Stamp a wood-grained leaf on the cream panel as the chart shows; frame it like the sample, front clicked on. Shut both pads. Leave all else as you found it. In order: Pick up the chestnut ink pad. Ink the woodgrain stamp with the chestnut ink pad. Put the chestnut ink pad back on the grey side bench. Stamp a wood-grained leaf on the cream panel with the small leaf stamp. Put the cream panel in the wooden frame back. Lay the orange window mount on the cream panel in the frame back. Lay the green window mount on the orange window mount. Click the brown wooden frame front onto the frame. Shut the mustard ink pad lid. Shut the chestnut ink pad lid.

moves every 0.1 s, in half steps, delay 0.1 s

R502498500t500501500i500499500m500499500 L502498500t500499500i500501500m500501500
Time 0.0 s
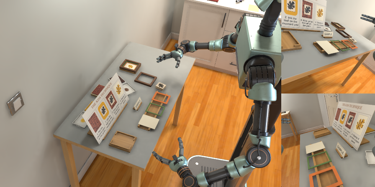C542 R561780637439507421422512561126t500425646i512574647m488574647e660745646 L552795474459507591585466540126t500575645i512426647m488426647e640744430

R501494496498500498500t500509500i500491500m500491500 L500496500498500500500t500491500i500509500m500509500
R500490488498498496500t500512500i500488500m500488500 L496494502496498499500t500488500i500512500m500512500
R499482478493496493500t500511499i500489499m500489499 L490492503491494495500t500489500i500511500m500511500
R496476468491492489500t500508499i500490499m500490499 L487490506487492494500t500492500i500511500m500511500
R494466456488490483500t500506500i500489500m500489500 L481486508481492490500t500494500i500509500m500509500
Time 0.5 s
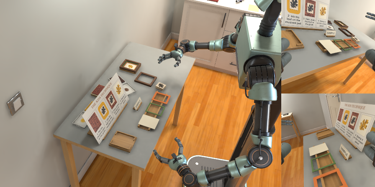C542 R561778633441507419421518559105t500438646i512560647m488560647e661745646 L550794474457512590583466544106t500562646i512439647m488439647e641743429

R491458445483488480500t500506500i500495500m500495500 L473482511476490487500t500494500i500504500m500504500
R490452437481488476500t500506500i500495500m500495500 L470480514472486485500t500497500i500499500m500499500
R489448431481486474500t500505500i500499500m500499500 L468478516472484485500t500493501i500509500m500509500
R489446429482484472500t500507501i500490500m500490500 L468474516472484485500t500501500i500502500m500502500
R489448431482484472500t500501500i500498500m500498500 L470474516470484486500t500498500i500502500m500502500
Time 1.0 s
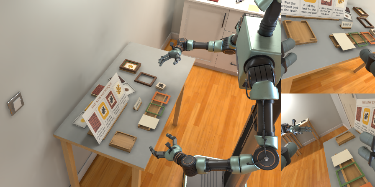C542 R559766617453505412422543545088t500447646i512552647m488552647e660746643 L542790478451538578572468561088t500554647i512448647m488448647e643736421

R490450435485486474500t500504500i500495500m500495500 L470476516472486487500t500482499i500512500m500512500
R490450435485486474500t500500499i500502500m500502500 L470474518472486487500t500499499i500499499m500499499
R490452437487486473500i500502500m500502500 L472474516474484487500
R490450435486484471500t500499500 L472472516472482485500i500493500m500493500
R491448433486484470500 L470472518470482486500
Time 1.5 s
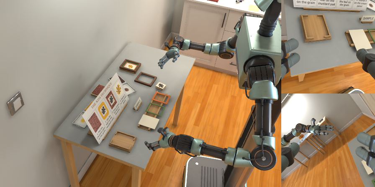C542 R556753599466503406431567528082t500449645i512549647m488549647e654750637 L534784482448562559560477577085t500552646i512449646m488449646e638734419

R489448433488484471500 L470470516468482486500
R490452439491486473500 L472468518468482486500
R492462451493488477500 L476464517468482486500
R495470460494490483500 L480462519468482488500
R499478474495494489500 L486462518470482488500
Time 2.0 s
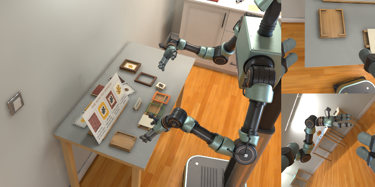C542 R553742583479502402447584513083t500449646i512549647m488549647e644754626 L526776486450581530544494589089t500554645i512447647m488447647e628748437

R502486484497496492500 L492464517472484487500
R503492492 L498468514476486489500
R502496498 L502476512483490492500
R502498500500500500500 L503482508487492496500
L504488503492496497500
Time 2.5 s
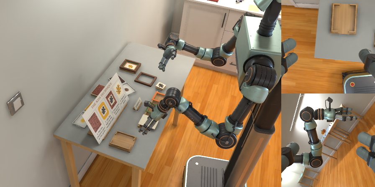C542 R553739580482501402451586510083t500449646i512549647m488549647e641755623 L524768489456589507533509594089t500554645i512447647m488447647e616757465

L504494499496498499500
hold
hold
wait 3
R504496499
hold
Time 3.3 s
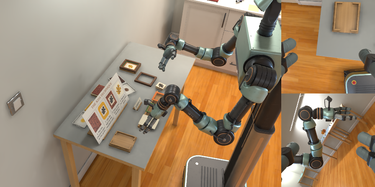C542 R553739580482501402451587510083t500449646i512549647m488549647e640755623 L524768490456590504531511594089t500554645i512447647m488447647e615757470

hold
hold
B503498496
B510492486
B520484474
L497498508 B529476462
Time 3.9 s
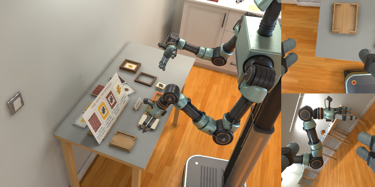C542 R553739582480501402451586511083t500449646i512549647m488549647e641755625 L522767492456590505533511594089t500554645i512447647m488447647e612757472

B537470450
L497498510 B543464441
B547460436
B549457432
B550456429
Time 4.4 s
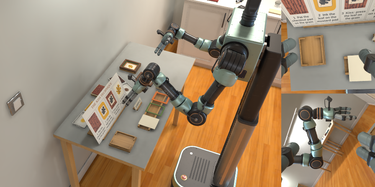C542 R547739624462501408454587520083t500449646i512549647m488549647e642755649 L500768541458590513550511586089t500554645i512447647m488447647e586757504

B550457430
B547460434
B543464440
B536469449
B529475459
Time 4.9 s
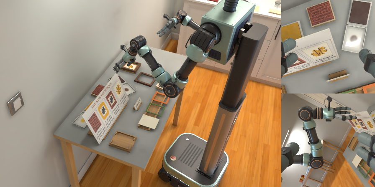C542 R553740679441501420460587530083t500449646i512549647m488549647e652755678 L488768610463590522569512571089t500554645i512447647m488447647e561757551

R505494489 B521483472
B512491484
hold
hold
hold
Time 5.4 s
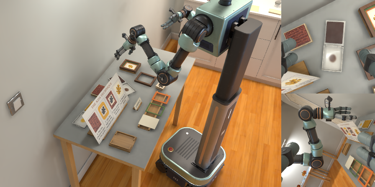C542 R560739698433501426463587534083t500449646i512549647m488549647e658755689 L488767636465590525576512564089t500554645i512447647m488447647e555757571

hold
hold
hold
hold
hold
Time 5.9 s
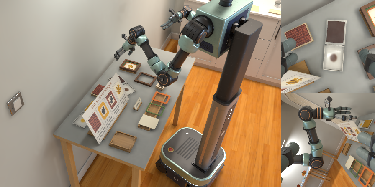C542 R559739697433501425463587534083t500449646i512549647m488549647e657755689 L488767635465590526576511564089t500554645i512447647m488447647e555757571

hold
hold
L502508500498500498500
L500520500496500497500
L500536500495500493500
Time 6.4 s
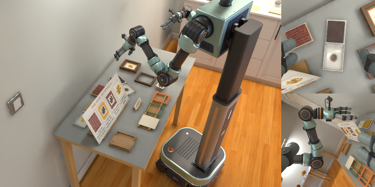C542 R560739697433501425463587534083t500449646i512549647m488549647e657755689 L488768635465590525576511564089t500554645i512447647m488447647e555757571

L502552500493500489500
L502570500488500485500
L500586500486500482500
L500598502485500480500
L500600502483500478500
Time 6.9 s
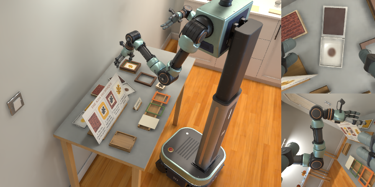C542 R560739697433501425463586534083t500449646i512549647m488549647e657755689 L488785635476596517577508563089t500554645i512447647m488447647e556757574

L500598502483500480500
L500592500486500482500
L500578500488500483500
L502558500490500487500
L502542500493500491500
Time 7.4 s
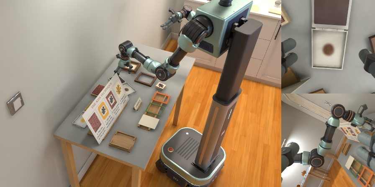C542 R559739697433501426463587534083t500449646i512549647m488549647e657755689 L488810635495600503578502563089t500554645i512447647m488447647e552755582

L502526498
L502512498498500498500
hold
hold
hold
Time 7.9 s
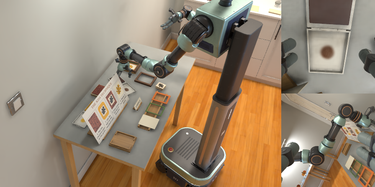C542 R560739697433501425463587534083t500449646i512549647m488549647e657755689 L488817635499600499578501563089t500554645i512447647m488447647e550753585

L502506498t500503500i500497500m500497500
L500516498t500505500i500495500m500495500
L499530496
L499538496
L501542496
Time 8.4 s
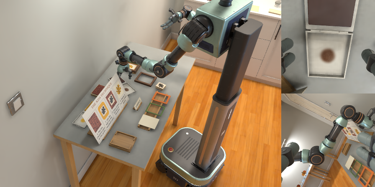C542 R560739697433501425463587534083t500449646i512549647m488549647e657755689 L488822635500600499578501563098t500558645i512443647m488443647e550753585

L502540498
L502530500
L500522500
L500516498
L502514498
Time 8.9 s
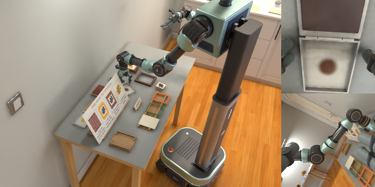C542 R559739697433501425463587534083t500449646i512549647m488549647e657755689 L488830635499600499578501563099t500559645i512442647m488442647e549752587

L502508498
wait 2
Lt500493500i500503500m500503500
Lt500492500i500504500m500504500
hold
L502500498t500498500i500504500m500504500
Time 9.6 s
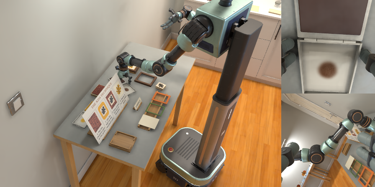C542 R560739697433501425463587534083t500449646i512549647m488549647e657755689 L488832635499600499578501563091t500553645i512445647m488445647e548752587

Li500504500m500504500
Lt500499500i500504500m500504500
Lt500498500i500504500m500504500
Lt500497500i500505500m500505500
Lt500501500
Lt500496500
Lt500483500i500512500m500512500
Lt500471497i500521499m500521499
L502498498t500468496i500524498m500524498
L502488498t500467495i500526498m500526498
L502474498m500527497
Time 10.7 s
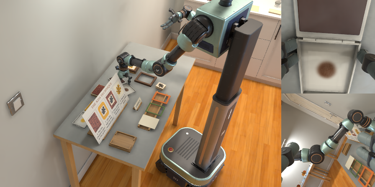C542 R560739697433501425463587534083t500449646i512549647m488549647e657755689 L488832635499600499578501563081t500550645i512451647m488450647e548752587

L500456500
L502442502502500500500
L508436513504502499500
L515442526506502497500
L526452545513504492500
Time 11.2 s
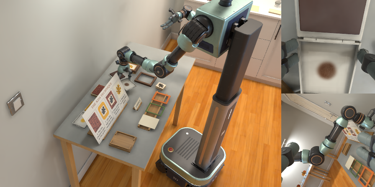C542 R559739697433501425463587534083t500449646i512549647m488549647e657755689 L489820637500600501578499562081t500550645i512451647m488451646e550753585

L533460556525506487500
L541462565532508484500
L544458565534510482500
L551450556534510482500
L556444545536508481500
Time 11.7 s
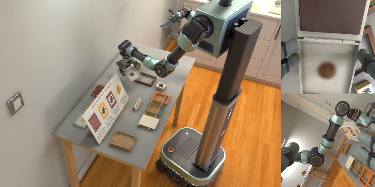C542 R559739697433501425463587534083t500449646i512549647m488549647e657755689 L499809653513596524581475554081t500550645i512451647m488451646e551753587

L556444529531506478500
L550446516527504474500
L547448508527504470500
L547450502526504468500
L546450496524504469500
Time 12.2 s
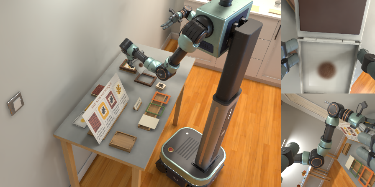C542 R560739697433501425463587534083t500449646i512549647m488549647e657755689 L512796660532583546575448541081t500550645i512451647m488451646e553755582

L547450492524506469500
L549448490526506468500
L547450490524504469500
L547450492524504467500
L548450494524506469500
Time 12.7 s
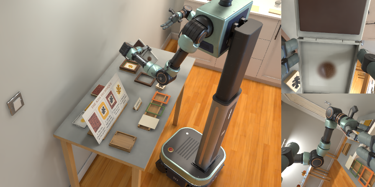C542 R560739697433501425463587534083t500449646i512549647m488549647e657755689 L526781659556556561556420521081t500550645i512451647m488451646e553756573

L550446498527506472500
L555442501529506476500
L561438504534504486500
L566434510537500493500
L564434514538498495500
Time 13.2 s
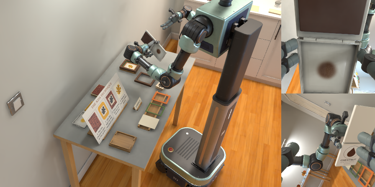C542 R559739697433501425463587534083t500449646i512549647m488549647e657755689 L540765660567525570540408495081t500550645i512451647m488451646e559758567

L561438519536498495500
L549448518532498498500
L538458517526498499500
L528470513518498498500
L519478510512500498500
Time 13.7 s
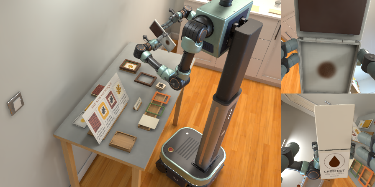C542 R560739697433501425463587534083t500449646i512549647m488549647e657755689 L553751666566504575538412471081t500550645i512451647m488451646e572761568

L510488503506500499500
hold
hold
hold
R495498491t500492500i500508500m500508500
R485500480t500491500i500510500m500510500
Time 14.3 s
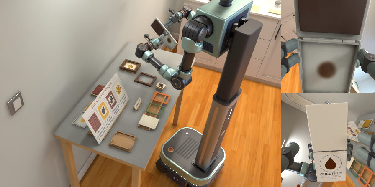C542 R559739697433501425463587534083t500449646i512549647m488549647e657755689 L555749667566500575538413468081t500550645i512451647m488451646e575761570

R472500467500500502500i500508500m500508500
R462500456501502504500
R458498453
R460500455
R469500464
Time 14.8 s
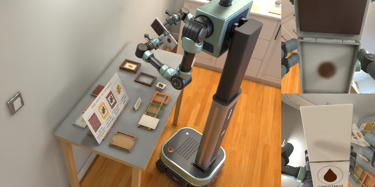C542 R552739689433499426462586534101t500440646i512559647m488559647e649757680 L555750667566501575538413468081t500550645i512451647m488451646e575761570

R479498474
R486498482
R490498485
R495498491
hold
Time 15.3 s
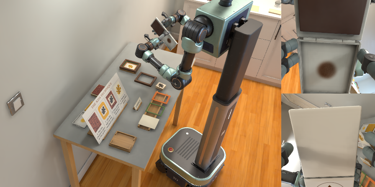C542 R545740682433500426462586534101t500440646i512559647m488559647e643758674 L555749667566501575538413468081t500550645i512451647m488451646e575761570

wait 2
Rt500507500i500496500m500496500
hold
Ri500495500m500495500
Rt500501500i500495500m500495500
Ri500495500m500495500
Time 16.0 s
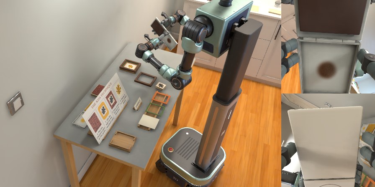C542 R545739681433500426462586534091t500446646i512554647m488554647e642758673 L555750667566501575538413468081t500550645i512451647m488451646e575761570

Rt500501500i500495500m500495500
Rt500502500i500495500m500495500
Rt500503500i500495500m500495500
Rt500504500i500497500m500497500
Rt500515500i500489500m500489500
Rt500526498i500480499m500480499
Rt500529497i500477498m500478498
Rt500531496i500475498m500475498
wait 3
Lt500475497i500519499m500520499
Lt500492500i500507500m500507500
Lt500501500i500499500m500499500
Lt500502500i500498500m500498500
Lt500503500i500497500m500497500
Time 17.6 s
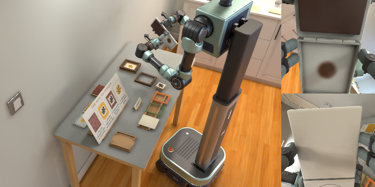C542 R545740681433500426462586534082t500449645i512548647m488548647e642758673 L555749667566500575538413468085t500552645i512450647m488450646e575761570

Lt500503500i500496500m500496500
Lt500509500i500491500m500491500
Lt500507500i500493500m500493500
Lt500504500m500496500
hold
hold
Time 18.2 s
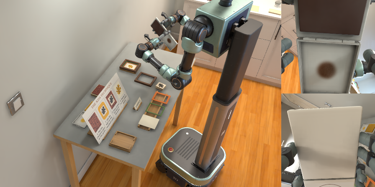C542 R545740681433500426462586534082t500449645i512548647m488548647e642758673 L555749667566500575538413468102t500560645i512441647m488441647e575761570

hold
R504498499
R509498505 L497500492
R516498514 L490500485
R523502521 L481498476
R524506527502500500500 L474496467
R519514524508502497500 L464496458
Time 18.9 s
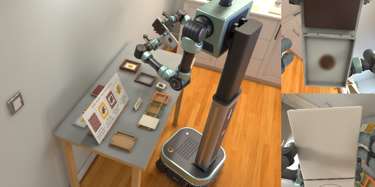C542 R548740685433500426462586534082t500449645i512548647m488548647e645758676 L552750664566501575538413468102t500560645i512441647m488441647e572761567

R515520522516502496500 L460496453
R513528525523504493500 L462496454
R514532530529506490500 L469498462
R517538536533506488500 L480500472
R519540538535504488500 L490502481
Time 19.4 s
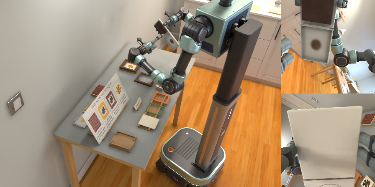C542 R551746691431512429466582547082t500449645i512548647m488548647e650757682 L543749654566501575538413468102t500560645i512441647m488441647e561758554

R519544540537502487500 L495500491
R517544538537502487500
R517542538537502487500
R517542538536502485500
R517542538536500485500
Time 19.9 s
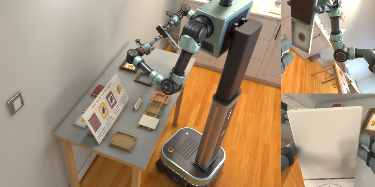C542 R555759703432544441477563574082t500449645i512548647m488548647e653755687 L541750651566501575538413468102t500560645i512441647m488441647e559757551

R517542536534500486500
R517544538536498483500
R517542536534498484500
R517542536534496482500
R517542536534496482500
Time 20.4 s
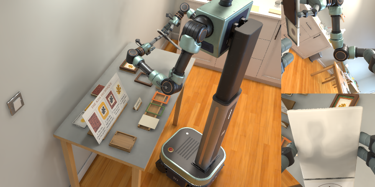C542 R559771713440568458483541590082t500449645i512548647m488548647e652755688 L541749651566501575538413468102t500560645i512441647m488441647e559757551

R515544538536496481500
R515544536534496482500
R517544536534494480500
R517542536531494478500
R515542536531494478500
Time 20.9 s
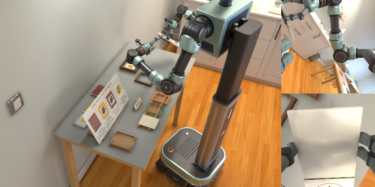C542 R564785725456588482483511598082t500449645i512548647m488548647e647755685 L541749651566500575538413468102t500560645i512441647m488441647e559757551

R515544536531494478500
R514544534529494478500
R514538532528494478500
R512532529524494481500
R511526523518496486500
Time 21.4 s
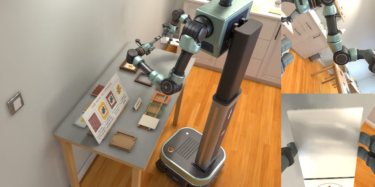C542 R567796735472596503478490597082t500449645i512548647m488548647e641756680 L541749651566500575538413468102t500560645i512441647m488441647e559757551

R508518515513498488500
R507512509509498493500
hold
R502500500502500498500
hold
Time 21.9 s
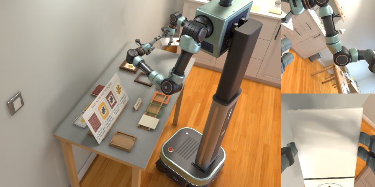C542 R569803740483597516473480594082t500449645i512548647m488548647e638756678 L541749651566500575538413468102t500560645i512441647m488441647e559757551

R502498498500500500500
hold
B501502505
B504504515
B506507527
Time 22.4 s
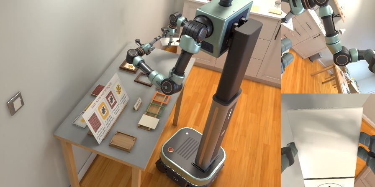C542 R568803740483597516472480594082t500449645i512548647m488548647e638755678 L541749650566501576538413468102t500560645i512441647m488441647e559757551

B508511537
B510514547
B513517555
B514519563
R502496498 B515521569
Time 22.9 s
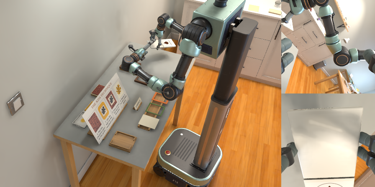C542 R541803727481597513459480589082t500449645i512548647m488548647e618755676 L527749635554501584542413474102t500560645i512441647m488441647e560757539

B516522576
B517524580
B517524582
B517525582
B517524579
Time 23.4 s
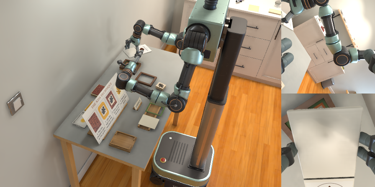C542 R495803693478597507436480574082t500449645i512548647m488548647e584755665 L507749599528501596548413486102t500560645i512441647m488441647e566757516

B516523576
B516522574
B515520569
B513518560
B511515553
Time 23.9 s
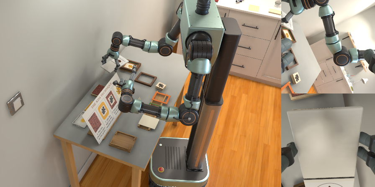C542 R461802646477597501418480553082t500449645i512548647m488548647e554755645 L498749560501500600550413500102t500560645i512441647m488441647e577757497

B509513544
B508510534
B505507523
B503503511
hold
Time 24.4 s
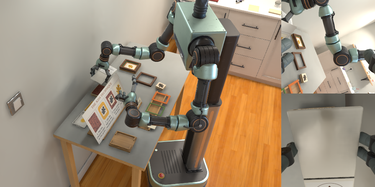C542 R449802618477597498411480541082t500449645i512548647m488548647e541755630 L498750538486500599549413507102t500560645i512441647m488441647e586757488

hold
hold
hold
hold
hold
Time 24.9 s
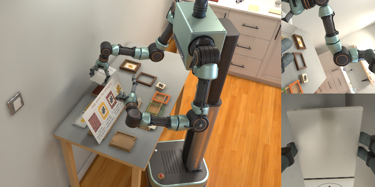C542 R448803618477597497411480540082t500449645i512548647m488548647e540755630 L498749538485501599549413508102t500560645i512441647m488441647e586757488

R502502500500500498500
R502504502501500494500
R501508504502500488500
R498512502502500482500
R496520502503500477500
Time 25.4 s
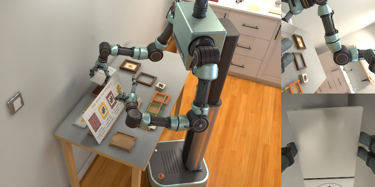C542 R448803618480598498410483540082t500449645i512548647m488548647e538754630 L498749538485500599549413508102t500560645i512441647m488441647e586757488

R496524502503500477500
R500528502502500482500
R502532502501502490500
R502532502
R502522502500500500500
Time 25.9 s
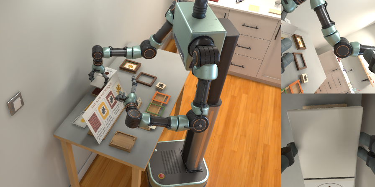C542 R448811618498600500408499540082t500449645i512548647m488548647e528749628 L498750538485500599549413508102t500560645i512441647m488441647e586757488

R502510500
hold
R502498500
hold
hold
R504506501502500500500
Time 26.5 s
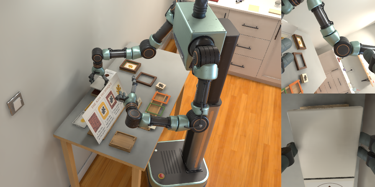C542 R448815618499600500408499540082t500449645i512548647m488548647e527749628 L498750538485500599549413508102t500560645i512441647m488441647e586757488

R504516501504500498500
R504528499
R502534500502500498500
R502532500
R502522500
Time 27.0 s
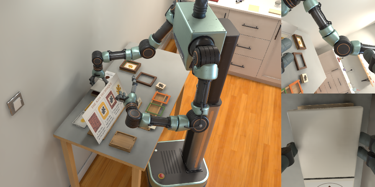C542 R448821618501600502408500540082t500449645i512548647m488548647e526748627 L498749538485500599549413508102t500560645i512441647m488441647e586757488

R502518502
R502514502
R502510502
R502508500
hold
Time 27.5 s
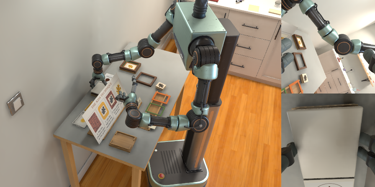C542 R448826618501600502408500540081t500449645i512547647m488547647e524746627 L498749538485500599549413508102t500560645i512441647m488441647e586757488

hold
hold
hold
R502502502
R504496501
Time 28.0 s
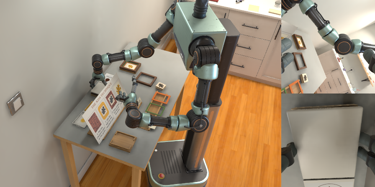C542 R448826618501600502408500540081t500449645i512547647m488547647e524746627 L498749538485500599549413508102t500560645i512441647m488441647e586757488

R502490502
R502482500
R502474500
R504470499
R504458501
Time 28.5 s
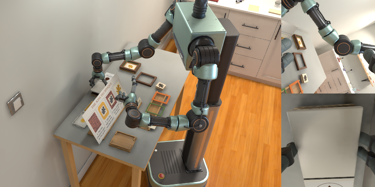C542 R448823618501600502408500540081t500449645i512548647m488547647e525747627 L498750538485500599549413508102t500560645i512441647m488441647e586757488

R504444501
R506426503496502499500
R509416505490504497500
R513412508479506497500
R517416508471508496500
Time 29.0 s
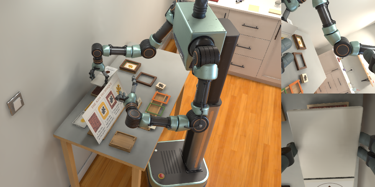C542 R449805618502600496409503542081t500449645i512548647m488547647e527749629 L498750538485500599549413508102t500560645i512441647m488441647e586757488

R517416510467510494500
R517414510465512492500
R515416508465512490500
R517414504465510490500
R519418494465510490500
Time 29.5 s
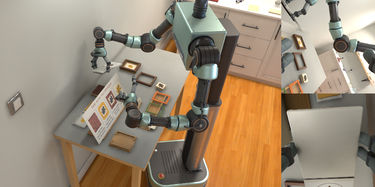C542 R453783620506594466415522547081t500449645i512548647m488547647e527748645 L498749538485500599549413508102t500560645i512441647m488441647e586757488

R522420483465510490500
R525428471465510490500
R525432461465510490500
R528438450464508488500
R527444444464508488500
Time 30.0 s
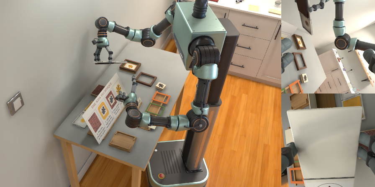C542 R459765614509580440421542545081t500449645i512548647m488548647e528745656 L498749538485500599549413508102t500560645i512441647m488441647e586757488

R526452438464508486500
R526454434464508486500
R528460432464506486500
R527464430466506488500
R527468428466506486500
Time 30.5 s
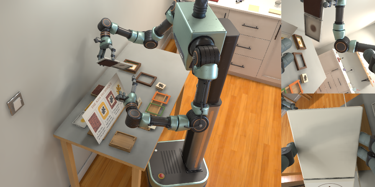C542 R466751595513552416431566531081t500449645i512548647m488548647e532748655 L498749538485501599549413508102t500560645i512441647m488441647e586757488

R527470428466506486500
R527474426466504486500
R527474424466504486500
R525476426466502486500
R524482434470502488500
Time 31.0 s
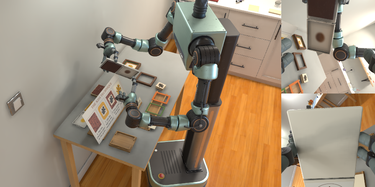C542 R473743575514523404442581511081t500449645i512548647m488548647e539754644 L498749538485501599549413508102t500560645i512441647m488441647e586757488

R519484443474502489500
R516488454479502491500
R512490468485500494500
R510494481491500495500
R507496491
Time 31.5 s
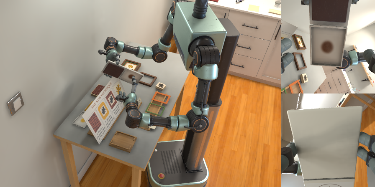C542 R477740562514503401450586495081t500449645i512548647m488548647e545757631 L498749538485500599549413508102t500560645i512441647m488441647e586757488

R504498498498500500500
hold
hold
L502498512
L499498526
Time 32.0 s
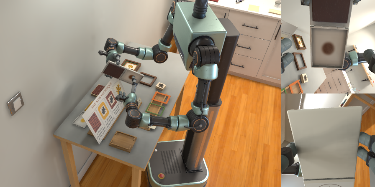C542 R478739561514501401450586494081t500449645i512548647m488548647e546758630 L498750538485501599549413508102t500560645i512441647m488441647e586757488

L498498545
L495498559502502500500
L496498565
L496498561
L498498549
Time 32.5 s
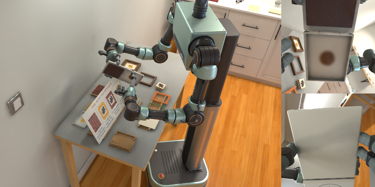C542 R477739561514501401450586494081t500449645i512548647m488548647e546758630 L497749552486499599549413506102t500560645i512441647m488441647e583760501

L498498534
L499498524
L500498518
L502498512
hold
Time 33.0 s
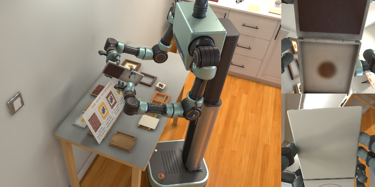C542 R478739561514501401450586494081t500449645i512548647m488548647e546758630 L495749559486499599549413506102t500560645i512441647m488441647e582761512

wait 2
Lt500494500i500505500m500505500
hold
Lm500505500
Li500505500m500505500
Lt500499500i500505500m500505500
Lt500498500i500505500m500505500
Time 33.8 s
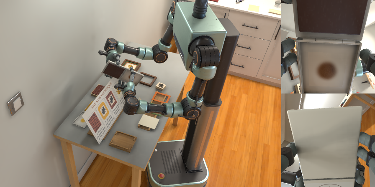C542 R477739561514501401450586494081t500449645i512548647m488548647e546758630 L496749560486499599549413506091t500555645i512446647m488447647e582761513

Lt500497500i500505500m500505500
Lt500496500i500505500m500501500
Lt500501500i500501500m500501500
R502498502 Lt500489500i500509500m500510500
Lt500477499i500518499m500519499
Lt500468496i500525498m500525498
R502498500500500500500
Lt500467495i500526497m500527497
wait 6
L504498501
hold
hold
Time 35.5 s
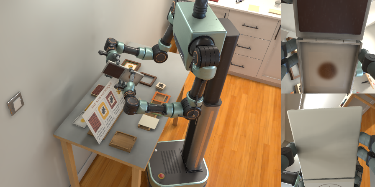C542 R477739561514501401450587494081t500449645i512548647m488547647e546758630 L496749560486500599549413506081t500550645i512452647m488452646e582761513

hold
Rt500516499i500488499m500488499
Rt500501500i500500501m500500501
Rt500498500i500502500m500502500
Rt500498500i500503500m500503500
Rt500497500i500503500m500503500
Rt500493500i500507500m500507500
Rt500493500i500508500m500508500 L502498500
Rt500496500
hold
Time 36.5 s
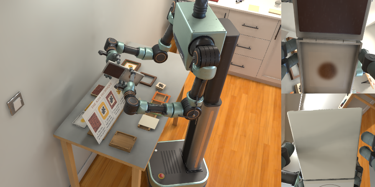C542 R477739561514501401450587494098t500441645i512556647m488556647e546758630 L496749560486500599549413506081t500551645i512452647m488452646e582761513

hold
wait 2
R503498506 L503498496
R502498512 L504498485
R499498524 L505498473
R499498536 L506500465
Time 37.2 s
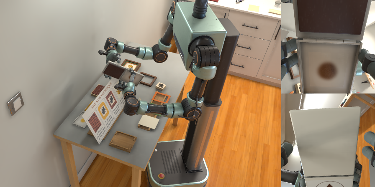C542 R477739562514501401450587494101t500440645i512558647m488558647e546758631 L496749559486500599549413506081t500551645i512452647m488452646e582761511

R496496549 L503502463496498499500
R495494559 L501502464492496497500
R496494563 L501502464483492496500
R497496557 L501506458477488493500
R497498543 L499508448473486491500
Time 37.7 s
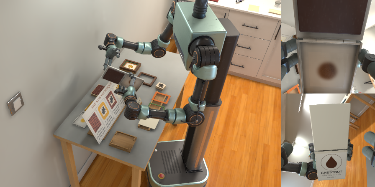C542 R476739575514501401450586494101t500440645i512559647m488558647e544756644 L496750549483506598547413513081t500551645i512452647m488452646e584760499

R500500528 L498508440469486492500
R502500514 L496510438469484492500
R503500506 L496510440469482492500
L496510440466482490500
L498508440466482490500
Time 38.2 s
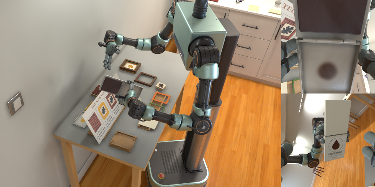C542 R475739582514501401450587494101t500440645i512559647m488558647e544755651 L495754533472535589535417543081t500551645i512452647m488452646e589754480

L497508442469482492500
L497510442469482492500
L496510440467480492500
L497510442467480494500
L498510440467480492500
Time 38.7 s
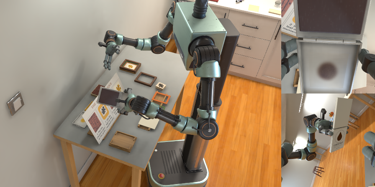C542 R475739582514501401450587494101t500440645i512559647m488558647e544755651 L493758517462562569518432571081t500551645i512452647m488452646e591744465

L497510442469482492500
L497510444469482494500
L497510442467480494500
L497510444467480494500
R502498502 L497510442467478494500
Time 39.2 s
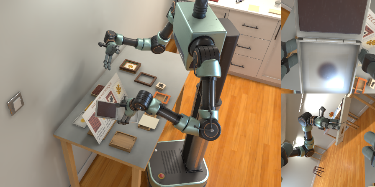C542 R475739582514501401450587494101t500440645i512559647m488558647e544755651 L492762500458581541500455589081t500551645i512452647m488452646e590739459

L497510444469480494500
L495512442467480494500
L495512444467480496500
L495510448469480498500
L498510454473482497500
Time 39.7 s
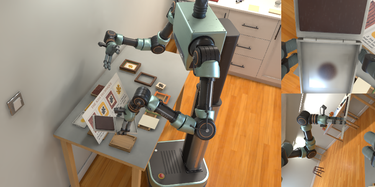C542 R475739582514501401450587494101t500440645i512559647m488558647e544755651 L490766483458591507480484597081t500551645i512452647m488452646e586744465

L499508462477486497500
L500506470482490498500
L499502480488492500500
L501500490494496499500
L501498496
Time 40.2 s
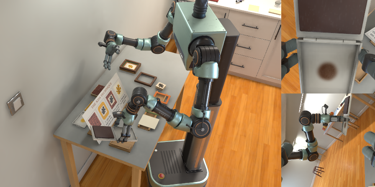C542 R475739582514501401450587494101t500440645i512559647m488558647e544755651 L490768473461591485468502595081t500551645i512452647m488452646e584749472

L504498499498500500500
hold
L502498502
hold
B500500498
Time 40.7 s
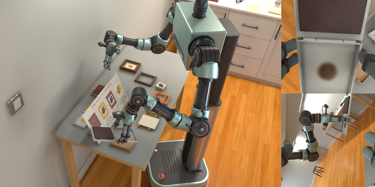C542 R475739582514501401450587494101t500440645i512559647m488558647e544755651 L490768472462591483467504594081t500551645i512452647m488452646e583750473

B498499493
B497497484
B495495475
B493494467
B491493460
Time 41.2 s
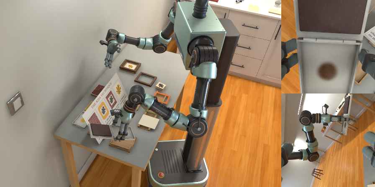C542 R476739588510501400450587496101t500440645i512559647m488558647e548755655 L486769478461591485472503596081t500551645i512452647m488452646e580750475

B490492452
B489491445
B488490439
B486489433
B485488429
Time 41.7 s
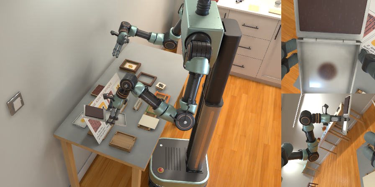C542 R486739616491501400450587506101t500440645i512559647m488558647e569755667 L475768505459591493490504599081t500551645i512452647m488452646e566750484

B484488425
B483487420
B483487419
B483486416
B483487417
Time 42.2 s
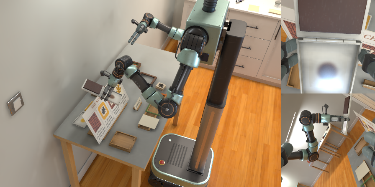C542 R510739653463501407454587519101t500440645i512559647m488558647e604755678 L468768550458591504518504598081t500551645i512452647m488452646e550750504

B482486416
B483487419
B483487419
B484488422
B485488426
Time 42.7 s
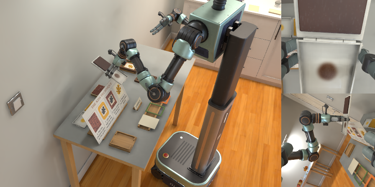C542 R542739681439501421461587531101t500440645i512559647m488558647e644755679 L474768593461591516545504589081t500551645i512452647m488452646e539750529

B485488429
B486489436
B488490442
B490492449
B491493456
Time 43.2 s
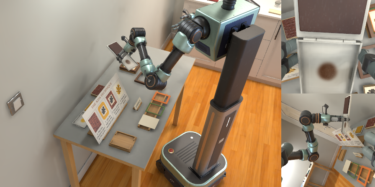C542 R582739699419501441471587541101t500440645i512559647m488558647e675755670 L492768634467591526568504573081t500551645i512452647m488452646e536750552

B492494463
B494495470
B496496479
B498498487
hold
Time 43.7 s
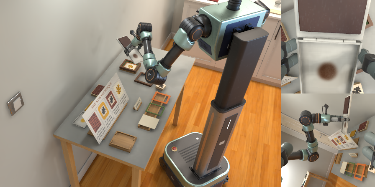C542 R600739703413501451476587544101t500440645i512559647m488558647e690755663 L503768649471591530576504564081t500551645i512452647m488452646e537750563

hold
hold
hold
hold
hold
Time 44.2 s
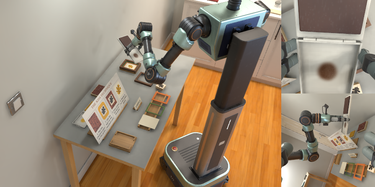C542 R601739703412501453477587545101t500440645i512559647m488558647e690755662 L504768651471591530577504563081t500551645i512452647m488452646e537750564

hold
hold
hold
L495500505500500498500
L485500512498500498500
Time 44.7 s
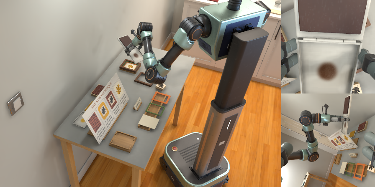C542 R602739703412501453477587545101t500440645i512559647m488558647e690755662 L504768651471591530577504563081t500551645i512452647m488452646e537750564

L472504522496500497500
L459510529493500495500
L446522537491500491500
L438536536489500489500
L442558517487500490500
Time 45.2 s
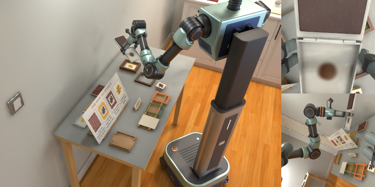C542 R602739703412501453477587545101t500440645i512559647m488558647e691755662 L496771657475593526577503563081t500551645i512452647m488452646e535749575

L455576492487500490500
L472584467487500490500
L490584449487500490500
L502584439486500488500
L508582436486500488500
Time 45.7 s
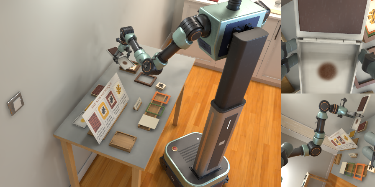C542 R602739703412501453477587545101t500440645i512559647m488558647e691755662 L484792655487598513578502563081t500551645i512452647m488452646e533748580

L510576438486500488500
L512576438486500488500
L510566448491500491500
L507558459493500495500
L504556471
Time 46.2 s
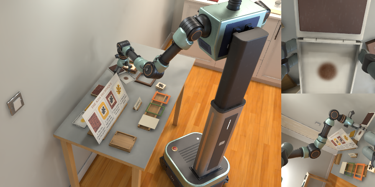C542 R602739703412501453477587545101t500440645i512559647m488558647e691755662 L487813639499600501578501562081t500551645i512452647m488452646e534749573

L506556483
L503544494
L502532500
L502522500
L502516498
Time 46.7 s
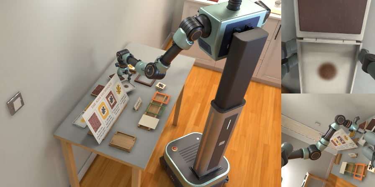C542 R602739703412501453477587545101t500440645i512559647m488558647e691755662 L488827635500600499578501562081t500551645i512452647m488452646e537751575

L502514498
L502514500
L502514500
L502512500
hold
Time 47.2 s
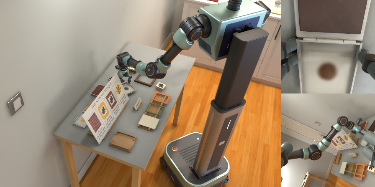C542 R602739703412501453477587545101t500440645i512559647m488558647e691755662 L488831635500600499578501562081t500551645i512452647m488452646e538751577

L502500498
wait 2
Lt500475498i500520499m500520499
Lt500492500i500507500m500507500
Lt500501500i500499500m500499500
Lt500502500i500498500m500498500
Lt500502500i500496500m500496500
Lt500503500i500496500m500496500
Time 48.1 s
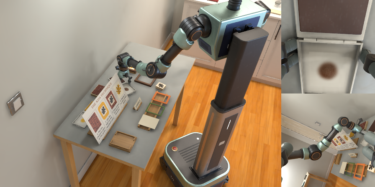C542 R602739703412501453477587545101t500440645i512559647m488558647e691755662 L488833635499600499578501562086t500553645i512451646m488450646e538751577

Lt500508500i500490500m500491500
Lt500506500i500490500m500493500
Lt500503500i500491500m500496500
Li500498500
L500496500t500499500i500502500
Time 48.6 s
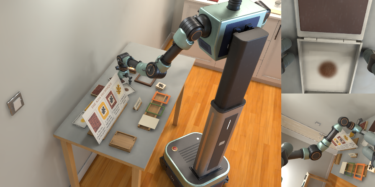C542 R602739703412501453477587545101t500440645i512559647m488558647e691755662 L488833635499600499578501562101t500560645i512441647m488442647e538751577

L500488500i500503500
L502476498
L504458498
L510446499i500501500
L528450498504506503500
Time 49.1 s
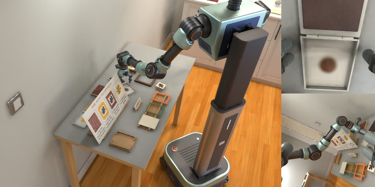C542 R602739703412501453477587545101t500440645i512559647m488558647e691755662 L488828635499600499578501562100t500559645i512441647m488442647e538751575

L542460499507514505500
L550470498509524509500
L552480497512528513500
L554486497514530514500
L552486497514530516500
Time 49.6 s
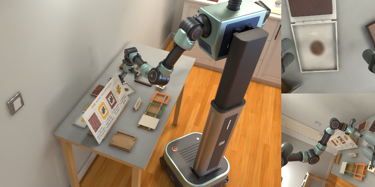C542 R602739703412501453477587545101t500440645i512559647m488558647e691755662 L498818635493599507587503550100t500559645i512442647m488442647e543753562

L552486497512532517500
L552488497510532519500
L552490499510530519500
L552492497508530519500
L554492497506530513500
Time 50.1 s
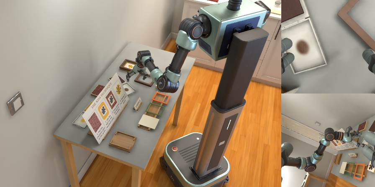C542 R602739703412501453477587545101t500440645i512559647m488558647e690755662 L511815635480596521596514524100t500559645i512442647m488442647e555754550

L558492499501530508500
L563496500496532501500
L566498500493534493500
L564498500491534489500
L564500500490534487500
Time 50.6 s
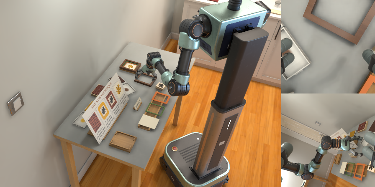C542 R602739703412501453477587545101t500440645i512559647m488558647e690754662 L527814636483595527598519495100t500559645i512442647m488442647e569756547

L566502500492534487500
L564502500494534487500
L563504500495532489500
L559504501495532489500
L548504500497526490500
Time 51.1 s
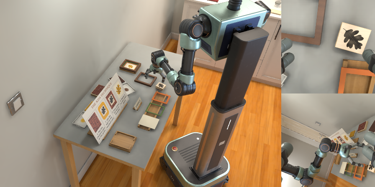C542 R602739703412501453477587545101t500440645i512559647m488558647e690754662 L545815636501597522593507464100t500559645i512442647m488442647e579758551

L538502499499520492500
L528502498499514494500
L518502498499510496500
L508500497
L504498498500502498500
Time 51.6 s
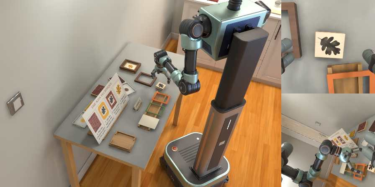C542 R602739703412501453477587545101t500440645i512559647m488558647e690754662 L554816636511597520586501448100t500559645i512442647m488442647e585759554

hold
hold
hold
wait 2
L498500500
hold
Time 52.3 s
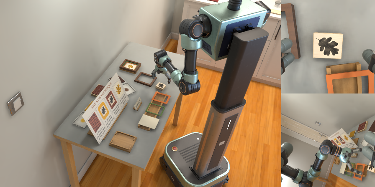C542 R602739703412501453477587545101t500440645i512559647m488558647e690754662 L555816636512597519585500448100t500559645i512442647m488442647e584759554

hold
hold
L500506498t500492500i500508500m500508500
L501516496t500497500i500502500m500502500
L501528496t500487501i500509501m500510501
L501536496t500496500i500505500m500505500
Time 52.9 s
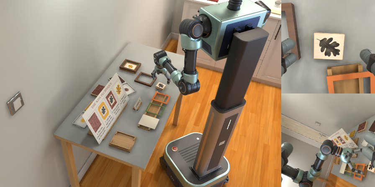C542 R602739703412501453477587545101t500440645i512559647m488558647e690754662 L554818637512597519585500448091t500555645i512446647m488446647e584759555

L500540498500498502500t500495500
L500538498t500502500i500504500m500503500
L502530498500500500500t500501500i500503500m500502500
L502522498t500499500
L502518498t500492500i500507500m500507500
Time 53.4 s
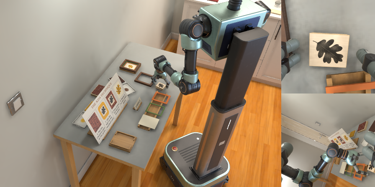C542 R602739703412501453477587545101t500440645i512559647m488558647e690754662 L554828636511597519586500448081t500550646i512453647m488452647e585759555

L500514500t500480498i500515499m500516499
L500508500t500496500i500503500m500503500
Lt500506500i500494500m500494500
Lt500511500
Lt500506500
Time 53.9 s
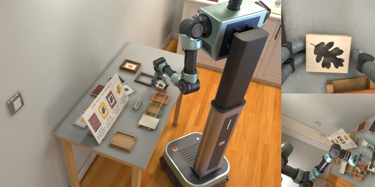C542 R602739703412501453477587545101t500440645i512559647m488558647e690754662 L554831636512597519585500448066t500542646i512459647m488459647e584759556

Lt500495500i500505500m500505500
Lt500495500i500505500m500505500
Lt500495500i500505500m500505500
Lt500495500i500505500m500505500
Lt500495500i500505500m500505500
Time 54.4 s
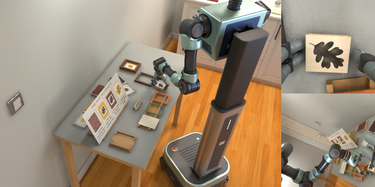C542 R602739703412501453477587545101t500440645i512559647m488558647e690754662 L554831636512597519585500448066t500542645i512459647m488459647e584759556

Lt500495500i500505500m500505500
Lt500495500i500505500m500505500
Lt500495500i500505500m500505500
Lt500495499i500504499m500504499
Lt500482496i500513497m500513497
Lt500470490i500522494m500522494
Lt500467489i500525494m500525494
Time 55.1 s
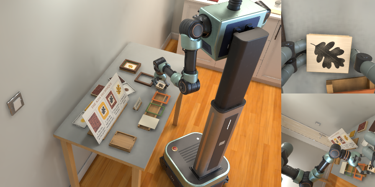C542 R602739703412501453477587545101t500440645i512559647m488558647e690754662 L554831636512597519585500448053t500536645i512465646m488465646e584759556

Lt500466488i500526493m500526493
L502488498
L502476498t500467489
L500460498
L500452498
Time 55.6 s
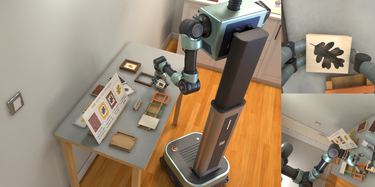C542 R602739703412501453477587545101t500440645i512559647m488558647e690754662 L555828636512597519586500448052t500535645i512465646m488465646e585759556

L500458498
L498470500
L487484506501498504500
L473496511503494508500
L462504517503492510500
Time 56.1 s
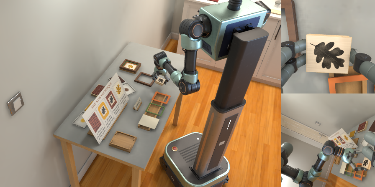C542 R602739703412501453477587545101t500440645i512559647m488558647e690754662 L553820637509598520586502449052t500535645i512465646m488465646e584759555

L452506520505490511500
L437504526506488517500
L421502530509486521500
L410500534511482521500
L404496534511480521500
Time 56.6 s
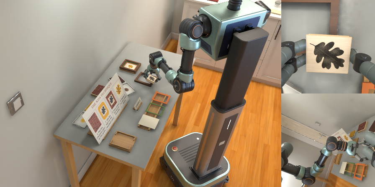C542 R602739703412501453477587545101t500440645i512559647m488558647e690754662 L535822644493597525590517459052t500535645i512465646m488465646e577760558

L400490535511480521500
L397488533512478519500
L397484529514476516500
L398480521514476512500
L395476515513472510500
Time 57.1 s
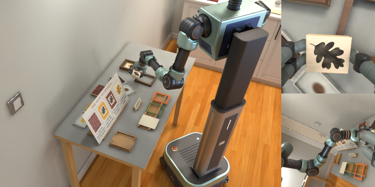C542 R602739703412501453477587545101t500440645i512559647m488558647e690755662 L510820652474591531592534479052t500535645i512465646m488465646e563759564

L396474509513470506500
L399474501512466502500
L404474494512464498500
L416476486511466495500
L427478479509466491500
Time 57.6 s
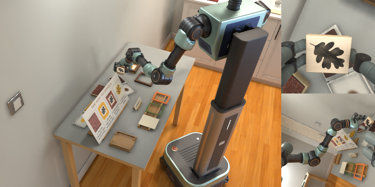C542 R602739703412501453477587545101t500440645i512559647m488558647e691755662 L480813654460586531592537513052t500535645i512465646m488465646e546755568

L436480472509464489500
L446484469508464487500
L457488465506466485500
L461488465504466483500
L467492462504466483500
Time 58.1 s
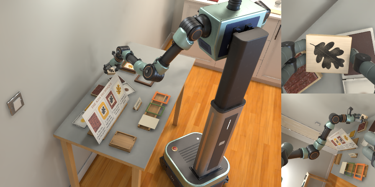C542 R602739703412501453477587545101t500440645i512559647m488558647e691755662 L464809646462589524586524545052t500535645i512465646m488465646e534748567

L473492459504466483500
L479492458504468483500
L483494458502468484500
L484496456502466482500
L488498455502466482500
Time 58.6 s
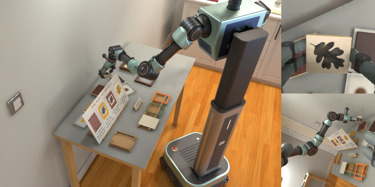C542 R602739703412501453477587545101t500440645i512559647m488558647e691755662 L458808636469594518573511568052t500535645i512465646m488465646e527743565

L490498455500466484500
L492500453500466484500
L492500451500466484500
L495502448500466486500
L495502448498464486500
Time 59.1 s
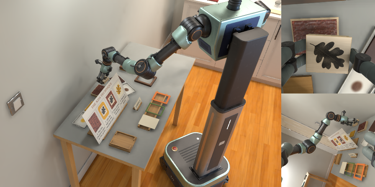C542 R602739703412501453477587545101t500440645i512559647m488558647e691755662 L455809622481598510546500589052t500535645i512465646m488465646e522738561

L493504444498464488500
L491504447499464490500
L490506441497464492500
L488508439497462494500
L486510437498462496500
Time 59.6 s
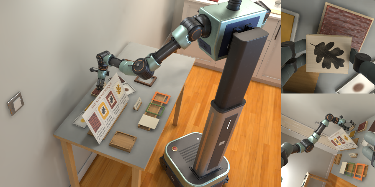C542 R602739703412501453477587545101t500440645i512559647m488558647e691755662 L453811607489599503513498599052t500535645i512465646m488465646e519733556

L482512434496462501500
L477512430497464504500
L475514433497466508500
L473512433495468511500
L476510440497474510500
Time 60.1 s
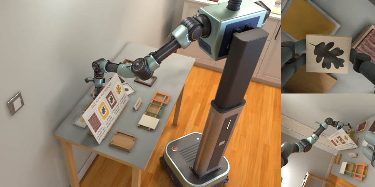C542 R602739703412501453477587545101t500440645i512559647m488558647e690755662 L447815591487599497482500598052t500535645i512465646m488465646e518730551

L478506452497480510500
L483504464497486508500
L491502475499492506500
L496498484499496504500
hold
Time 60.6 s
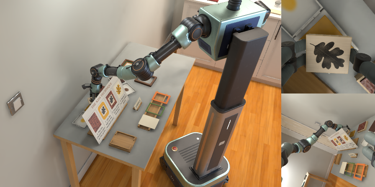C542 R602739703412501453477587545101t500440645i512559647m488558647e690755662 L441817578480598492465500594052t500535645i512465646m488465646e518728549

hold
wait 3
L506496501
hold
hold
hold
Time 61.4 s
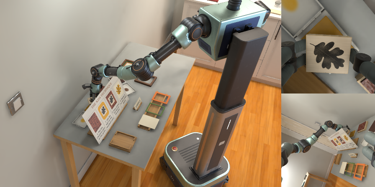C542 R602739703412501453477587545101t500440645i512559647m488558647e690755662 L442817579480598492465501594052t500535645i512465646m488465646e518728548

L504506499502500502500
L504516499
L504528499
L502532502500498502500
L504530501
L502520500
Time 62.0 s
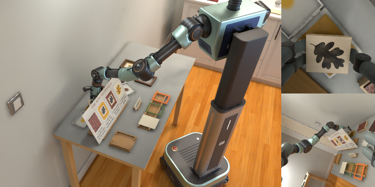C542 R602739703412501453477587545101t500440645i512559647m488558647e690755662 L442823579479597492464500593052t500535645i512465646m488465646e519732552

L504516498
L504512499
L504510499
L502508500
hold
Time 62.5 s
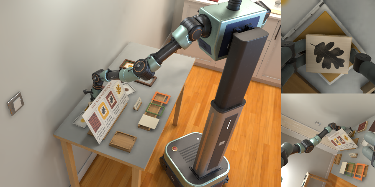C542 R602739703412501453477586545101t500440645i512559647m488558647e690754662 L442827579478597492464500593052t500535645i512465646m488465646e520734556

L502508500
hold
hold
L502502500
L502496500
L502490498
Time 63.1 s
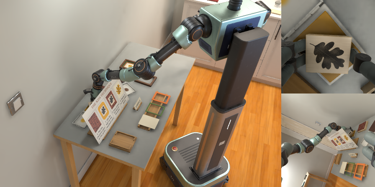C542 R602739703412501453477586545101t500440645i512559647m488558647e690754662 L442827579478597492464500593052t500535645i512465646m488465646e520734556

L502482498
L502474498
L504468499
L505458507
L506448517500502500500
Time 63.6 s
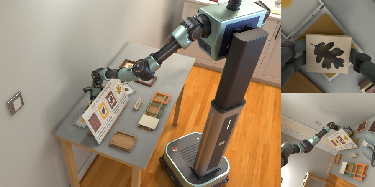C542 R602739703412501453477587545101t500440645i512559647m488558647e690755662 L442823579478597492464499593052t500535645i512465646m488465646e519732552

L510454533502514500500
L512470547502524498500
L515480557500532498500
L516484562500536498500
L516490562500538498500
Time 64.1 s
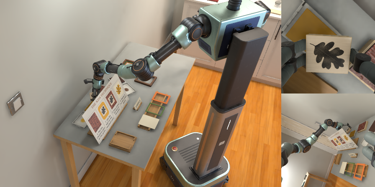C542 R602739703412501453477587545101t500440645i512559647m488558647e690755662 L444814589478598496479499598052t500535645i512465646m488465646e518729549

L514494563502538500500
L516498562502538500500
L516500561500538500500
L515504559500538502500
L513504555502534502500
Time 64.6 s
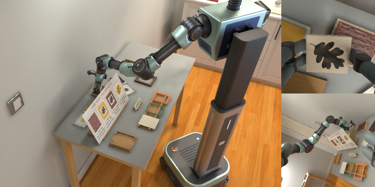C542 R602739703412501453477587545101t500440645i512559647m488558647e690755662 L447813606479598504514499599052t500535645i512465646m488465646e519734556

L512504547502528502500
L511504537500522502500
L509502525500516502500
L506500515500510502500
L503498506
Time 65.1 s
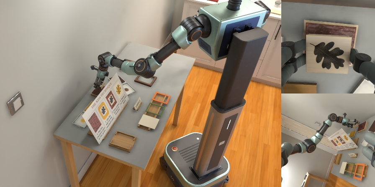C542 R602739703412501453477587545101t500440645i512559647m488558647e691755662 L449815618479597509538499593052t500535645i512465646m488465646e521738563

L502498500500502500500
hold
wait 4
L502496498
hold
hold
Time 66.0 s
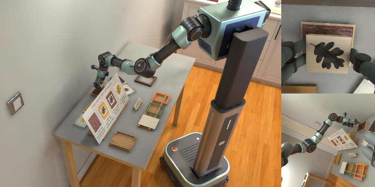C542 R602739703412501453477587545101t500440645i512559647m488558647e691755662 L449815618479597510540499592052t500535645i512465646m488465646e521738564

hold
L502504498
L502514498
L504526499498500502500
L504532499
L502530500
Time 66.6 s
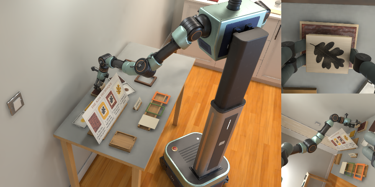C542 R602739703412501453477587545101t500440645i512559647m488558647e691755662 L449820618479597509540500592052t500535645i512465646m488465646e522739566

L502522500
L502514500
L502510498
L502510498
L502508500
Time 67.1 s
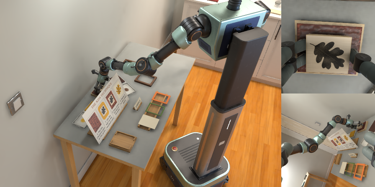C542 R602739703412501453477587545101t500440645i512559647m488558647e691755662 L449825618479597509540500592052t500535645i512465646m488465646e523740570

L504508499
hold
hold
hold
L504502499
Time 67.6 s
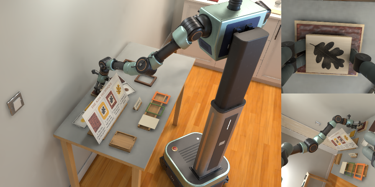C542 R602739703412501453477586545101t500440645i512559647m488558647e690754662 L449825618478597509540500592052t500535645i512465646m488465646e523740571

L504496499
L504490499
L504482498
L502474498
L504466498
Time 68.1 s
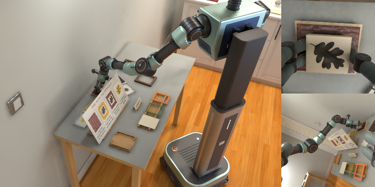C542 R601739703412501453477587545101t500440645i512559647m488558647e690755662 L449824618479597509540500592052t500535645i512465646m488465646e523740569

L507454505
L510446515500502500500
L515454524501512504500
L520468532501522508500
L524478533500532512500
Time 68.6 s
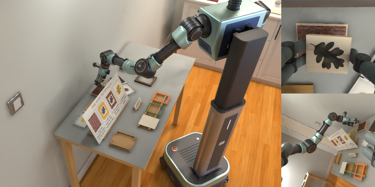C542 R602739703412501453477587545101t500440645i512559647m488558647e691755662 L451814621478597510543501590052t500535645i512465646m488465646e522739564

L522482533498536514500
L522484531498536514500
L522484533498534516500
L524484531498534516500
L528484529498536516500
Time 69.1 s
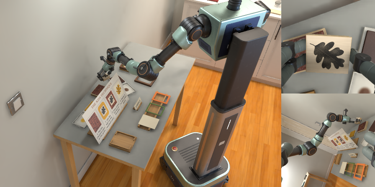C542 R602739703412501453477587545101t500440645i512559647m488558647e691755662 L456809631469594516568510573052t500535645i512465646m488465646e525741562

L533484522498534516500
L540486513496534517500
L547488506494534517500
L556488499492534515500
L567488489487534510500
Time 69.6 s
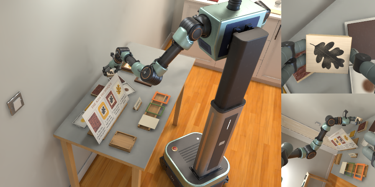C542 R602739703412501453477587545101t500440645i512559647m488558647e691755662 L466806637461589524586525545052t500535645i512465646m488465646e530744556

L576490482485534506500
L577492474482534504500
L577494468482534504500
L576494464482536504500
L572496463484536504500
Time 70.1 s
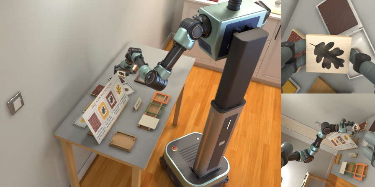C542 R602739703412501453477587545101t500440645i512559647m488558647e690755662 L486804631463590523593535511052t500535645i512465646m488465646e536744545

L568496461484534504500
L566498461486532502500
L555498469488526502500
L543500474490522501500
L532500480494516501500
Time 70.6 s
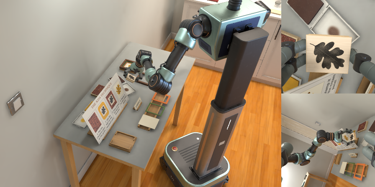C542 R602739703412501453477586545101t500440645i512559647m488558647e690754662 L502803623467592521591537482052t500535645i512465646m488465646e541740533

L521498487496510501500
L511498493
hold
hold
hold
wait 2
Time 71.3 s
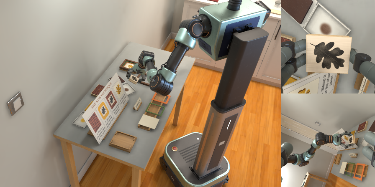C542 R602739703412501453477587545101t500440645i512559647m488558647e690754662 L507804620468593521589537473052t500535645i512465646m488465646e542739530

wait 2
B497500500
B488501500
L502498498 B475503499
B462504499
B450505499
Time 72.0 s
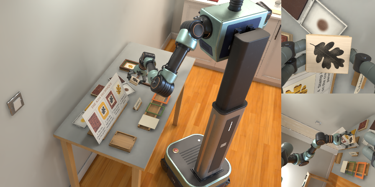C542 R604740699412501453477587544101t500440645i512559647m488558647e692755658 L509804615468593520589536473052t500535645i512465646m488465646e544738526

B442505499
B438505499
B436506499
B439506499
B443505499
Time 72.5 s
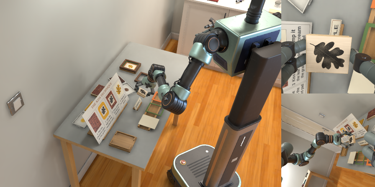C542 R618739667412501453477586545101t500440645i512559647m488558647e705755629 L522804584468592521589537472052t500535645i512465646m488465646e556738498

B451504499
B461504499
B474503499
B487501500
hold
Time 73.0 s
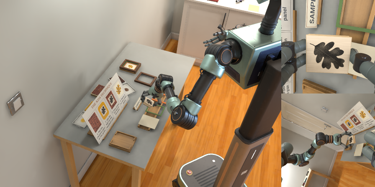C542 R627738647411501453477586545101t500440645i512559647m488558647e714754607 L530803565468592522589537472052t500535645i512465646m488465646e565739477

hold
hold
hold
hold
hold
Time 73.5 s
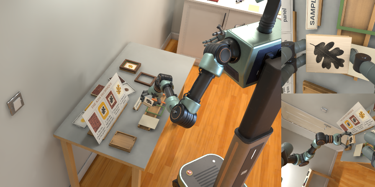C542 R626739649412501453477587545101t500440645i512559647m488558647e714754606 L530804566468593521589537472052t500535645i512465646m488465646e565739476

hold
hold
hold
L501500496500500498500
L502504488499502494500
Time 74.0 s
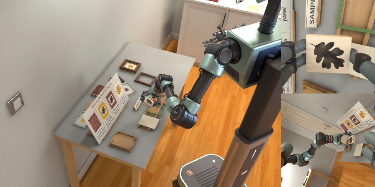C542 R626739648412501453477587545101t500440645i512559647m488558647e714754606 L530804565469593521589536472052t500535645i512465646m488465646e565739476

L503510479500504488500
L503516473500504484500
L500522470499504478500
L502528466499506474500
L501530464498508472500
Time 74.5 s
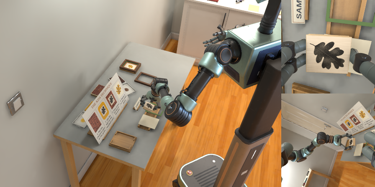C542 R626739648412501453477587545101t500440645i512559647m488558647e715755606 L531808560480596521592526470052t500535645i512465646m488465646e557730473

L502530466498508472500
R504498498 L500526472501504476500
L501520478502504482500
L502514484500504486500
L504508487499502490500
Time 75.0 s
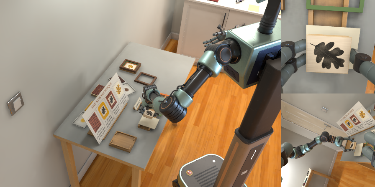C542 R626739648412501453477587545101t500440645i512559647m488558647e715754606 L531816552504597522593505464052t500535645i512465646m488465646e551723472

L503504494
hold
hold
hold
L502506498
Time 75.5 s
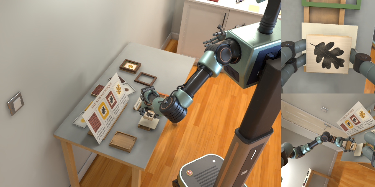C542 R626739648412501453477587545101t500440645i512559647m488558647e715754606 L531817551508597521593500464052t500535645i512465646m488465646e551723472

L503516496
L503526496
L504532498
L502530498
L502522498
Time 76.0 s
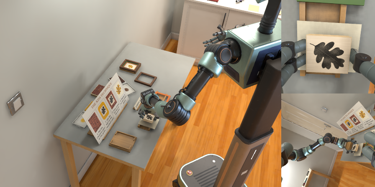C542 R626739648412501453477587545101t500440645i512559647m488558647e715754606 L532824550508597522593500464052t500535645i512465646m488465646e556729473

L504516499
L502512500
L502510500
L502510498
hold
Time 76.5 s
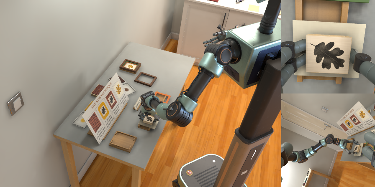C542 R627739648412501453477586545101t500440645i512559647m488558647e715754606 L532827551508597522593500463052t500535645i512465646m488465646e559734475

hold
hold
L502508498
L502502498
L502496498
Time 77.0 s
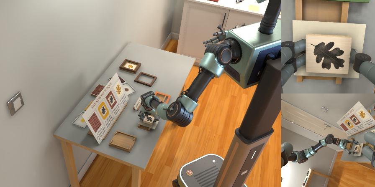C542 R627739648412501453477586545101t500440645i512559647m488558647e714754606 L532827551508597522593500463052t500535645i512465646m488465646e559734475

L502490498
L502482498
L502474498
L502470500
L505458507
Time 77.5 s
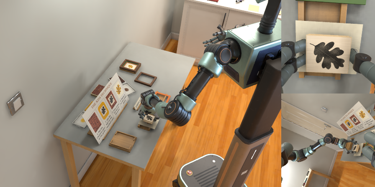C542 R626739648412501453477587545101t500440645i512559647m488558647e715755606 L532824550508597521593500464052t500535645i512465646m488465646e557731474

L509450521
L516458550503502508500
L524472578506502515500
L532480595507500521500
L535482602509500525500
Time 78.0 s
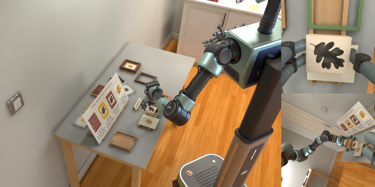C542 R626739648412501453477587545101t500440645i512559647m488558647e715755606 L535814563501597524592508463052t500535645i512465646m488465646e557732476

L538486606510500529500
L535492602507500527500
L533496605507500521500
L531502605503502512500
L530506607496508497500
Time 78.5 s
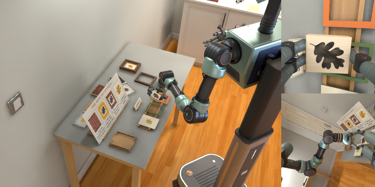C542 R627739648412501453477587545101t500440645i512559647m488558647e715754606 L542812589481594530589529464052t500535645i512465646m488465646e585757498

L527510603490512483500
L525514606491512475500
L527518601491512475500
L527518599491512475500
L525518590491512477500
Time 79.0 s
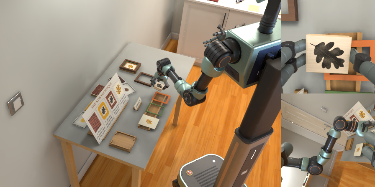C542 R626739648412501453477587545101t500440645i512559647m488558647e715755606 L550817620500597523588512453052t500535645i512465646m488465646e589759533

L522522578494508483500
L517530556497504490500
L510538529499502496500
L503540510
L500532498
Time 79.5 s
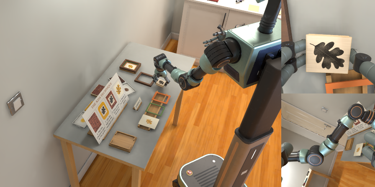C542 R627739648412501453477587545101t500440645i512559647m488558647e715755606 L555825636512598519585499448052t500535645i512465646m488465646e583751555

L499522496
L499518496
L502516498
hold
hold
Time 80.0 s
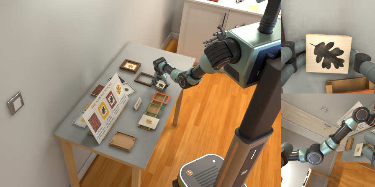C542 R627739648412501453477587545101t500440645i512559647m488558647e715755606 L555831636512597519585500448052t500535645i512465646m488465646e582749557

hold
Lt500475493i500520496m500520496
L500498498t500491498i500507499m500507499
Lt500501500i500499500m500499500
Lt500502500i500498500m500498500
Lt500503500i500497500m500497500
Lt500503500i500496500m500496500
Lt500510500i500490500m500490500
Li500492500m500492500
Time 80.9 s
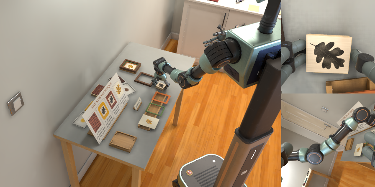C542 R627739648412501453477587545101t500440645i512559647m488558647e715755606 L555831636512597519585500448062t500540645i512461646m488461646e582749558

hold
hold
hold
L502488498
L499474496
L499454494
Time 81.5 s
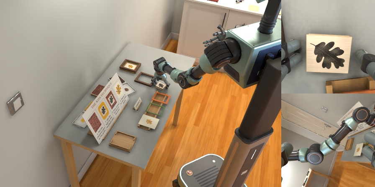C542 R627739648412501453477587545101t500440645i512559647m488558647e715755606 L555831636512597519585500448076t500548645i512454646m488454646e582749557

L496442486500500502500
L487442463505496509500
L478452438510492517500
L474460421513490525500
L473466417516488530500
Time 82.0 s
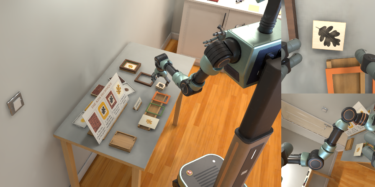C542 R627739648412501453477587545101t500440645i512559647m488558647e715755606 L552818630505597523587508451076t500548645i512454646m488454646e587756545

L471474415518486532500
L469478413516486530500
L464482408507488521500
L459486398498490512500
L459492398495492505500
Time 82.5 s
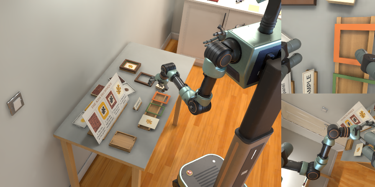C542 R627739648412501453477586545101t500440645i512559647m488558647e715755606 L545811610478592534586534463076t500548645i512454646m488454646e593761516

L461496402494492503500
L467498417494492503500
L473498433494494503500
L482498452496496502500
L488500469
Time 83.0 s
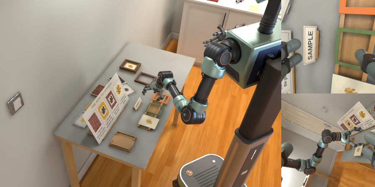C542 R626739648412501453477586545101t500440645i512559647m488558647e715754606 L534810584472592527587536468076t500548645i512454646m488454646e581755494

L496500486
L499498494498500500500
hold
hold
B499501500
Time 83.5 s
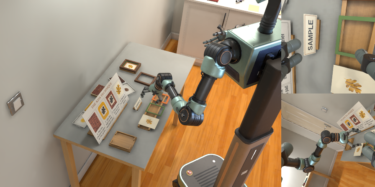C542 R626739648412501453477587545101t500440645i512559647m488558647e715754606 L532810580471592526587537468076t500548645i512454646m488454646e578752490

B492505500
B479512500
B465519500
B457524501
B455525501
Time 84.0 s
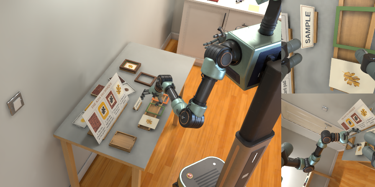C542 R626740641412501453477587544101t500440645i512559647m488558647e715755597 L532810572471592525587536468076t500548645i512454646m488454646e578752481

B461522501
L499502506 B472516500
B488507500
hold
hold
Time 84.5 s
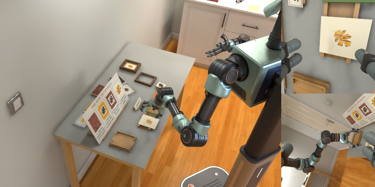C542 R625738616412501453477586545101t500440645i512559647m488558647e714754577 L532809548471592526587537468076t500548645i512454646m488454646e577753461

hold
hold
hold
hold
hold
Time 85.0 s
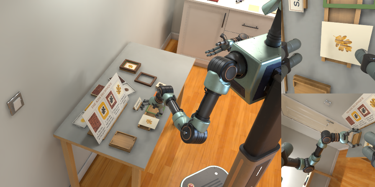C542 R626739620412501453477587545101t500440645i512559647m488558647e714755578 L532810551471592526587537468076t500548645i512454646m488454646e577752462

hold
hold
hold
L501498496498500498500t500507500i500493500m500493500
L501500496495500495500t500515500i500484500m500484500
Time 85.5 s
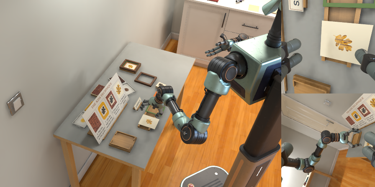C542 R625739620412501453477587545101t500440645i512559647m488558647e714754578 L532810551471592526587536468076t500548645i512454646m488454646e577752462

L500504500493500491500t500519501i500478500m500478500
L498508502491500489500m500484500
L496510502486500486500t500510500
L498512502481500480500
L498512500481500478500t500502500
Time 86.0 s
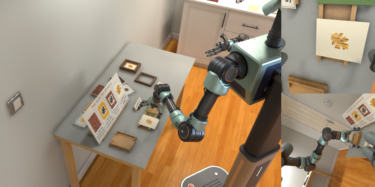C542 R625739620412501453477587545101t500440645i512559647m488558647e714754578 L531812551479596518590526465120t500569646i512431647m488431647e575753467

L498512500481500480500
L498510500484500484500t500499500
L500508500488500487500
L502504500491500491500
L502502500493500493500
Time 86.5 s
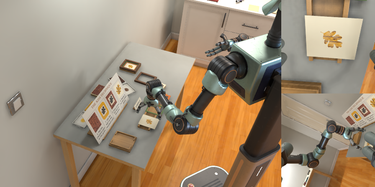C542 R625739620412501453477587545101t500440645i512559647m488558647e714755578 L531815551495600504593506463122t500570646i512431647m488431647e570755478

hold
hold
hold
hold
L500506498
L500516498
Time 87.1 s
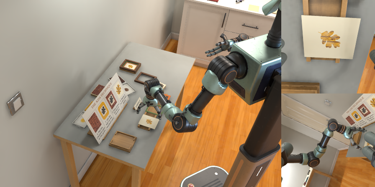C542 R625739619412501453477587545101t500440645i512559647m488558647e714755578 L531816551499600500593501463122t500570646i512431647m488431647e569755481

L502528498
L501536496
L501540496
L500538498
L500530500
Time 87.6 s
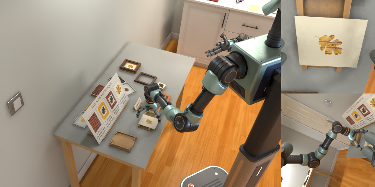C542 R625739620412501453477587545101t500440645i512559647m488558647e714755578 L531825551499600500593501463122t500570646i512431647m488431647e572756483

L502522498
L502516498
L502514498
hold
hold
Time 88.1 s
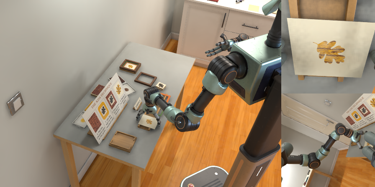C542 R625739620412501453477587545101t500440645i512559647m488558647e714755578 L531831551499600500593501463122t500570646i512431647m488431647e573756484

L500498500
hold
Lt500496500i500504500m500504500
Lt500495500i500505500m500505500
Li500505500m500505500
Lt500497500i500505500m500504500
Lt500498500i500505500m500504500
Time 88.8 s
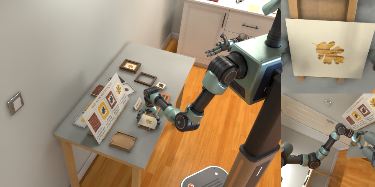C542 R625739620412501453477587545101t500440645i512559647m488558647e714755578 L531831551499600500593501463111t500565646i512436647m488437647e573757485

Lt500498500i500505500m500504500
Lt500502500i500499500m500504500
Lt500500501i500501500m500499500
Lt500495501i500504500m500502500
Lt500490501i500507501m500506501
L500496498t500488501i500508501m500508501
L500488498i500509501
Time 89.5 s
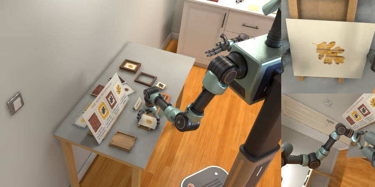C542 R625739620412501453477587545101t500440645i512559647m488558647e714755578 L531831551499600500593501463106t500564646i512440646m488440647e573757485

L502478498t500489501i500511501m500510501
L502462498
L495450495
L484450484502500504500
L470460473505498509500
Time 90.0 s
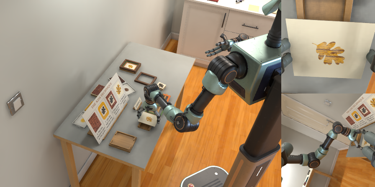C542 R625739620412501453477587545101t500440645i512559647m488558647e714755578 L531824551499600500593501463105t500563645i512441646m488441647e571756482

L457472461510498519500
L448482452515498524500
L441488447518498528500
L437492446515500524500
L432500444506500503500
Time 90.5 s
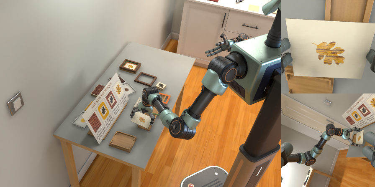C542 R625739619412501453477587545101t500440645i512559647m488558647e714755578 L518817541481598510592521466105t500563645i512441646m488441647e564747464

L424506443497500480500
L427508449493500473500
L440510459493500475500
L458518467496500484500
L473522475499500494500
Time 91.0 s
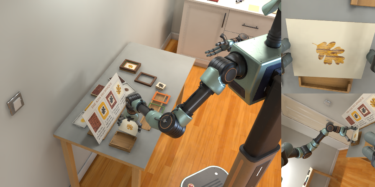C542 R625739620412501453477587545101t500440645i512559647m488558647e714754578 L502819528491599510593512466105t500563645i512441646m488441647e550736461

L488524483500500498500
L495520493
L500512498
hold
hold
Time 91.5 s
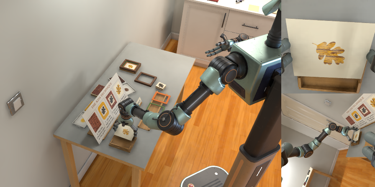C542 R625739619412501453477587545101t500440645i512559647m488558647e714755578 L496825523497600509594506466105t500563645i512441646m488441647e549738465

hold
L504498498
hold
hold
L504498498
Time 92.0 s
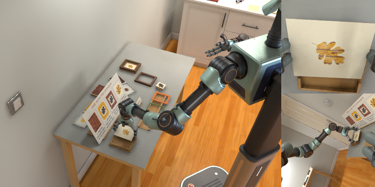C542 R625739619412501453477587545101t500440645i512559647m488558647e714755578 L496825523497600509594506466105t500563645i512441646m488441647e549738464

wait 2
L502496500
hold
L499496494
L496498482498500500500
L493500473
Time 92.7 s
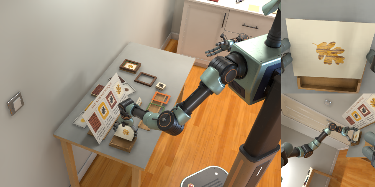C542 R625739620412501453477587545101t500440645i512559647m488558647e714755578 L496825522497600509594506466105t500563645i512441646m488441647e549737464

L488500467
L488502465
L490506469
L493506477500500502500
L498506486
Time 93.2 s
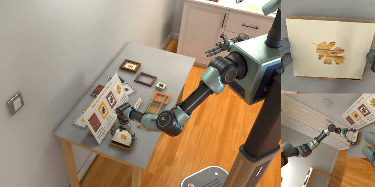C542 R625739619412501453477587545101t500440645i512559647m488558647e714755578 L493826514497600508594506466105t500563645i512441646m488441647e548734461

L501506494
L502508498
L504506499
L508500497
L508498497
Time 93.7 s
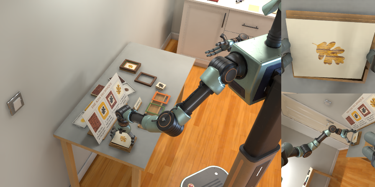C542 R625739620412501453477587545101t500440645i512559647m488558647e714755578 L493829513496600508594506466105t500563645i512441646m488441647e549735461

L506498497500502498500
L506500497497502494500
L504500498497500494500
L499500496497500494500
L499500494
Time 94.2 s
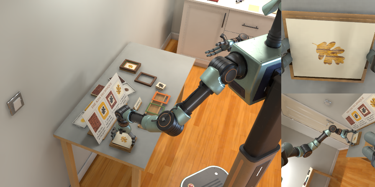C542 R625739619412501453477587545101t500440645i512559647m488558647e714755578 L494829513500600507594503465105t500563645i512441646m488441647e549736462

hold
L501498496496500501500
L499498496494500503500t500487502i500509501m500508501
L502500498494500503500
L502500498494500503500
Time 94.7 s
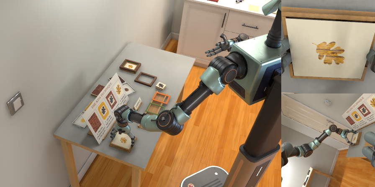C542 R625739619412501453477587545101t500440645i512559647m488558647e714755578 L493830511500600503594501465105t500563645i512441646m488441647e548736464

L502498498494500503500
hold
L500498500498500500500
hold
hold
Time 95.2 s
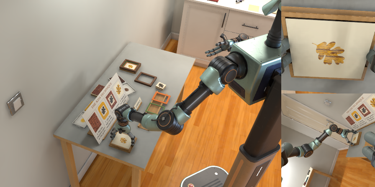C542 R625739619412501453477587545101t500440645i512559647m488558647e714755578 L493830511499600500594501465105t500563645i512441646m488441647e549737465

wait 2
Lt500491502i500507501m500506501
Lt500497500i500502500m500502500
Lt500501500i500499500m500499500
Lt500502500i500498500m500498500
Lt500503500i500497500m500497500
Lt500504500i500496500m500496500
Lt500507500i500492500m500492500
Lt500505500m500494500
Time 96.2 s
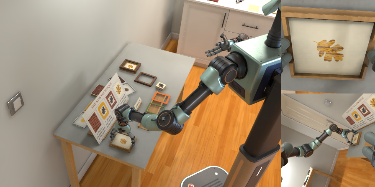C542 R625739619412501453477587545101t500440645i512559647m488558647e714755578 L493830511499600500594501465113t500567645i512437646m488437646e549737465

Lt500502500
Lt500498500
hold
L502488498
L502474500
L504456501
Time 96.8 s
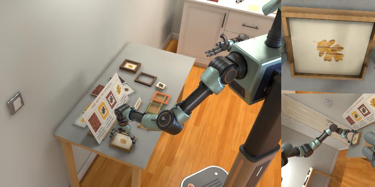C542 R625739619412501453477587545101t500440645i512559647m488558647e714755578 L493829512499600500594501465122t500570645i512430646m488431646e549737464

L509446509
L524450533505500505500
L544460559509500509500
L558470579514500514500
L563478587518500518500
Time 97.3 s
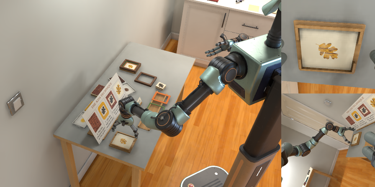C542 R625739619412501453477587545101t500440645i512559647m488558647e714755578 L497818519495600503593505465122t500570645i512430646m488431646e547732458

L564480589521500520500
L563482587519500520500
L564486589519502522500
L566490592519502520500
L564492589512500513500
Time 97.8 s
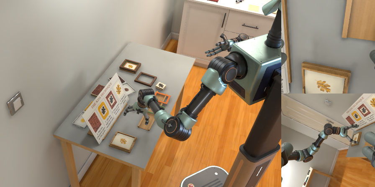C542 R625739619412501453477587545101t500440645i512559647m488558647e714755578 L513813543477595519590528467122t500570645i512430646m488431646e560744461

L562494589504500503500
L560498591495500495500
L558500593488500487500
L560500595486502486500
L562502595486502484500
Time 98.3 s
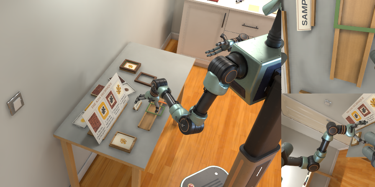C542 R625739619412501453477587545101t500440645i512559647m488558647e714755578 L527812565475594522589531468122t500570645i512430646m488431646e579758485

L560504589486500484500
L560504593486500484500
L557506587486500486500
L553506582486500486500
L545506569488500487500
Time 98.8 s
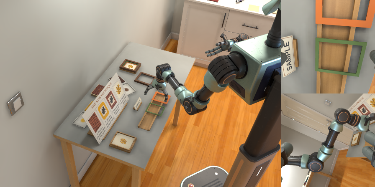C542 R626739620412501453477587545101t500440645i512559647m488558647e714755578 L545814593491599508593512464122t500570645i512430646m488431646e587756518

L537504556493500491500
L527504537495500495500
L515500522498500496500
L507498509
hold
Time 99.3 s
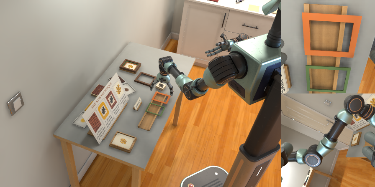C542 R626739620412501453477587545101t500440645i512559647m488558647e714755578 L553816607498600500593501463122t500570645i512430646m488431646e587747534

hold
hold
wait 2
L498498498
hold
L498498498
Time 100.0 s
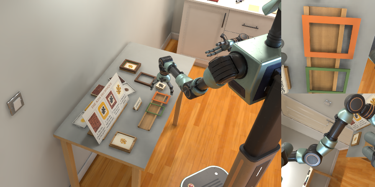C542 R626739620412501453477587545101t500440645i512559647m488558647e714755578 L553816607499600500593501463122t500570645i512430646m488431646e587747535

hold
L499498496
L499500496
L499506496
L499514496500500498500
L501526496
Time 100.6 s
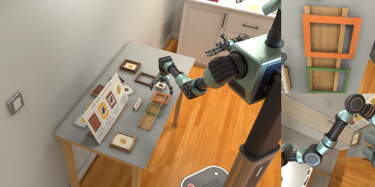C542 R626739620412501453477587545101t500440645i512559647m488558647e714755578 L553816607499600500593501463122t500570645i512430646m488431646e586747535

L501536496
L501542496
L500538498
L500530498
L502522498
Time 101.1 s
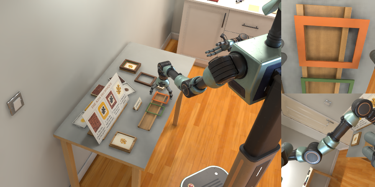C542 R626739620412501453477587545101t500440645i512559647m488558647e714755578 L553825606500600500593500463122t500570645i512430646m488431646e584745536

L502518498
L502512498
L500506498
hold
hold
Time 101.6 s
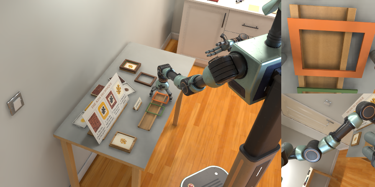C542 R626739620412501453477587545101t500440645i512559647m488558647e714755578 L553831607500600500593500463122t500570645i512430646m488431646e583744538

hold
Lt500494500i500506500m500506500
hold
Li500506500m500505500
Lt500498500i500506500m500505500
Lt500498500i500506500m500505500
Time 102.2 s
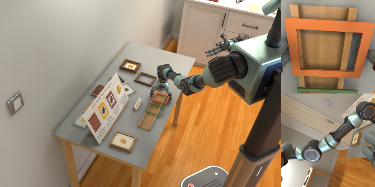C542 R626739620412501453477587545101t500440645i512559647m488558647e714755578 L553831607500600500593500463109t500564645i512437646m488437647e583744538

Lt500501500i500506500m500505500
Lt500498501i500502500m500501500
Lt500493502i500503501m500503501
Lt500488503i500506502m500505502
Lt500488502m500507501
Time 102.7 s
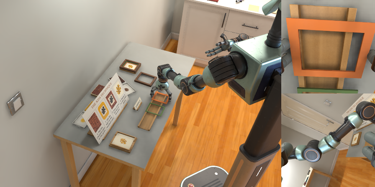C542 R626739620412501453477587545101t500440645i512559647m488558647e714755578 L553831607500600500593500463106t500564646i512441646m488440647e583744538

L500492498t500488501i500510501m500509501
L500482498
L499468496m500510501
L499452492m500509501
L490448481502502502500
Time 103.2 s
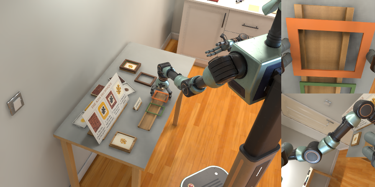C542 R626739620412501453477587545101t500440645i512559647m488558647e714755578 L553828607500600500593500463105t500563645i512441647m488441647e584745537

L477456463504502503500
L465470444507500507500
L452478425514498512500
L445484414518498518500
L440486407519500520500
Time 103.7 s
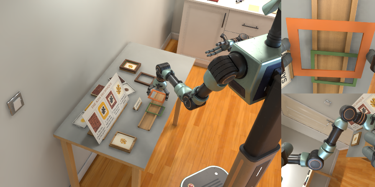C542 R626739620412501453477587545101t500440645i512559647m488558647e714755578 L545817593492599508593510464105t500563645i512441647m488441647e586754521

L438486405521500520500
L438488405521498520500
L440492407518498518500
L440494409516500514500
L438498409507500505500
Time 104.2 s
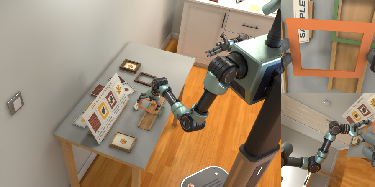C542 R626739619412501453477586545101t500440645i512559647m488558647e714755578 L530815571476594524590531468105t500563645i512441647m488441647e581759487

L436502407495500493500
L436504411488500485500
L434508412486500482500
L434512410484500482500
L438512411486500482500
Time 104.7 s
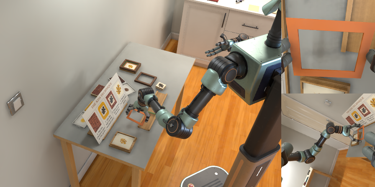C542 R625739620412501453477587545101t500440645i512559647m488558647e714754578 L511816545484597519592522466105t500563645i512441647m488441647e560746466

L443510416486500482500
L450510426488500485500
L460514441491500489500
L470520455
L480522470
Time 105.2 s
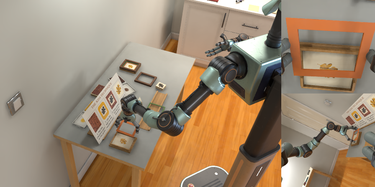C542 R625739619412501453477587545101t500440645i512559647m488558647e714755578 L498820525497600509593506465105t500563645i512441647m488441647e549736462

L494522485
L501518494
hold
hold
hold
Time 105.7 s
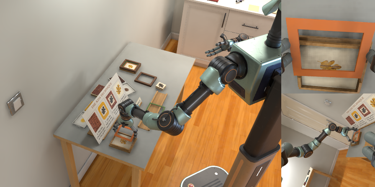C542 R625739619412501453477587545101t500440645i512559647m488558647e714755578 L496825522497600509593506465105t500563645i512441647m488441647e549737464

hold
hold
L504496499
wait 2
L502498500
hold
L502498498
L498498488500500498500
L493498477498500498500
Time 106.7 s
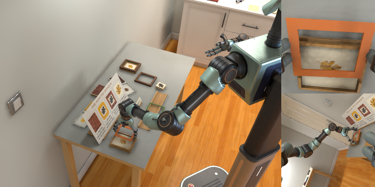C542 R625739619412501453477587545101t500440645i512559647m488558647e714755578 L496825522497600509593506465105t500563645i512441647m488441647e549737463

L490500469
L490502465
L492504467
L493506473
L496508482
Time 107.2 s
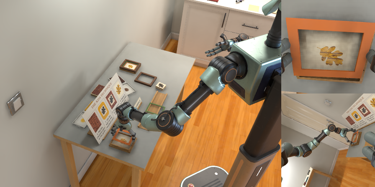C542 R625739619412501453477587545101t500440645i512559647m488558647e714755578 L494826515498600508594505465105t500563645i512441647m488441647e548734461

L499506490
L501506496
L502506498
L506504499
L508500497
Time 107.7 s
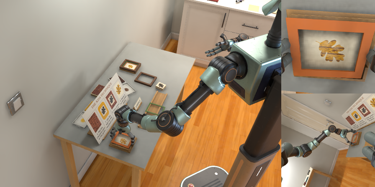C542 R625739620412501453477587545101t500440645i512559647m488558647e714754578 L493828512498600508594505465105t500563645i512441647m488441647e548735461

L508498497500500498500
L506498497499500496500
L504500498497500494500
L501502496497500494500
L499500496498500496500
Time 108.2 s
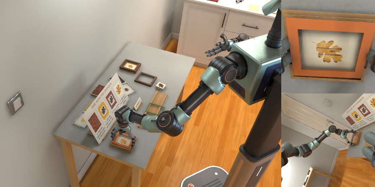C542 R625739619412501453477587545101t500440645i512559647m488558647e714755578 L494829512500600507594503465105t500563645i512441647m488441647e548735462

L499498494
L501500494498500498500
L501500496496500501500
L501502496494500501500
L501502496492500503500
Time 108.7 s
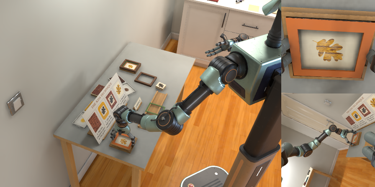C542 R625739619412501453477587545101t500440645i512559647m488558647e714754578 L494829511502600505594500465105t500563645i512441646m488441647e548736463

hold
L502500498494498501500
L500500498
hold
hold
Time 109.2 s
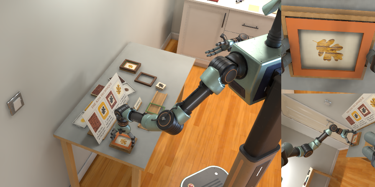C542 R625739619412501453477587545101t500440645i512559647m488558647e714755578 L493830511500600500594500465105t500563645i512441646m488441647e549737465

L501500496
L503500496
L503500494
hold
hold
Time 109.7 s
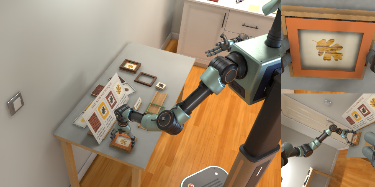C542 R625739620412501453477587545101t500440645i512559647m488558647e714755578 L493830510500600500594500465105t500563645i512441646m488441647e549737464

L499500496
hold
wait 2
L502492498
L502482500
L503470506
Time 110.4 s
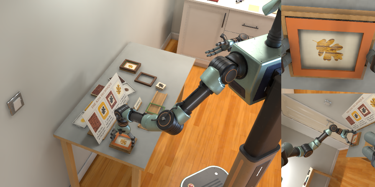C542 R625739620412501453477587545101t500440645i512559647m488558647e714755578 L493829510500600500594500465105t500563645i512441646m488441647e548736464

L508462513502500500500
L514462530508500501500
L518472546512498502500
L516492544
L514512532506498501500
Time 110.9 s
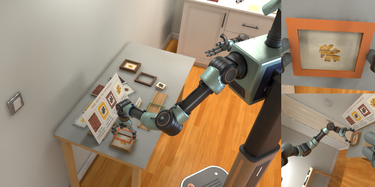C542 R625739619412501453477586545101t500440645i512559647m488558647e714755578 L495822516499600504594502466105t500563645i512441646m488441647e547733460

L508518517504500499500
L505516505
L504510499
hold
hold
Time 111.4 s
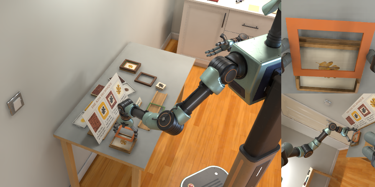C542 R625739620412501453477587545101t500440645i512559647m488558647e714755578 L497825521500600507594503466105t500563645i512441646m488441647e549737464

hold
L497498488500500502500
L491498477502500504500
L488498467
L489500461
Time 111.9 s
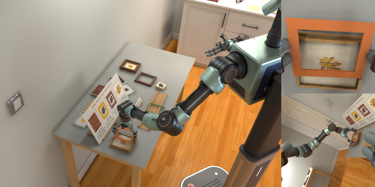C542 R625739620412501453477587545101t500440645i512559647m488558647e714755578 L495826518498600508594505466105t500563645i512441646m488441647e549736462

L490504465
L493506473
L494504483
L497504490
L501506496
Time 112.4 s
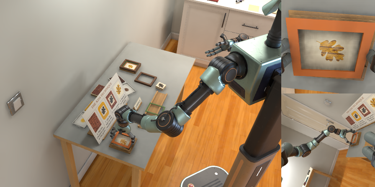C542 R625739619412501453477587545101t500440645i512559647m488558647e714754578 L493827511498600508594505466105t500563645i512441646m488441647e548733459

L504506498
L506502497
L508500497
L508498497
L506498497498500496500
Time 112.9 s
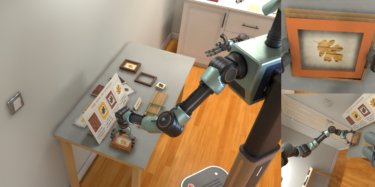C542 R625739619412501453477587545101t500440645i512559647m488558647e714754578 L494829510498600508594505466105t500563645i512441646m488441647e548734459

L504500498497502494500
L502502498497500494500
L499502496498500496500
L499500494
L501498494498500500500
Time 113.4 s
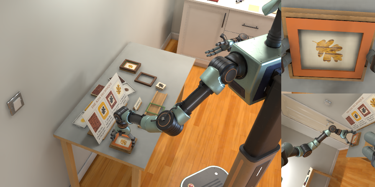C542 R625739620412501453477587545101t500440645i512559647m488558647e714755578 L494829510502600506594500466105t500563645i512441646m488441647e548735461

L501500496496500501500
L502500498494500501500
L502500498494500501500
L500500498494500501500
L500500498494500503500
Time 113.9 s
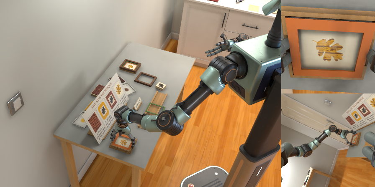C542 R625739620412501453477587545101t500440645i512559647m488558647e714754578 L494829509501600502594500466105t500563645i512441646m488441647e548736463

hold
L502500498498500500500
hold
hold
L504500498
L505500495
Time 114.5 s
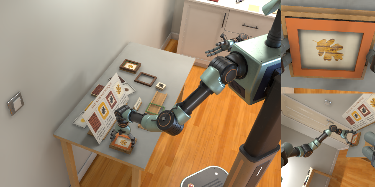C542 R625739620412501453477587545101t500440645i512559647m488558647e714754578 L493830509500600499594500465105t500563645i512441646m488441647e549736463

hold
L503500494
L501500496
L499500496
hold
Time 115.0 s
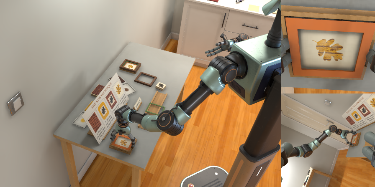C542 R625739620412501453477587545101t500440645i512559647m488558647e714755578 L493830509499600499594500465105t500563645i512441646m488441647e549736463

hold
Lt500492502i500507501m500507501
Lt500497500i500502500m500502500
Lt500501500i500499500m500499500
Lt500502500i500498500m500498500
Lt500503500i500497500m500496500
Lt500504500i500495500m500495500
Lt500505500i500490500m500491500
Li500492500
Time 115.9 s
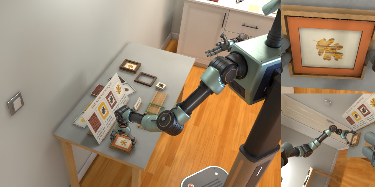C542 R625739619412501453477587545101t500440645i512559647m488558647e714755578 L493830508500600499594500465113t500568645i512437646m488437646e549736463

Lt500501500i500495500m500495500
Li500500501m500499500
L502494500m500501500
L502486500i500502500m500502500
L502476500
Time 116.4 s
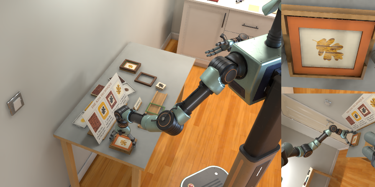C542 R625739619412501453477587545101t500440645i512559647m488558647e714755578 L493830508500600499594500466123t500570645i512430647m488430646e548736463

L504460501
L509446507
L524446529505500505500
L543456553510500513500
L557466569515500522500
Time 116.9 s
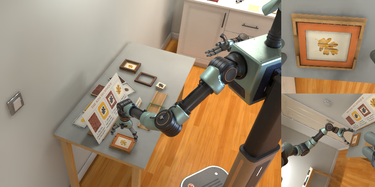C542 R625739619412501453477587545101t500440645i512559647m488558647e714754578 L495820511498600500594502466122t500570645i512431646m488431646e546729457

L564474579520502528500
L569480584522502529500
L567484584520502528500
L568486588515500522500
L563490585507500511500
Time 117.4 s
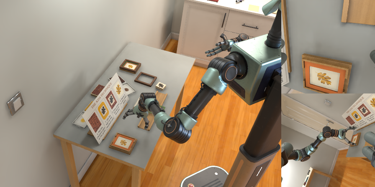C542 R625739619412501453477587545101t500440645i512559647m488558647e714755578 L512813535473595517589532467122t500570645i512431646m488431646e555736453

L561496585498500496500
L562502589490502485500
L560504589485502480500
L562506589485502478500
L559506581485500478500
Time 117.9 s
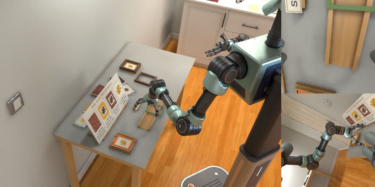C542 R625739620412501453477587545101t500440645i512559647m488558647e714754578 L528813559481597512591522465122t500570645i512431646m488431646e574756477

L554508574485500480500
L546506563490502483500
L537506552492502487500
L527504535493500491500
L517502524495500495500
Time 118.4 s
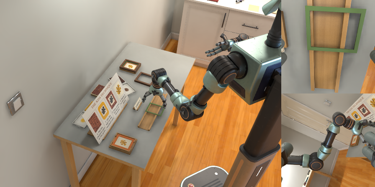C542 R626739620412501453477587545101t500440645i512559647m488558647e714755578 L541816577497600501593503463122t500570645i512431646m488431646e581758505

L507500509
hold
hold
hold
hold
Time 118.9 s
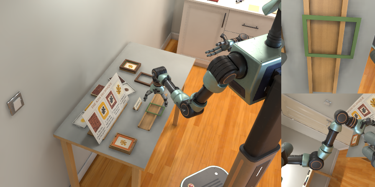C542 R626739620412501453477587545101t500440645i512559647m488558647e714755578 L542816579498600500593501463122t500570645i512431646m488431646e582757509

L500500498
L499502496
L499500496
hold
hold
L500510498
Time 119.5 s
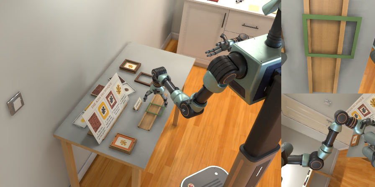C542 R626739620412501453477587545101t500440645i512559647m488558647e714755578 L542816579498600500593502463122t500570645i512431646m488431646e582757509

L502522498500500498500
L502538498
L502546498
L502544498502498500500
L502536498
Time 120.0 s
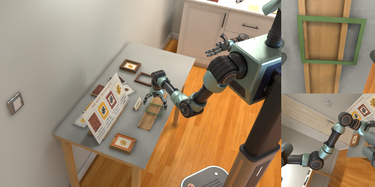C542 R625739620412501453477587545101t500440645i512559647m488558647e714755578 L542824579499600500593500463122t500570645i512431646m488431646e582757510

L500526498
L500518498
L500510498
hold
hold
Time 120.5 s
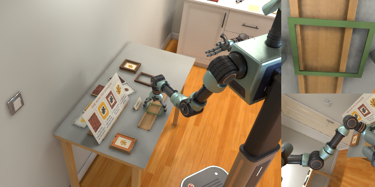C542 R626739620412501453477587545101t500440645i512559647m488558647e714755578 L542831579500600500593500464122t500570645i512431646m488431646e582757511

hold
hold
hold
L502498500
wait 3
Lt500494500i500506500m500506500
hold
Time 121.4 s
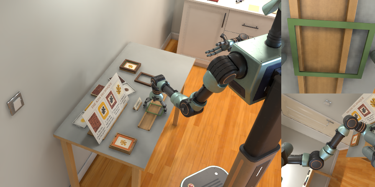C542 R626739620412501453477587545101t500440645i512559647m488558647e714755578 L542831579500600500593501464121t500570645i512431646m488431646e582757511

Li500505500m500505500
Lt500497500i500505500m500505500
Li500505500m500505500
Li500505500m500505500
Lt500499501i500501500m500501500
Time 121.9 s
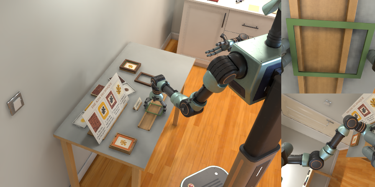C542 R626739620412501453477587545101t500440645i512559647m488558647e714755578 L542831579500600500593501464107t500565645i512440646m488440646e582757511

Lt500493502i500503501m500503501
Lt500489503i500506502m500506502
Lt500489502i500508501m500508501
L500492498t500488501i500510501m500510501
L500484498
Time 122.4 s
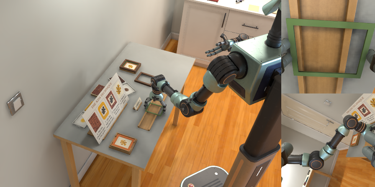C542 R626739620412501453477587545101t500440645i512559647m488558647e714755578 L542831579500600500593501464105t500563646i512441647m488441647e582757511

L499470496i500509501m500509501
L499454494t500489502
L492448485500500502500
L480454470503500506500
L463466450509500511500
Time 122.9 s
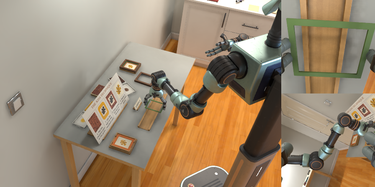C542 R626739620412501453477587545101t500440645i512559647m488558647e714755578 L541821577498600501593502464105t500564646i512441647m488441647e582757508

L451474432516500518500
L444480420519500524500
L439482415522498528500
L439486415522498528500
L437492413519498522500
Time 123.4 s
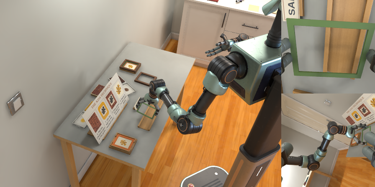C542 R625739619412501453477587545101t500440645i512559647m488558647e714755578 L528815560481597514591523466105t500563646i512441647m488441647e576757481

L435498414509500509500
L433504416497500490500
L433510418487500477500
L431514418484500472500
L438514427487500473500
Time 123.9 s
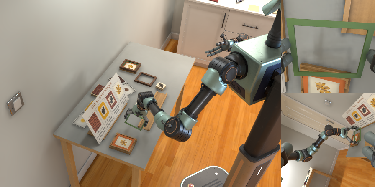C542 R625739619412501453477587545101t500440645i512559647m488558647e714754578 L509816535482597516592523467105t500564646i512441647m488441647e557740458

L445512434489500477500
L461514446492500485500
L470522457495500493500
L483526474
L492524487498500500500
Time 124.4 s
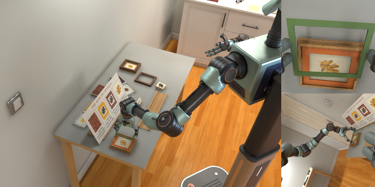C542 R625739619412501453477587545101t500440645i512559647m488558647e714755578 L497822520497600509594506466105t500563646i512441647m488441647e548733459

L499516496
hold
L502500500
hold
hold
hold
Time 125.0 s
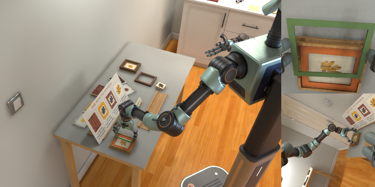C542 R625739620412501453477587545101t500440645i512559647m488558647e714755578 L496825520497600508594506466105t500563646i512441647m488441647e549736461

hold
L504496499
hold
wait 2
L498498488500500498500
L495498476
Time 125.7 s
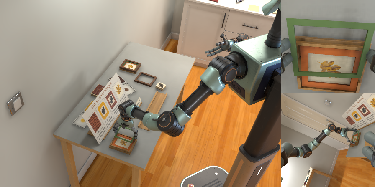C542 R625739619412501453477587545101t500440645i512559647m488558647e714755578 L497825520497600508594506466105t500563646i512441647m488441647e549736461

L490500467
L487502461
L490506465
L493506473
L496506482
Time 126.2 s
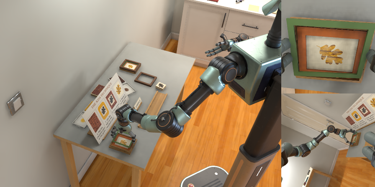C542 R625739619412501453477587545101t500440645i512559647m488558647e714755578 L494826511498600508594505466105t500563646i512441647m488441647e547732458

L499504492
L502506498
L504506498
L506502497
L508498497
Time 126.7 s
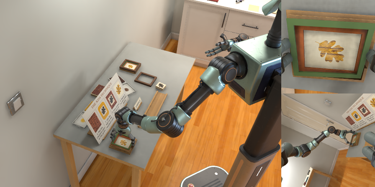C542 R625739620412501453477587545101t500440645i512559647m488558647e714754578 L493828509498600508594505466105t500564646i512441647m488441647e548733458

L508498497500502498500
L506500497498502496500
L502500498497500494500
L499500496497500494500
L501500494498500496500
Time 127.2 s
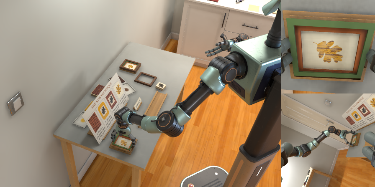C542 R625739619412501453477587545101t500440645i512559647m488558647e714755578 L494829509501600507594501465105t500563646i512441647m488441647e548733459

L501500496
L501498496498500498500
L501498496496500501500
L502500498494500503500
L502500498494500503500
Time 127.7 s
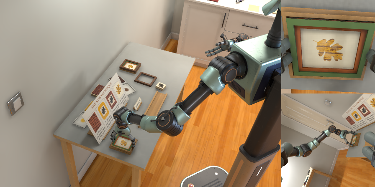C542 R625739619412501453477587545101t500440645i512559647m488558647e714755578 L494829508503600505594499465105t500563646i512441647m488441647e548734461

L502500498494500503500
L502502498494500503500
hold
L500500498
hold
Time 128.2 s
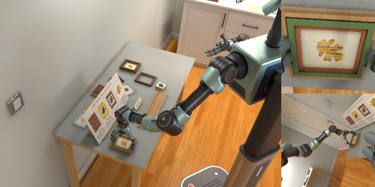C542 R625739619412501453477587545101t500440645i512559647m488558647e714754578 L494830508500600500594500465105t500564646i512441647m488441647e548735462

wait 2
Lt500494501i500504501m500504501
Lt500499500i500500501m500500501
Lt500501500i500498500m500498500
Lt500503500i500497500m500497500
Lt500504500i500496500m500496500
Lt500507500i500491500m500491500
Lt500504500
L502498500t500501500i500494499m500494499
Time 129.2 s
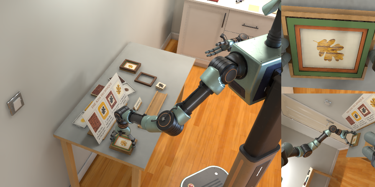C542 R625739619412501453477587545101t500440645i512559647m488558647e714755578 L494830508500600500594500465117t500569645i512435647m488435647e548736462

Li500499500m500499500
hold
L502492500i500501500m500501500
L502482500
L502466500
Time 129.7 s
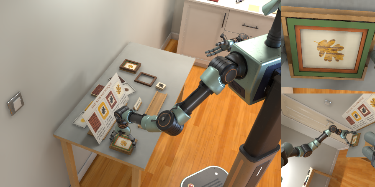C542 R625739619412501453477587545101t500440645i512559647m488558647e714755578 L494830508501600500594499465123t500570645i512430647m488430647e548735462

L504450503
L512446515500504502500
L522452531502512504500
L530466543505520507500
L532476546508528513500
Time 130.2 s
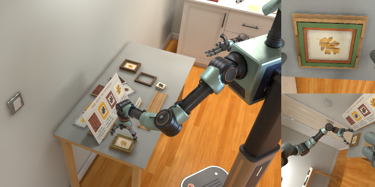C542 R625739619412501453477587545101t500440645i512559647m488558647e714755578 L495819511499600501592501462122t500571645i512431647m488431647e545729456

L532482546508532515500
L532484546508534517500
L530486547508534517500
L530486545506534517500
L530486547504532520500
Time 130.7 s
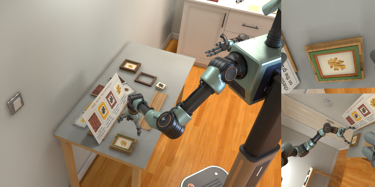C542 R625739619412501453477587545101t500440645i512559647m488558647e714755578 L503814524486599509577516438122t500571645i512431647m488431646e548730454

L530486547504532520500
L530488547504532520500
L530490547503532520500
L532490546501532520500
L532492546501532520500
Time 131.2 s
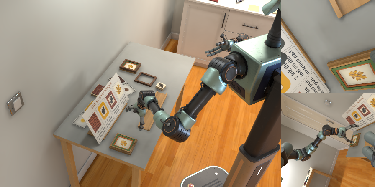C542 R625739619412501453477587545101t500440645i512559647m488558647e714754578 L510811538473595519550530419122t500571645i512431647m488431646e556738455

L535494554498534518500
L536494562497534510500
L539494570495536507500
L541496567495538507500
L543498569495538507500
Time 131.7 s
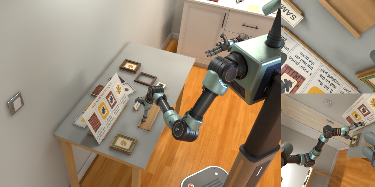C542 R625739619412501453477587545101t500440645i512559647m488558647e714754578 L518810553468591526519533407122t500571645i512431647m488431646e568750465

L541498569495538507500
L541500567495538507500
L541502567495538507500
L539502566497536506500
L538502562497534508500
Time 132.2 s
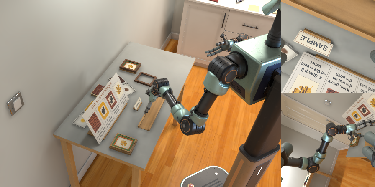C542 R625739620412501453477587545101t500440645i512559647m488558647e714755578 L528810570472591531487528405122t500571645i512431647m488431646e581759483

L533504554497530508500
L528502545499526506500
L520500534499520504500
L515500522500514502500
L508500513500508502500
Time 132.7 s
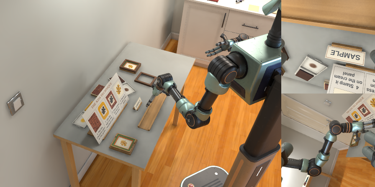C542 R626739620412501453477587545101t500440645i512559647m488558647e714755578 L537811587476590536458524412122t500571645i512431647m488431646e588760495

hold
hold
hold
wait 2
L499500496
hold
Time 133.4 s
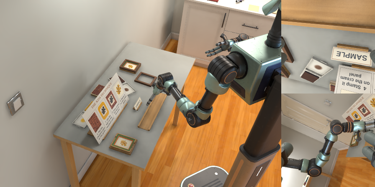C542 R626739620412501453477587545101t500440645i512559647m488558647e714755578 L538811589477590537454523414122t500571645i512431647m488431646e589760497

hold
L500498498
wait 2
B506498500
B516494500
B528489500
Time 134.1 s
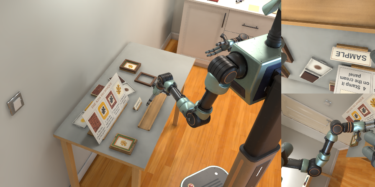C542 R626739620412501453477586545101t500440645i512559647m488558647e714755579 L538811589477590537455523414122t500571645i512431647m488431646e589760497

B539485500
B549482500
B555480500
B560478500
B561477500
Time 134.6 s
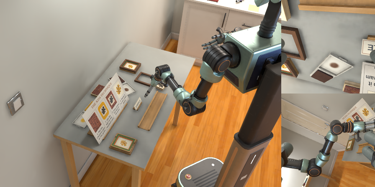C542 R622739643412501453477587545101t500440645i512559647m488558647e711754601 L534811612477590537455523414122t500571645i512431647m488431646e586760520

B561477500
B558478501
B554480501
B545484500
B536487500
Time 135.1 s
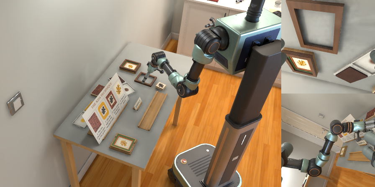C542 R618739674412501453477587545101t500440645i512559647m488558647e706755635 L530812642477590536455523414122t500571645i512431647m488431646e581760553

B525491500
B515494500
hold
hold
hold
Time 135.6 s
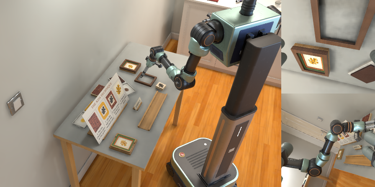C542 R616739689412501453477587545101t500440645i512559647m488558647e705755647 L528812658477590536455523414122t500571645i512431647m488431646e580760565

hold
hold
hold
hold
hold
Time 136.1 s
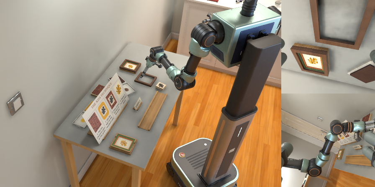C542 R616739689412501453477587545101t500440645i512559647m488558647e704754647 L528812657477590537455523414122t500571645i512431647m488431646e579760566

hold
hold
L500500500498500498500t500502500i500498500m500498500
L500502500494500497500
L500504500489500493500t500501500
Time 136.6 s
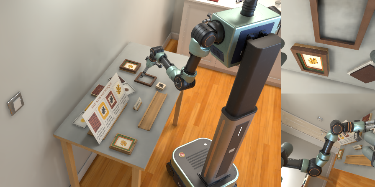C542 R616739689412501453477586545101t500440645i512559647m488558647e704755647 L528811657477590536455523414122t500571645i512431647m488431646e579760566

L500504502485500490500
L498508502480500486500
L498510502476500485500
L498512502474500483500
L501512504474500483500
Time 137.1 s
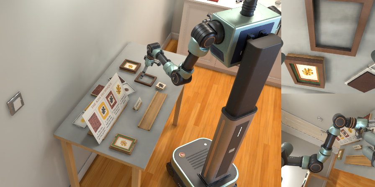C542 R616739689412501453477587545101t500440645i512559647m488558647e704755647 L528814658487597521457513411126t500572645i512429646m488429646e574758576

L500508502478500485500
L500506500482500488500
L500504498487500492500
L500502498491500495500
hold
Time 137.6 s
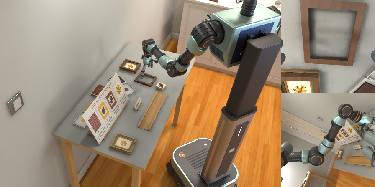C542 R616739689412501453477587545101t500440645i512559647m488558647e705755647 L528817658499600503458502409126t500572645i512429646m488429646e569753588

hold
L502498500500500500500
hold
hold
L500498498
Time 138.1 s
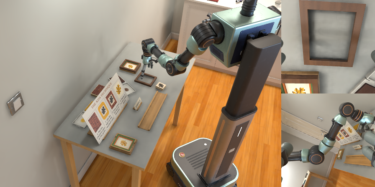C542 R616739689412501453477587545101t500440645i512559647m488558647e705755647 L528817658500600501458501409126t500572645i512429646m488429646e568753589

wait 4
L500506498
L500516498
L500528498
L501536496
L501540496
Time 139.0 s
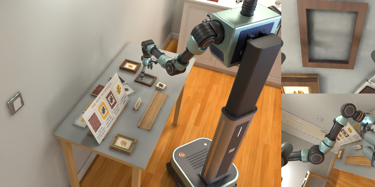C542 R616739689412501453477587545101t500440645i512559647m488558647e705755647 L528821658500600501458501409126t500572645i512429646m488429646e568752589

L502538498500500500500
L500532498
L500522498
L500516498
L502514498
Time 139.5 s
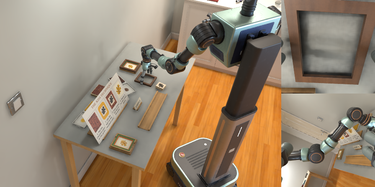C542 R616739689412501453477587545101t500440645i512559647m488558647e705755647 L528830658500600500458501409126t500572645i512429646m488429646e567751591

L502508498
hold
hold
Lt500495500i500505500m500505500
Lt500494500
Lt500495500i500505500m500505500
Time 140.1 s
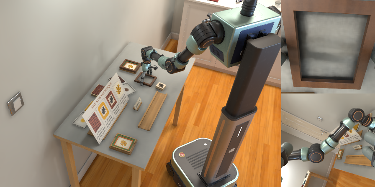C542 R616739689412501453477587545101t500440645i512559647m488558647e705755647 L528833658500600501458501409123t500571645i512430647m488430647e567751592

Lt500497500i500505500m500505500
Lt500497500i500505500m500505500
Li500505500m500505500
Lt500495502i500504501m500504501
Lt500479503i500515502m500516502
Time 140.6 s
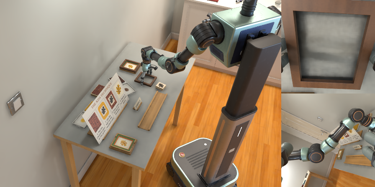C542 R616739689412501453477587545101t500440645i512559647m488558647e705755647 L528833658500600501458501409111t500566645i512438646m488438646e567751592

Lt500463502i500527502m500527502
Lt500458500i500531501m500531501
Lt500457498i500534500m500534500
L502488500
L502474498
L499456496
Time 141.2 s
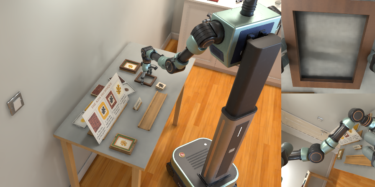C542 R616739689412501453477587545101t500440645i512559647m488558647e705755647 L528832658500600500458500409107t500563646i512439647m488439647e567751592

L499444490
L495444472504502503500
L491452449509506509500
L489466431514508516500
L486474419521510524500
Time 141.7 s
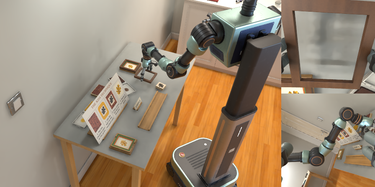C542 R616739689412501453477587545101t500440645i512559647m488558647e705755647 L527820653497600504456502410107t500563646i512439647m488439647e569755582

L485480415524512527500
L487480413522512528500
L487478413517512526500
L484476407511510523500
L482474404500508516500
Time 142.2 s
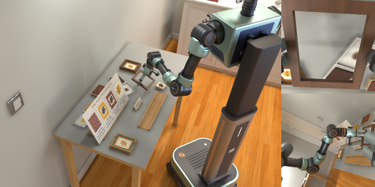C542 R616739689412501453477586545101t500440645i512559647m488558647e704755647 L523814633477595522447507416107t500563646i512439647m488439647e572758545

L479472396491508511500
L479472396487508508500
L482474404487506506500
L486478421488504503500
L488482435490504503500
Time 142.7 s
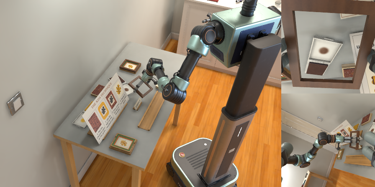C542 R616739689412501453477587545101t500440645i512559647m488558647e704754647 L518807607468592521440497420107t500563646i512439647m488439647e556739517

L490488455492502503500
L494490470496502502500
L500494484
L501496494498500500500
L502498498
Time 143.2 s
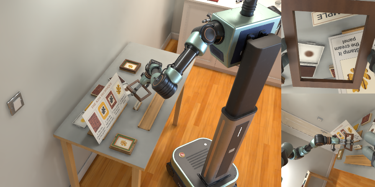C542 R616739689412501453477587545101t500440645i512559647m488558647e704754647 L516804594466593516438490422107t500563646i512439647m488439647e543722510

hold
hold
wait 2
L504498499
hold
L502496500
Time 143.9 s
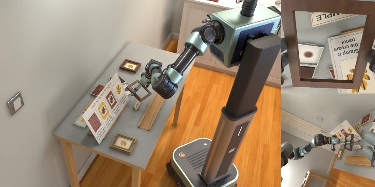C542 R616739689412501453477587545101t500440645i512559647m488558647e704754647 L516804593466593515438490422107t500563646i512439647m488439647e544723510

hold
hold
B498503504
B490510516
B480521532
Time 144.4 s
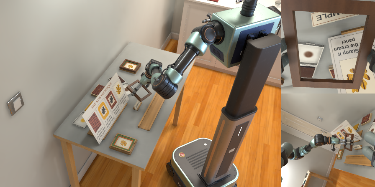C542 R615739689412501453477587544101t500440645i512559647m488558647e704754647 L516804593466593515438489422107t500563646i512439647m488439647e544723509

B470531547
B462539558
B459541563
B459541564
B461538560
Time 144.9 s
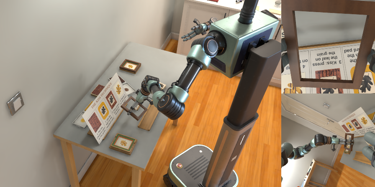C542 R593739663420501440471587541101t500440645i512559647m488558647e685755633 L509804553464593509451490414107t500563646i512439647m488439647e550722469

B468532550
B478522535
B489511519
hold
hold
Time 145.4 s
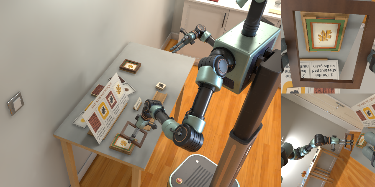C542 R572738625432501426464586535101t500440645i512559647m488558647e669754618 L509804502463593503467490406107t500563646i512439647m488439647e563724435

hold
hold
hold
hold
hold
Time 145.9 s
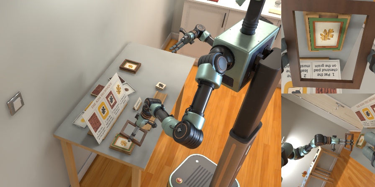C542 R572739628432501426464587534101t500440645i512559647m488558647e669755618 L509804505463593502467489406107t500563646i512439647m488439647e563723435

hold
hold
hold
L502502498500500498500
L501506496501500494500
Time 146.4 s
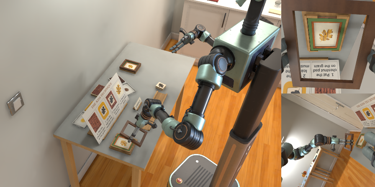C542 R572739628432501426464587535101t500440645i512559647m488558647e669754618 L509804505463593503467490406107t500563646i512439647m488439647e563723435

L502510498500500488500
L500516498500500482500
L498524498499500476500
L498528498498502472500
L498530496498502470500
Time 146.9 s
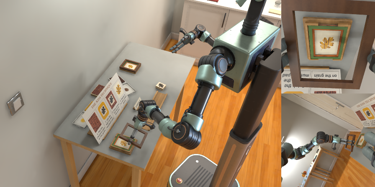C542 R572739627432501426464587535101t500440645i512559647m488558647e669754618 L509808504476597503466494406107t500563646i512439647m488439647e562726438

L498532496500500468500
L498528498500500470500
L500526498499500476500
L500532498500500486500
L502540500
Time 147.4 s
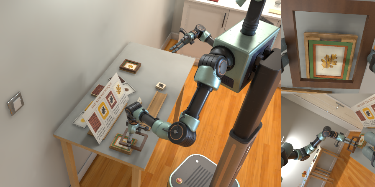C542 R572739627432501426464587535101t500440645i512559647m488558647e669754618 L508817503502600503465503406107t500563646i512439647m488439647e560735447

L504536499
L504524498
L502510498
hold
hold
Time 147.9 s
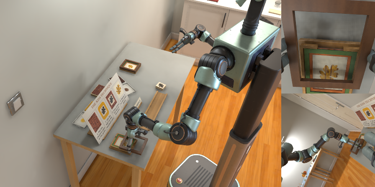C542 R572739627432501426464587535101t500440645i512559647m488558647e669755618 L508825503505600503465505406107t500563646i512439647m488439647e563741452

hold
L484498504500500498500t500459498i500535500m500535500
L465498510499500496500
L452498516499500496500
L448500517
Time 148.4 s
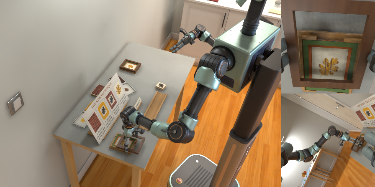C542 R572739627432501426464586535101t500440645i512559647m488558647e669754618 L503825505507600503465505406107t500563646i512439647m488439647e560742455

L451500514
L463498511
L479498507
L488500503
L496504501
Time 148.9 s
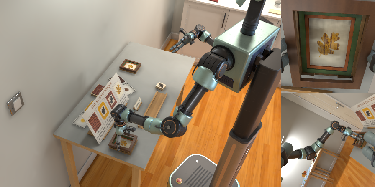C542 R572739627432501426464587535101t500440645i512559647m488558647e669755618 L493825508507600503465505406107t500563646i512439647m488439647e554745465

L500506500
L502504502
L505500505
L505500505498500500500
L504500503494500503500
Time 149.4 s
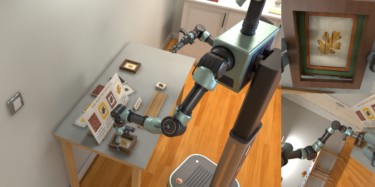C542 R572739627432501426464587535101t500440645i512559647m488558647e669755618 L493826508507600503465505406107t500563646i512439647m488439647e554746467

L506500501494500503500
L506500501494500503500
L508500499496500502500
L508500499499502504500
L508500497501502504500
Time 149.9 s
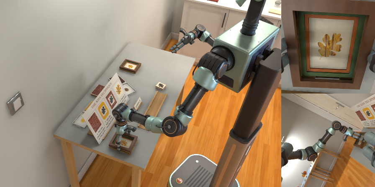C542 R572739627432501426464587535101t500440645i512559647m488558647e669755618 L494827509505600498465500406107t500563646i512439647m488439647e556747469

L506500497502500504500
L504500498503500506500
L504502498503500506500
L504506498
L502508498
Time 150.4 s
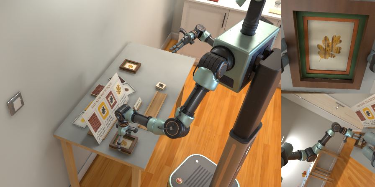C542 R572739627432501426464587535101t500440645i512559647m488558647e669755618 L494828509501600500464500407107t500563646i512439647m488439647e558747466

L502508500
L502510500
L502514500
L502518500
L502520498
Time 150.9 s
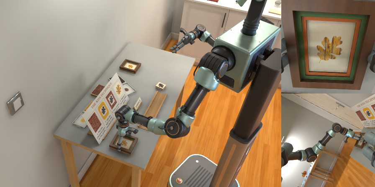C542 R572739627432501426464586535101t500440645i512559647m488558647e669754618 L494829509500600500464500407107t500563646i512439647m488439647e558748467

L502524498
hold
hold
L502510498
L502502498
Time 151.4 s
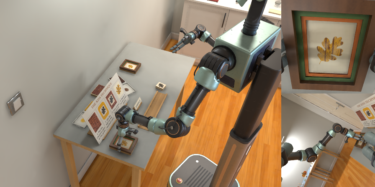C542 R572739628432501426463586535101t500440645i512559647m488558647e669754618 L494830509500600500464500407107t500564645i512440647m488440647e558748468

L502496498
L502488498
L502482498
L504480499
L504486499
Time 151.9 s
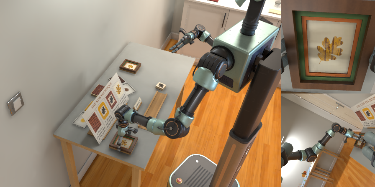C542 R571739628432501426464587535101t500440645i512559647m488558647e669755618 L494829508501600500465500406107t500564645i512440647m488440647e558747466

hold
hold
L500494500
hold
hold
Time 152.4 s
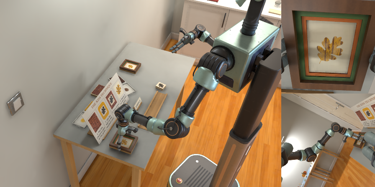C542 R571739627432501426464587535101t500440645i512559647m488558647e669755618 L494827508501600500465500406107t500564645i512440647m488440647e558747465

hold
hold
L502506502
L502514502
L502512502
L502506500
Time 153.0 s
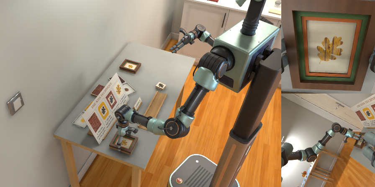C542 R572739627432501426464587535101t500440645i512559647m488558647e669755618 L494829509501600500465500407107t500564645i512440647m488440647e558747467

L504502499
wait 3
Lt500467501i500525501m500525501
Lt500489502i500508501m500508501
Lt500501500i500499500m500499500
Lt500502500i500498500m500498500
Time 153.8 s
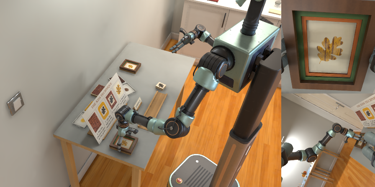C542 R572739627432501426464587535101t500440645i512559647m488558647e669755618 L495830509501600500465500406108t500564645i512439647m488439647e558748467

Lt500503500i500497500m500497500
Lt500503500i500497500m500497500
Lt500507500i500492500m500492500
Lt500505500
Lt500502500i500496500m500496500
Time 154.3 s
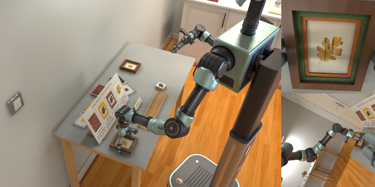C542 R572739627432501426464587535101t500440645i512559647m488558647e669755618 L495830509501600500465500406123t500572645i512431647m488431646e558748467

hold
hold
L502488500
L502476500
L500458500
L498446502500498500500
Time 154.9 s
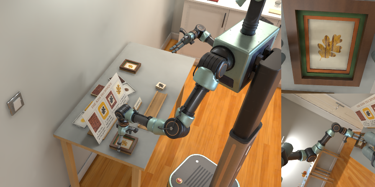C542 R572739627432501426464587535101t500440645i512559647m488558647e669755618 L495827509501600500465500406126t500573645i512429646m488429646e558747466

L495438507500492500500
L491436511502486500500
L488442514506476497500
L486450514505468495500
L486454516505464495500
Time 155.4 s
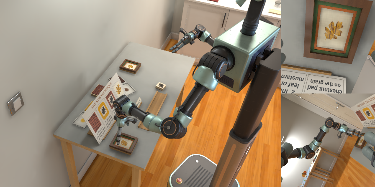C542 R572739627432501426464587535101t500440645i512559647m488558647e669755618 L492812511501600502478503402126t500573645i512429646m488429646e553742461

L486454518507464495500
L488454516507464495500
L486452516505462495500
L486452516505462495500
L486454516505464493500
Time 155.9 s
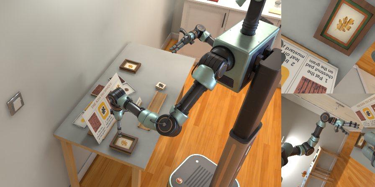C542 R572739627432501426464587535101t500440645i512559647m488558647e669755618 L487800516504600509512508401126t500573645i512429646m488429646e547737460

L486454516505466493500
L486454516505464493500
L488454516505464493500
L488454516505464491500
L488452516505464491500
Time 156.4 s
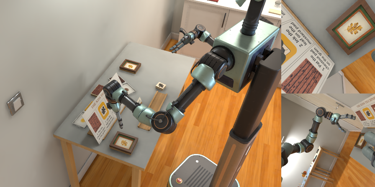C542 R572739627432501426464587535101t500440645i512559647m488558647e669755618 L484789520506599514542511410126t500573645i512429646m488429646e542733461

L486454516505464491500
L486454516505464491500
L486454516505466489500
L488454516503466490500
L490458515503468492500
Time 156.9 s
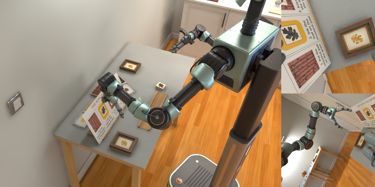C542 R572739627432501426464587535101t500440645i512559647m488558647e669755618 L479777525509597521569509429126t500573645i512429646m488429646e537729463

L491466511503474492500
L493472509503480494500
L497478506501486496500
L498486502500490498500
L500492502
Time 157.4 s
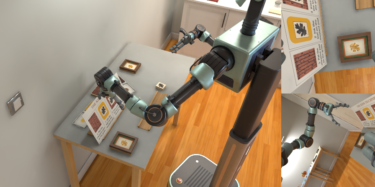C542 R572739627432501426464587535101t500440645i512559647m488558647e669755618 L476769528510596525585505447126t500573645i512429646m488429646e533728466

hold
hold
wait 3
L506498497
hold
L504496499
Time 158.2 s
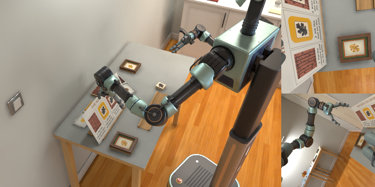C542 R572739627432501426464587535101t500440645i512559647m488558647e669755618 L476768528510596526585505448126t500573645i512429646m488429646e533727466

L502496500
hold
B501500500
B507503500
B518507501
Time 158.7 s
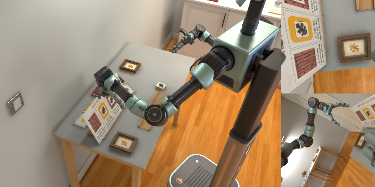C542 R572739627432501426464587535101t500440645i512559647m488558647e669755618 L476768528510596526585505448126t500573645i512429646m488429646e533727466

B531513501
B542517501
B551521501
B556522501
B557522501
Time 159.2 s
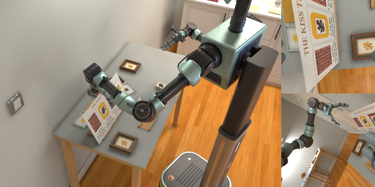C542 R554739634432501426463586535101t500440645i512559647m488558647e651754624 L459768534510596526585505448126t500573645i512429646m488429646e516728472

B554521501
B549520501
B540516501
B531512501
B517507501
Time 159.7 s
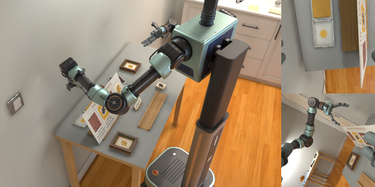C542 R525739644433501426464587534101t500440645i512559647m488558647e623755635 L431769544510596526586505449126t500573645i512429646m488429646e488727482

hold
hold
hold
hold
hold
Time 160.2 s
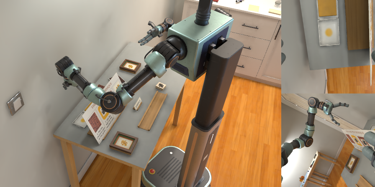C542 R522739645433501426463586534101t500440645i512559647m488558647e619755636 L428768545510596526586505449126t500573645i512429646m488429646e484727482

hold
hold
hold
hold
hold
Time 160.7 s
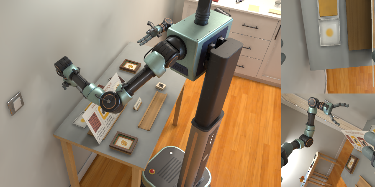C542 R520739646433501426464587534101t500440645i512559647m488558647e618755637 L426769545510596526586505449126t500573645i512429646m488429646e484727483

L497504494t500496500i500503500m500503500
L488514487t500488500i500511500m500511500
L479524476t500488500i500512500m500512500
L472536467t500492503i500506502m500506502
L467552460t500503500i500501500m500502500
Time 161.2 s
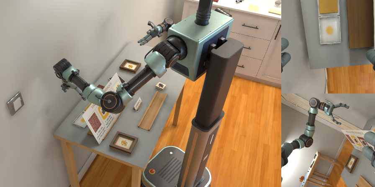C542 R521739645433501426463587534101t500440645i512559647m488558647e618755637 L424771542510596526586505449106t500562645i512439647m488439647e484727483

L464568456t500502500i500502500m500502500
L467584462t500500499i500502499m500502499
L479596476t500496499
L498602500t500484501i500510501m500510501
L519598520t500498500i500500499m500500499
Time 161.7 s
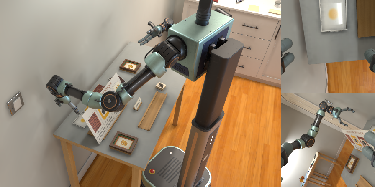C542 R521739645433501426463587534101t500440645i512559647m488558647e618755637 L415791533510596526586505449102t500561646i512442647m488442647e484731489

L535586536t500492501i500507501m500507501
L544576543t500506499i500496499m500496499
L541556541500500502500
L537542536
L528526527m500497500
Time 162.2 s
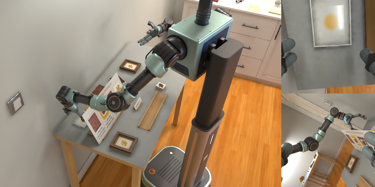C542 R521739645433501426463587534101t500440645i512559647m488558647e619755637 L423814542510596526586505448095t500557646i512445647m488445647e490740498

L519516520
L511506509i500499500
L504500501
hold
hold
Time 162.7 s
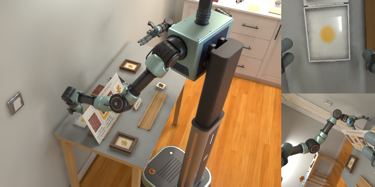C542 R521739645433501426463587534101t500440645i512559647m488558647e618755637 L427818546510596526586505449100t500559646i512442646m488442647e493743500

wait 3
L500496500
hold
L502498500
hold
hold
L504508499
L504520499
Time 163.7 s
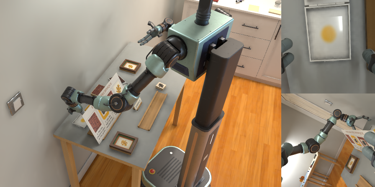C542 R521739645433501426463587534101t500440645i512559647m488558647e618755637 L426818546510596526586505449100t500559646i512442646m488442647e492743501

L502536498
L502544498
L502542500
L502532500
L502524500
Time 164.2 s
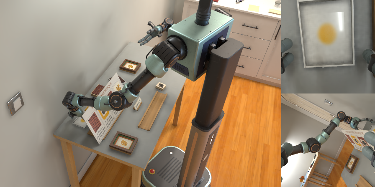C542 R521739645433501426463587534101t500440645i512559647m488558647e618755637 L427828546510596526586505449100t500559646i512442646m488442647e491743506

L504518498
L502508500
L504504499
hold
Lt500499500
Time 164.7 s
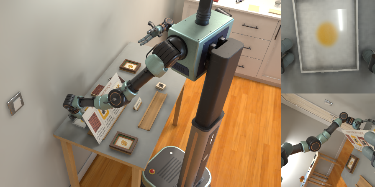C542 R521739645433501426463586534101t500440645i512559647m488558647e619754637 L427832546510596526586505448100t500560645i512442646m488442647e490743510

Lm500509500
Lt500496500m500523500
Lt500476500m500522500
Lm500517499
Lm500522498
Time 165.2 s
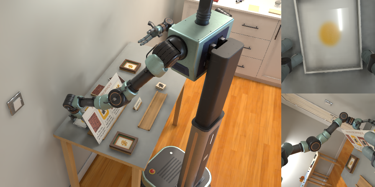C542 R521739645433501426463586534101t500440645i512559647m488558647e618755637 L427832546510596525586504448089t500555645i512442646m488455647e490743510

Lm500528496
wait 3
Lm500526496
hold
hold
L500498500495500505500
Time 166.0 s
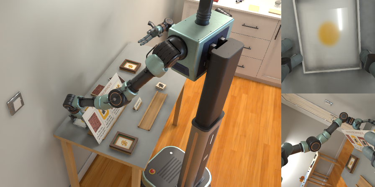C542 R521739645433501426463586534101t500440645i512559647m488558647e618755637 L427832546510596525586505448088t500554645i512442646m488456647e490743510

L498490502487500508500
L499480506477500513500
L499472510470500516500
L500470512466498516500
L500468514466498516500
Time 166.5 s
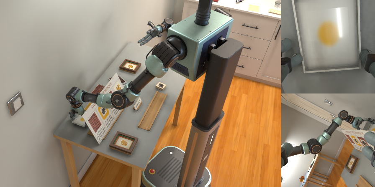C542 R521739645433501426463587534101t500440645i512559647m488558647e618755637 L426828547501600507585503448088t500554645i512442646m488456647e494746510

L500470514466500518500
L500474514466500516500
L502476516466500516500
L506476519466500516500
L510476519466500516500
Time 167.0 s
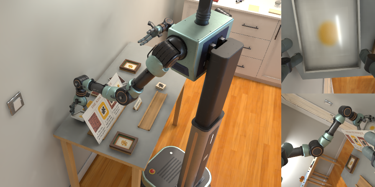C542 R521739645433501426463587534101t500440645i512559647m488558647e618755637 L425821550487596476585499448088t500554645i512442646m488456647e498749521

L510478519466500516500
L511480521464500519500
L513482521466500516500
L510486517473500513500
L507490511479500511500
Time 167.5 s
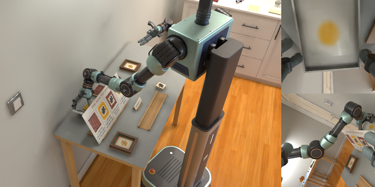C542 R521739646433501426463587534101t500440645i512559647m488558647e619755637 L427816556474581448586495449088t500554645i512442646m488456647e503749537

L507494505
hold
L501498496
hold
hold
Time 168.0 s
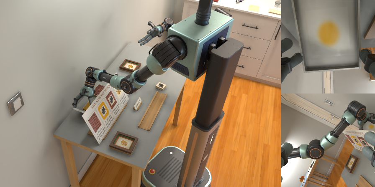C542 R521739645433501426463587534101t500440645i512559647m488558647e619755636 L428815557472577443586494449088t500554645i512442646m488456647e504747542

hold
Lt500491500m500513499
Lt500500501m500500501
L502496498502500500500t500502500i500498500m500499500
L502496498506500497500t500503500i500497500m500498500
L501496496511502495500t500503500i500495500m500497500
L499496494517502492500t500504500m500491500
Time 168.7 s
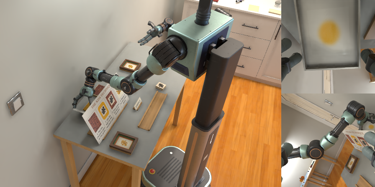C542 R521739646433501426463587534101t500440645i512559647m488558647e619755637 L428815557473579445586494449093t500557645i512440647m488453647e504748541

L499496490523500491500t500502500i500499500m500490500
L499494490527498489500i500503500m500492499
L499494490530500486500i500504500
L497494492532500484500
L499496490532500484500i500502500
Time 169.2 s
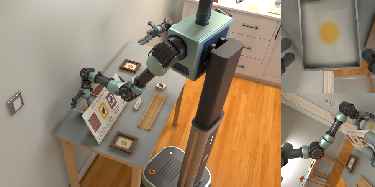C542 R521739645433501426463587534101t500440645i512559647m488558647e619755637 L427815555481592465585498448100t500559646i512441647m488443647e503750530

L499494490532500486500
L499494490532500484500
L499494490534500484500
L499496490534500484500
L499496490532500484500
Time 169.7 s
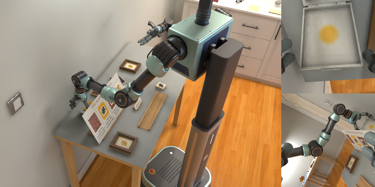C542 R521739645433501426463587534101t500440645i512559647m488558647e619755637 L427814554495600494585502448100t500559646i512442646m488442647e498749516

L499494492532500484500
L499494492530500486500
L499496494525500489500
L501496494519500492500
L501496496513500494500
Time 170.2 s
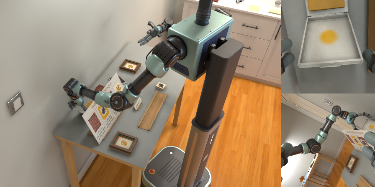C542 R521739645433501426463587534101t500440645i512559647m488558647e618755637 L426813552507598520586505448100t500559646i512442646m488442647e493745505

L502498498509500495500
hold
hold
hold
Lt500490500m500509500
Lt500489500m500523500
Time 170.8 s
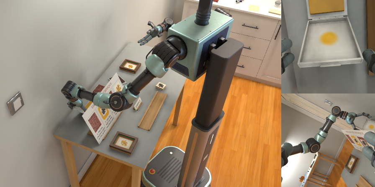C542 R521739645433501426463587534101t500440645i512559647m488558647e618755637 L426813552510596526586505449100t500559646i512442646m488442647e492743503

hold
Lt500495499m500519499
Lt500486498m500527497
Lt500481498m500527496
Lt500474497m500527496
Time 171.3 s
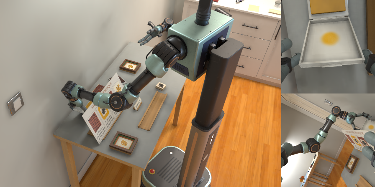C542 R521739645433501426463587534101t500440645i512559647m488558647e618755637 L426813552510596526586505449088t500554644i512442646m488456647e492743503

Lt500469497
Lt500464496
Lt500464496
hold
hold
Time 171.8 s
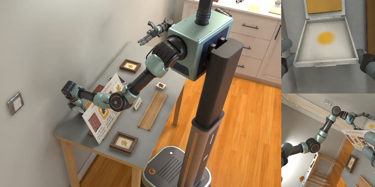C542 R521739645433501426463587534101t500440645i512559647m488558647e618755637 L426813552510596526586505449084t500546645i512442646m488448647e492743503

L505494505494500503500
L509488511485500508500
L515484520477500511500
L518484528470500514500
L516484530468500516500
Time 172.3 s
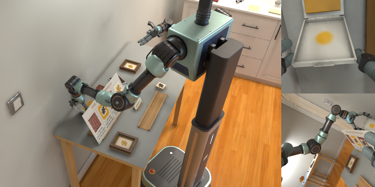C542 R521739645433501426463587534101t500440645i512559647m488558647e618755637 L428812555504599513585503448083t500544646i512442646m488446647e494745506

L516486532466500516500
L516488530466500516500
L516490532466500518500
L518494532466500516500
L518496532466500516500
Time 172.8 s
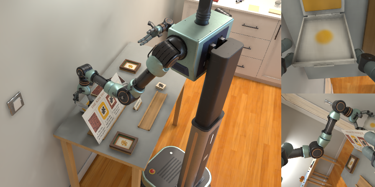C542 R521739645433501426463587534101t500440645i512559647m488558647e618755637 L431809563490598482585500448082t500544646i512442646m488446647e501750523

L518498530466500516500
L518502530466500516500
L518506530466500516500
L516510528468500516500
L516514528473500513500
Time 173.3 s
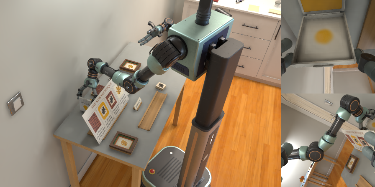C542 R521739646433501426463587534101t500440645i512559647m488558647e618755637 L435808570478587456586496449082t500543645i512442646m488445646e507748544

L518516528479500511500
L517518526491500505500
L517522526504500499500
L515528524517500494500
L515532524525500489500
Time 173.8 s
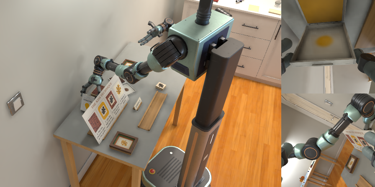C542 R521739646433501426463587534101t500440645i512559647m488558647e619755637 L439811580473579445586494449082t500543645i512442646m488445646e507742556

L513532523529500488500
L513532523531500488500
L512536519530500486500
L510536515529500486500
L507536511529500488500
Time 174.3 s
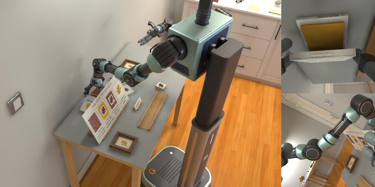C542 R521739646433501426463587534101t500440645i512559647m488558647e619755637 L442821587483593466586497448082t500542645i512442646m488445646e507744553

L507536507529500488500
L504530501529500486500
L502524500529500486500
L500520500
L502516500506500499500
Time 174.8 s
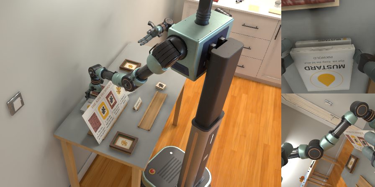C542 R521739645433501426463587534101t500440645i512559647m488558647e619755637 L444829589494599490585500448082t500542645i512442646m488445646e505746546

L502512502
L504514499502500500500
hold
hold
L502502498
L502500498
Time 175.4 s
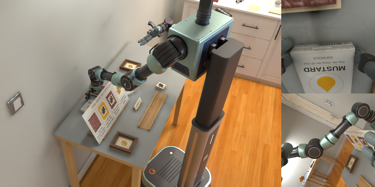C542 R521739645433501426463586534101t500440645i512559647m488558647e618754637 L444831590494599491585501448082t500542645i512442646m488445646e504745546

L502498498
hold
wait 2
Rt500501500i500499500m500500499 L504500498t500503500m500520500
Lt500501500m500501500
R502500500502500500500 L502494498i500498500m500498500
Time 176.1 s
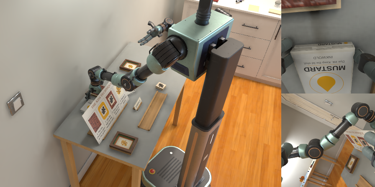C542 R521739646433501426463587534101t500440645i512558647m488558647e619755637 L444831590494599491585501448083t500544645i512442646m488445646e504746546

R506500501506500501500 L502484498t500499500i500497500m500495500
R511502507512502500500 L500468498t500501500i500495500m500496500
R516506512516502500500 L500450498t500511500i500493500m500493500
R520508516522502501500 L496432497500502502500t500513500i500496500m500495500
R527510521529500502500 L489418493502504504500i500501500m500499500
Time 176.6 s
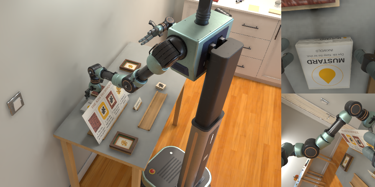C542 R523740647432506427463584541100t500441645i512558647m488558646e621754638 L444825590494599492585501448093t500549645i512437647m488440647e506748544

R529512523534500502500 L478408489507506509500i500505500m500504500
R533514524538500501500 L472398483512508513500i500506500
R533514522538498501500 L476400473512510515500i500505500m500503500
R535514524538496499500 L489398459512510517500
R537514522538496499500 L505404447514510518500
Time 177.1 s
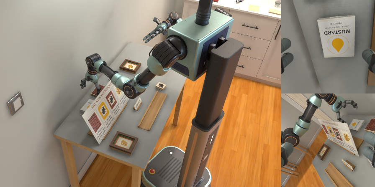C542 R530744654432527432462566564100t500441645i512558647m488558646e629750645 L438801587484599499581513443100t500559645i512441647m488441646e508751535

R537514520538494499500 L517412439514510518500
R538514517538492499500 L524416434512510517500
R538514517536492497500 L526424436510510515500
R536514518536492497500 L525434442510508515500
R536512516536490497500 L524448451508506513500
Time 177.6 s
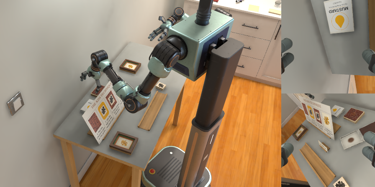C542 R540749660436550442458541581100t500441645i512558647m488558646e640744651 L442778572469594513572532439100t500559645i512442647m488441646e510755511

R540514515538488495500 L519460461505506509500
R540514515536486495500 L513472474505504505500
R540514515536486495500 L508484485
R540514513535486493500
R542514511533486492500 L502498500
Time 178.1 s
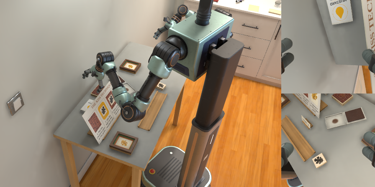C542 R550754665444569455449514585100t500441645i512558647m488558646e650736655 L446768563462591519567541438100t500559645i512442647m488442646e507750492

R541514509533484492500
R541512509533482492500
R543512507533482490500
R543512507531482490500
R543512505531480488500
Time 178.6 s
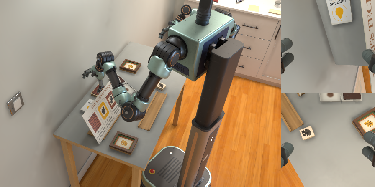C542 R560758669454583470438494578100t500441645i512558647m488558646e660726658 L446768563462591519567541438100t500559645i512442647m488442646e507750492

R543512505531480488500
R543512505529480486500
R545512504528480484500
R543512503526480485500
R542512501526478485500
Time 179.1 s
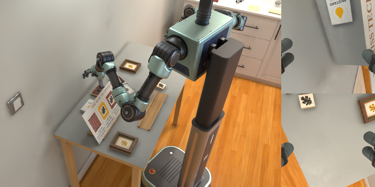C542 R573762672469595490422481560100t500441645i512558647m488558646e668712661 L446768563462591519567541438100t500559645i512442647m488442646e507750492

R544512500526478483500
R544512500524478481500
R540512501522480481500
R538510499520482483500
R532508498516486486500
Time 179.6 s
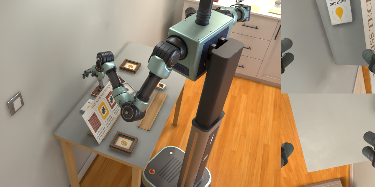C542 R584766673485599507409483539100t500441645i512558647m488558646e672700663 L446768563462591519567541438100t500559645i512442647m488442646e507750492

R524504499513488488500
R518502498507492493500
R512500498505496495500e501488504
R506500499e502508498
Re501512496
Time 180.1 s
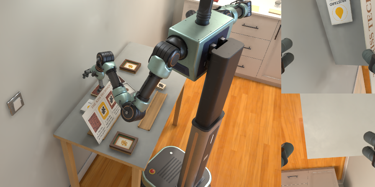C542 R589768673492598517405488528100t500441645i512558647m488558646e672694665 L446768563462591519567541438100t500559645i512442647m488442646e507750492

hold
hold
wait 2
L501500496
hold
hold
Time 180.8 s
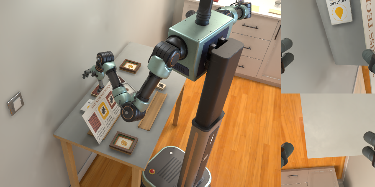C542 R589768673492598517405488528100t500441645i512558647m488558646e672696664 L446768563462591519567541438100t500559645i512442647m488442646e507750492

L500498498
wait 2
B500500505
B500500515
B500500526
B500500537
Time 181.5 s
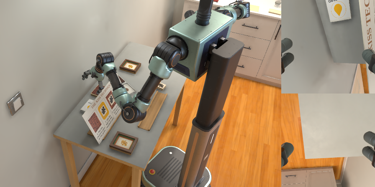C542 R586768673492598517404488526100t500441645i512558647m488558646e670696666 L446768559462591518568541439100t500559645i512442647m488442646e508750490

B500500546
B500500555
B501500563
B501499569
B500499574
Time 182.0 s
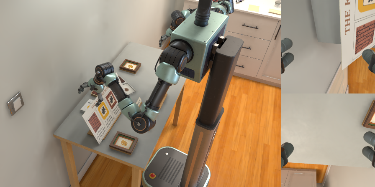C542 R565768670489598515401488509100t500441645i512558647m488558646e648696677 L446768534459591511578541452100t500559645i512442647m488442646e519750475

B500500576
B500500581
B500500580
B500500581
B500500577
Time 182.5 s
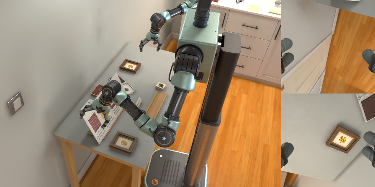C542 R528768655485598511403488478100t500441645i512558647m488558646e608696688 L458768488458591498589541479100t500559645i512442647m488442646e544749457

B500499573
B500499570
B501500563
B501500555
B500500547
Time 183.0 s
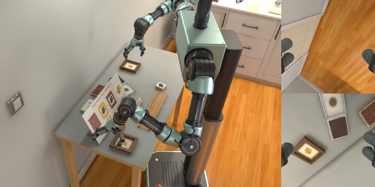C542 R505768637483598507411488455100t500441645i512558647m488558646e571696687 L476768458460591488591541500100t500559645i512442647m488442646e569749447

B500500537
B500500526
B500500515
hold
hold
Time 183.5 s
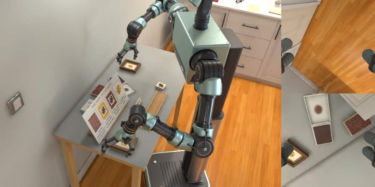C542 R494768625482598505418488445100t500441645i512558647m488558646e554696683 L488769444461591483591541512100t500559645i512442647m488442646e582749445

hold
hold
hold
R502508502502500502500
R502520502504500501500
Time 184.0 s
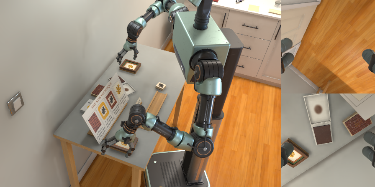C542 R494768625482598505418488445100t500441645i512558647m488558646e554696683 L488768444462591483591541512100t500559645i512442647m488442646e582750445

R504532499506502503500
R506540499509502505500
R506548499509502505500
R504558499511502505500
R504566499513502506500
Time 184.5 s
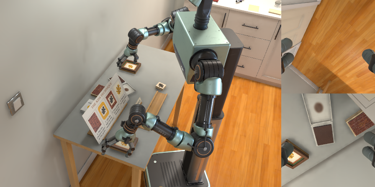C542 R494779625479597511417488445100t500441645i512558647m488558646e567729670 L488768444462591483591541512100t500559645i512442647m488442646e582750445

R506578499515502506500
R506590499517504508500
R506596499519504510500
R506596499519504510500
R504588499517502508500
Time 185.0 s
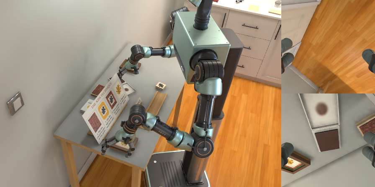C542 R495802625474593526416491446100t500441645i512558647m488558646e585752638 L488768444462591483591541512100t500559645i512442647m488442646e582750445

R502574502515502508500
R502554502511502507500
R502536502507502505500
R502520502504500503500
hold
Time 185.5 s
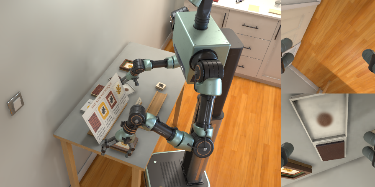C542 R495817626470589535416493447100t500441645i512558647m488558646e591757620 L488769444462591483591541512100t500559645i512442647m488442646e582750445

hold
hold
R502510502
R502522502
R502536502498500500500
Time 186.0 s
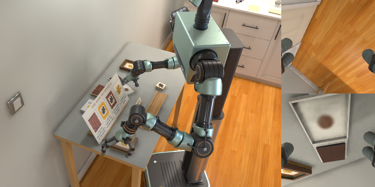C542 R496820626469588536416493446100t500441645i512558647m488558646e591757619 L488769444462591483591541512100t500559645i512442647m488442646e582750445

R502546502
R502542502
R502532502
R502524502
R502520500
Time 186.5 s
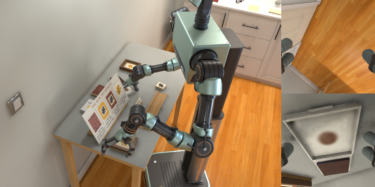C542 R496830626469588535416492446100t500441645i512558647m488558646e589757618 L488769444462591483591541512100t500559645i512442647m488442646e582750445

R500512500
hold
hold
Rt500502501
R504504501t500500501i500491500
Rt500505500i500477500
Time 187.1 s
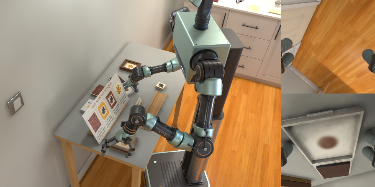C542 R495832626470588536416493446101t500439645i512558647m488558646e588758617 L488769444462591483591541512100t500559645i512442647m488442646e582750445

Rt500523500
Ri500484499
Ri500485498
Ri500478497
Rt500516500
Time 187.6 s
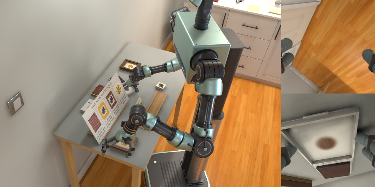C542 R496832626470588536416494446089t500445645i512545647m488558646e589758617 L488768444461591483591541512100t500559645i512442647m488442646e582750445

hold
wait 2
R502500504492500497500
R503494506485500492500
R501486510478500487500
R502476512471500481500
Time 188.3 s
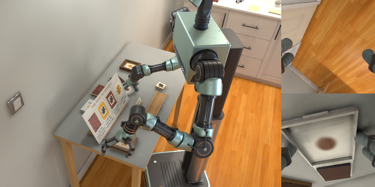C542 R496831626473591532416494446088t500446645i512544647m488558646e587757620 L488769444462591483591541512100t500559645i512442647m488442646e582750445

R504474514469500478500
R502474516469500476500
R500476516469500476500
R498478516469500478500
R496480517469500478500
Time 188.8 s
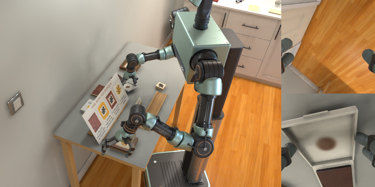C542 R496826629492599507415497448088t500446645i512544647m488558646e577752641 L488768444462591483591541512100t500559645i512442647m488442646e582750445

R496480515469500476500
R494480515469500476500
R490482515471500477500
R488484518471500477500
R488486516471500477500
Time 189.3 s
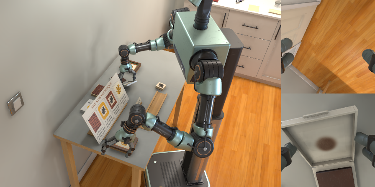C542 R495821633514597480415501448088t500446645i512544647m488558646e564746652 L488768444462591483591541512100t500559645i512442647m488442646e582750445

R492488513475500481500
R495492509482500488500
R499496504491500495500
hold
hold
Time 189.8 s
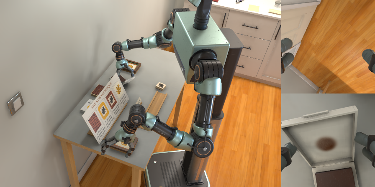C542 R492819635527588462415504448088t500445645i512544647m488558646e553745652 L488768444462591483591541512100t500559645i512442647m488442646e582749445

R502498500500500500500
R502498500
Rt500512500i500483498
Rt500504500i500494500
Rt500499500i500501500m500501500
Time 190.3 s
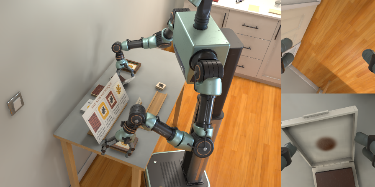C542 R493819635528588462415504448089t500445645i512544647m488558646e553745652 L488768444462591483591541512100t500559645i512442647m488442646e582749445

R504496498502500502500t500498500i500502500m500503500
R504496498507500505500t500497500i500503500m500504500
R506494497511500509500t500496500i500504500m500505500
R505494495514500512500i500511500m500502500
R507494493518500514500t500499500m500498500
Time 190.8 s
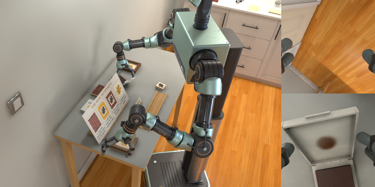C542 R493818635524591467415503448098t500441645i512549647m488563646e556744653 L488768444462591483591541512100t500559645i512442647m488442646e582749445

R509492493522500517500m500495500
R509490493527500521500
R511490491529500523500
R511490491527500523500
R511492491527500523500
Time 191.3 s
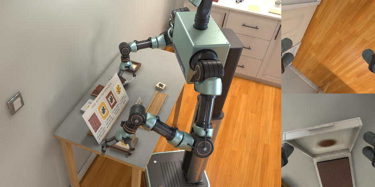C542 R495817633506599489415499448100t500441645i512557647m488558646e567744655 L488768444462591483591541512100t500559645i512442647m488442646e582750445

R511492489529500521500
R511492489529500521500
R511492491529500523500
R509492493529500523500
R509492493527500521500
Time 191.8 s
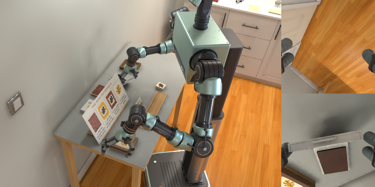C542 R496815632486598514415495447100t500441645i512557647m488558646e579748648 L488768444462591483591541512100t500559645i512442647m488442646e582750445

R509492493525500519500
R507494495522500517500
R505496495518500514500
R506496497513500510500
R504496498509500507500
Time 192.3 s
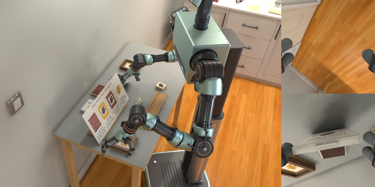C542 R498813630471590533416493446100t500441645i512557647m488558646e591753632 L488769444462591483591541512100t500559645i512442647m488442646e582750445

hold
hold
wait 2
Rt500510501i500492500
Ri500478500
Ri500478499
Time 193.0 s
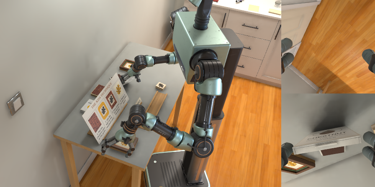C542 R498813630469588535416492446099t500441645i512557647m488558646e593754628 L488769444462591483591541512100t500559645i512442647m488442646e582750445

Rt500505500i500481499
Rt500511498i500473496
Ri500473496
Rt500513499i500473496
Ri500473495
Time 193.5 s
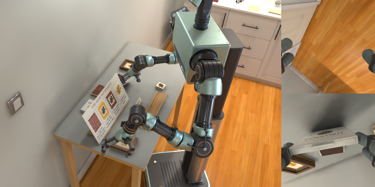C542 R498813630469588535416492446089t500444644i512543647m488558646e593754628 L488769444462591483591541512100t500559645i512442647m488442646e582750445

hold
hold
R497496506493500495500
R494490513487500490500
R486486520480500484500
R483484524473500481500
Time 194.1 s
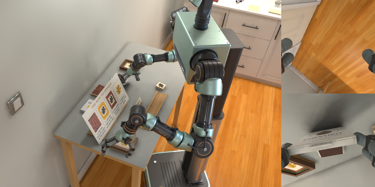C542 R497812631472591531416493446090t500442644i512541647m488558646e589753634 L488769444462591483591541512100t500559645i512442647m488442646e582750445

R481484529471500477500
R481486529471500475500
R479486529469500476500
R481488527469500478500
R481492527471500477500
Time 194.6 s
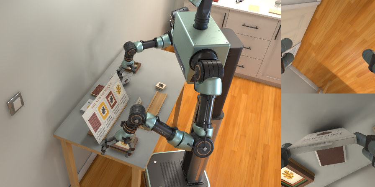C542 R492809637492599507415497447090t500442644i512541647m488558646e572742658 L488768444462591483591541512100t500559645i512442647m488442646e582750445

R479494529471500477500
R479498529471500477500
R479500529469500478500
R479504527471500477500
R479506527471500479500
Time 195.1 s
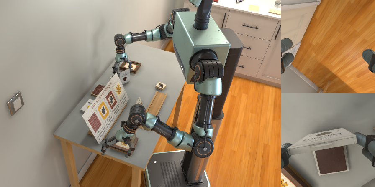C542 R487808645513597480415501448090t500442644i512541647m488558646e557737661 L488768444462591483591541512100t500559645i512442647m488442646e582749445

R481508527475500481500
R481510527482500486500
R483514524
R483516526500500502500
R483520528509502507500
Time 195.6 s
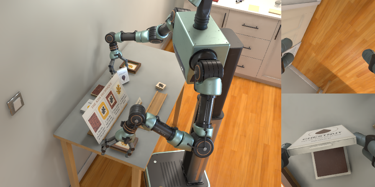C542 R481810651528589463415504447090t500442644i512541647m488558646e539738654 L488769444462591483591541512100t500559645i512442647m488442646e582749445

R481526529514502512500
R481530529516500514500
R483532524516500514500
R486536520518500514500
R488538518518500514500
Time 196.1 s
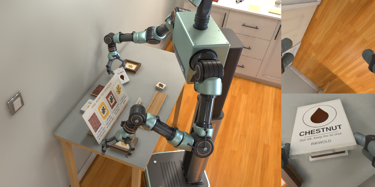C542 R475816658521593471415502448090t500442644i512541647m488558646e536739652 L488768444462591483591541512100t500559645i512442647m488442646e582749445

R492536513516500514500
R495532511516500512500
R497530506516500512500
R499526504516500512500
R500522502511500509500
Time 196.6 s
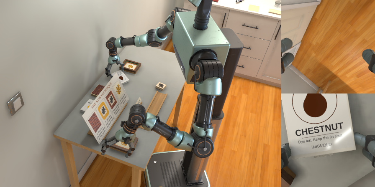C542 R472827662509599486415500448090t500442644i512540646m488558646e539742649 L488768444462591483591541512100t500559645i512442647m488442646e582749445

R502516500
R502514500
R500512500
hold
hold
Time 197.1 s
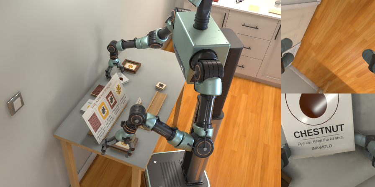C542 R472832663505599490415499448090t500442644i512540646m488558646e539743647 L488768444462591483591541512100t500559645i512442647m488442646e582749445

R502498500
R502494500
hold
hold
hold
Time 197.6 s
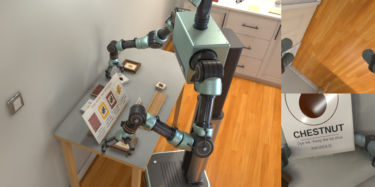C542 R472832663505599490415499448090t500441643i512540646m488558646e539743648 L488768444462591483591541512100t500559645i512442647m488442646e582750445

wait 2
Rt500508501i500488499
R502496500t500499500i500499500
R502488500t500499500i500501500m500502500
R502478500t500498500i500502500m500503500
R502462500t500497500i500503500m500505500
R502448500t500496500i500511500m500506500
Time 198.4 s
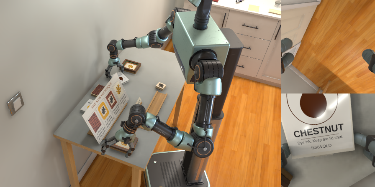C542 R472830663505599490415499448095t500439643i512542646m488560646e541743649 L488768444462591483591541512100t500559645i512442647m488442646e582749445

R502432502t500500501i500516500m500502500
R502418500t500503502i500513500m500498500
R500412502m500495500
R500414502t500503501i500502500m500495500
R500426502
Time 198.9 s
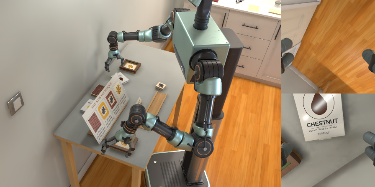C542 R471811663505599491415499448103t500439645i512557647m488562646e546738658 L488768444462591483591541512100t500559645i512442647m488442646e582749445

R502440502
R502456502
R502470500
R502484500
hold
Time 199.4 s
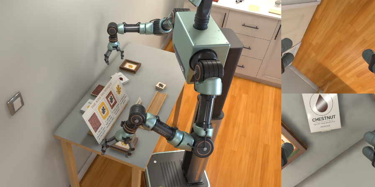C542 R471797664505599491415499448100t500441645i512558647m488559646e548731665 L488768444462591483591541512100t500559645i512442647m488442646e582749445

hold
hold
hold
hold
hold
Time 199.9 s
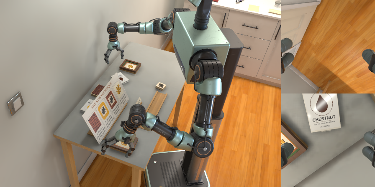C542 R471797664505599490415499448100t500441645i512558647m488559646e548731665 L488768444462591483591541512100t500559645i512442647m488442646e582749445

hold
hold
hold
hold
hold
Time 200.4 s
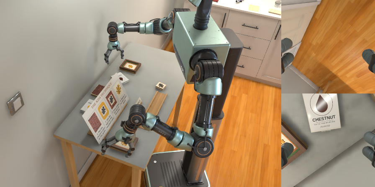C542 R471797664505599490415499448100t500441645i512558647m488559646e548731665 L488768444462591483591541512100t500559645i512442647m488442646e582749445

done
